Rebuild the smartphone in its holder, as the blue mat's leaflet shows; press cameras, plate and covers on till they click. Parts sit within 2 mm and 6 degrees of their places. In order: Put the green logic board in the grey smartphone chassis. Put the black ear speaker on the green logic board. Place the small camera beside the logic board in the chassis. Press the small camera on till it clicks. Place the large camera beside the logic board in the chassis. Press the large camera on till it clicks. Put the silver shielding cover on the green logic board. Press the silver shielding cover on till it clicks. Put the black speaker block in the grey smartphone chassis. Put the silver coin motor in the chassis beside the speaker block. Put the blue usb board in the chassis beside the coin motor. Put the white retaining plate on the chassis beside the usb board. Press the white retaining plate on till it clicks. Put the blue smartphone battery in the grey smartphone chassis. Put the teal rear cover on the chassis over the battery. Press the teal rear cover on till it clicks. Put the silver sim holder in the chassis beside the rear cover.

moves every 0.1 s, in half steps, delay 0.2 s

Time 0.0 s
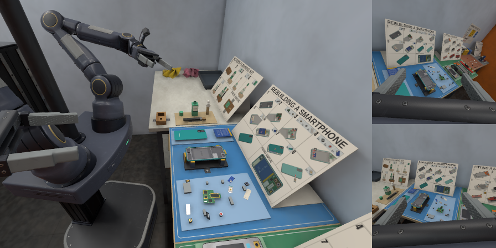C536 R452548315587522545547494412110e367504351 L476556435575527439448466422110e357524476

hold
B500497506
B501490521
B503481539
B505475551
B505472557
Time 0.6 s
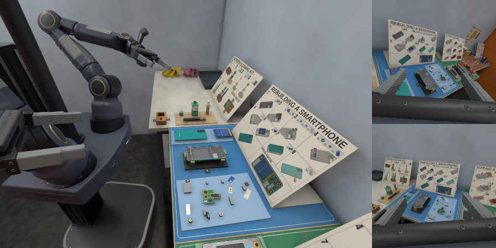C536 R457548316584522550552494415110e369504346 L474556437578526443452466419110e352524470

B504475551
L501500502 B503482538
B502491520
hold
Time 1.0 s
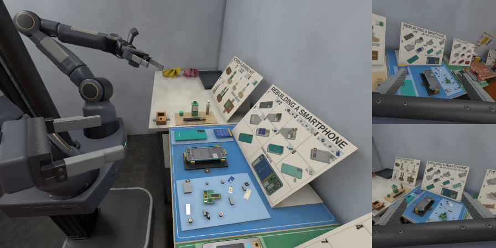C536 R468549315576522562564494423110e378504334 L468556437585527455465466413110e343524454

hold
hold
hold
hold
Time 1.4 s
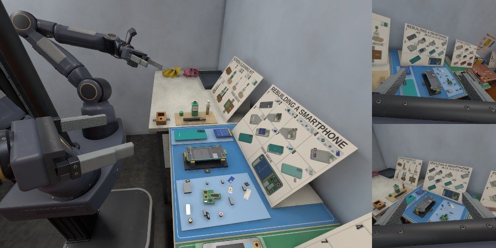C536 R469548316575522562565494424110e378504333 L468556438586526456466466412110e342524453

R502502499
R509506501499500503500
R517514500500502506500
R526524501500504511500
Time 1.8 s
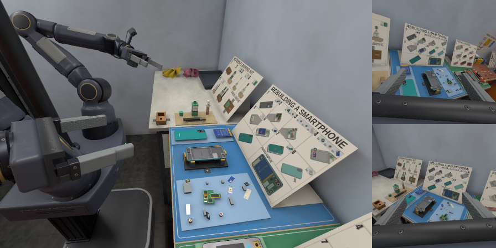C536 R470549316575522562565494424110e379503333 L468556438586526456466466413110e342524453

R534534501498506513500
R542542504497506516500
R549552506496506518500
R551560507497508520500
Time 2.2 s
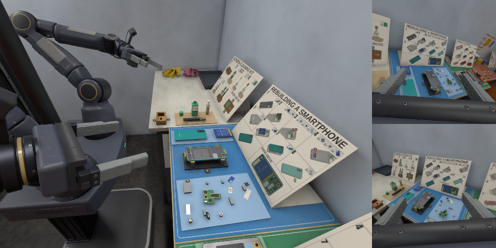C536 R477556316575530559562499422110e383502329 L468556438586526456466466413110e342524453

R553568511495508523500
R554576515494510525500
R552580520492510524500
R549586525490510525500
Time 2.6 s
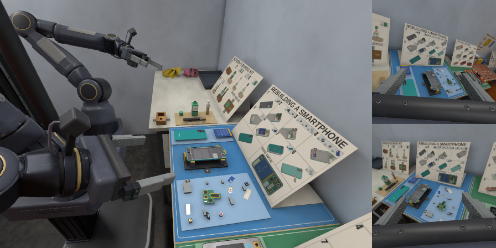C536 R488570319572544554557507418110e391501321 L468556438586527456466466412110e342524453

R545588531490510525500
R540586535489510523500
R532584537488510521500
R526580542488510519500
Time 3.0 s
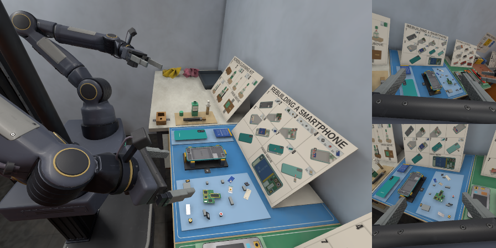C536 R498589325566560546550510414110e402501310 L468556438586527456466466412110e342524453

R521574546487512517500
R516566550486510514500e565522451
R509556550487510511500e564530447
R504546547490512508500e563536446
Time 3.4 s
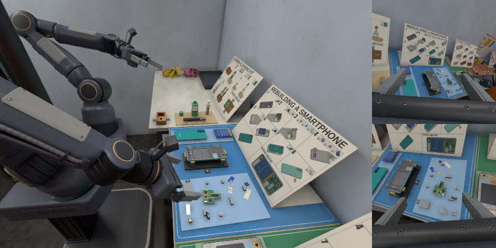C536 R503604335560571535543508410110e417505300 L468556438586527456466466412110e342524453

R502532552491510503500e565538451
R497522546490510501500e561540457
R496512542491510499500e560544460
R494502536495512498500e554546462
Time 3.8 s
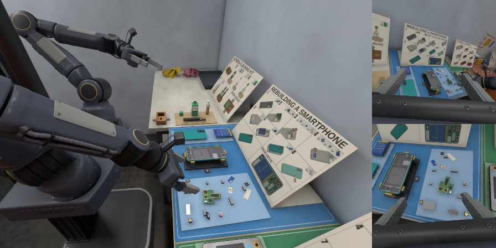C536 R503612345560576525535503406110e430513290 L468556438586527456466466412110e342524453

R492494532496512495500e553548464
R492488526498512494500e549548470
R493482522500512494500e546548473
R493480515500514494500e541546477
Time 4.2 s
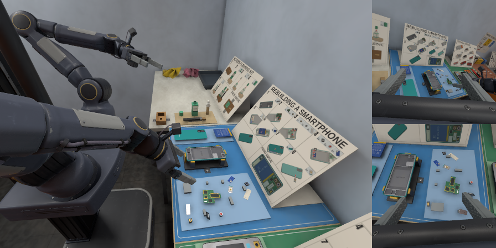C536 R502612352564575517527499404110e441522282 L468556438586527456466466412110e342524453

R493478511502512493500e536544481
R494478506502512493500e532542482
R494478502502512493500e529538485
R494480502502510493500e524534489
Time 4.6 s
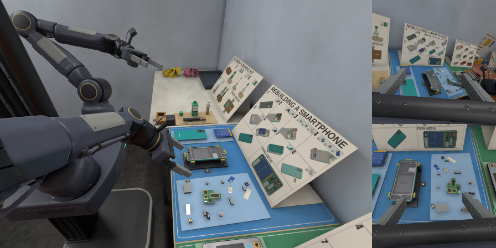C536 R501607354569572512518499402110e449532278 L468556438586527456466466413110e342524453

R496482499502508495500e518526491
R496486499502506495500e514520493
R497490499501504497500e509514497
R497494499e504510501
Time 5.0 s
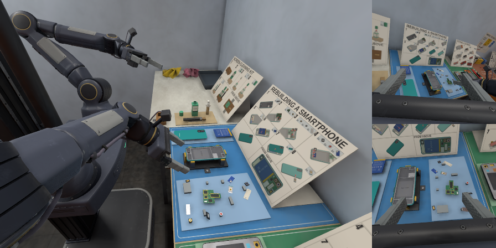C536 R500603354572569508512500401110e453537276 L468556438586527456466466412110e342524453

R498496501500502500500e504504501
hold
hold
R499500498
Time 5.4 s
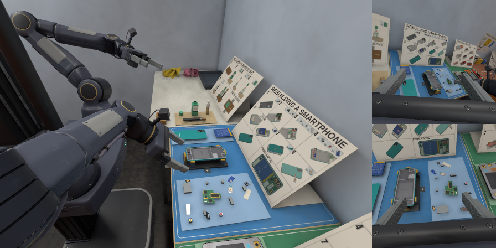C536 R500603354572568508510500401110e454539276 L468556438586527456466466413110e342524453

R501500497500498500460
R509510495500486500460
R516520492500472500460
R522526490498462501500
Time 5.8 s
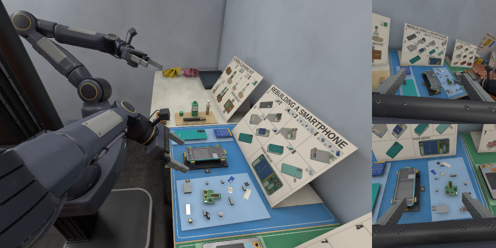C536 R501604354572569510514500401110e452540274 L468556438586527456466466413110e342524453

R522524490498460501500
R524526489500462500472
R522526490500462500500e463530467
R522528490498460501500e469518477
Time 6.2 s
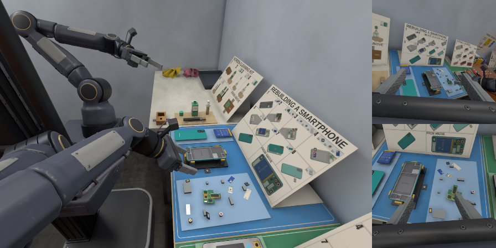C536 R505609352566569529541499409068e443547264 L468556438586527456466466413110e342524453

R522526490499460503500e476506487
R521526488499462503500e487504492
R523524488498462501500e499520490
R524526489497460499500e508554482
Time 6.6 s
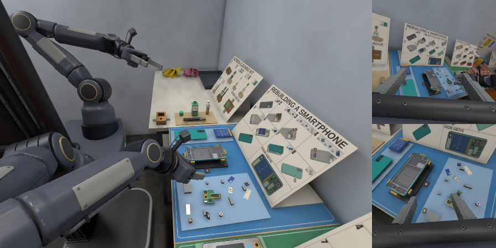C536 R510615349554571546565499424068e438550260 L468556438586527456466466412110e342524453

R524526489498460501500e512586474
R521526488498462501500e516600479
R519526489498460501500
R520526491498458501500
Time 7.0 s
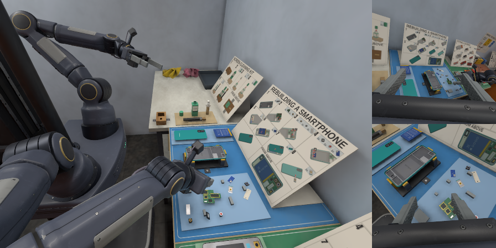C536 R516621347539571558583499444068e441565256 L468556438586527456466466413110e342524453

R520526491498460501500
R520526491498460501500
R518524491498460501500
R516522492498460501500
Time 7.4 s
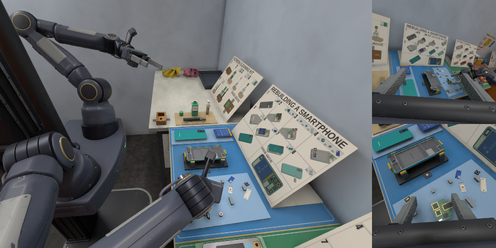C536 R520627344520572566596500471068e447582257 L468556438586527456466466412110e342524453

R514520493498464501500
R513522493498476501500
R511526494497490499500
R505518496
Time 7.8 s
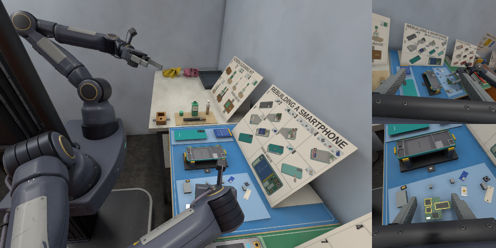C536 R523632343503573569600500496068e455589262 L468556438586527456466466412110e342524453

R501506497500500500500
hold
hold
hold
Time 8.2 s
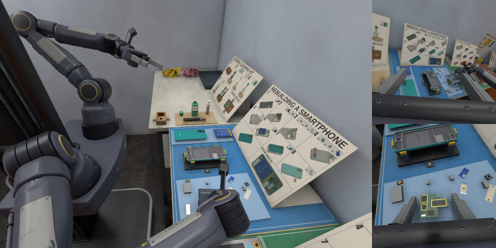C536 R524634342502573569600500497068e456590263 L468556438586527456466466412110e342524453

hold
hold
R499496503
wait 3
R498510501
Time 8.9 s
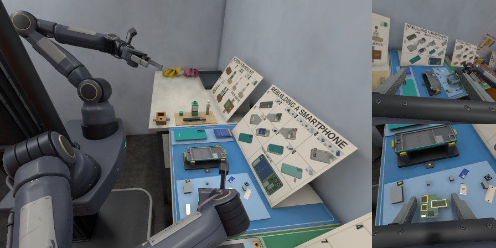C536 R524634342502573569600500497068e456590263 L468556438586527456466466412110e342524453

R496518501499498498497
R496514499
hold
hold
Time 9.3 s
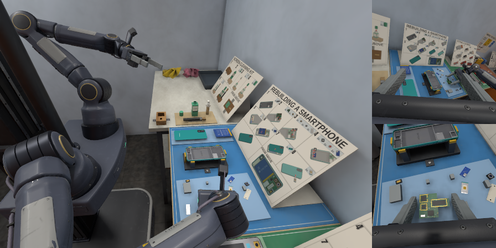C536 R524636342502573568600499498068e456592263 L468556438586527456466466412110e342524453

hold
R499498503500500500497
hold
R498500501500500500497
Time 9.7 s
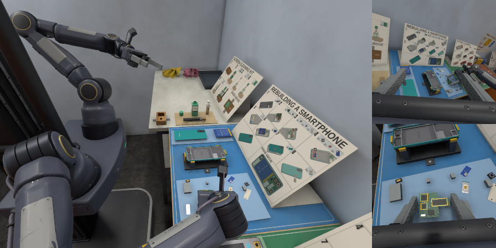C536 R524637342502573568600499498062e456592263 L468556438586527456466466412110e342524453

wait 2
R500498500498500501496
R500498500498500501509
R498498501500500500500
hold
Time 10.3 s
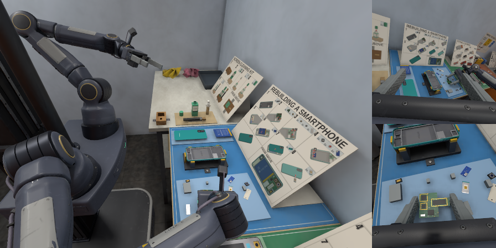C536 R524636342502573568600500498061e456591263 L468556438586527456466466412110e342524453

hold
hold
hold
R501486502500500500506
R499472504500502500500
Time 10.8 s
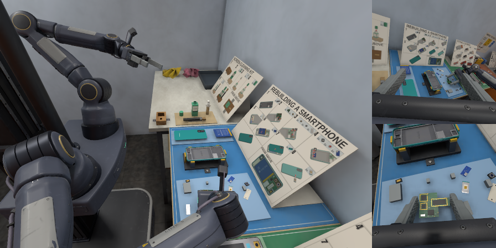C536 R524636342502573568600500498062e456591263 L468556438586527456466466412110e342524453

R501468510500504500500
R504472518500510500500
R506480523500522500500
R508484529499532498500
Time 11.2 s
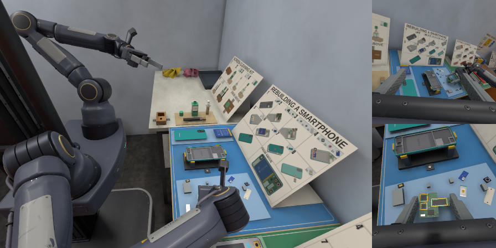C536 R525631344504573568600500494061e456588263 L468556438586527456466466412110e342524453

R510486533499536498500
R509488537500538500500
R510490541500538500500
R512490540500538500500
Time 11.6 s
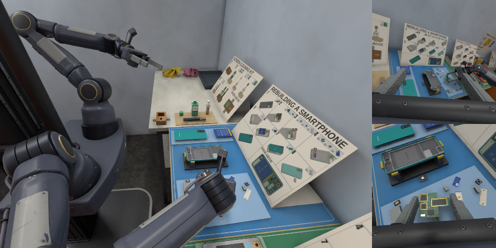C536 R527628351521574565595500469061e456581262 L468556438586527456466466412110e342524453

R512490538500538500500e517438519
R510490539502538499500
R510490539502538499500
R509490537500538500500
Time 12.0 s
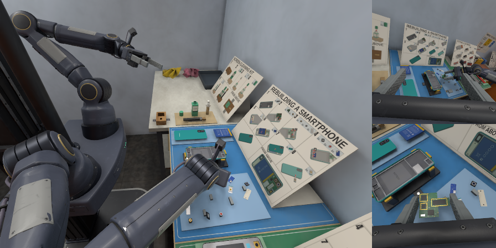C536 R530627359538573556583500444061e460568267 L468556438586527456466466412110e342524453

R508492535500538500500
R508492535500538500500
R512494538500538500500
R511494543500538500500
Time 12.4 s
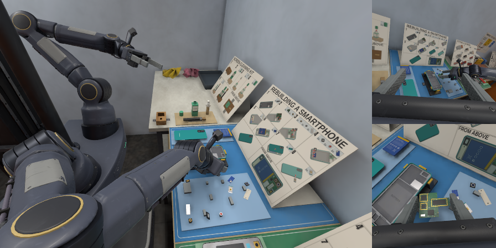C536 R532625367551573544566500424061e466555277 L468556438586527456466466412110e342524453

R513494542500540500500e550522552
R510496541500540500500
R510498539502538499500
R509498537502538499500
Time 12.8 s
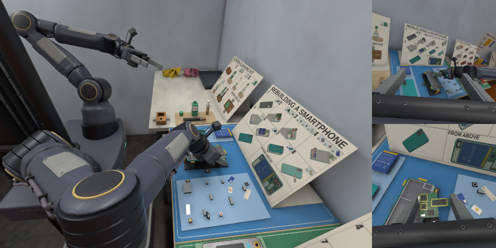C536 R534625376561574528542500409061e477558288 L468556438586527456466466412110e342524453

R510500533500538500500
R506502530498536501500
R504506524499524498500
R502510518499512498500
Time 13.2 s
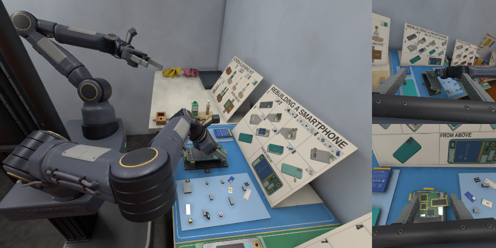C536 R537625383567574511516500401061e485560303 L468556438586527456466466412110e342524453

R501510508
R499502503500502500500
hold
hold
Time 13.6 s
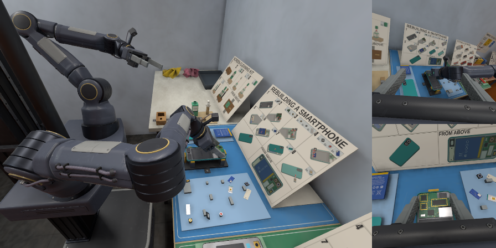C536 R537627386568573507510500401061e487562308 L468556438586527456466466413110e342524453

R498500501
R498502501500498500510
R498502501500498500505
hold
hold
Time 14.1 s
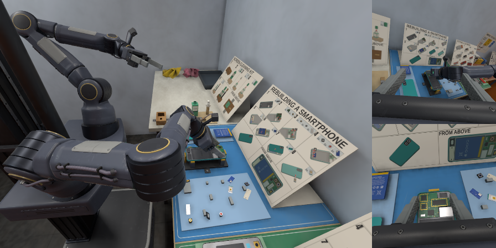C536 R537627386568573507511500401061e487562308 L468556438586527456466466413110e342524453

hold
hold
hold
hold
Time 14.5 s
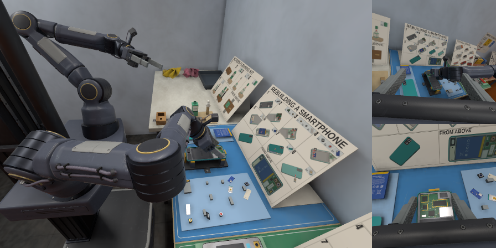C536 R537627386568573507511500401066e487562308 L468556438586527456466466413110e342524453

R500498481
R501498466e489500470
R502498459e487502462
R501498466
R501502478
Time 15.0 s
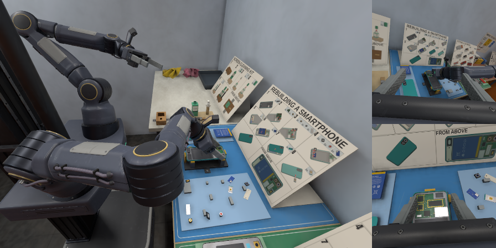C536 R538627382568573507511500401066e485562303 L468556438586527456466466413110e342524453

R500506494
R500506500
hold
hold
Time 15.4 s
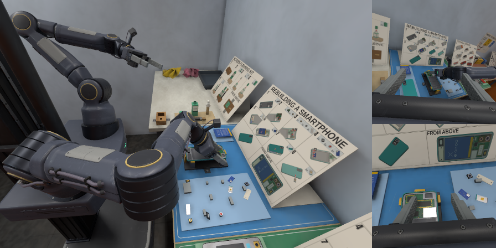C536 R538628378568573507511500401066e485562300 L468556438586527456466466413110e342524453

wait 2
R492488496
R487476492500498500460
R484476491500484500460
R481488490500470500460
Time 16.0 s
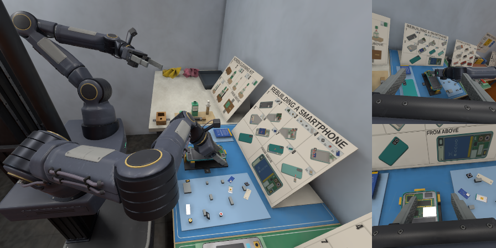C536 R537626378568573508512500401066e484561299 L468556438586527456466466413110e342524453

R479494488500464500500
R474496488500460500500
R473496489498460501470e464492447
R472498487499462503500
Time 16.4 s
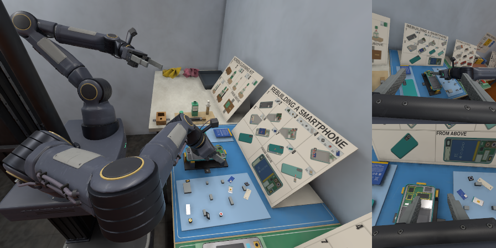C536 R533624375564573524536499407038e477557289 L468556438586527456466466413110e342524453

R471498485501460502500
R469500485500460500500
R469500485500460500500
R471502485498460501500
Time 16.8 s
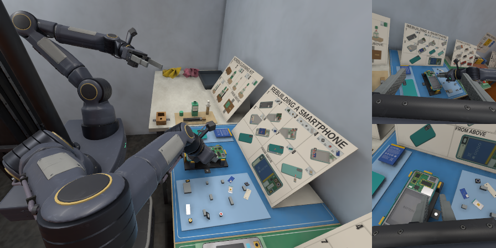C536 R527624372554574540561499421022e469554280 L468556438586527456466466413110e342524453

R471502485498460501500e469490473
R472502487500460500500e476516468
R474502488500460500500e480542461
R474502486500460500500e484564461
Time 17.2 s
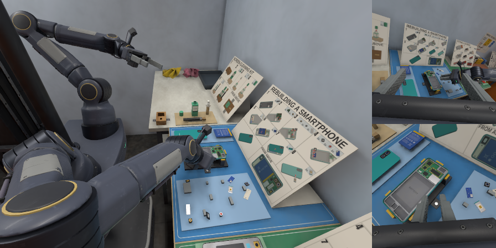C536 R521625369540574553581499441022e463553274 L468556438586527456466466413110e342524453

R467506486501460502500
R467506484500460500500
R467508486498460501500
R469510485498460501500
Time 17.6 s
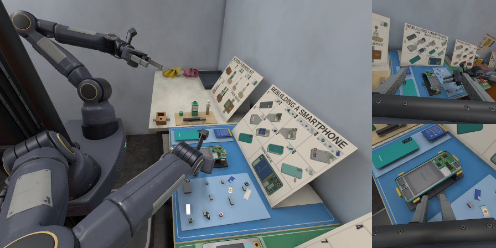C536 R515626366523574563594500466022e459566266 L468556438586527456466466413110e342524453

R471512485498460501500
R471512485500460500500
R472512487500460500500
R474512488498460501500
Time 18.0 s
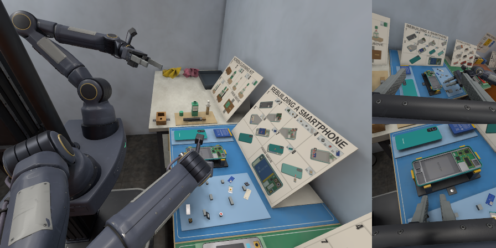C536 R509628363504575566600500494022e458577264 L468556438586527456466466413110e342524453

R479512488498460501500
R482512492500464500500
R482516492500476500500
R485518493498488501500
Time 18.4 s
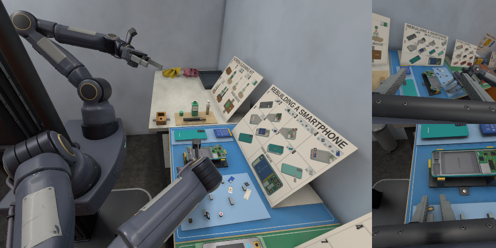C536 R504631360485575564597500522022e460583265 L468556438586527456466466412110e342524453

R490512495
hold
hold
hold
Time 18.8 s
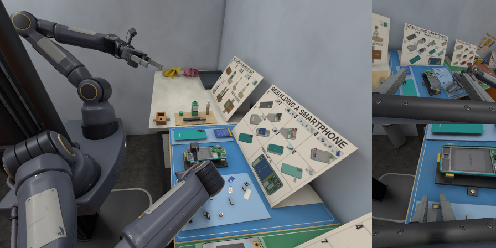C536 R502634359482575563596500528022e460585265 L468556438586527456466466412110e342524453

hold
R506494498500504500500
R511490496500510500500
R516490497502520499500
R516494497502530499500
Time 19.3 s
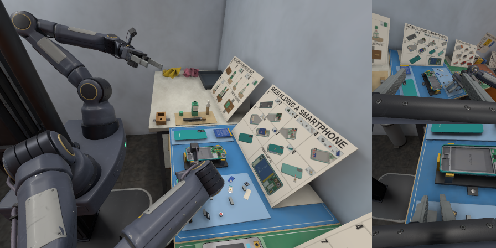C536 R503633359483576563597500526022e460584265 L468556438586527456466466412110e342524453

R518496496502536499500
R520496497500536500500
R520498495500534500500
R520498495502534499500
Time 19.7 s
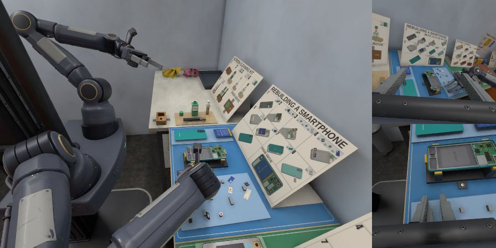C536 R507632358497575566600500504022e456581262 L468556438586527456466466413110e342524453

R518498496502536499500
R516500497502534499500
R516506497500524500500
R514512497500512500500
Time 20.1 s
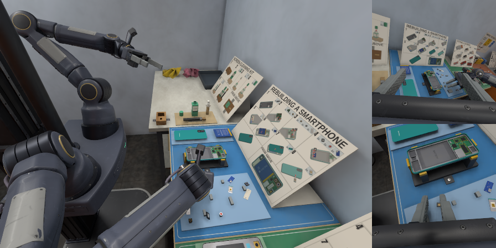C536 R512632357514574565598500478022e453575261 L468556438586527456466466412110e342524453

hold
R502502499
hold
hold
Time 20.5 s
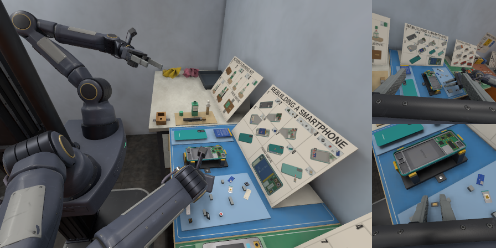C536 R514634357520574564595500470022e453574261 L468556438586527456466466412110e342524453

R498508501499496498500
R497516503499494498500
R497520503500494500500
R499518503
R498512501
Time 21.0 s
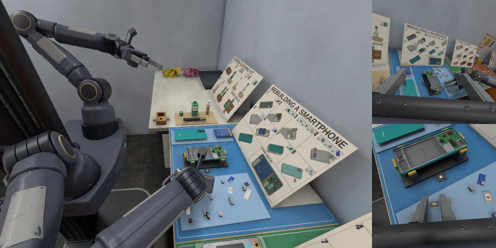C536 R514636357518574564596500473022e454577261 L468556438586527456466466412110e342524453

hold
hold
R500498500500500500497
R500498500500500500496
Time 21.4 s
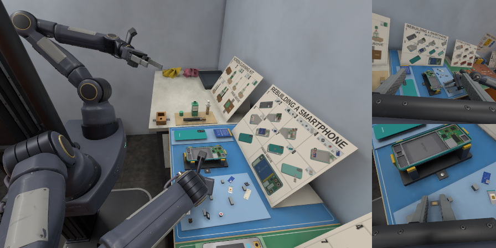C536 R514639357518574565596500474022e454578261 L468556438586527456466466412110e342524453

hold
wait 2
R498498501500500500497
hold
R498500501500500500497
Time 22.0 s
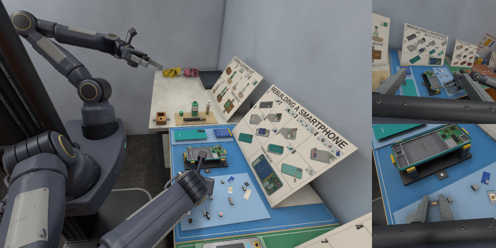C536 R514638357518574565596500474016e454578261 L468556438586527456466466412110e342524453

hold
hold
R500498500500500500496
R500498500500500500509
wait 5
R498484501500500500506
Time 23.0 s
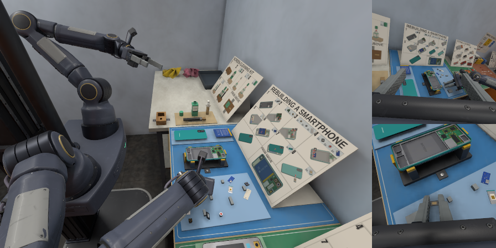C536 R514638357517574565596500474016e454578261 L468556438586527456466466412110e342524453

R501470502500502500500
R506468506500506500500
R511472513500510500500
R517476517500522500500e514462516
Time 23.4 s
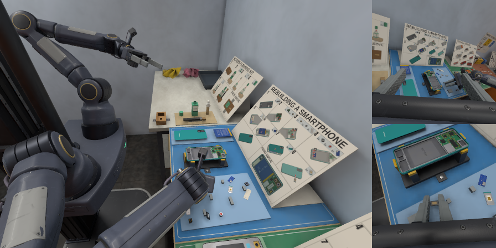C536 R515634357519574564596500472015e454575261 L468556438586527456466466412110e342524453

R523480522499532498500e516440522
R525484523499538498500e523424534
R526486525500538500500
R528484526500540500500
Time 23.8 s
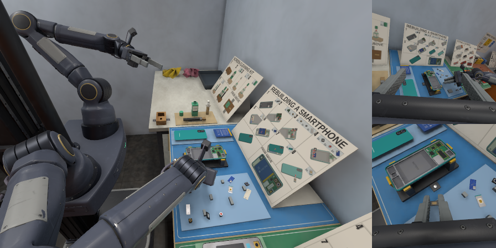C536 R519630362532574559588500453015e458563266 L468556438586527456466466412110e342524453

R528484526500538500500e530432559
R528486526500538500500e530464549
R528488524500540500500e533492539
R528488524500540500500e535506534
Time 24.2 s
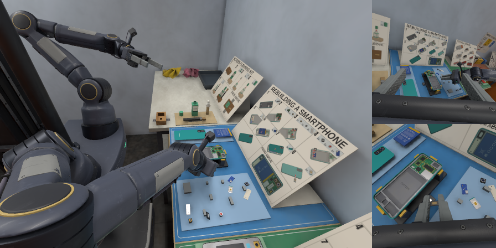C536 R526627367546575548572500430015e464550277 L468556438586527456466466413110e342524453

R528488524500540500500e540518535
R531490527502540499500
R533492528502538499500
R532494529500538500500
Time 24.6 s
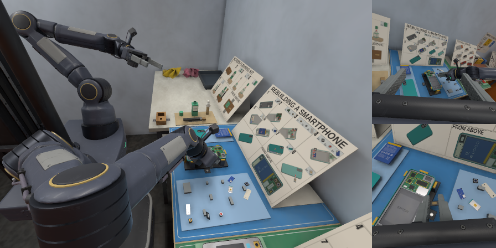C536 R532625372558575533549500413015e472553285 L468556438586527456466466412110e342524453

R531496527500540500500
R526500525499540498500
R522504520499538498500
R517508517500524500500
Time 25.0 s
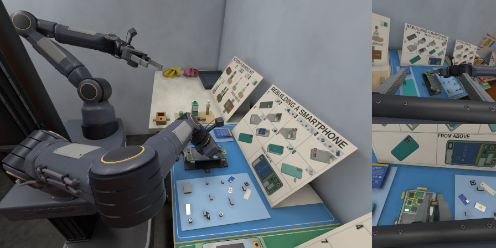C536 R539625378565574515522500403015e481555298 L468556438586527456466466412110e342524453

R514510514500512500500
R506508506
R501502502
R497500499500500500500
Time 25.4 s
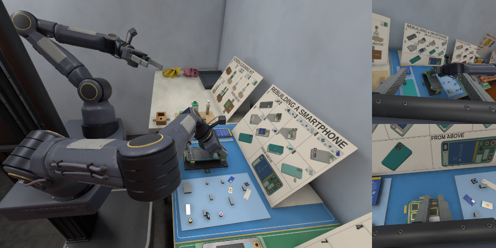C536 R542627381567574507510500401015e485558306 L468556438586527456466466413110e342524453

hold
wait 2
R498502501500500500510
R500502500500500500505
hold
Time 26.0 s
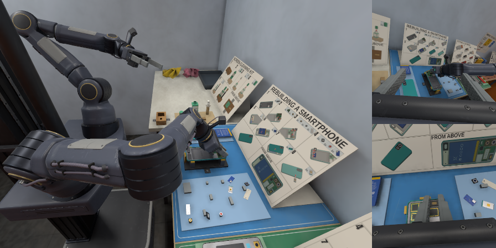C536 R542627381566574507510500401015e485558306 L468556438586527456466466413110e342524453

hold
R497498499
hold
hold
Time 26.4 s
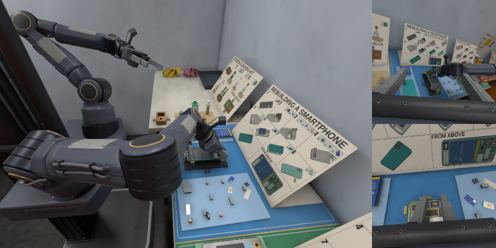C536 R542628381566574507510500401020e485558306 L468556438586527456466466413110e342524453

hold
R498496511
R496496525
R497500520
R496504508
R498504501
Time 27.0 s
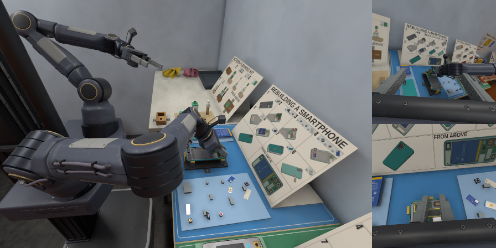C536 R542627385566574507510500401020e486558309 L468556438586527456466466413110e342524453

R498502501
hold
hold
R493488492
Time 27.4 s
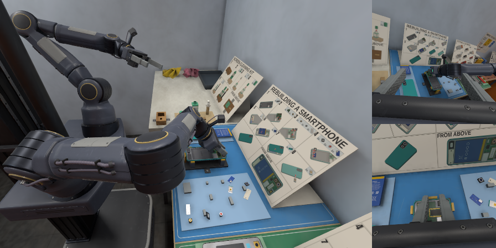C536 R542628385567574507510500401020e487559309 L468556438586527456466466413110e342524453

R487478481500500500497
R477482459e481486460
R468494439
R460504423
R453506415501500502500
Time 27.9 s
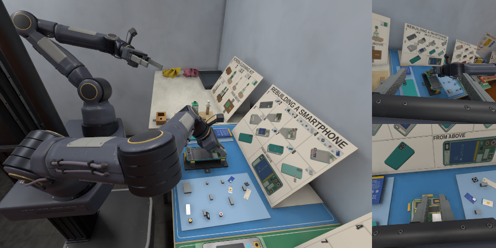C536 R539626379566574507510500401020e483556301 L468556438586527456466466413110e342524453

R451508411
R451508411e444486427
R451510411
R451510411
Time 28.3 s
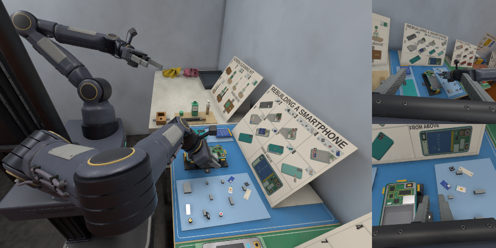C536 R529627361566575507510500401017e472551285 L468556438586527456466466413110e342524453

R451510411
R451508411
R449508412e412476449
R453508415499500503500e412480455
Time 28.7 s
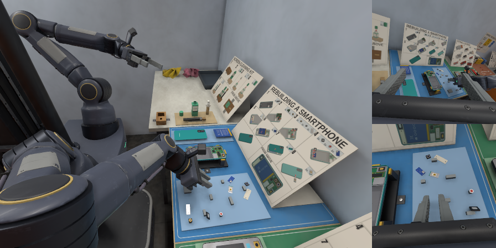C536 R519629342566575507510500401017e456547272 L468556438586527456466466413110e342524453

R457510422e417480464
R465510436e429484474
R473514454e453496483
R486514473
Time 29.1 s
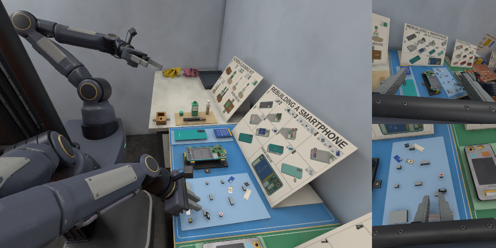C536 R509631325565576507510500401017e438542264 L468556438586527456466466413110e342524453

R493510487
hold
hold
hold
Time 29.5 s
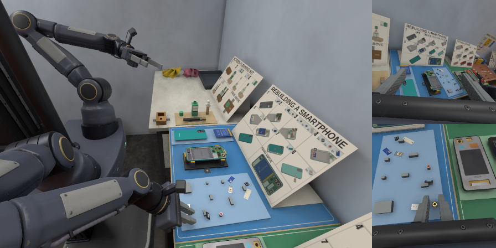C536 R506634320565576507510500401017e435543262 L468556438586527456466466412110e342524453

R501508502
R499518503500498500497
hold
hold
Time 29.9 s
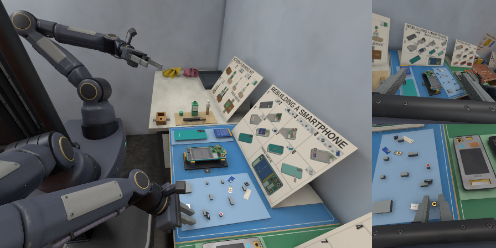C536 R506636320565576507511500401017e436546261 L468556438586527456466466412110e342524453

R500500500
R500500500500498500497
hold
R498498501500500500497
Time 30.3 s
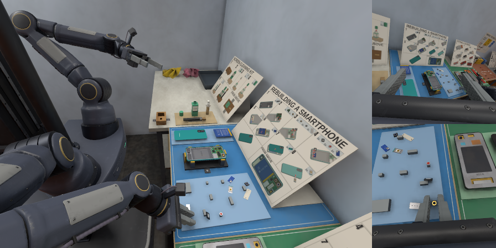C536 R506636320565576508512500401011e436546261 L468556438586527456466466412110e342524453

hold
hold
hold
R501486502
R501472504
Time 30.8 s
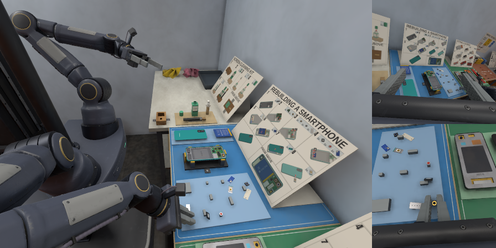C536 R506636320565576508512500401010e436546261 L468556438586527456466466412110e342524453

R504468511
R509474524
R519482546
R529486568
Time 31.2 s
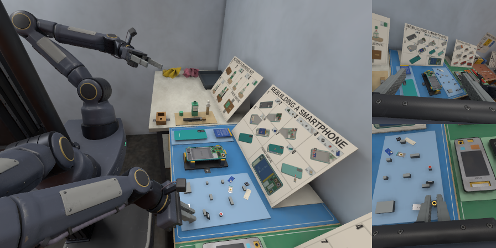C536 R507631321565576508512500401010e436540265 L468556438586527456466466412110e342524453

R534492583
R535492592e593534541
R536492595
R535492594500502500500
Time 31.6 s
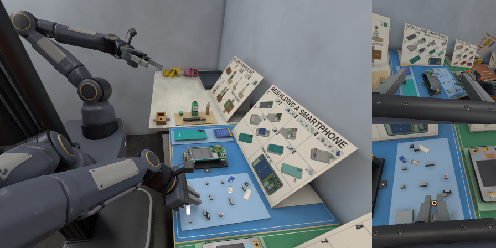C536 R513629336565576508512500401010e453544271 L468556438586527456466466412110e342524453

R536492595
R535492594
R536490595e569526573
R536492595e562526578
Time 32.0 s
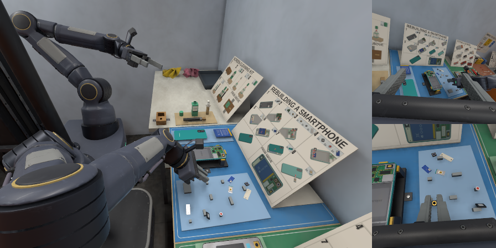C536 R521627356565576507511500401010e471549286 L468556438586527456466466412110e342524453

R537492593e554524579
R537492593
R531492582
R526494573
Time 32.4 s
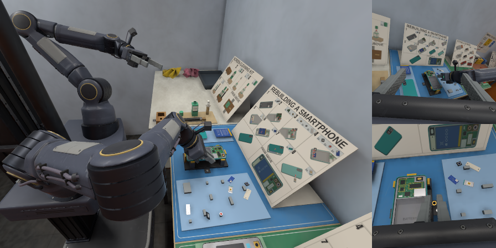C536 R530626376565576507511500401010e483554302 L468556438586527456466466412110e342524453

R518502551
R511508532
R504508511
R499502503
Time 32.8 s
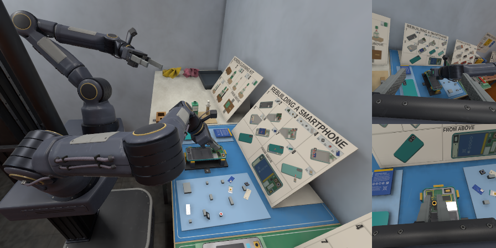C536 R535626390565576507511500401010e487557313 L468556438586527456466466412110e342524453

hold
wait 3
R499500498500502500500
R499502498500502500505
hold
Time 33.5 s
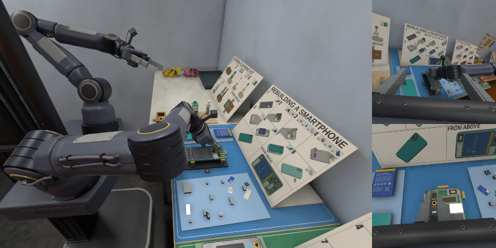C536 R535627391565576507511500401010e488557314 L468556438586527456466466413110e342524453

hold
hold
hold
hold
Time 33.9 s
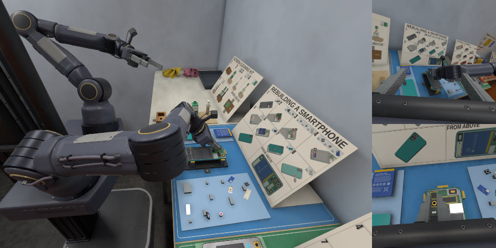C536 R536628391565576506510500401015e488558314 L468556438586527456466466413110e342524453

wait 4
R497498499
hold
hold
R497498499
R498496501
R498496511
R497498520
R495502517
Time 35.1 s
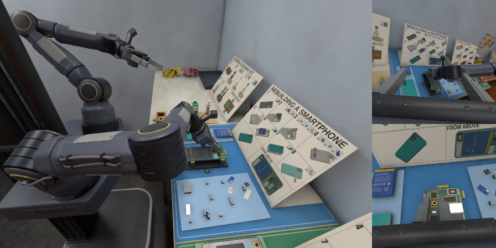C536 R535627392565576507510500401015e488557315 L468556438586527456466466413110e342524453

R498504505
R497506499
R497508499
R497512499500500500500
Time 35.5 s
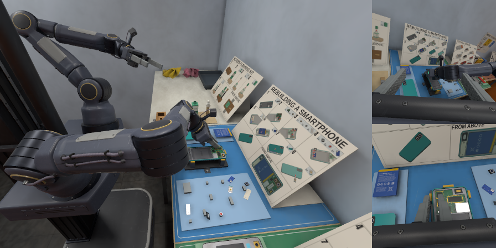C536 R535628394565576506510500400015e488558317 L468556438586527456466466413110e342524453

R497514499
hold
hold
hold
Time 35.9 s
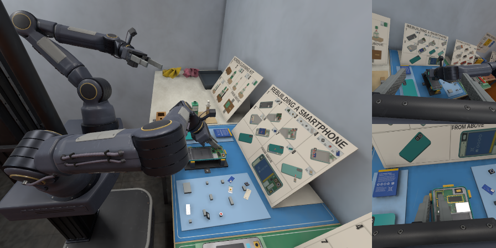C536 R535628394566575506510500400015e489558317 L468556438586527456466466413110e342524453

hold
R502498495e499504492
R506484487501498502505e494494483
R517478471502494499500e488492462
R526482455503490497500
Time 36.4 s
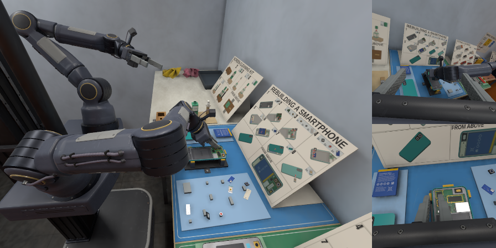C536 R535627394565575506510499401015e488558316 L468557438586527456466466413110e342524453

R539494435502488495500
R547500424502486493500
R550508419502482493500
R551514416502482493500
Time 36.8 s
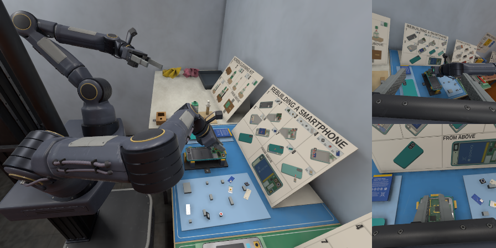C536 R542625383567573512517500401020e484557302 L468556438586527456466466413110e342524453

R548518421502482493500e470518434
R550520421502484493500e473522442
R542520432502484495500
R533518444501486496500
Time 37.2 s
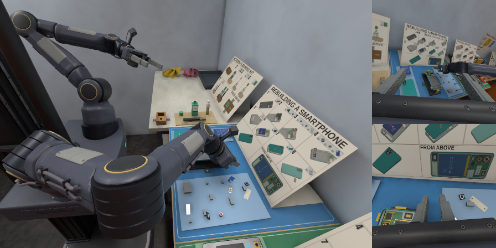C536 R553628366568570522530500405020e477560288 L468556438586527456466466413110e342524453

R522518460501492496500
R513518476
R505512490
hold
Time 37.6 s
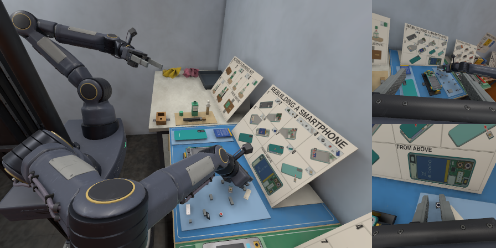C536 R560633355568568528538500407020e475562283 L468556438586527456466466413110e342524453

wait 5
R498498501
hold
hold
R498508501500498500500
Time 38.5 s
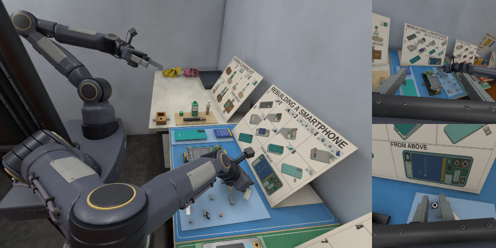C536 R560634354568568528537500407020e475562283 L468556438586527456466466413110e342524453

R498516501
R500520500
R500516500
R497510499
hold
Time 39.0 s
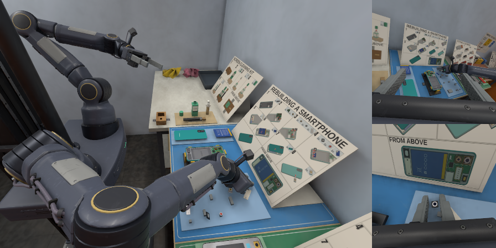C536 R561637355568568528538500408020e476565283 L468556438586527456466466413110e342524453

hold
R498498501500498500497
R498498501500498500496
hold
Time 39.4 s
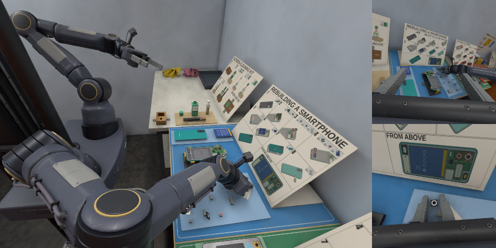C536 R560639354568568528538500408020e475566283 L468556438586527456466466413110e342524453

hold
R498498501500500500497
hold
R498498501500500500497
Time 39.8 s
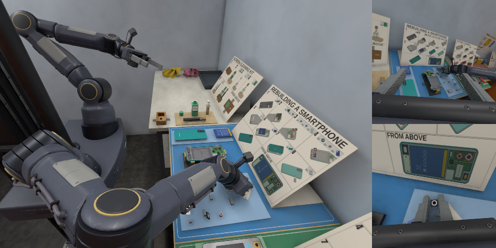C536 R561638354568568529539500408014e475566283 L468556438586527456466466413110e342524453

hold
hold
R498498501499500498496
R498498501499500498509
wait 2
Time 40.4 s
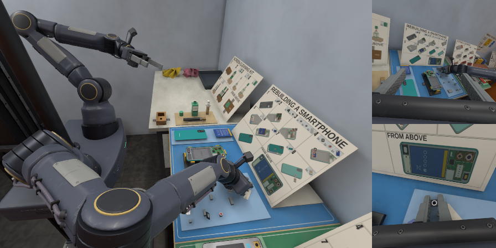C536 R560638355568568529539500408013e476566283 L468556438586527456466466413110e342524453

hold
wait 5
R498484501500500500506
R496470501
R493464509500502500500
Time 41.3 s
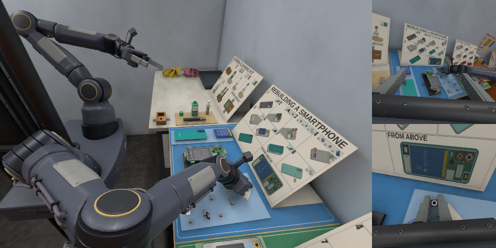C536 R560638355568568529539500408014e475565283 L468556438586527456466466413110e342524453

R487468522500504500500
R476470540500510500500
R465470557500514500500
R459470574500518500500e527502541
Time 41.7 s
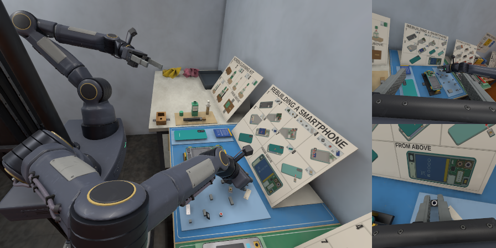C536 R559632358568568527537500407013e476561285 L468556438586527456466466413110e342524453

R454474580500520500500
R449478588500522500500
R449482588500520500500
R452492581500518500500
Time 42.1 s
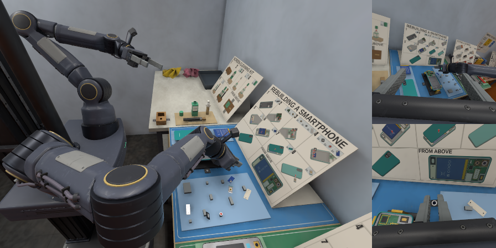C536 R550626373571568518524500403013e482560296 L468556438586527456466466412110e342524453

R463500562500516500500
R472508546500512500500
R482512528
hold
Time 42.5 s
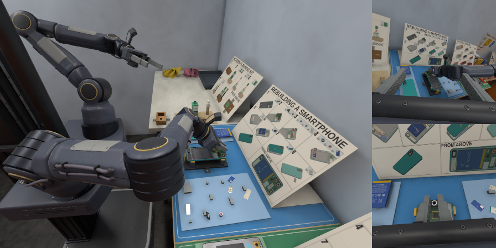C536 R541625389573568509512500401013e488561312 L468556438586527456466466412110e342524453

R496502501
R497500499500500500500
hold
hold
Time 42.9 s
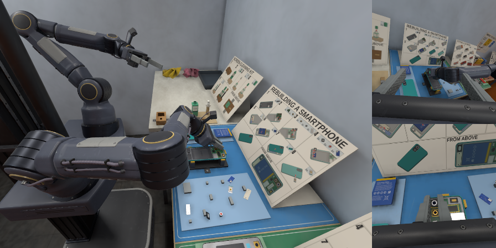C536 R540627391573568508510500401013e489562313 L468556438586527456466466413110e342524453

hold
R499502498500500500510
R499502498500500500505
hold
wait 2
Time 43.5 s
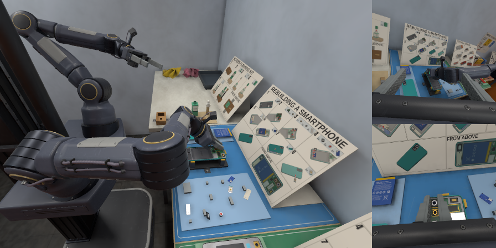C536 R540627391573568507510500401013e489562313 L468556438586527456466466413110e342524453

hold
hold
hold
hold
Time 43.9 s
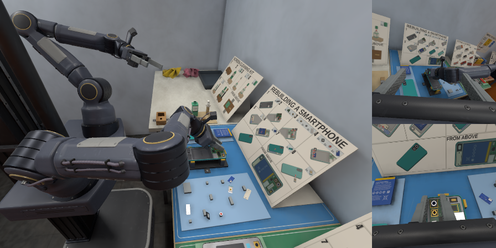C536 R540627391573568507510500401018e489562313 L468556438586527456466466413110e342524453

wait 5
R497498499
hold
hold
hold
R499496496
R501496485
R502498476e494502479
R501502480e497506484
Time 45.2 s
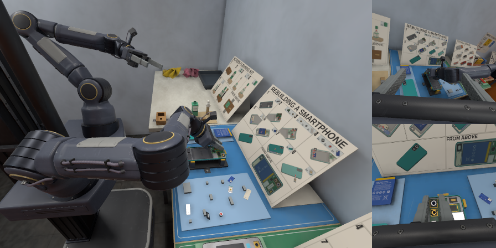C536 R540627390573568507510500401018e488562312 L468556438586527456466466413110e342524453

R499504492e500508494
R497506499
R498508501
R497512499
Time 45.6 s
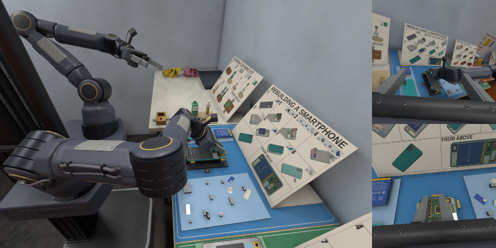C536 R540627388573568508510500401018e488563310 L468556438586527456466466413110e342524453

R497514499
hold
hold
hold
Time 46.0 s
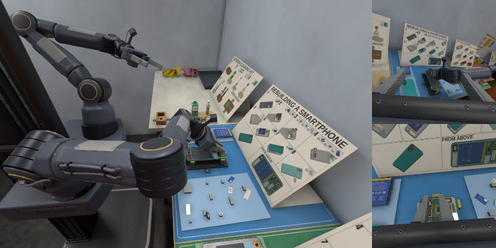C536 R540628388574567508510501401018e488564310 L468556438586527456466466413110e342524453

R495498493
R493484486499498503503
R488478479497488503500
R481482471497476503500
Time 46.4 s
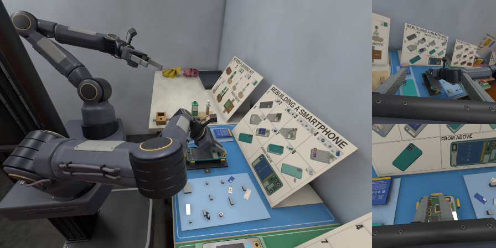C536 R540627387573568508511500401018e487562309 L468557438586527456466466413110e342524453

R473492461497466503500
R469496454497464503500
R467498450495462504500
R468500452496462506500
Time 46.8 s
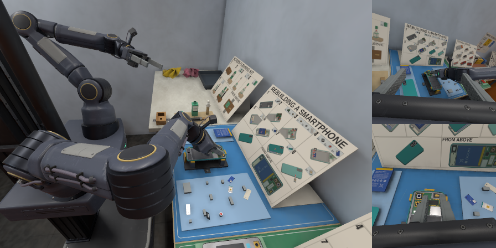C536 R535624379568570522532498405021e480557295 L468556438586527456466466413110e342524453

R468500452498462505500
R465502451498462505500e438464446
R465504451496464506500e442460461
R466506453496464506500
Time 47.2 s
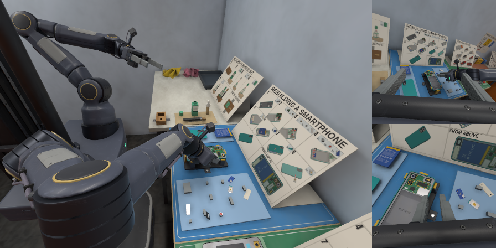C536 R528625369557573538557497418021e467549281 L468556438586527456466466413110e342524453

R469506454497464503500
R474506456497468503500
R474508458497468503500
R470508458497464503500
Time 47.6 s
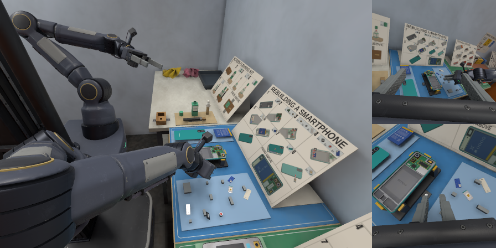C536 R522626359545576548575497434021e457542276 L468556438586527456466466413110e342524453

R466510453497462503500
R466510453495462504500
R466510453496460506500
R466510453496460506500
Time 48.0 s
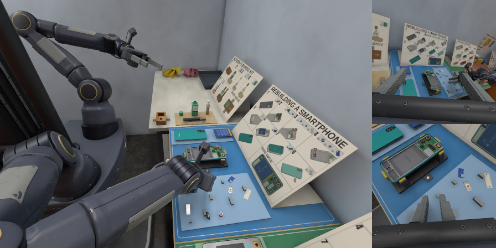C536 R515628349529578556590498456021e448557262 L468556438586527456466466413110e342524453

R466512453497460503500
R466512453497462503500
R469510456495462504500
R471508459495462504500
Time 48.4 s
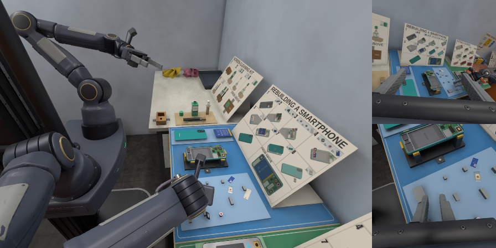C536 R508631339510580560598500483021e442569256 L468556438586527456466466413110e342524453

R476512468497472503500
R482518474497484503500
R490516484
hold
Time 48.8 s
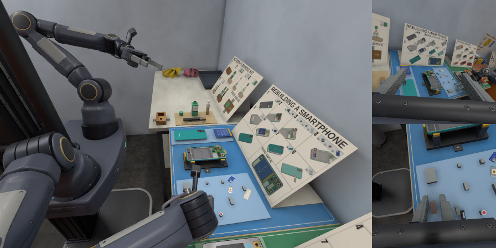C536 R503633331496581558600503503021e441572255 L468556438586527456466466412110e342524453

R498500501500500500500
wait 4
R501498502
hold
hold
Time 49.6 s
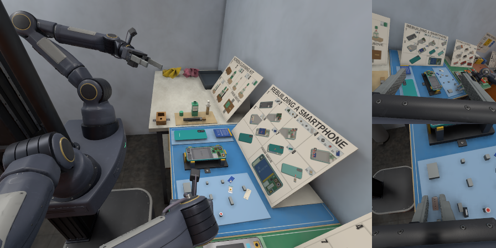C536 R503634331495581558600503504021e441573255 L468556438586527456466466412110e342524453

hold
R499492503
R498488507503500501500
R498496507
R498508505503500501500
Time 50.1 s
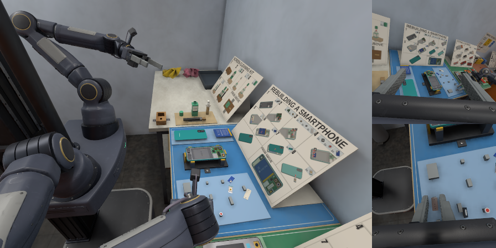C536 R503633331495581558600503504021e441573255 L468556438586527456466466412110e342524453

R499508503
hold
hold
hold
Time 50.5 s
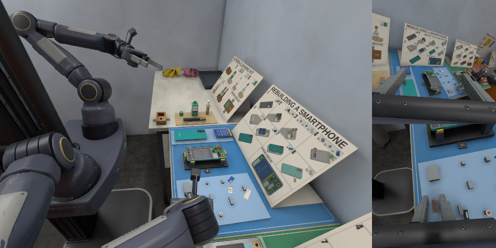C536 R503634332495580560600504504021e442574255 L468556438586527456466466412110e342524453

R498510501
R498518501500500500497
R498514501
hold
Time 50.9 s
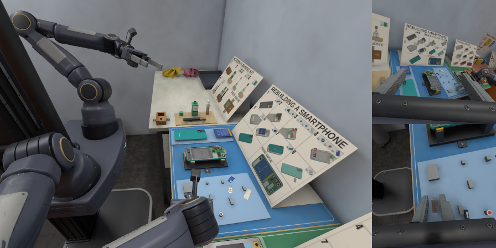C536 R503636332494580560600504504021e442575255 L468556438586527456466466412110e342524453

hold
R501500502500500500497
hold
R498500501500500500497
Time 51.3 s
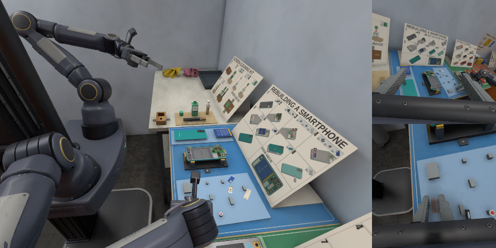C536 R503637332495580560600504504015e442575255 L468556438586527456466466412110e342524453

hold
R498498501500500500497
hold
hold
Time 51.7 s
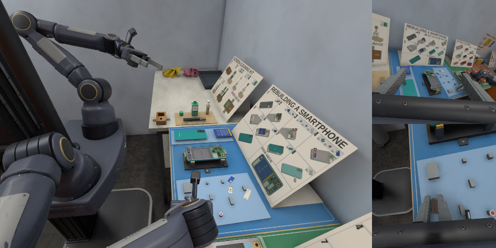C536 R503637332494580560600504504012e442576255 L468556438586527456466466412110e342524453

R500498500500500500496
R500498500500500500509
hold
R498500501
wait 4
R501484502500500500506
R501472504
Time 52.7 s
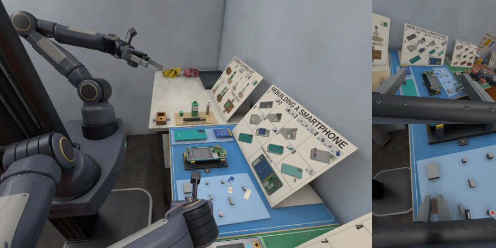C536 R503637332494580560600504504012e442576255 L468556438586527456466466412110e342524453

R504468511497500499500
R511474524496500499500
R524480544491498499500
R534486560486498496500
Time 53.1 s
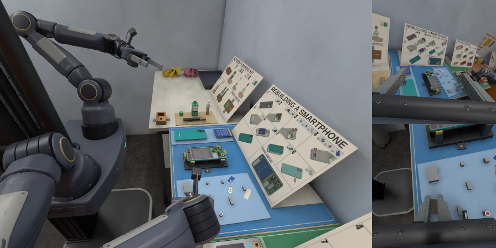C536 R504632333495581559600504504012e444572256 L468556438586527456466466412110e342524453

R543488574482498496500
R548490581482498496500
R549492584482496496500
R549492584482496496500
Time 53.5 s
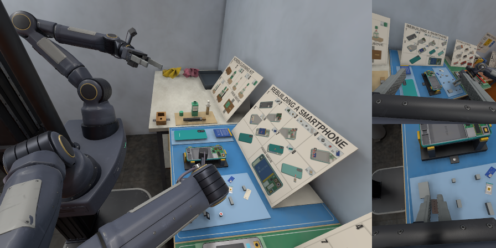C536 R512629347495587550600503505012e461566268 L468556438586527456466466412110e342524453

R550492586482498496500
R549490584482498496500
R547490585482496496500
R546492581482496496500
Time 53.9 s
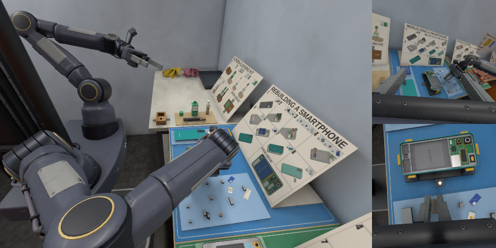C536 R523628365495593537600502507012e477562287 L468556438586527456466466412110e342524453

R544492576482498496500
R537496563483498495500
R525502546488498496500
R514508527
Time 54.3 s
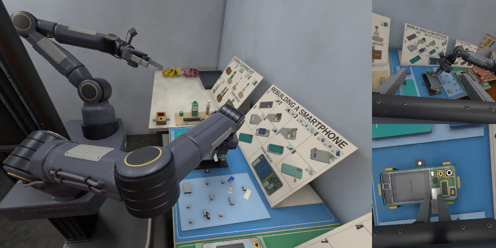C536 R533627382497597525600501510012e487561308 L468556438586527456466466412110e342524453

R506508511
R501502502
hold
hold
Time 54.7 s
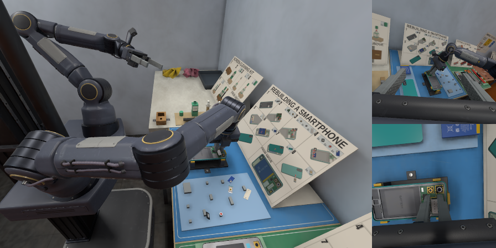C536 R536628387498598521599500510012e489562314 L468556438586527456466466413110e342524453

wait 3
R499498498
hold
hold
R497498499
hold
R498500501500498500500
R498502501500496500500
R496504501
R498504501
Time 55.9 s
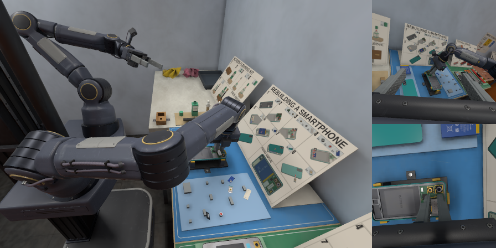C536 R536628387498598521599500511012e489562314 L468556438586527456466466413110e342524453

R498502501500500500510
R498500501500500500505
hold
hold
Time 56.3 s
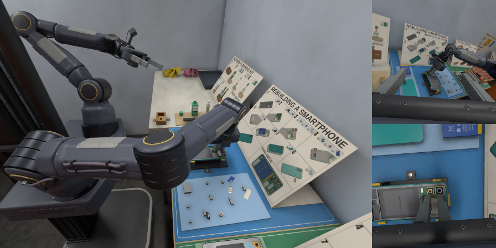C536 R536629387497598521599500512012e489563314 L468556438586527456466466413110e342524453

hold
hold
R499498498
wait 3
R497496499
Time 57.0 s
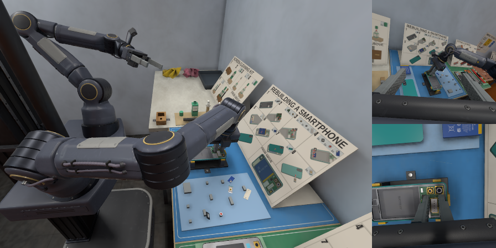C536 R536629387497598521599500512017e489563314 L468556438586527456466466413110e342524453

R500492500500500500507
R514492497
R526496495
R520500497
R508500497
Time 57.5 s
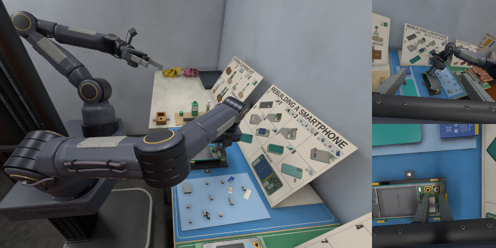C536 R539628386497598521599500512021e489563315 L468556438586527456466466413110e342524453

R499502498
R499504498
R500508500
R499510498
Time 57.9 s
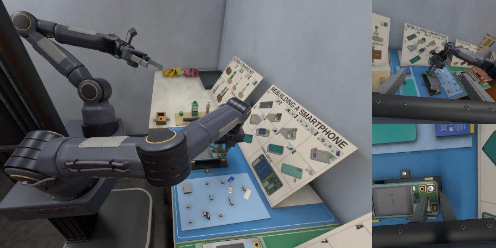C536 R540629386497598521599500512024e490564316 L468556438586527456466466413110e342524453

R497512499
R497516499
hold
hold
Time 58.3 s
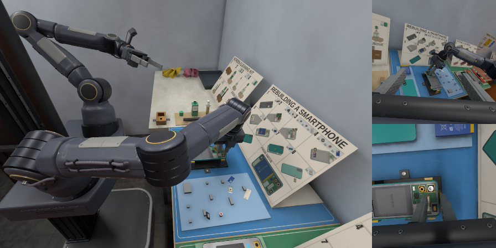C536 R540629386497598521599500512024e490564316 L468556438586527456466466413110e342524453

hold
hold
R498498494
R496484489499502498504
R493480481500512500500
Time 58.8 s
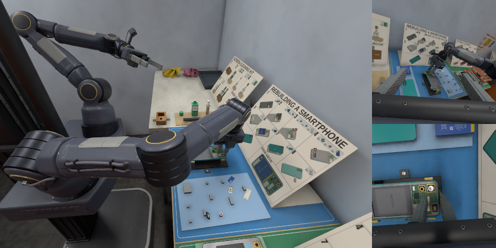C536 R540629386497598521599501512024e490564316 L468556438586527456466466413110e342524453

R490482472498524501500
R487494462497532503500
R487500458497536503500
R486504454497538503500
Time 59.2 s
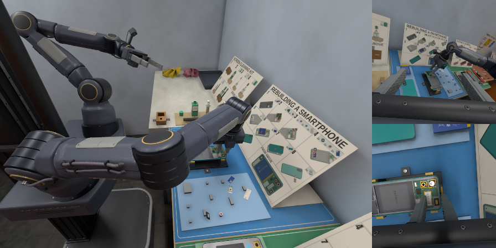C536 R539627381499598520600501500028e487560311 L468556438586527456466466413110e342524453

R484504450495538504500
R484504450495538504500
R483506453495536504500e484490467
R483506453497536503500
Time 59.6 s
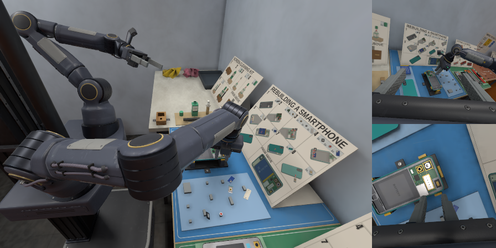C536 R536628372501599517596503473028e484556303 L468556438586527456466466413110e342524453

R484506450497538503500
R484504450495538504500
R484504450495538504500
R485504452497536503500
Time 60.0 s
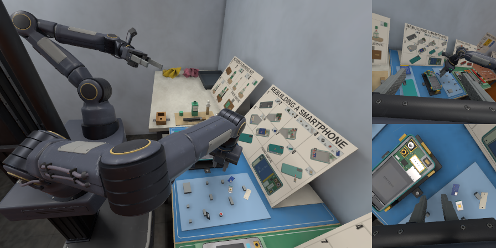C536 R533629361503599513585505447028e479553296 L468556438586527456466466413110e342524453

R484504450497536503500
R483504451495536504500
R482504449495538504500
R483506451495538504500
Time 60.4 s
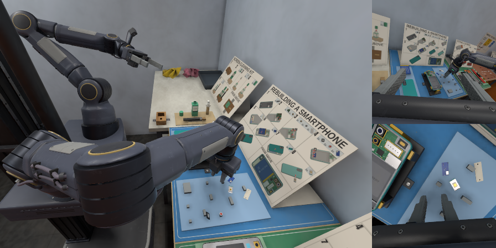C536 R530630351504599510567505426028e475549291 L468556438586527456466466413110e342524453

R482506449495538504500
R484504450497536503500
R482504449497538503500
R483504451494538502500
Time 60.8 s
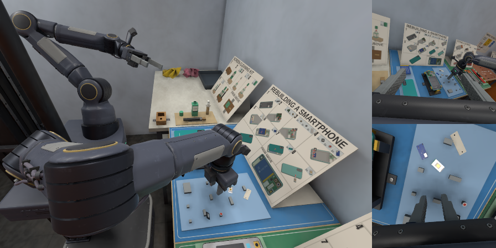C536 R526632340503600505544504410028e470545287 L468556438586527456466466413110e342524453

R483506453495536504500
R484506455497536503500
R485506459497536503500
R489510468496524501500
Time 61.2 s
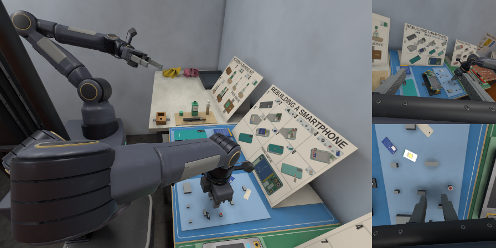C536 R523633330502600502518502402028e465542284 L468556438586527456466466413110e342524453

R490514478498512501500
R493510487
R497502497500502500500
hold
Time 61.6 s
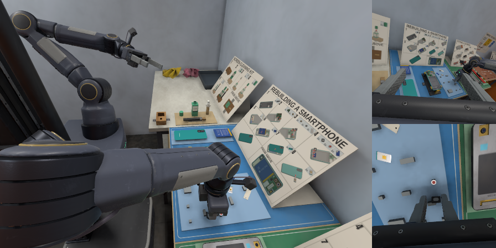C536 R521636324501600500503500400028e464541283 L468556438586527456466466413110e342524453

hold
hold
hold
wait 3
R500506500
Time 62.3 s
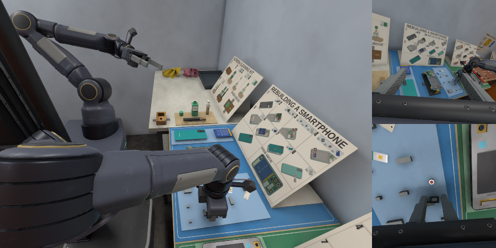C536 R521636324501600500502500400028e464541283 L468556438586527456466466413110e342524453

R500514500
R500516500498500501500
R500514500
R498508501
hold
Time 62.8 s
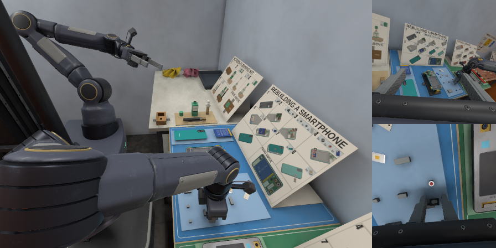C536 R521638324500600500502500400028e466543284 L468556438586527456466466412110e342524453

hold
R500498500500500500497
R500500500500500500496
hold
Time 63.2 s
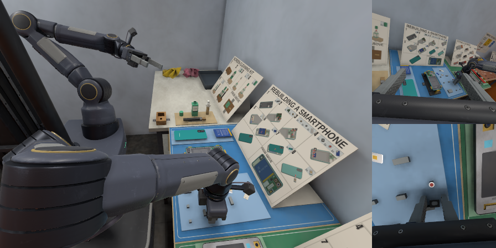C536 R521639324500600499502499400028e466543284 L468556438586527456466466413110e342524453

hold
hold
R497498499500500500497
hold
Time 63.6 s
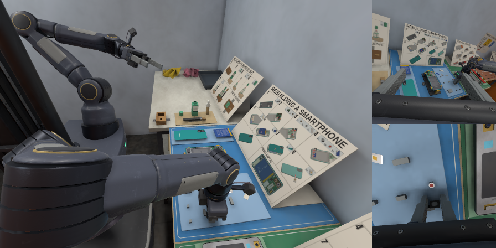C536 R521640324500600499502499400024e466543284 L468556438586527456466466413110e342524453

R498498501500500500497
hold
hold
hold
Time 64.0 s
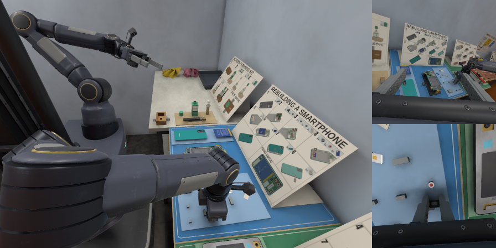C536 R521639324500600499502499400020e466543284 L468556438586527456466466413110e342524453

hold
R498484501499500498496
R497470503
R495464515501500496500
R491470529501498491500
R487474553501498478500e484470510
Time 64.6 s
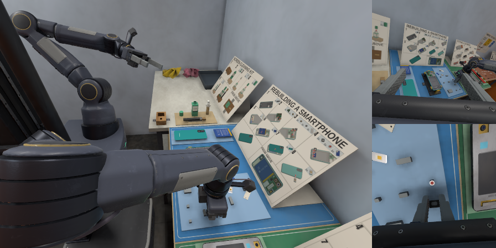C536 R521635325502600499502499400019e464540284 L468556438586527456466466413110e342524453

R482476574503498467500
R477476591504496463500
R477478595504496463500
R477480595503496461500
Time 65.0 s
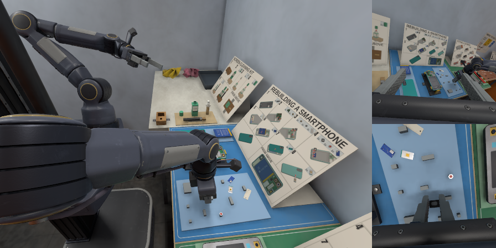C536 R518630339522598501504500400019e461532288 L468556438586527456466466412110e342524453

R475480596503496461500e511472554
R475482596504496463500e526490555
R475488596503498461500e543508561
R477492595505498460500
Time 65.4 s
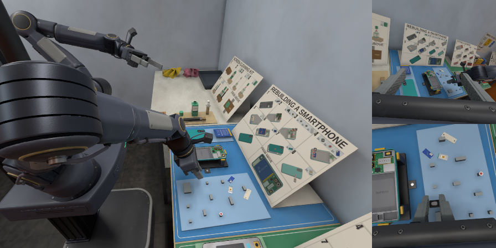C536 R513626360548588503507500400019e463526300 L468556438586527456466466412110e342524453

R477494597505496460500
R478496588504496463500
R480498579504498464500
R485504559504500475500
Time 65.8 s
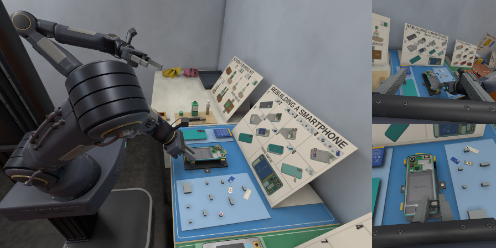C536 R508625380570571507510500401019e475532317 L468556438586527456466466412110e342524453

R489512536502500487500
R495510515
hold
hold
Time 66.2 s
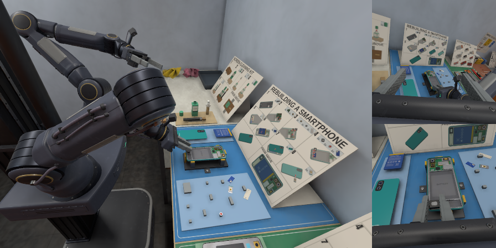C536 R506627389578562508510500401019e481538330 L468556438586527456466466412110e342524453

hold
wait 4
R499502496500502500500
R501502496500504500510
R501502497500502500505
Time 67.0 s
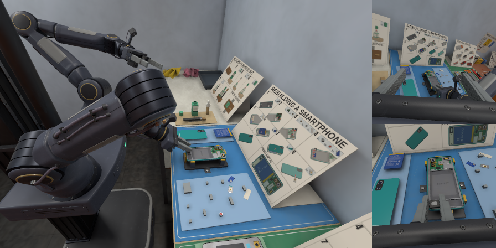C536 R506627388578562508510500400019e481539329 L468556438586527456466466413110e342524453

hold
hold
hold
hold
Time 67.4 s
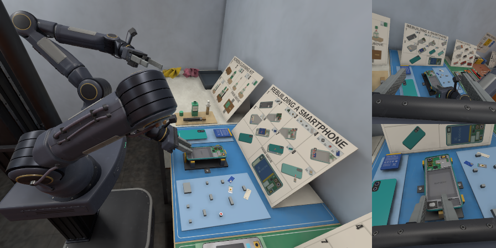C536 R506627388578562507509500400024e481539330 L468556438586527456466466413110e342524453

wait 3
R497498486
R497498473
R498502477
R500504489
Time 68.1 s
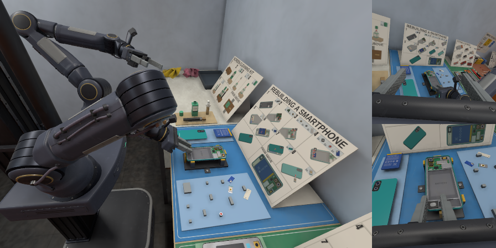C536 R506627386578562507509500400024e481538327 L468556438586527456466466413110e342524453

R499504498
hold
hold
hold
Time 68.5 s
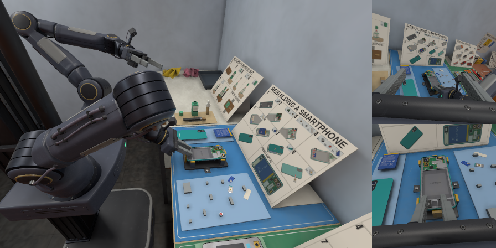C536 R506628384578562507509500400024e481538327 L468556438586527456466466413110e342524453

R503490490
R507480478498502501492
R516482456499506503500
R524496436499508504500
R534506416500510506500
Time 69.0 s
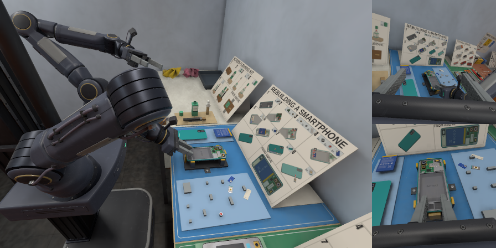C536 R508625380578562505507500400024e478535322 L468556438586527456466466413110e342524453

R537510406502512506500
R537512406500512506500
R538512404500510506500e467492431
R539510406500510506500e465494436
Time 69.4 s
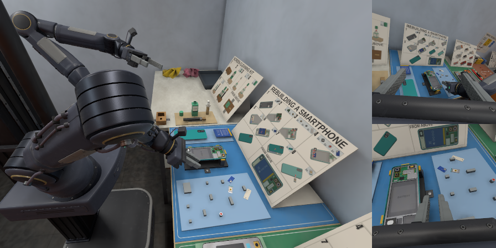C536 R516627361575566499499500400016e472532307 L468556438586527456466466413110e342524453

R540510403500512506500
R539510406500512506500
R537512406500512506500
R532510416500510506500
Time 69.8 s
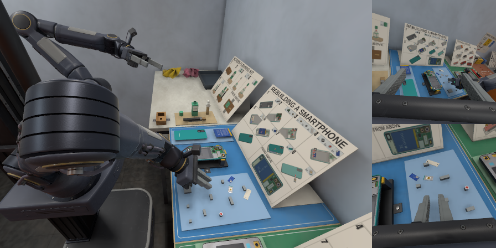C536 R524630341572569494491500400016e465531295 L468556438586527456466466413110e342524453

R528510429500508506500
R520512450501506504500
R511516471
R504510488
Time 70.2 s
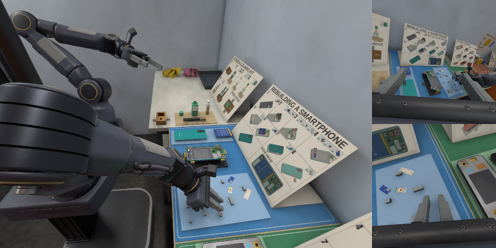C536 R530633326568572490485500401016e461531291 L468556438586527456466466413110e342524453

hold
hold
hold
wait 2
R499498503
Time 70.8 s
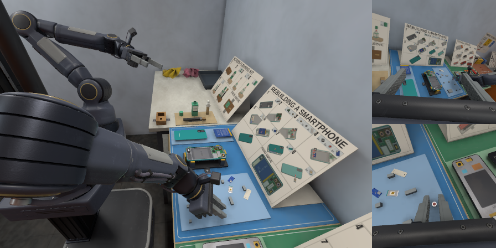C536 R531634324568572490485500401016e461532290 L468556438586527456466466413110e342524453

hold
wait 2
R498508501
R498516501500500500497
R499514498
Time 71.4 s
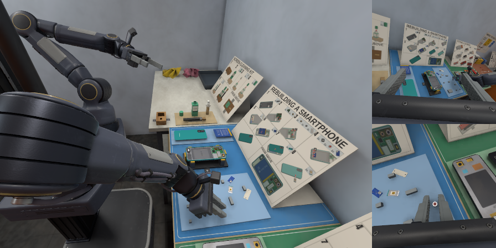C536 R531635325568572490485500401016e462532290 L468556438586527456466466413110e342524453

hold
hold
R498498501500500500497
hold
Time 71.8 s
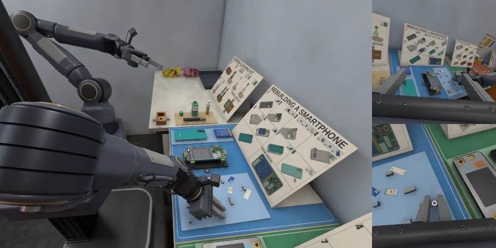C536 R531637324568572490485500401013e463534289 L468556438586527456466466413110e342524453

R498498501500500500497
hold
hold
hold
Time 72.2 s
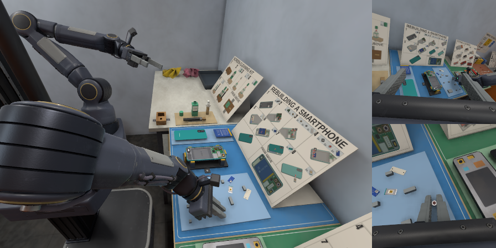C536 R531636324568573489484500401009e463534289 L468556438586527456466466413110e342524453

R498486501
R497472503
R494468513
R489474523500498500500
R481480543500494500500
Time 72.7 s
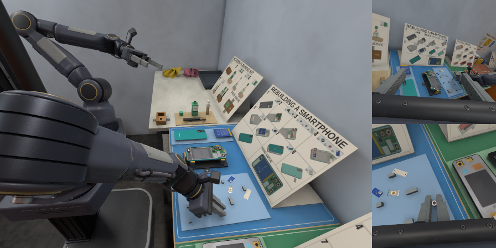C536 R530632325568573490485500401009e461530291 L468556438586527456466466412110e342524453

R473484563500492500500
R467490580500490500500
R462492590500490500500
R461492593500488500500
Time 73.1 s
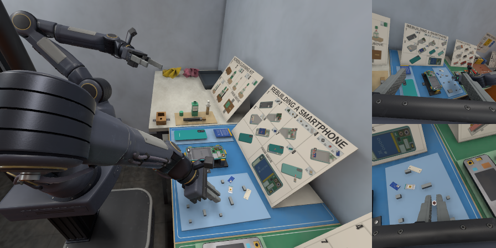C536 R525629338568573493490500400009e462528295 L468556438586527456466466412110e342524453

R460492595500488500500
R460490595500488500500
R459490593500488500500
R460492591500488500500
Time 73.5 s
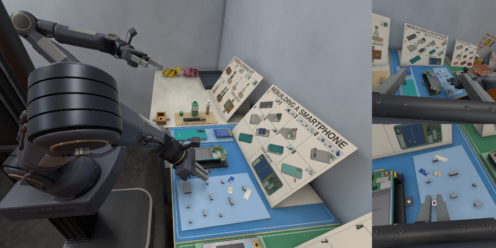C536 R517627358569573499499500400009e468528305 L468556438586527456466466412110e342524453

R461492588500490500500
R464492583500490500500e526512555
R469496568500490500500
R479504548
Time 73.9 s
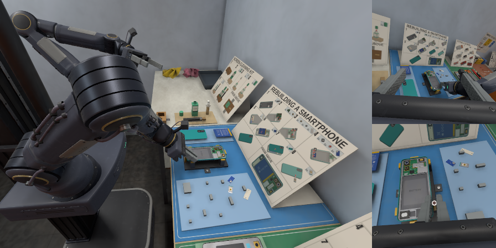C536 R509626377569573504506500400009e473530317 L468556438586527456466466412110e342524453

R487508528
R492508513500498500500
R497502503
hold
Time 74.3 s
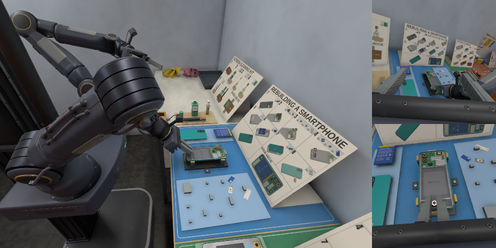C536 R506627384568573506510500400009e476532323 L468556438586527456466466413110e342524453

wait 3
R499500498
hold
hold
R499498498
hold
hold
R499502498
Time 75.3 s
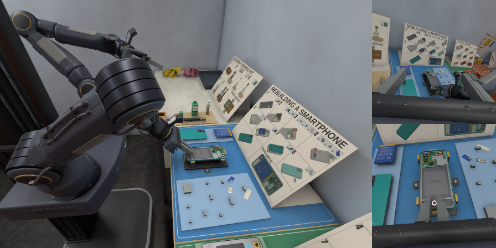C536 R506627384568573507510500400009e476532323 L468556438586527456466466413110e342524453

R499504498500500500505
hold
hold
hold
hold
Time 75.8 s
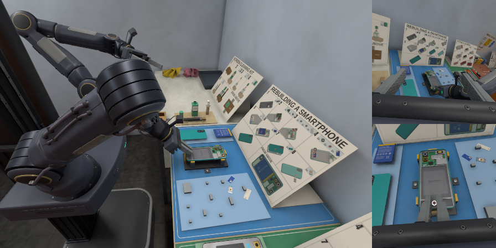C536 R506628384568573507510500400009e477533323 L468556438586527456466466413110e342524453

hold
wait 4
R497496499
R499494496
R500496487
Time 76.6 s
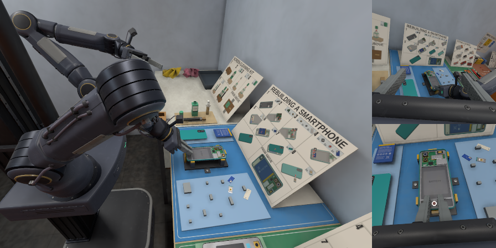C536 R506628384568573507510500400014e477533323 L468556438586527456466466413110e342524453

R503500478
R502504482
R499506492
hold
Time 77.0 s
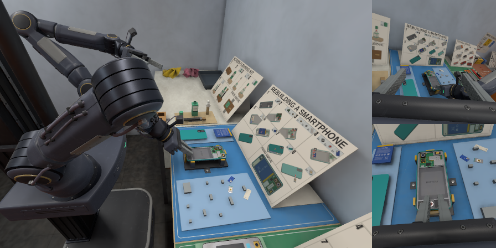C536 R507627381568573507510500400014e476532320 L468556438586527456466466413110e342524453

hold
R507488495
R516478490499496503507
R528478484494488513500
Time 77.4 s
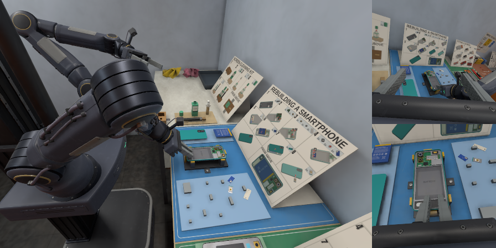C536 R507628381568573507510500401014e475532320 L468556438586527456466466413110e342524453

R535490479488480521500
R544498476488476526500
R549500472488474526500
R553500470488474526500e497510467
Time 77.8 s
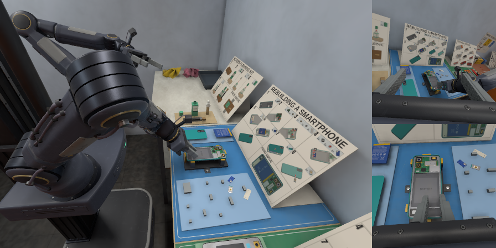C536 R513625377560580509520496402021e469527312 L468556438586527456466466413110e342524453

R549502472488474526500e510524469
R548504474486472526500e520536474
R546506475486472526500
R548510472488474526500
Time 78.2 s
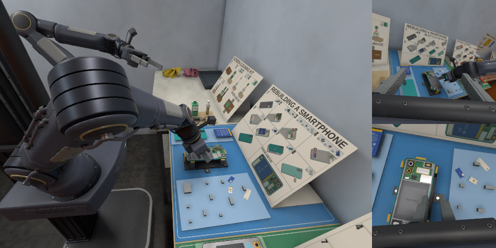C536 R525625371541591511539493408021e471531306 L468556438586527456466466413110e342524453

R549516472488474526500
R548520472488474526500
R546522475486472526500
R542522474485472524500
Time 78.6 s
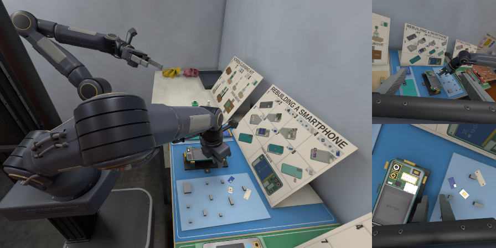C536 R535628365521597508557494418021e478543305 L468556438586527456466466412110e342524453

R537522478487474524500
R526522484493484515500
R517522488496492508500
R508514493
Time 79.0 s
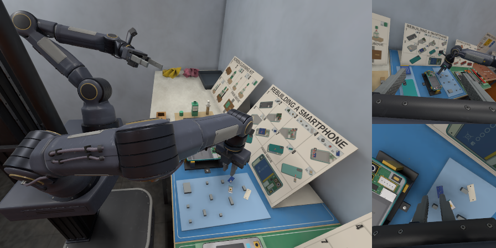C536 R544633361502600501572500430021e486554311 L468556438586527456466466412110e342524453

R503504497
hold
hold
hold
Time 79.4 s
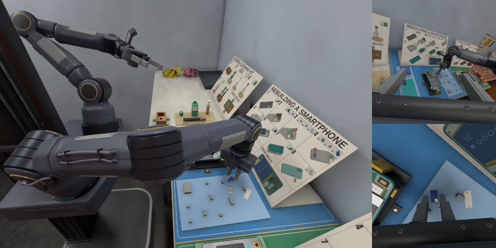C536 R546636359500600500573500432021e487556312 L468556438586527456466466413110e342524453

hold
R498510501500502500500
R498520501500504500500
R497522499
R499514498500502500500
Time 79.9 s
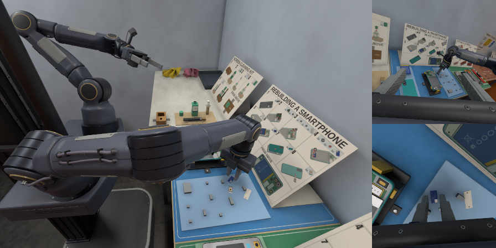C536 R546638360500600500572500431021e487557312 L468556438586527456466466413110e342524453

R498510501
R498506501
hold
hold
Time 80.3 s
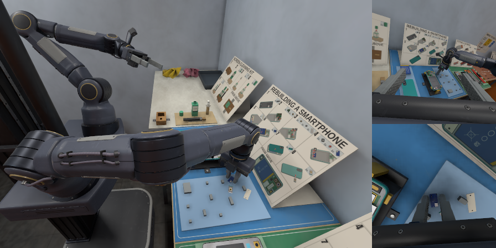C536 R546640359500600500572500430021e488559313 L468556438586527456466466413110e342524453

R497502499500500500497
R497502499500500500496
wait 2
R497502499500500500497
hold
R498502501500500500497
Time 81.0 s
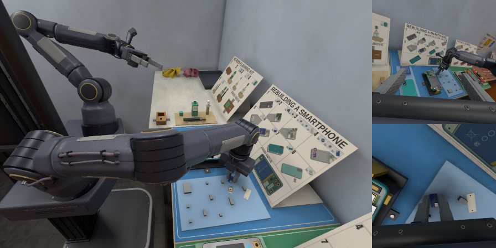C536 R546640359500600500571500430015e488559313 L468556438586527456466466413110e342524453

hold
hold
R497502499500500500496
R497502499500500500509
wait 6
R498488501500500500506
R496474501
R491466503500504500500
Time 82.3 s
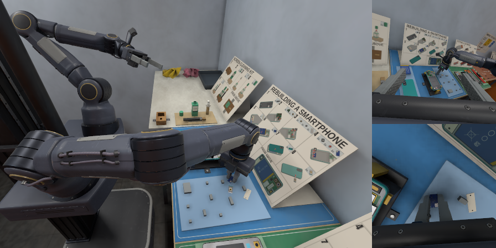C536 R546640359500600500571500430015e488558313 L468556438586527456466466413110e342524453

R485472505500512500500
R484480508500524500500
R484486508500534500500
R483488506500538500500
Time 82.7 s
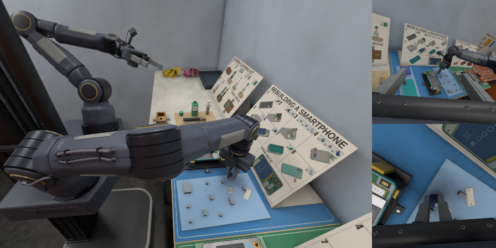C536 R544635360500600500567500426014e486554312 L468556438586527456466466413110e342524453

R481488507500540500500
R477490508500540500500
R476490511500540500500
R476490511500540500500
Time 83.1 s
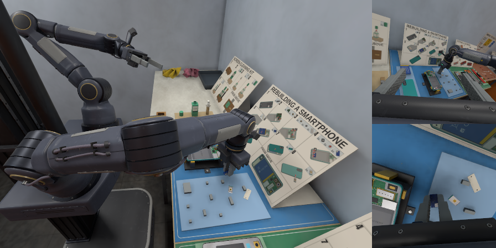C536 R541633362500600500544500410014e484550312 L468556438586527456466466413110e342524453

R476490511500540500500
R476490509500540500500
R476490509500540500500
R476490509500540500500
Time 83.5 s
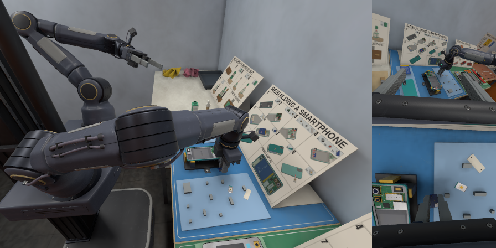C536 R536631364500600500516500401014e483546313 L468556438586527456466466413110e342524453

R476492509500538500500
R476492509500538500500
R476492509500540500500
R476492509500540500500
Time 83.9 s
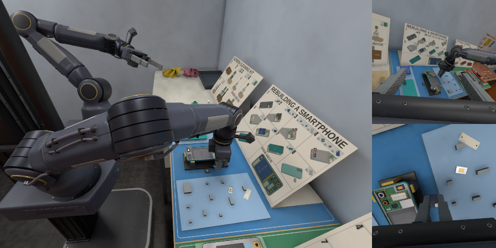C536 R531629366500600500486500401014e480541314 L468556438586527456466466413110e342524453

R476492509500540500500
R476492509500538500500
R475492507500540500500
R472494510500540500500
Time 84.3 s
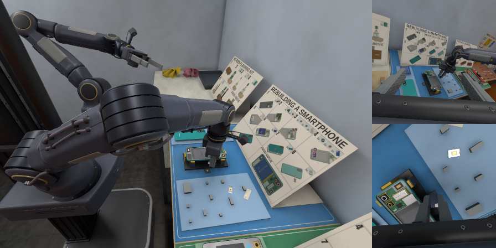C536 R526628368500600500458500409014e478537315 L468556438586527456466466413110e342524453

R470494511500540500500
R470494511500538500500
R469496513500540500500
R471496513500540500500
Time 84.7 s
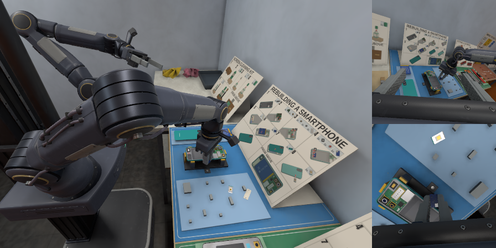C536 R521627371500600500434500425014e476533317 L468556438586527456466466413110e342524453

R471498513500540500500
R470498511500540500500
R470498511500538500500
R472498510500540500500
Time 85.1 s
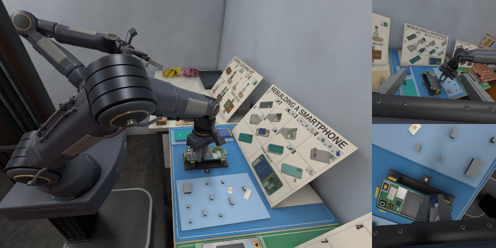C536 R515626373500600500415500448014e473529319 L468556438586527456466466413110e342524453

R474500509500540500500
R477500508500538500500
R480502509500536500500
R480508509501526502500
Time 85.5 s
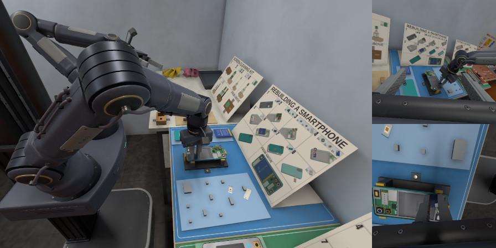C536 R509626376500600499403500475014e471525322 L468556438586527456466466413110e342524453

R481512507501512502500
R489508504500504500500
R494502502
hold
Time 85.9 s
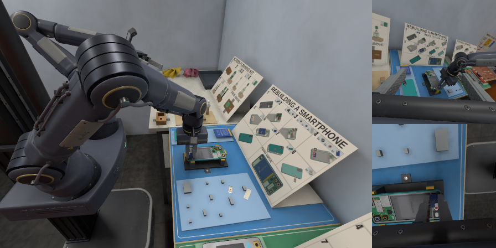C536 R505628377499600500400499490014e470525324 L468556438586527456466466413110e342524453

hold
R499500496
R499502496502502499510
R497502497502502499505
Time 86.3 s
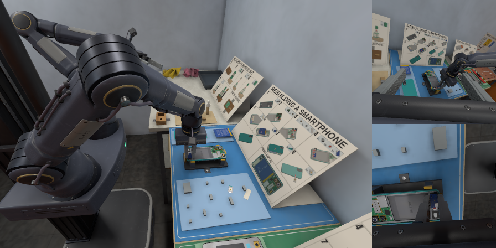C536 R505629378500600500400499490014e470525324 L468556438586527456466466413110e342524453

R497500499500500500500
hold
hold
hold
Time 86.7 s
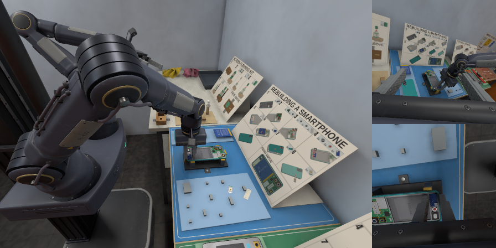C536 R505629377500600500400500491019e470525324 L468556438586527456466466413110e342524453

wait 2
R488498496
R478498493
R481502494
R491508499
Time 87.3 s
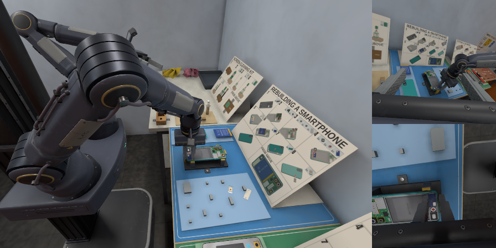C536 R503629377500600500400500491019e469524323 L468556438586527456466466413110e342524453

hold
R496506501
hold
hold
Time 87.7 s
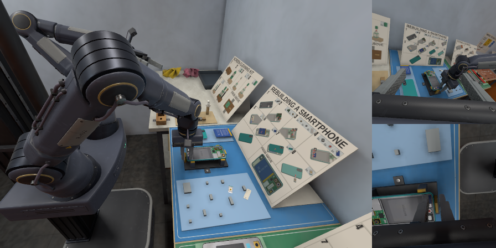C536 R502630377500600500400500491019e469524324 L468556438586527456466466413110e342524453

R496496501
R499490503
R513490506
R522494507
R517498507
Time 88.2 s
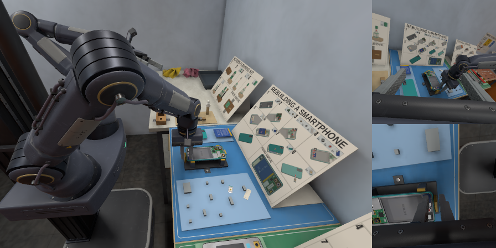C536 R502629377500600500400500491019e469524324 L468556438586527456466466413110e342524453

hold
hold
hold
hold
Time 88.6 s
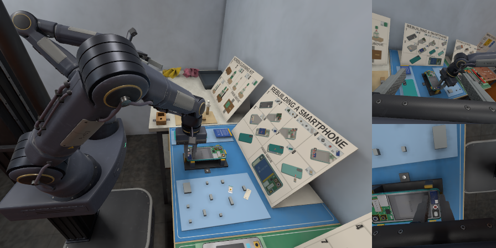C536 R505628378500600500400500491019e470525325 L468556438586527456466466413110e342524453

R486498490
R474500482
R478502487
R492506494
R497508499
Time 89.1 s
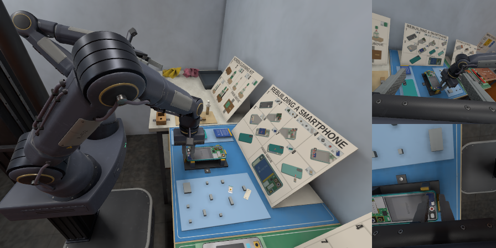C536 R502628376500600500400500491019e468523323 L468556438586527456466466413110e342524453

R499506498
hold
hold
R498504501
R499504503
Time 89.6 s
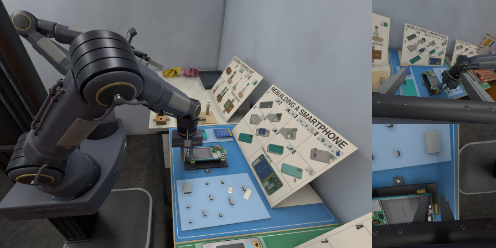C536 R502629376500600500400500491019e469523323 L468556438586527456466466413110e342524453

R499504504
R498506505
R498506505
hold
hold
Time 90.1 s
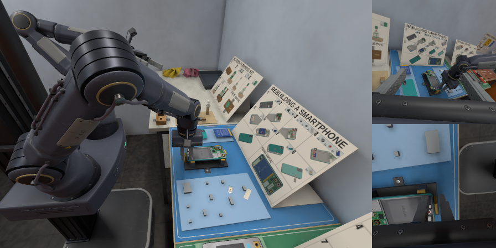C536 R502629376500600499400500491019e469523324 L468556438586527456466466413110e342524453

R498498505
R500490506
R513490508
R522494509
R517498507
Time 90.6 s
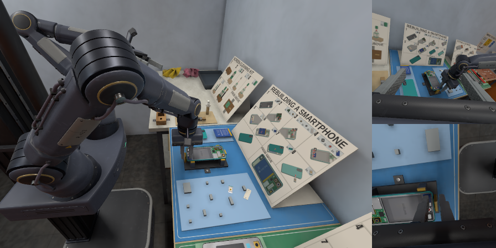C536 R503628377500600500400500491019e469524324 L468556438586527456466466413110e342524453

hold
hold
hold
hold
R486500490
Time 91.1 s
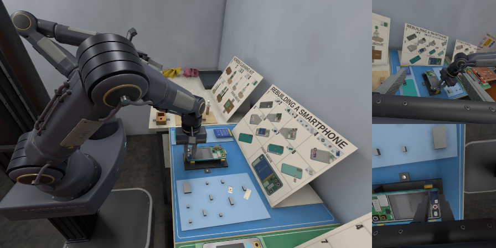C536 R505628378500600500400500491019e470525325 L468556438586527456466466413110e342524453

R475500483
R478502487
R492506494
R497508499
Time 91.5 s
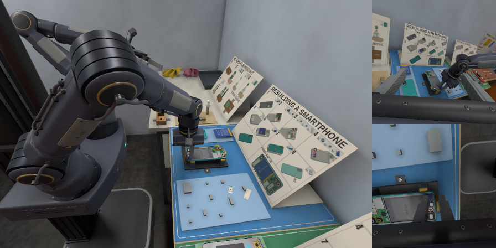C536 R502628376500600500400500491019e468523323 L468556438586527456466466413110e342524453

R499506498
hold
R499504498
R498504501
R499504503
hold
R498506505
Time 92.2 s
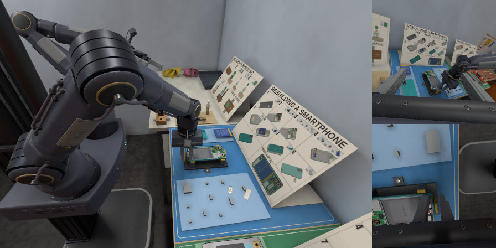C536 R502629376500600500400500491019e469523323 L468556438586527456466466413110e342524453

hold
hold
hold
R498498505
R500490506
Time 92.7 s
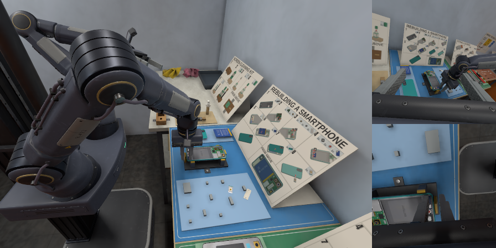C536 R502629376500600499400500491019e469523324 L468556438586527456466466413110e342524453

R513490506
R522494507
R517498507
hold
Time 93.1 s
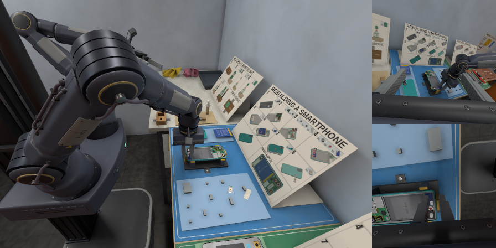C536 R504628378500600500400500491019e470524324 L468556438586527456466466413110e342524453

hold
hold
hold
R486500490
R475500483
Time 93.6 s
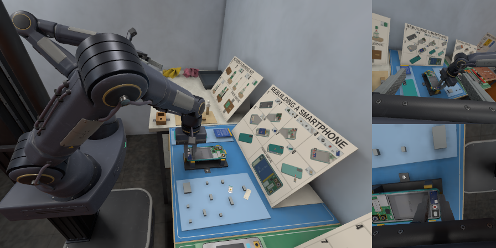C536 R505628378500600500400500491019e470525325 L468556438586527456466466413110e342524453

R480502486
R492506494
R497508499
R500506500
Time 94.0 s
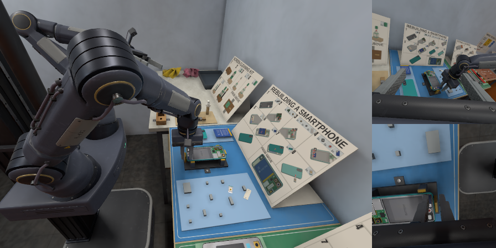C536 R502629376500600500400500491019e469523323 L468556438586527456466466413110e342524453

hold
R500504500
hold
R499504503
R499504504
R499506504
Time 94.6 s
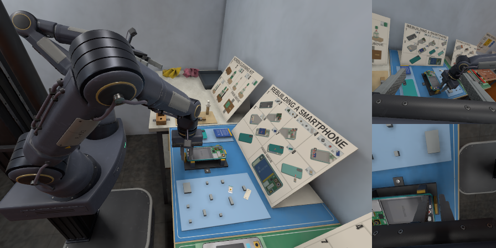C536 R502629376500600500400500491019e469523323 L468556438586527456466466413110e342524453

hold
R498506505
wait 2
R499498504
R500490506
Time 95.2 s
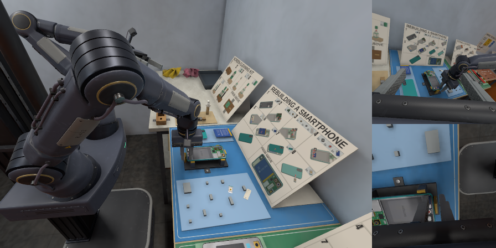C536 R502629376500600499400500491019e469523324 L468556438586527456466466413110e342524453

R513490508
R522494509
R517498507
hold
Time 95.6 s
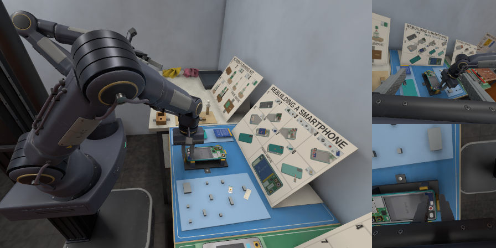C536 R504628378500600500400500491019e470524325 L468556438586527456466466413110e342524453

hold
hold
hold
R486500490
R475500483e490492483
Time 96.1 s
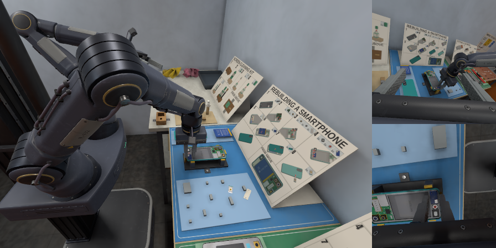C536 R505628378500600500400500491019e470525325 L468556438586527456466466413110e342524453

R480502486
R492506494
R497508499
R497506499
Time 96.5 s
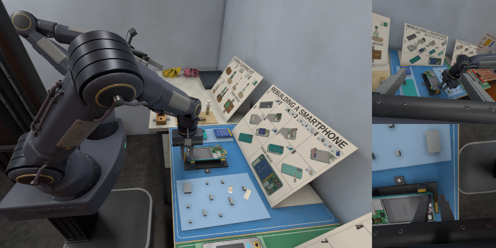C536 R502629376500600500400500491019e469524323 L468556438586527456466466413110e342524453

R497504499
hold
R498504501500500500500
R499504503
hold
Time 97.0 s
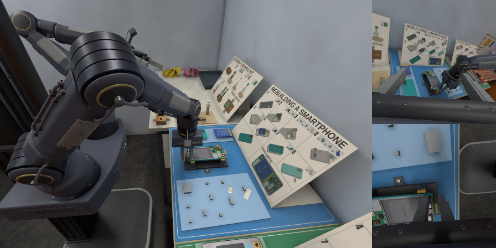C536 R502629376500600500400500491019e469524323 L468556438586527456466466413110e342524453

R498506505
hold
hold
hold
R498498505
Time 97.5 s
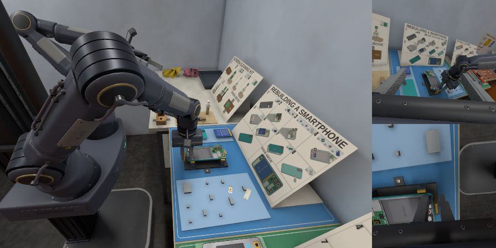C536 R502629376500600499400500491019e469524323 L468556438586527456466466413110e342524453

R500490506
R512490509
R522494507
R517498505
R507500502
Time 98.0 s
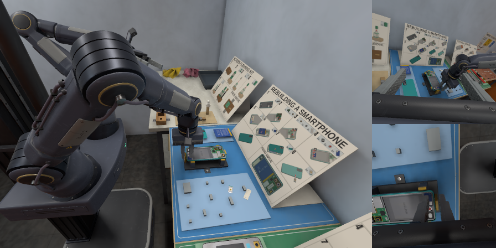C536 R504628378500600500400500491019e470525324 L468556438586527456466466413110e342524453

hold
hold
R509490490500496500500
R525484481500488500531
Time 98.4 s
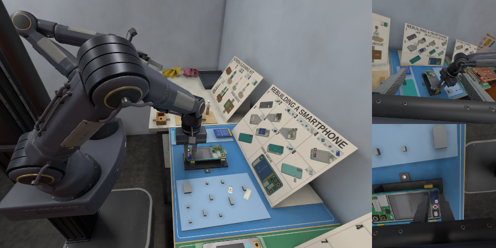C536 R505628378500600500400500491019e471525324 L468556438586527456466466413110e342524453

R545486467500478500500
R563494456500468500500
R573500449500464500500
R576504445501462497500
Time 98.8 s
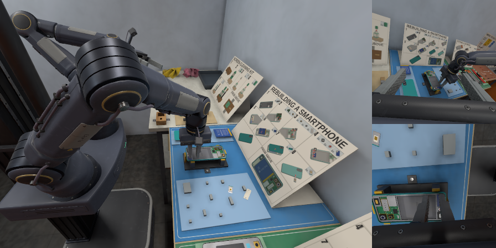C536 R512626373500600500402500479019e472528320 L468556438586527456466466413110e342524453

R575506448501462497500
R573508449500464500500
R574514450500464500500
R577516447499462498500
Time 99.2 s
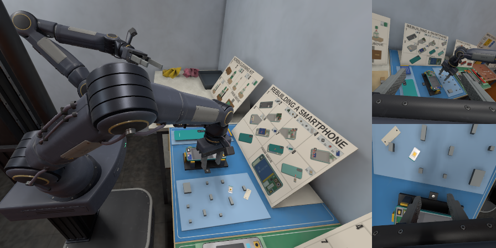C536 R528627362500600500411500454050e477536315 L468556438586527456466466413110e342524453

R575518448499462498500
R572516451499462498500
R569518454499462498500
R556516461500468500500
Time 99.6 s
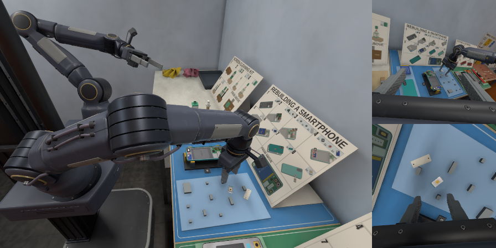C536 R545631351500600500427500431050e483547313 L468556438586527456466466412110e342524453

R541518471500480500500
R526516482499490498500
R510510492
R501502497
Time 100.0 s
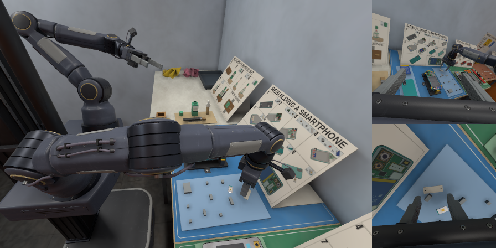C536 R556635344499600500442500418050e487556314 L468556438586527456466466412110e342524453

hold
hold
hold
hold
R498498501
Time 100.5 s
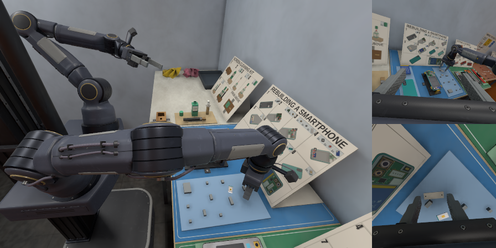C536 R557636344500600500443500418050e487556314 L468556438586527456466466413110e342524453

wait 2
R498510501502498499500
R498520501
R498520501500500500500
R497512499
R497508499
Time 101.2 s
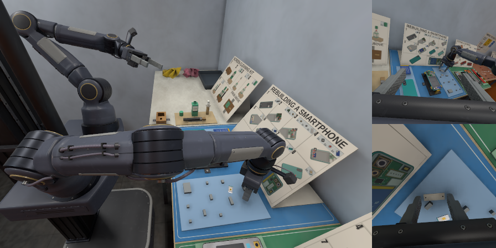C536 R557639344500600500443500418050e488558314 L468556438586527456466466413110e342524453

R499508498
hold
hold
hold
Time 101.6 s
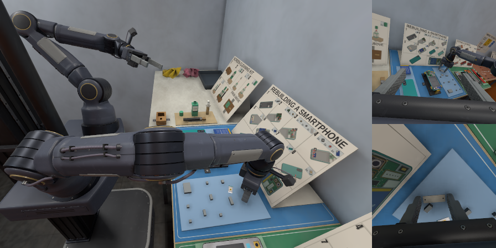C536 R557640344500600500443500418050e488559314 L468556438586527456466466413110e342524453

R499502498500500500497
R497502499500500500496
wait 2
R497502499500500500497
hold
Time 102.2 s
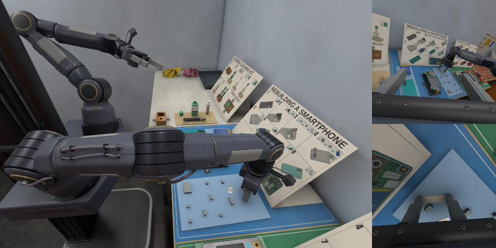C536 R557640344500600500443500418046e488559314 L468556438586527456466466413110e342524453

R499502498500500500497
hold
hold
R498502501500500500496
R498502501500500500509
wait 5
R499488498
R497474499500498500500
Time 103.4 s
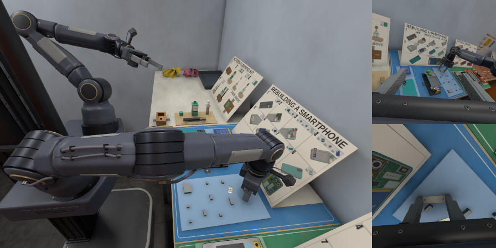C536 R557640344500600500443500418044e488559314 L468556438586527456466466413110e342524453

R491466505500496500500
R481468513500494500500
R463472526500486500500
R444474539500476500500
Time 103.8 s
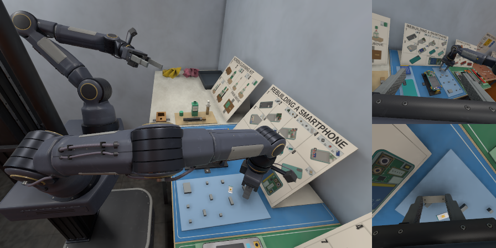C536 R555635345500600500445500416044e487555314 L468556438586527456466466413110e342524453

R428476549500470500500
R421478554500470500500
R415478558502468499500
R416478557503468501500
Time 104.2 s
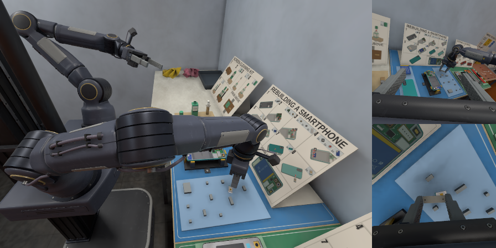C536 R542630354500600499463500407044e482545311 L468556438586527456466466413110e342524453

R414482556501468502500
R416486557501468502500
R416492557500470500500
R415496558500470500500
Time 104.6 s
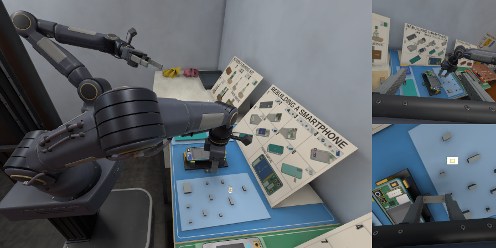C536 R524627367500600500485500401044e477537312 L468556438586527456466466413110e342524453

R423498551500470500500
R436502542501474502500
R457508528501484502500
R472512516500492500500
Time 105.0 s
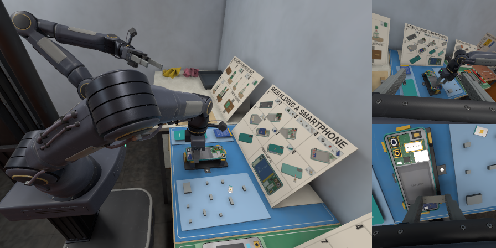C536 R508627378500600500506500400044e476534315 L468556438586527456466466413110e342524453

R486508507
hold
hold
hold
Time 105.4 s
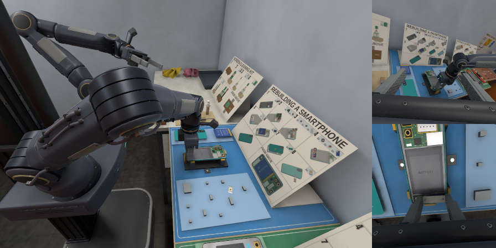C536 R505628380500600500510500400044e476534317 L468556438586527456466466413110e342524453

hold
hold
R499500498
hold
R499500498
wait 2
R500500500500496500500
R500502500500492500510
R499502498500494500504
hold
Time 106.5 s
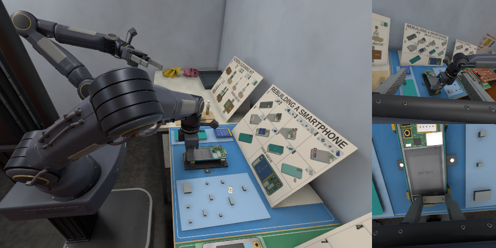C536 R505629380500600500512500401044e477534316 L468556438586527456466466413110e342524453

hold
R498498501500500500497
hold
hold
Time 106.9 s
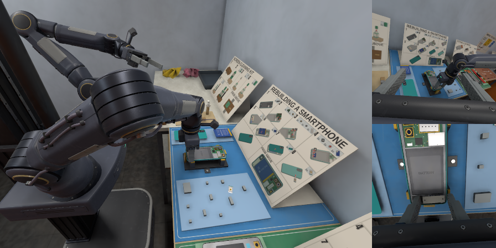C536 R505629380500600500513500401048e477534316 L468556438586527456466466413110e342524453

hold
R497500499500500500497
hold
hold
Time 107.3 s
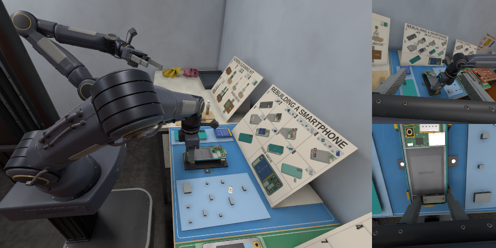C536 R505629380500600500513500401051e477534317 L468556438586527456466466413110e342524453

hold
R499496498
R500494500500500500466
R502496499
R504498501
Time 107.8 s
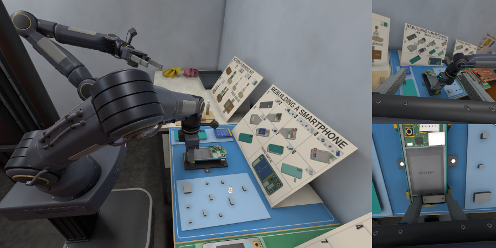C536 R505629380500600500513500401033e477534316 L468556438586527456466466413110e342524453

hold
hold
hold
hold
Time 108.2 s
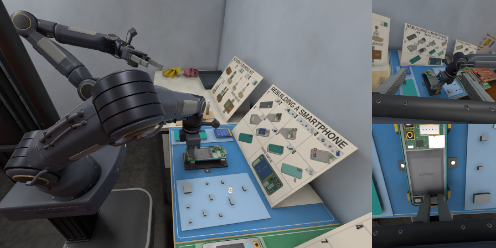C536 R506629380500600500513500401014e477535317 L468556438586527456466466413110e342524453

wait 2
R499502498
R499506498
R497508499
R498510501
R498514501
R497518499
hold
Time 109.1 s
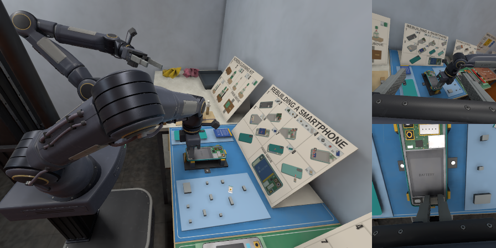C536 R506629380500600500513500401014e477535317 L468556438586527456466466413110e342524453

hold
R503500503
R508484512501500497540
R526478531504500486540
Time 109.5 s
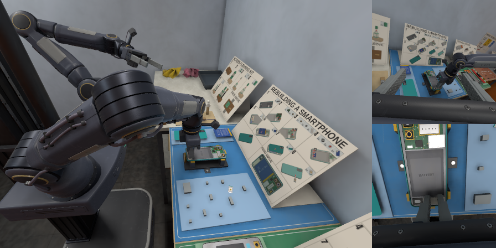C536 R506629380500600500513500401013e477535317 L468557438586527456466466413110e342524453

R542480547503502473540
R558490562504502464540
R567494574506500462533
R571500579505500460500
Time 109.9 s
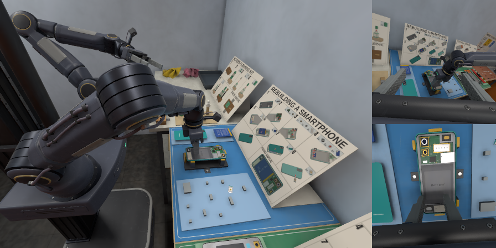C536 R515626389516599502512500401051e477533324 L468556438586527456466466412110e342524453

R571504579505502460500
R570508577505502460500
R570510577506502457500
R570512577506500457500
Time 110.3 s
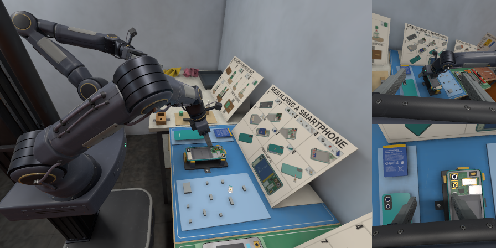C536 R530627406543590504512499401069e479536340 L468556438586527456466466412110e342524453

R570514577506500457500
R563514571505502460500
R553512560504502464500
R538514542504500475500
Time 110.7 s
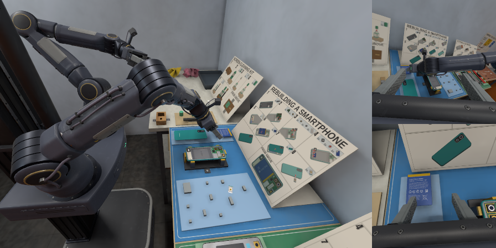C536 R545630422567574507511500401069e480544358 L468556438586527456466466412110e342524453

R523516524502500487500
R512510509
R503502501501500497500
hold
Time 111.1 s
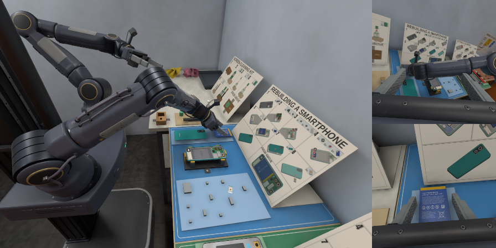C536 R551633429575566507510499401069e480550366 L468556439586527456466466413110e342524453

hold
hold
hold
Re511512488
Re524526472
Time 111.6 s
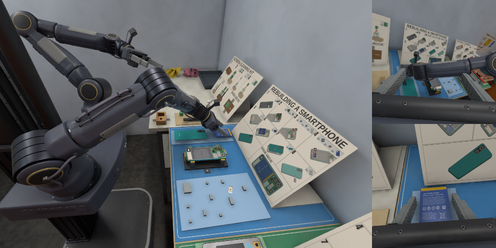C536 R551633429575566508510500401069e480550366 L468556438586527456466466413110e342524453

R499500496e530536464
Re528540467
Re527544467
Re524546466
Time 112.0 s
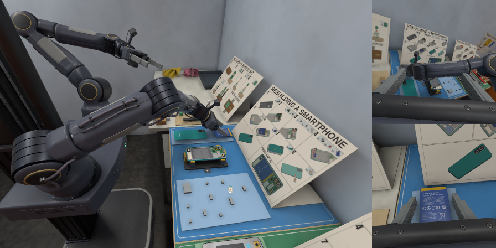C536 R551634429575566508510500401069e485557359 L468557438586527456466466413110e342524453

Re523552469
Re519554470
Re514546480
hold
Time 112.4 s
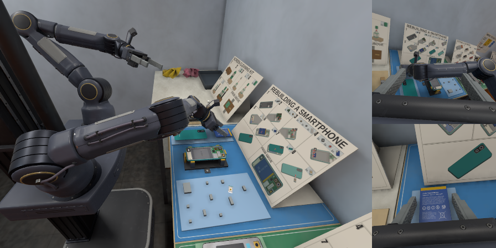C536 R551634428575566508510500401069e490567353 L468556438586527456466466413110e342524453

hold
hold
R498508501
R498516501500500500497
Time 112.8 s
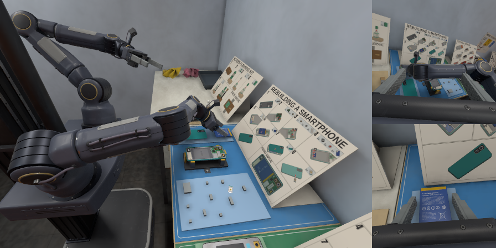C536 R551634428575566508510500401069e490570352 L468556438586527456466466413110e342524453

hold
R499502498
hold
hold
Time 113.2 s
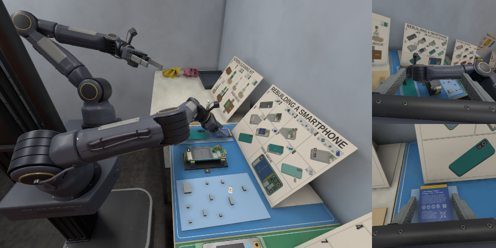C536 R551636429575566508510500401068e490571352 L468556438586527456466466413110e342524453

R497498499500500500497
hold
R497498499500500500497
hold
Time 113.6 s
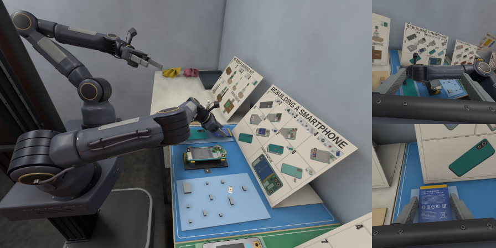C536 R551636429575566508510500401063e490571352 L468556438586527456466466413110e342524453

hold
R499498498502500499496
R499498498502500499509
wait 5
R497484497500500500505
R496472495
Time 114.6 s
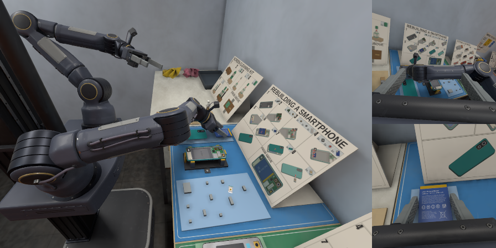C536 R551636429575566508510500401063e490571352 L468556438586527456466466413110e342524453

R492468488
R486472478
R473474459
R460478440
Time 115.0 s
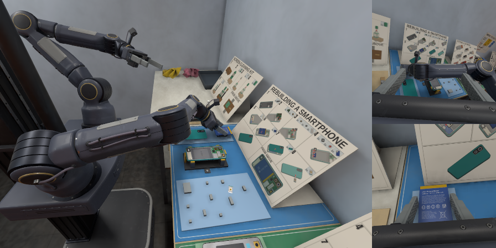C536 R550631427575566508510500401062e490567349 L468556438586527456466466413110e342524453

R450480426
R444482420e497470427
R442484415e493470422
R439488413e488470426
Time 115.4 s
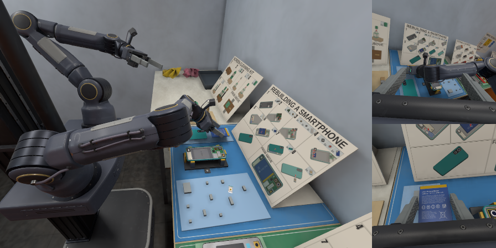C536 R541627415575565508511500401062e490560335 L468556438586526456466466413110e342524453

R441492413e485470427
R442496415e481474430
R448498425e481478441
R454502438e483486453
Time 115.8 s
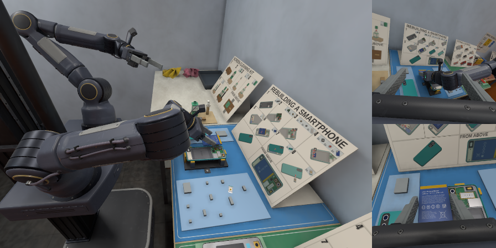C536 R529625397575565508511500401062e487554319 L468556438586527456466466413110e342524453

R469508454
R481512471
R491508486
hold
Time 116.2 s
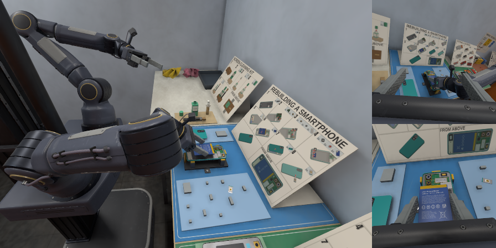C536 R520626385575566508511500401062e485552311 L468556438586527456466466413110e342524453

R497500499
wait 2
R498500501
R498502501500500500510
R500502500500500500505
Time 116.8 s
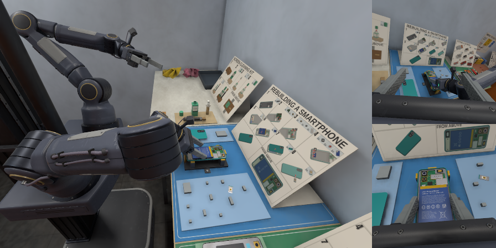C536 R520627384575566508510500401062e485552311 L468556438586527456466466413110e342524453

R499500498
hold
R497498499
hold
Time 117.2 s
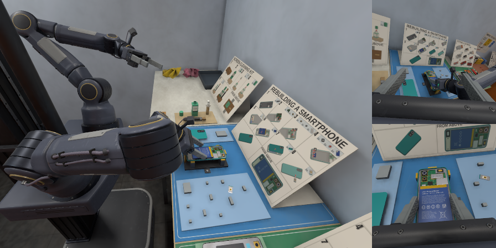C536 R520627384575566508510500401064e485553311 L468556438586527456466466413110e342524453

hold
hold
R497498520
R493498541
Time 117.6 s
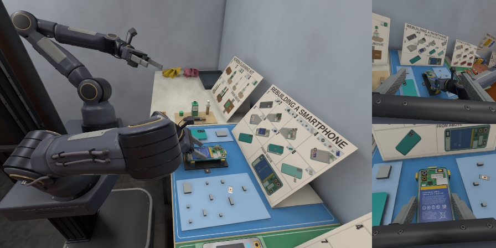C536 R520627384575566508510500401067e485552311 L468556438586527456466466413110e342524453

R491498548
R493498541
R496500525
R498502507
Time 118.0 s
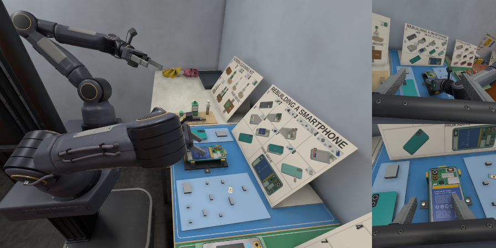C536 R519627393575566508510500401067e487554319 L468556438586527456466466413110e342524453

hold
R499502496
hold
hold
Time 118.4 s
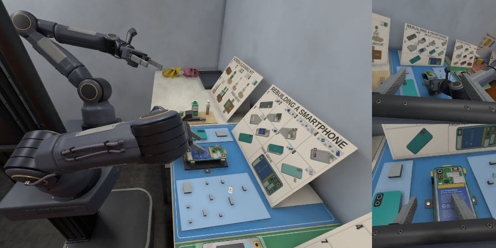C536 R519627394575566508510500401067e488554320 L468556438586527456466466413110e342524453

hold
R494488508
R491478522501500502515
R483482548501500502500
R477496572499500504500
R471512587499500504500e512530587
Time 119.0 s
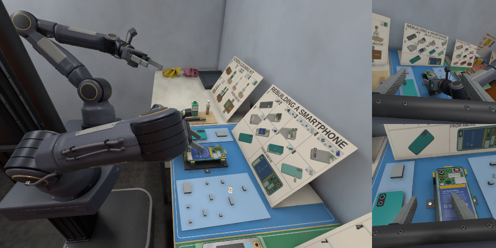C536 R518625397575566508510500401067e488553325 L468556438586527456466466413110e342524453

R471522591499500504500
R471530585500498506500
R476528570
R483526547501500502500
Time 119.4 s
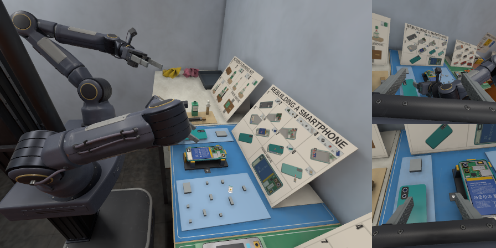C536 R512628416572569507510500401082e490559343 L468556438586527456466466412110e342524453

R490522527501500502500
R495512510
hold
hold
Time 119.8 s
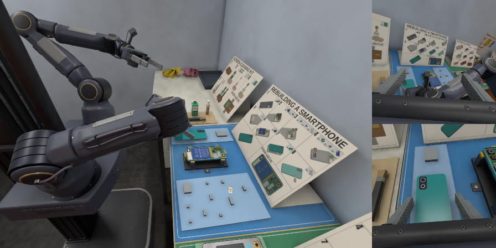C536 R509634425571571507511500401082e489563351 L468556438586527456466466413110e342524453

hold
hold
R497510499
R498518501500502500497
R498514501
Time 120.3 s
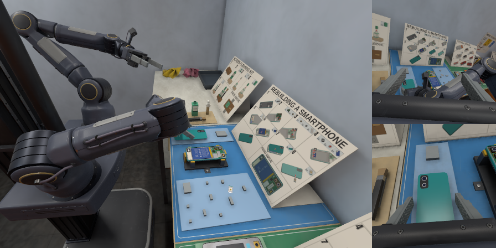C536 R509634425571570508511500401082e489564351 L468556438586527456466466413110e342524453

hold
hold
R499500496500500500497
hold
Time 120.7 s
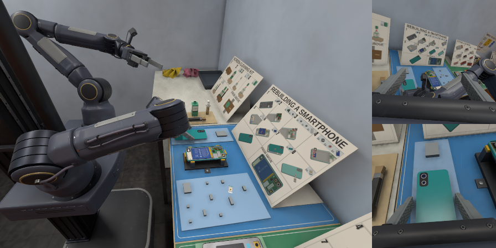C536 R509637425570571507510500400079e489565352 L468556438586527456466466413110e342524453

R499498498500500500497
hold
hold
R497498499
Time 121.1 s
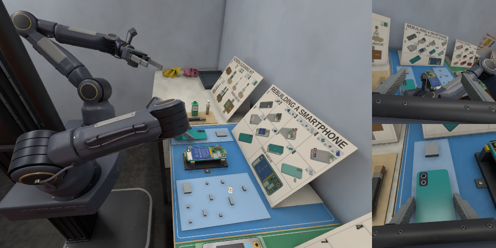C536 R509637425570571507510500400075e489565352 L468556438586527456466466413110e342524453

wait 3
R499484498499500498496
R501470496
R502466487
R506470475
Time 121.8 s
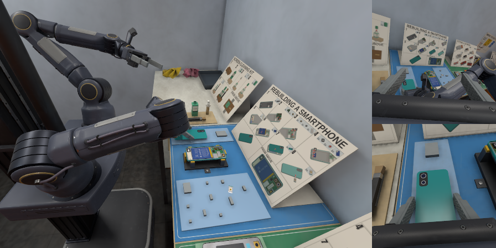C536 R509635425571570507510500401075e489563352 L468556438586527456466466413110e342524453

R515474454
R523476434
R530476417e504478409
R532478406
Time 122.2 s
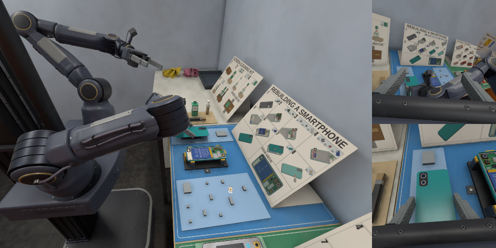C536 R512629418571570507510500401075e489558342 L468556439586526456466466413110e342524453

R533482401
R533486403
R529494415
R525500427
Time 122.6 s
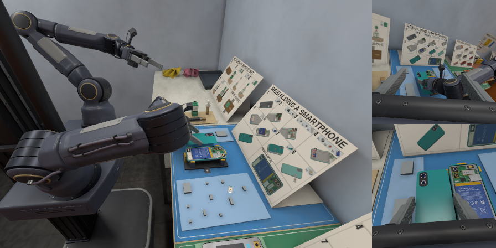C536 R519625399571570507510500401075e487553321 L468556438586527456466466413110e342524453

R518508449e489506446
R509512467e494510466
R504508486
R501502496
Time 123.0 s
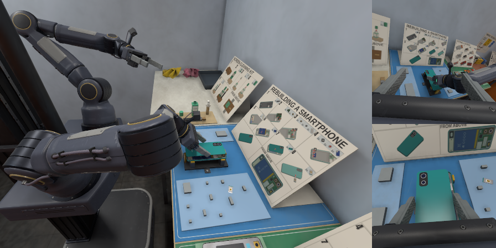C536 R524626385571570507510500401075e485553310 L468556438586527456466466413110e342524453

hold
hold
R497500499
R497502499502500499510
R497502499500500500505
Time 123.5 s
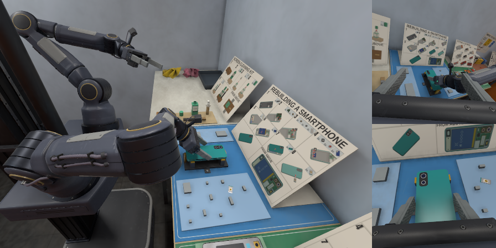C536 R524627384571570507510499400075e485553309 L468556438586527456466466413110e342524453

hold
R497498499500500500500
hold
hold
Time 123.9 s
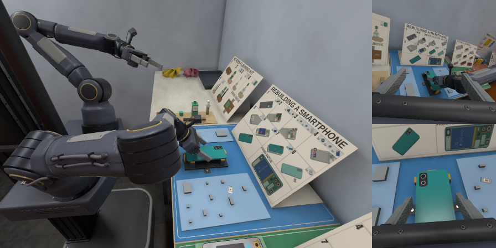C536 R524627384571570507510499401082e485553309 L468556438586527456466466413110e342524453

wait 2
R500496500
R500494500500500500460
R498494501
hold
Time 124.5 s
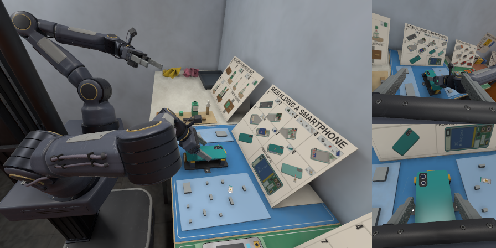C536 R524627384571570507510500400080e485553309 L468556438586527456466466413110e342524453

hold
hold
hold
hold
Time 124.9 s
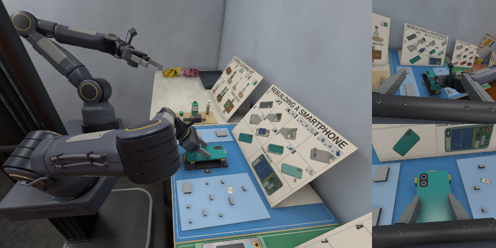C536 R524627384571570507510500400040e485553309 L468556438586527456466466413110e342524453

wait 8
R497502499
R499508498
R499510498
R499516498
R497520499
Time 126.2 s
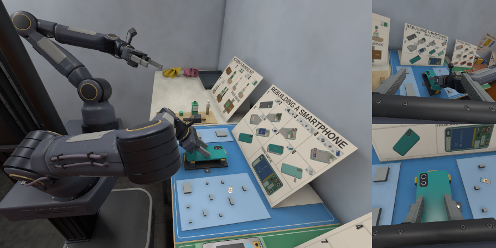C536 R524627384571570507510500401040e485553309 L468556438586527456466466413110e342524453

R497524497
hold
R499522496
hold
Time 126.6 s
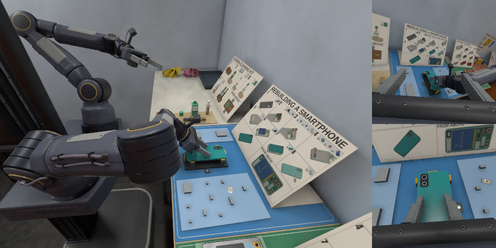C536 R524627385573568507510500401040e485554310 L468556438586526456466466413110e342524453

hold
R499506492
R502490487498500507482
R509484484495490510500
R512484481491480512500
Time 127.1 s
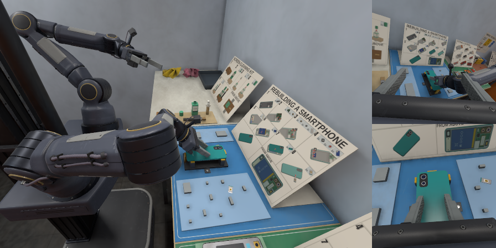C536 R524627383571570507510500401040e484552309 L468557438586527456466466413110e342524453

R513490478488474515500
R516496473487472517500
R517498471485470518500
R518500468485468518500e482492466
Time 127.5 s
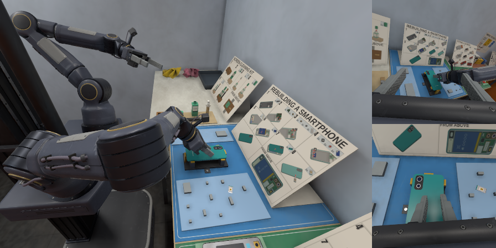C536 R527625379562578512527494404022e479547301 L468556438586527456466466413110e342524453

R518500468485468518500e485500471
R519502470485470518500
R517502471485468518500
R517502471485468518500
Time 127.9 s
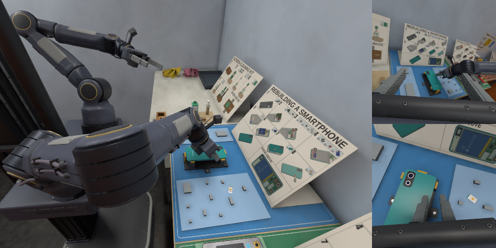C536 R532625372547587516549489413022e476546296 L468556438586527456466466413110e342524453

R515506471486470515500
R515508471485468516500
R517508471485468518500
R518510468485468518500
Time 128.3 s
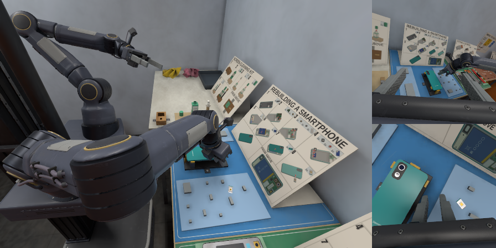C536 R535626366532593515569488428022e477550294 L468556438586527456466466413110e342524453

R518514466485470518500
R516516469485470518500
R513516472485468516500
R513516472485468516500
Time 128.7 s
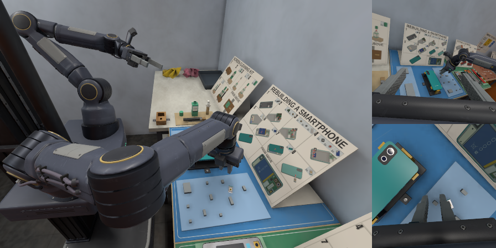C536 R540629360516598511584492446022e480556295 L468556438586527456466466412110e342524453

R512514474485468518500
R509514478485472516500
R508518482491482510500
R507520485495492504500
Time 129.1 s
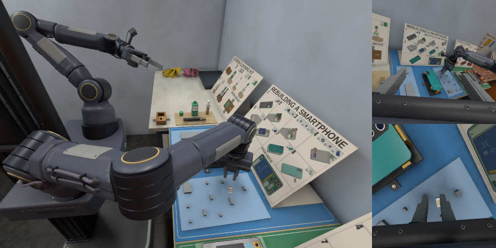C536 R542633354502600502595499467022e484561301 L468556438586527456466466412110e342524453

hold
R499504496
hold
hold
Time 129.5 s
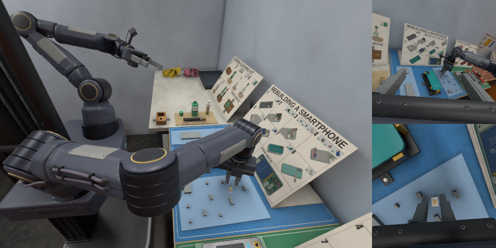C536 R543636352500600500596500471022e485563302 L468556438586527456466466413110e342524453

R500508500
R500520500
R498520501
R498514501
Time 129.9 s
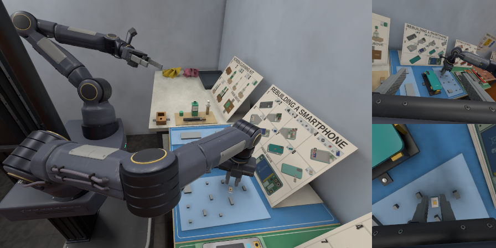C536 R544638352500600500596500471022e486564302 L468556438586527456466466413110e342524453

R497508499500498500500
R499508498
hold
R498502501
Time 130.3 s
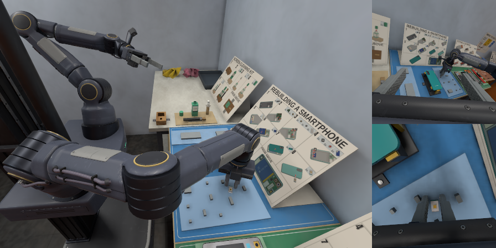C536 R544640352500600500596500471021e486565302 L468556438586527456466466413110e342524453

hold
hold
R498502501500500500497
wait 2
R498502501500500500496
hold
R498502501500500500497
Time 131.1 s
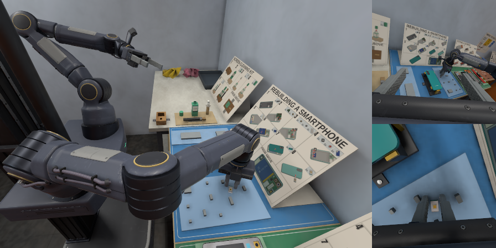C536 R543640352500600500596500471018e486565302 L468556438586527456466466413110e342524453

hold
R498502501500500500497
hold
hold
R498502501500500500496
R498502501500500500509
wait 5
R498486501
R497472503
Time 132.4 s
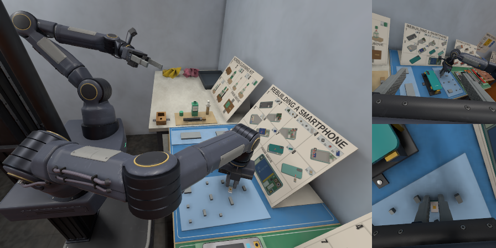C536 R544640352500600500596500471016e486565302 L468556438586527456466466413110e342524453

R494468508500504500500
R493476509500510500500
R494484508502522499500
R498490507502534499500
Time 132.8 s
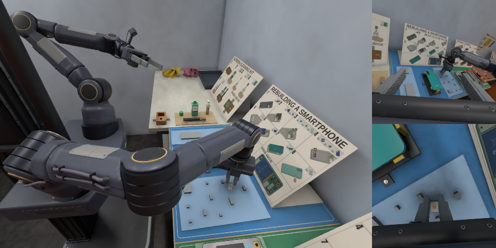C536 R543636354500600500595500468016e485562303 L468556438586527456466466413110e342524453

R498494505502540499500e503502501
R499494504502542499500
R497494503502540499500
R497494503500540500500
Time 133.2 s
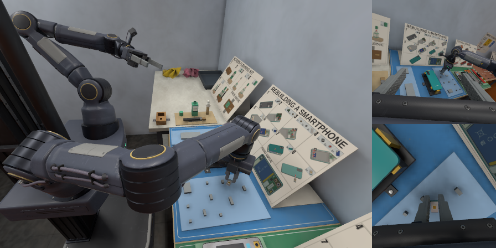C536 R543634355500600501583501444016e485562303 L468556438586527456466466413110e342524453

R498494505500540500500
R498494505502540499500
R496496506502540499500
R495496504502540499500
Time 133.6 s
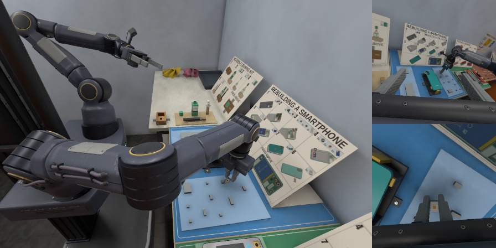C536 R543633356501600502563501422016e485560303 L468556438586527456466466413110e342524453

R496494506502540499500
R496494506500538500500
R494496506501538502500
R494496506502540499500
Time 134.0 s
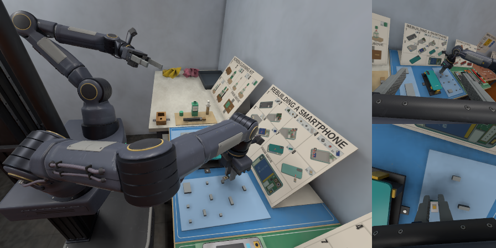C536 R542632357502600502537502407016e485558304 L468556438586527456466466413110e342524453

R493496505502540499500
R493494505502540499500
R494494506502540499500
R494496506500538500500
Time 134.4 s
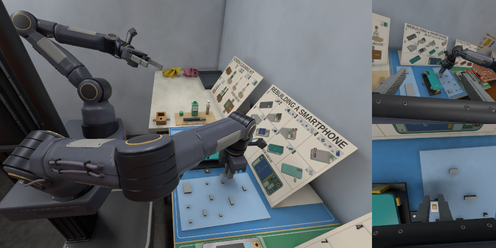C536 R541632358502600503508503400016e484556304 L468556438586527456466466413110e342524453

R494496506500540500500
R494494506502540499500
R493494505502540499500
R491496505503540501500
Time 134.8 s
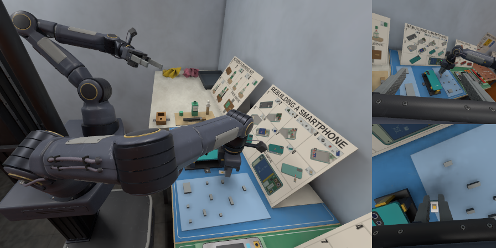C536 R540631360503600503479504402016e483553305 L468556438586527456466466413110e342524453

R492496507501538502500
R492494507500540500500
R491494505502540499500
R491496505502540499500
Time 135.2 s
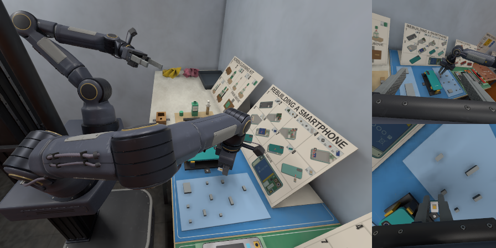C536 R539630361504600502452504412016e483551307 L468556438586527456466466413110e342524453

R491496505502540499500e499494503
R492496507500540500500
R491496505500540500500
R491496505502540499500
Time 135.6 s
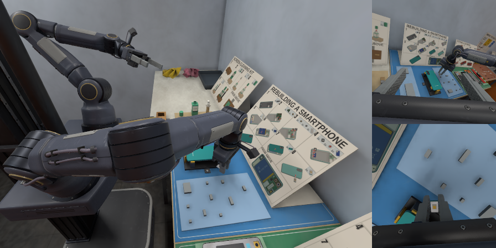C536 R537630362505600502428505431016e482549307 L468556438586527456466466413110e342524453

R492496503502540499500
R493496505502540499500
R491498505500540500500
R491498505500540500500
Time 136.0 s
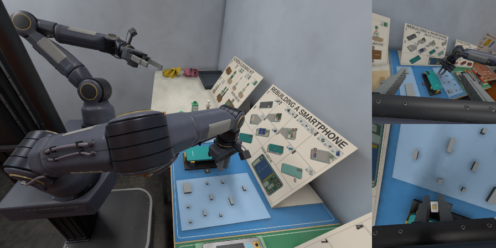C536 R536629363506600502411506455016e481546308 L468556438586527456466466413110e342524453

R491496505502538499500
R492498503502536499500
R490502508502526499500
R489506512500514500500
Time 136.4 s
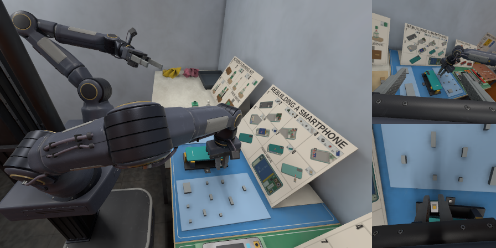C536 R534629365506600501402506481016e481543310 L468556438586527456466466413110e342524453

R493504509
R497502503
hold
hold
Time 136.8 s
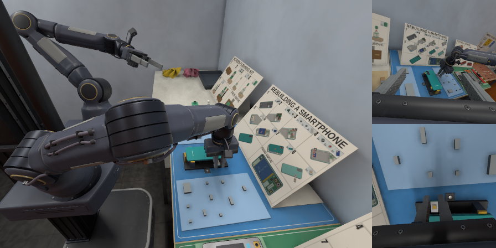C536 R533630366506600500401506488016e481543312 L468556438586527456466466413110e342524453

hold
R497498503
R496498508500498500500
R496498508
R498498507
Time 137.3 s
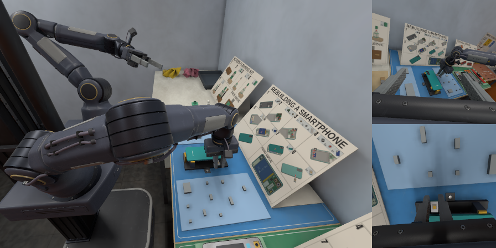C536 R533630367506600500401506487016e481543312 L468556438586527456466466413110e342524453

R499498504
R498498505
R498498505
R498498505
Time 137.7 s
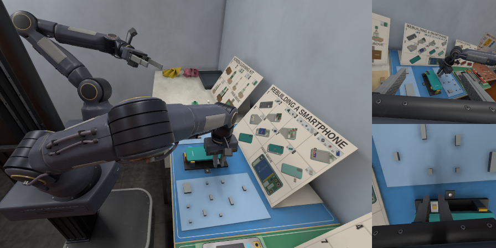C536 R533630368506600500401506487016e481544313 L468556438586527456466466413110e342524453

R498498505
R498498507
R496500508
R496500508
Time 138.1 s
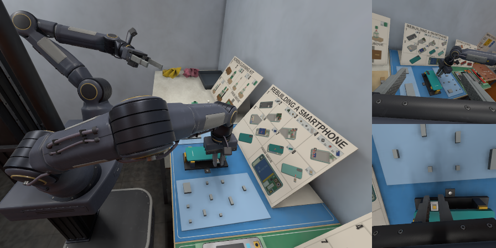C536 R533630370506600500401506487016e482544314 L468556438586527456466466413110e342524453

R498498505
R499498503
hold
hold
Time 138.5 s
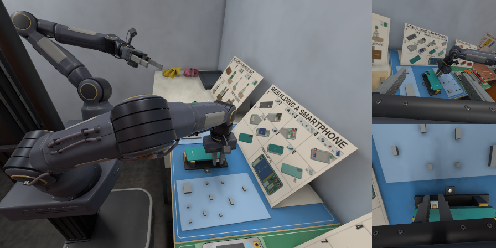C536 R533630371506600500401506487016e482544315 L468556438586527456466466413110e342524453

R498498501500500500510
R497498499500500500505
hold
hold
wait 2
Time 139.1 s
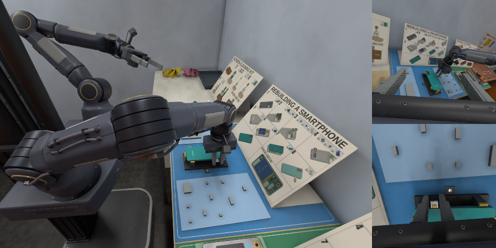C536 R533630371506600500401506487021e482544315 L468556438586527456466466413110e342524453

R500498489500504506500
R501500480500506513486
R500502481
R498504488
R502502493
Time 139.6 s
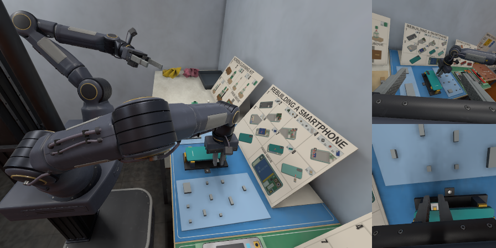C536 R533630369501600501401501489013e483545314 L468556438586527456466466413110e342524453

R500500500
R498500507
R496498514
R496498518
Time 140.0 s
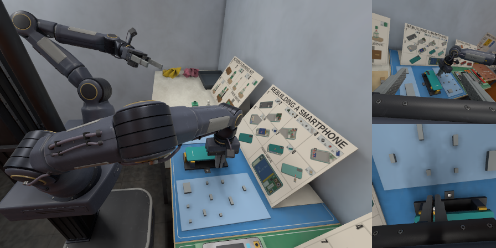C536 R533631368500600500401500489003e483546314 L468556438586527456466466413110e342524453

R496498518
R497498516
R498498511
R497500510
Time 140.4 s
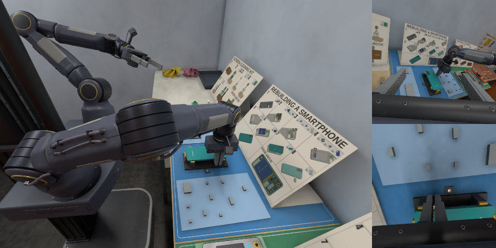C536 R533631372500600500401500489003e484546317 L468556438586527456466466413110e342524453

R496500508
hold
R499498503500500500500
hold
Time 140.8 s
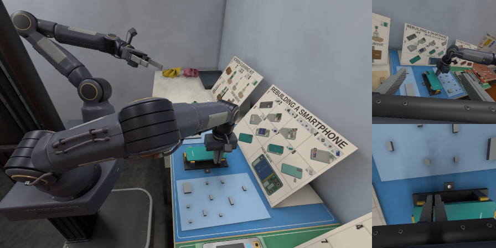C536 R533631373500600500401500489003e484546318 L468556438586527456466466413110e342524453

hold
R498494482
R497490463500498500540
R495484455495490498540
R491478463491480493540
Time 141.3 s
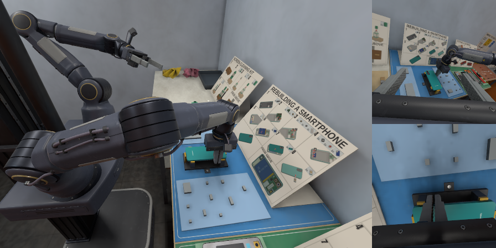C536 R533630371500600500401500489003e483545315 L468556438586527456466466413110e342524453

R487470469486472490540e481474481
R483466470484470491540
R481462471483468489540
R479462471483466489532
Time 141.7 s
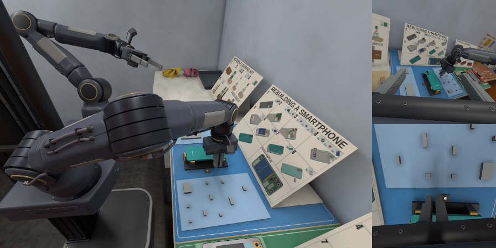C536 R531626364506600493404504474020e479540311 L468556438586527456466466413110e342524453

R479460471483466489500
R481462471484468491500
R479460471484468491500
R479460471483466489500
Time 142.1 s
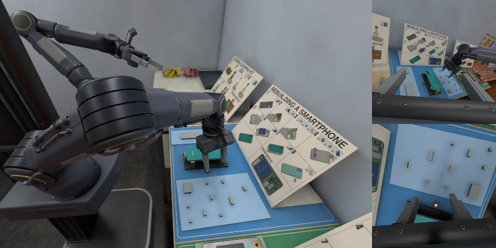C536 R527618358517597484413507450060e472531308 L468556438586527456466466413110e342524453

R479460471483466489500
R478462469483466489500
R479462471483468489500
R480462473484468491500
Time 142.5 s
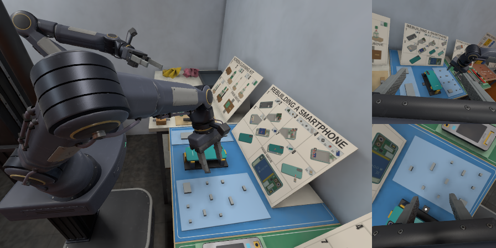C536 R523609352529593478429506430060e463523305 L468556438586527456466466413110e342524453

R481464475486470490500
R481470477487474492500
R487480488492484494500
R496492495
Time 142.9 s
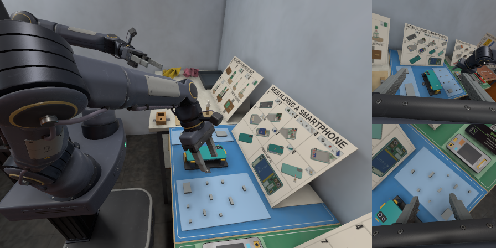C536 R519602346541588476447502415060e453517302 L468556438586527456466466413110e342524453

hold
hold
hold
hold
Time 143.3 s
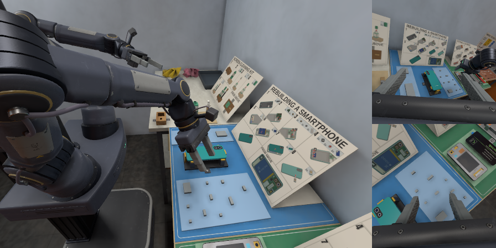C536 R518600345544587476451500413060e451516301 L468556438586527456466466413110e342524453

hold
hold
hold
hold
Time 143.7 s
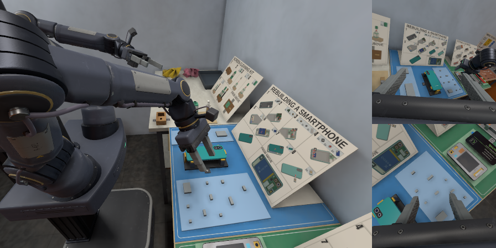C536 R518600345544587476451500413060e451516301 L468556438586527456466466413110e342524453

hold
hold
hold
hold
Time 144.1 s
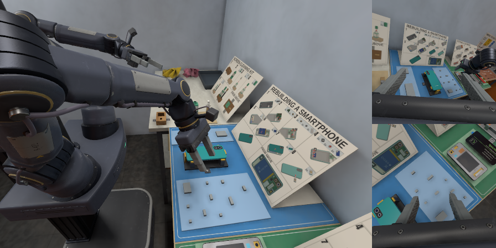C536 R518600345544587476451500413060e451516301 L468556438586527456466466413110e342524453

done
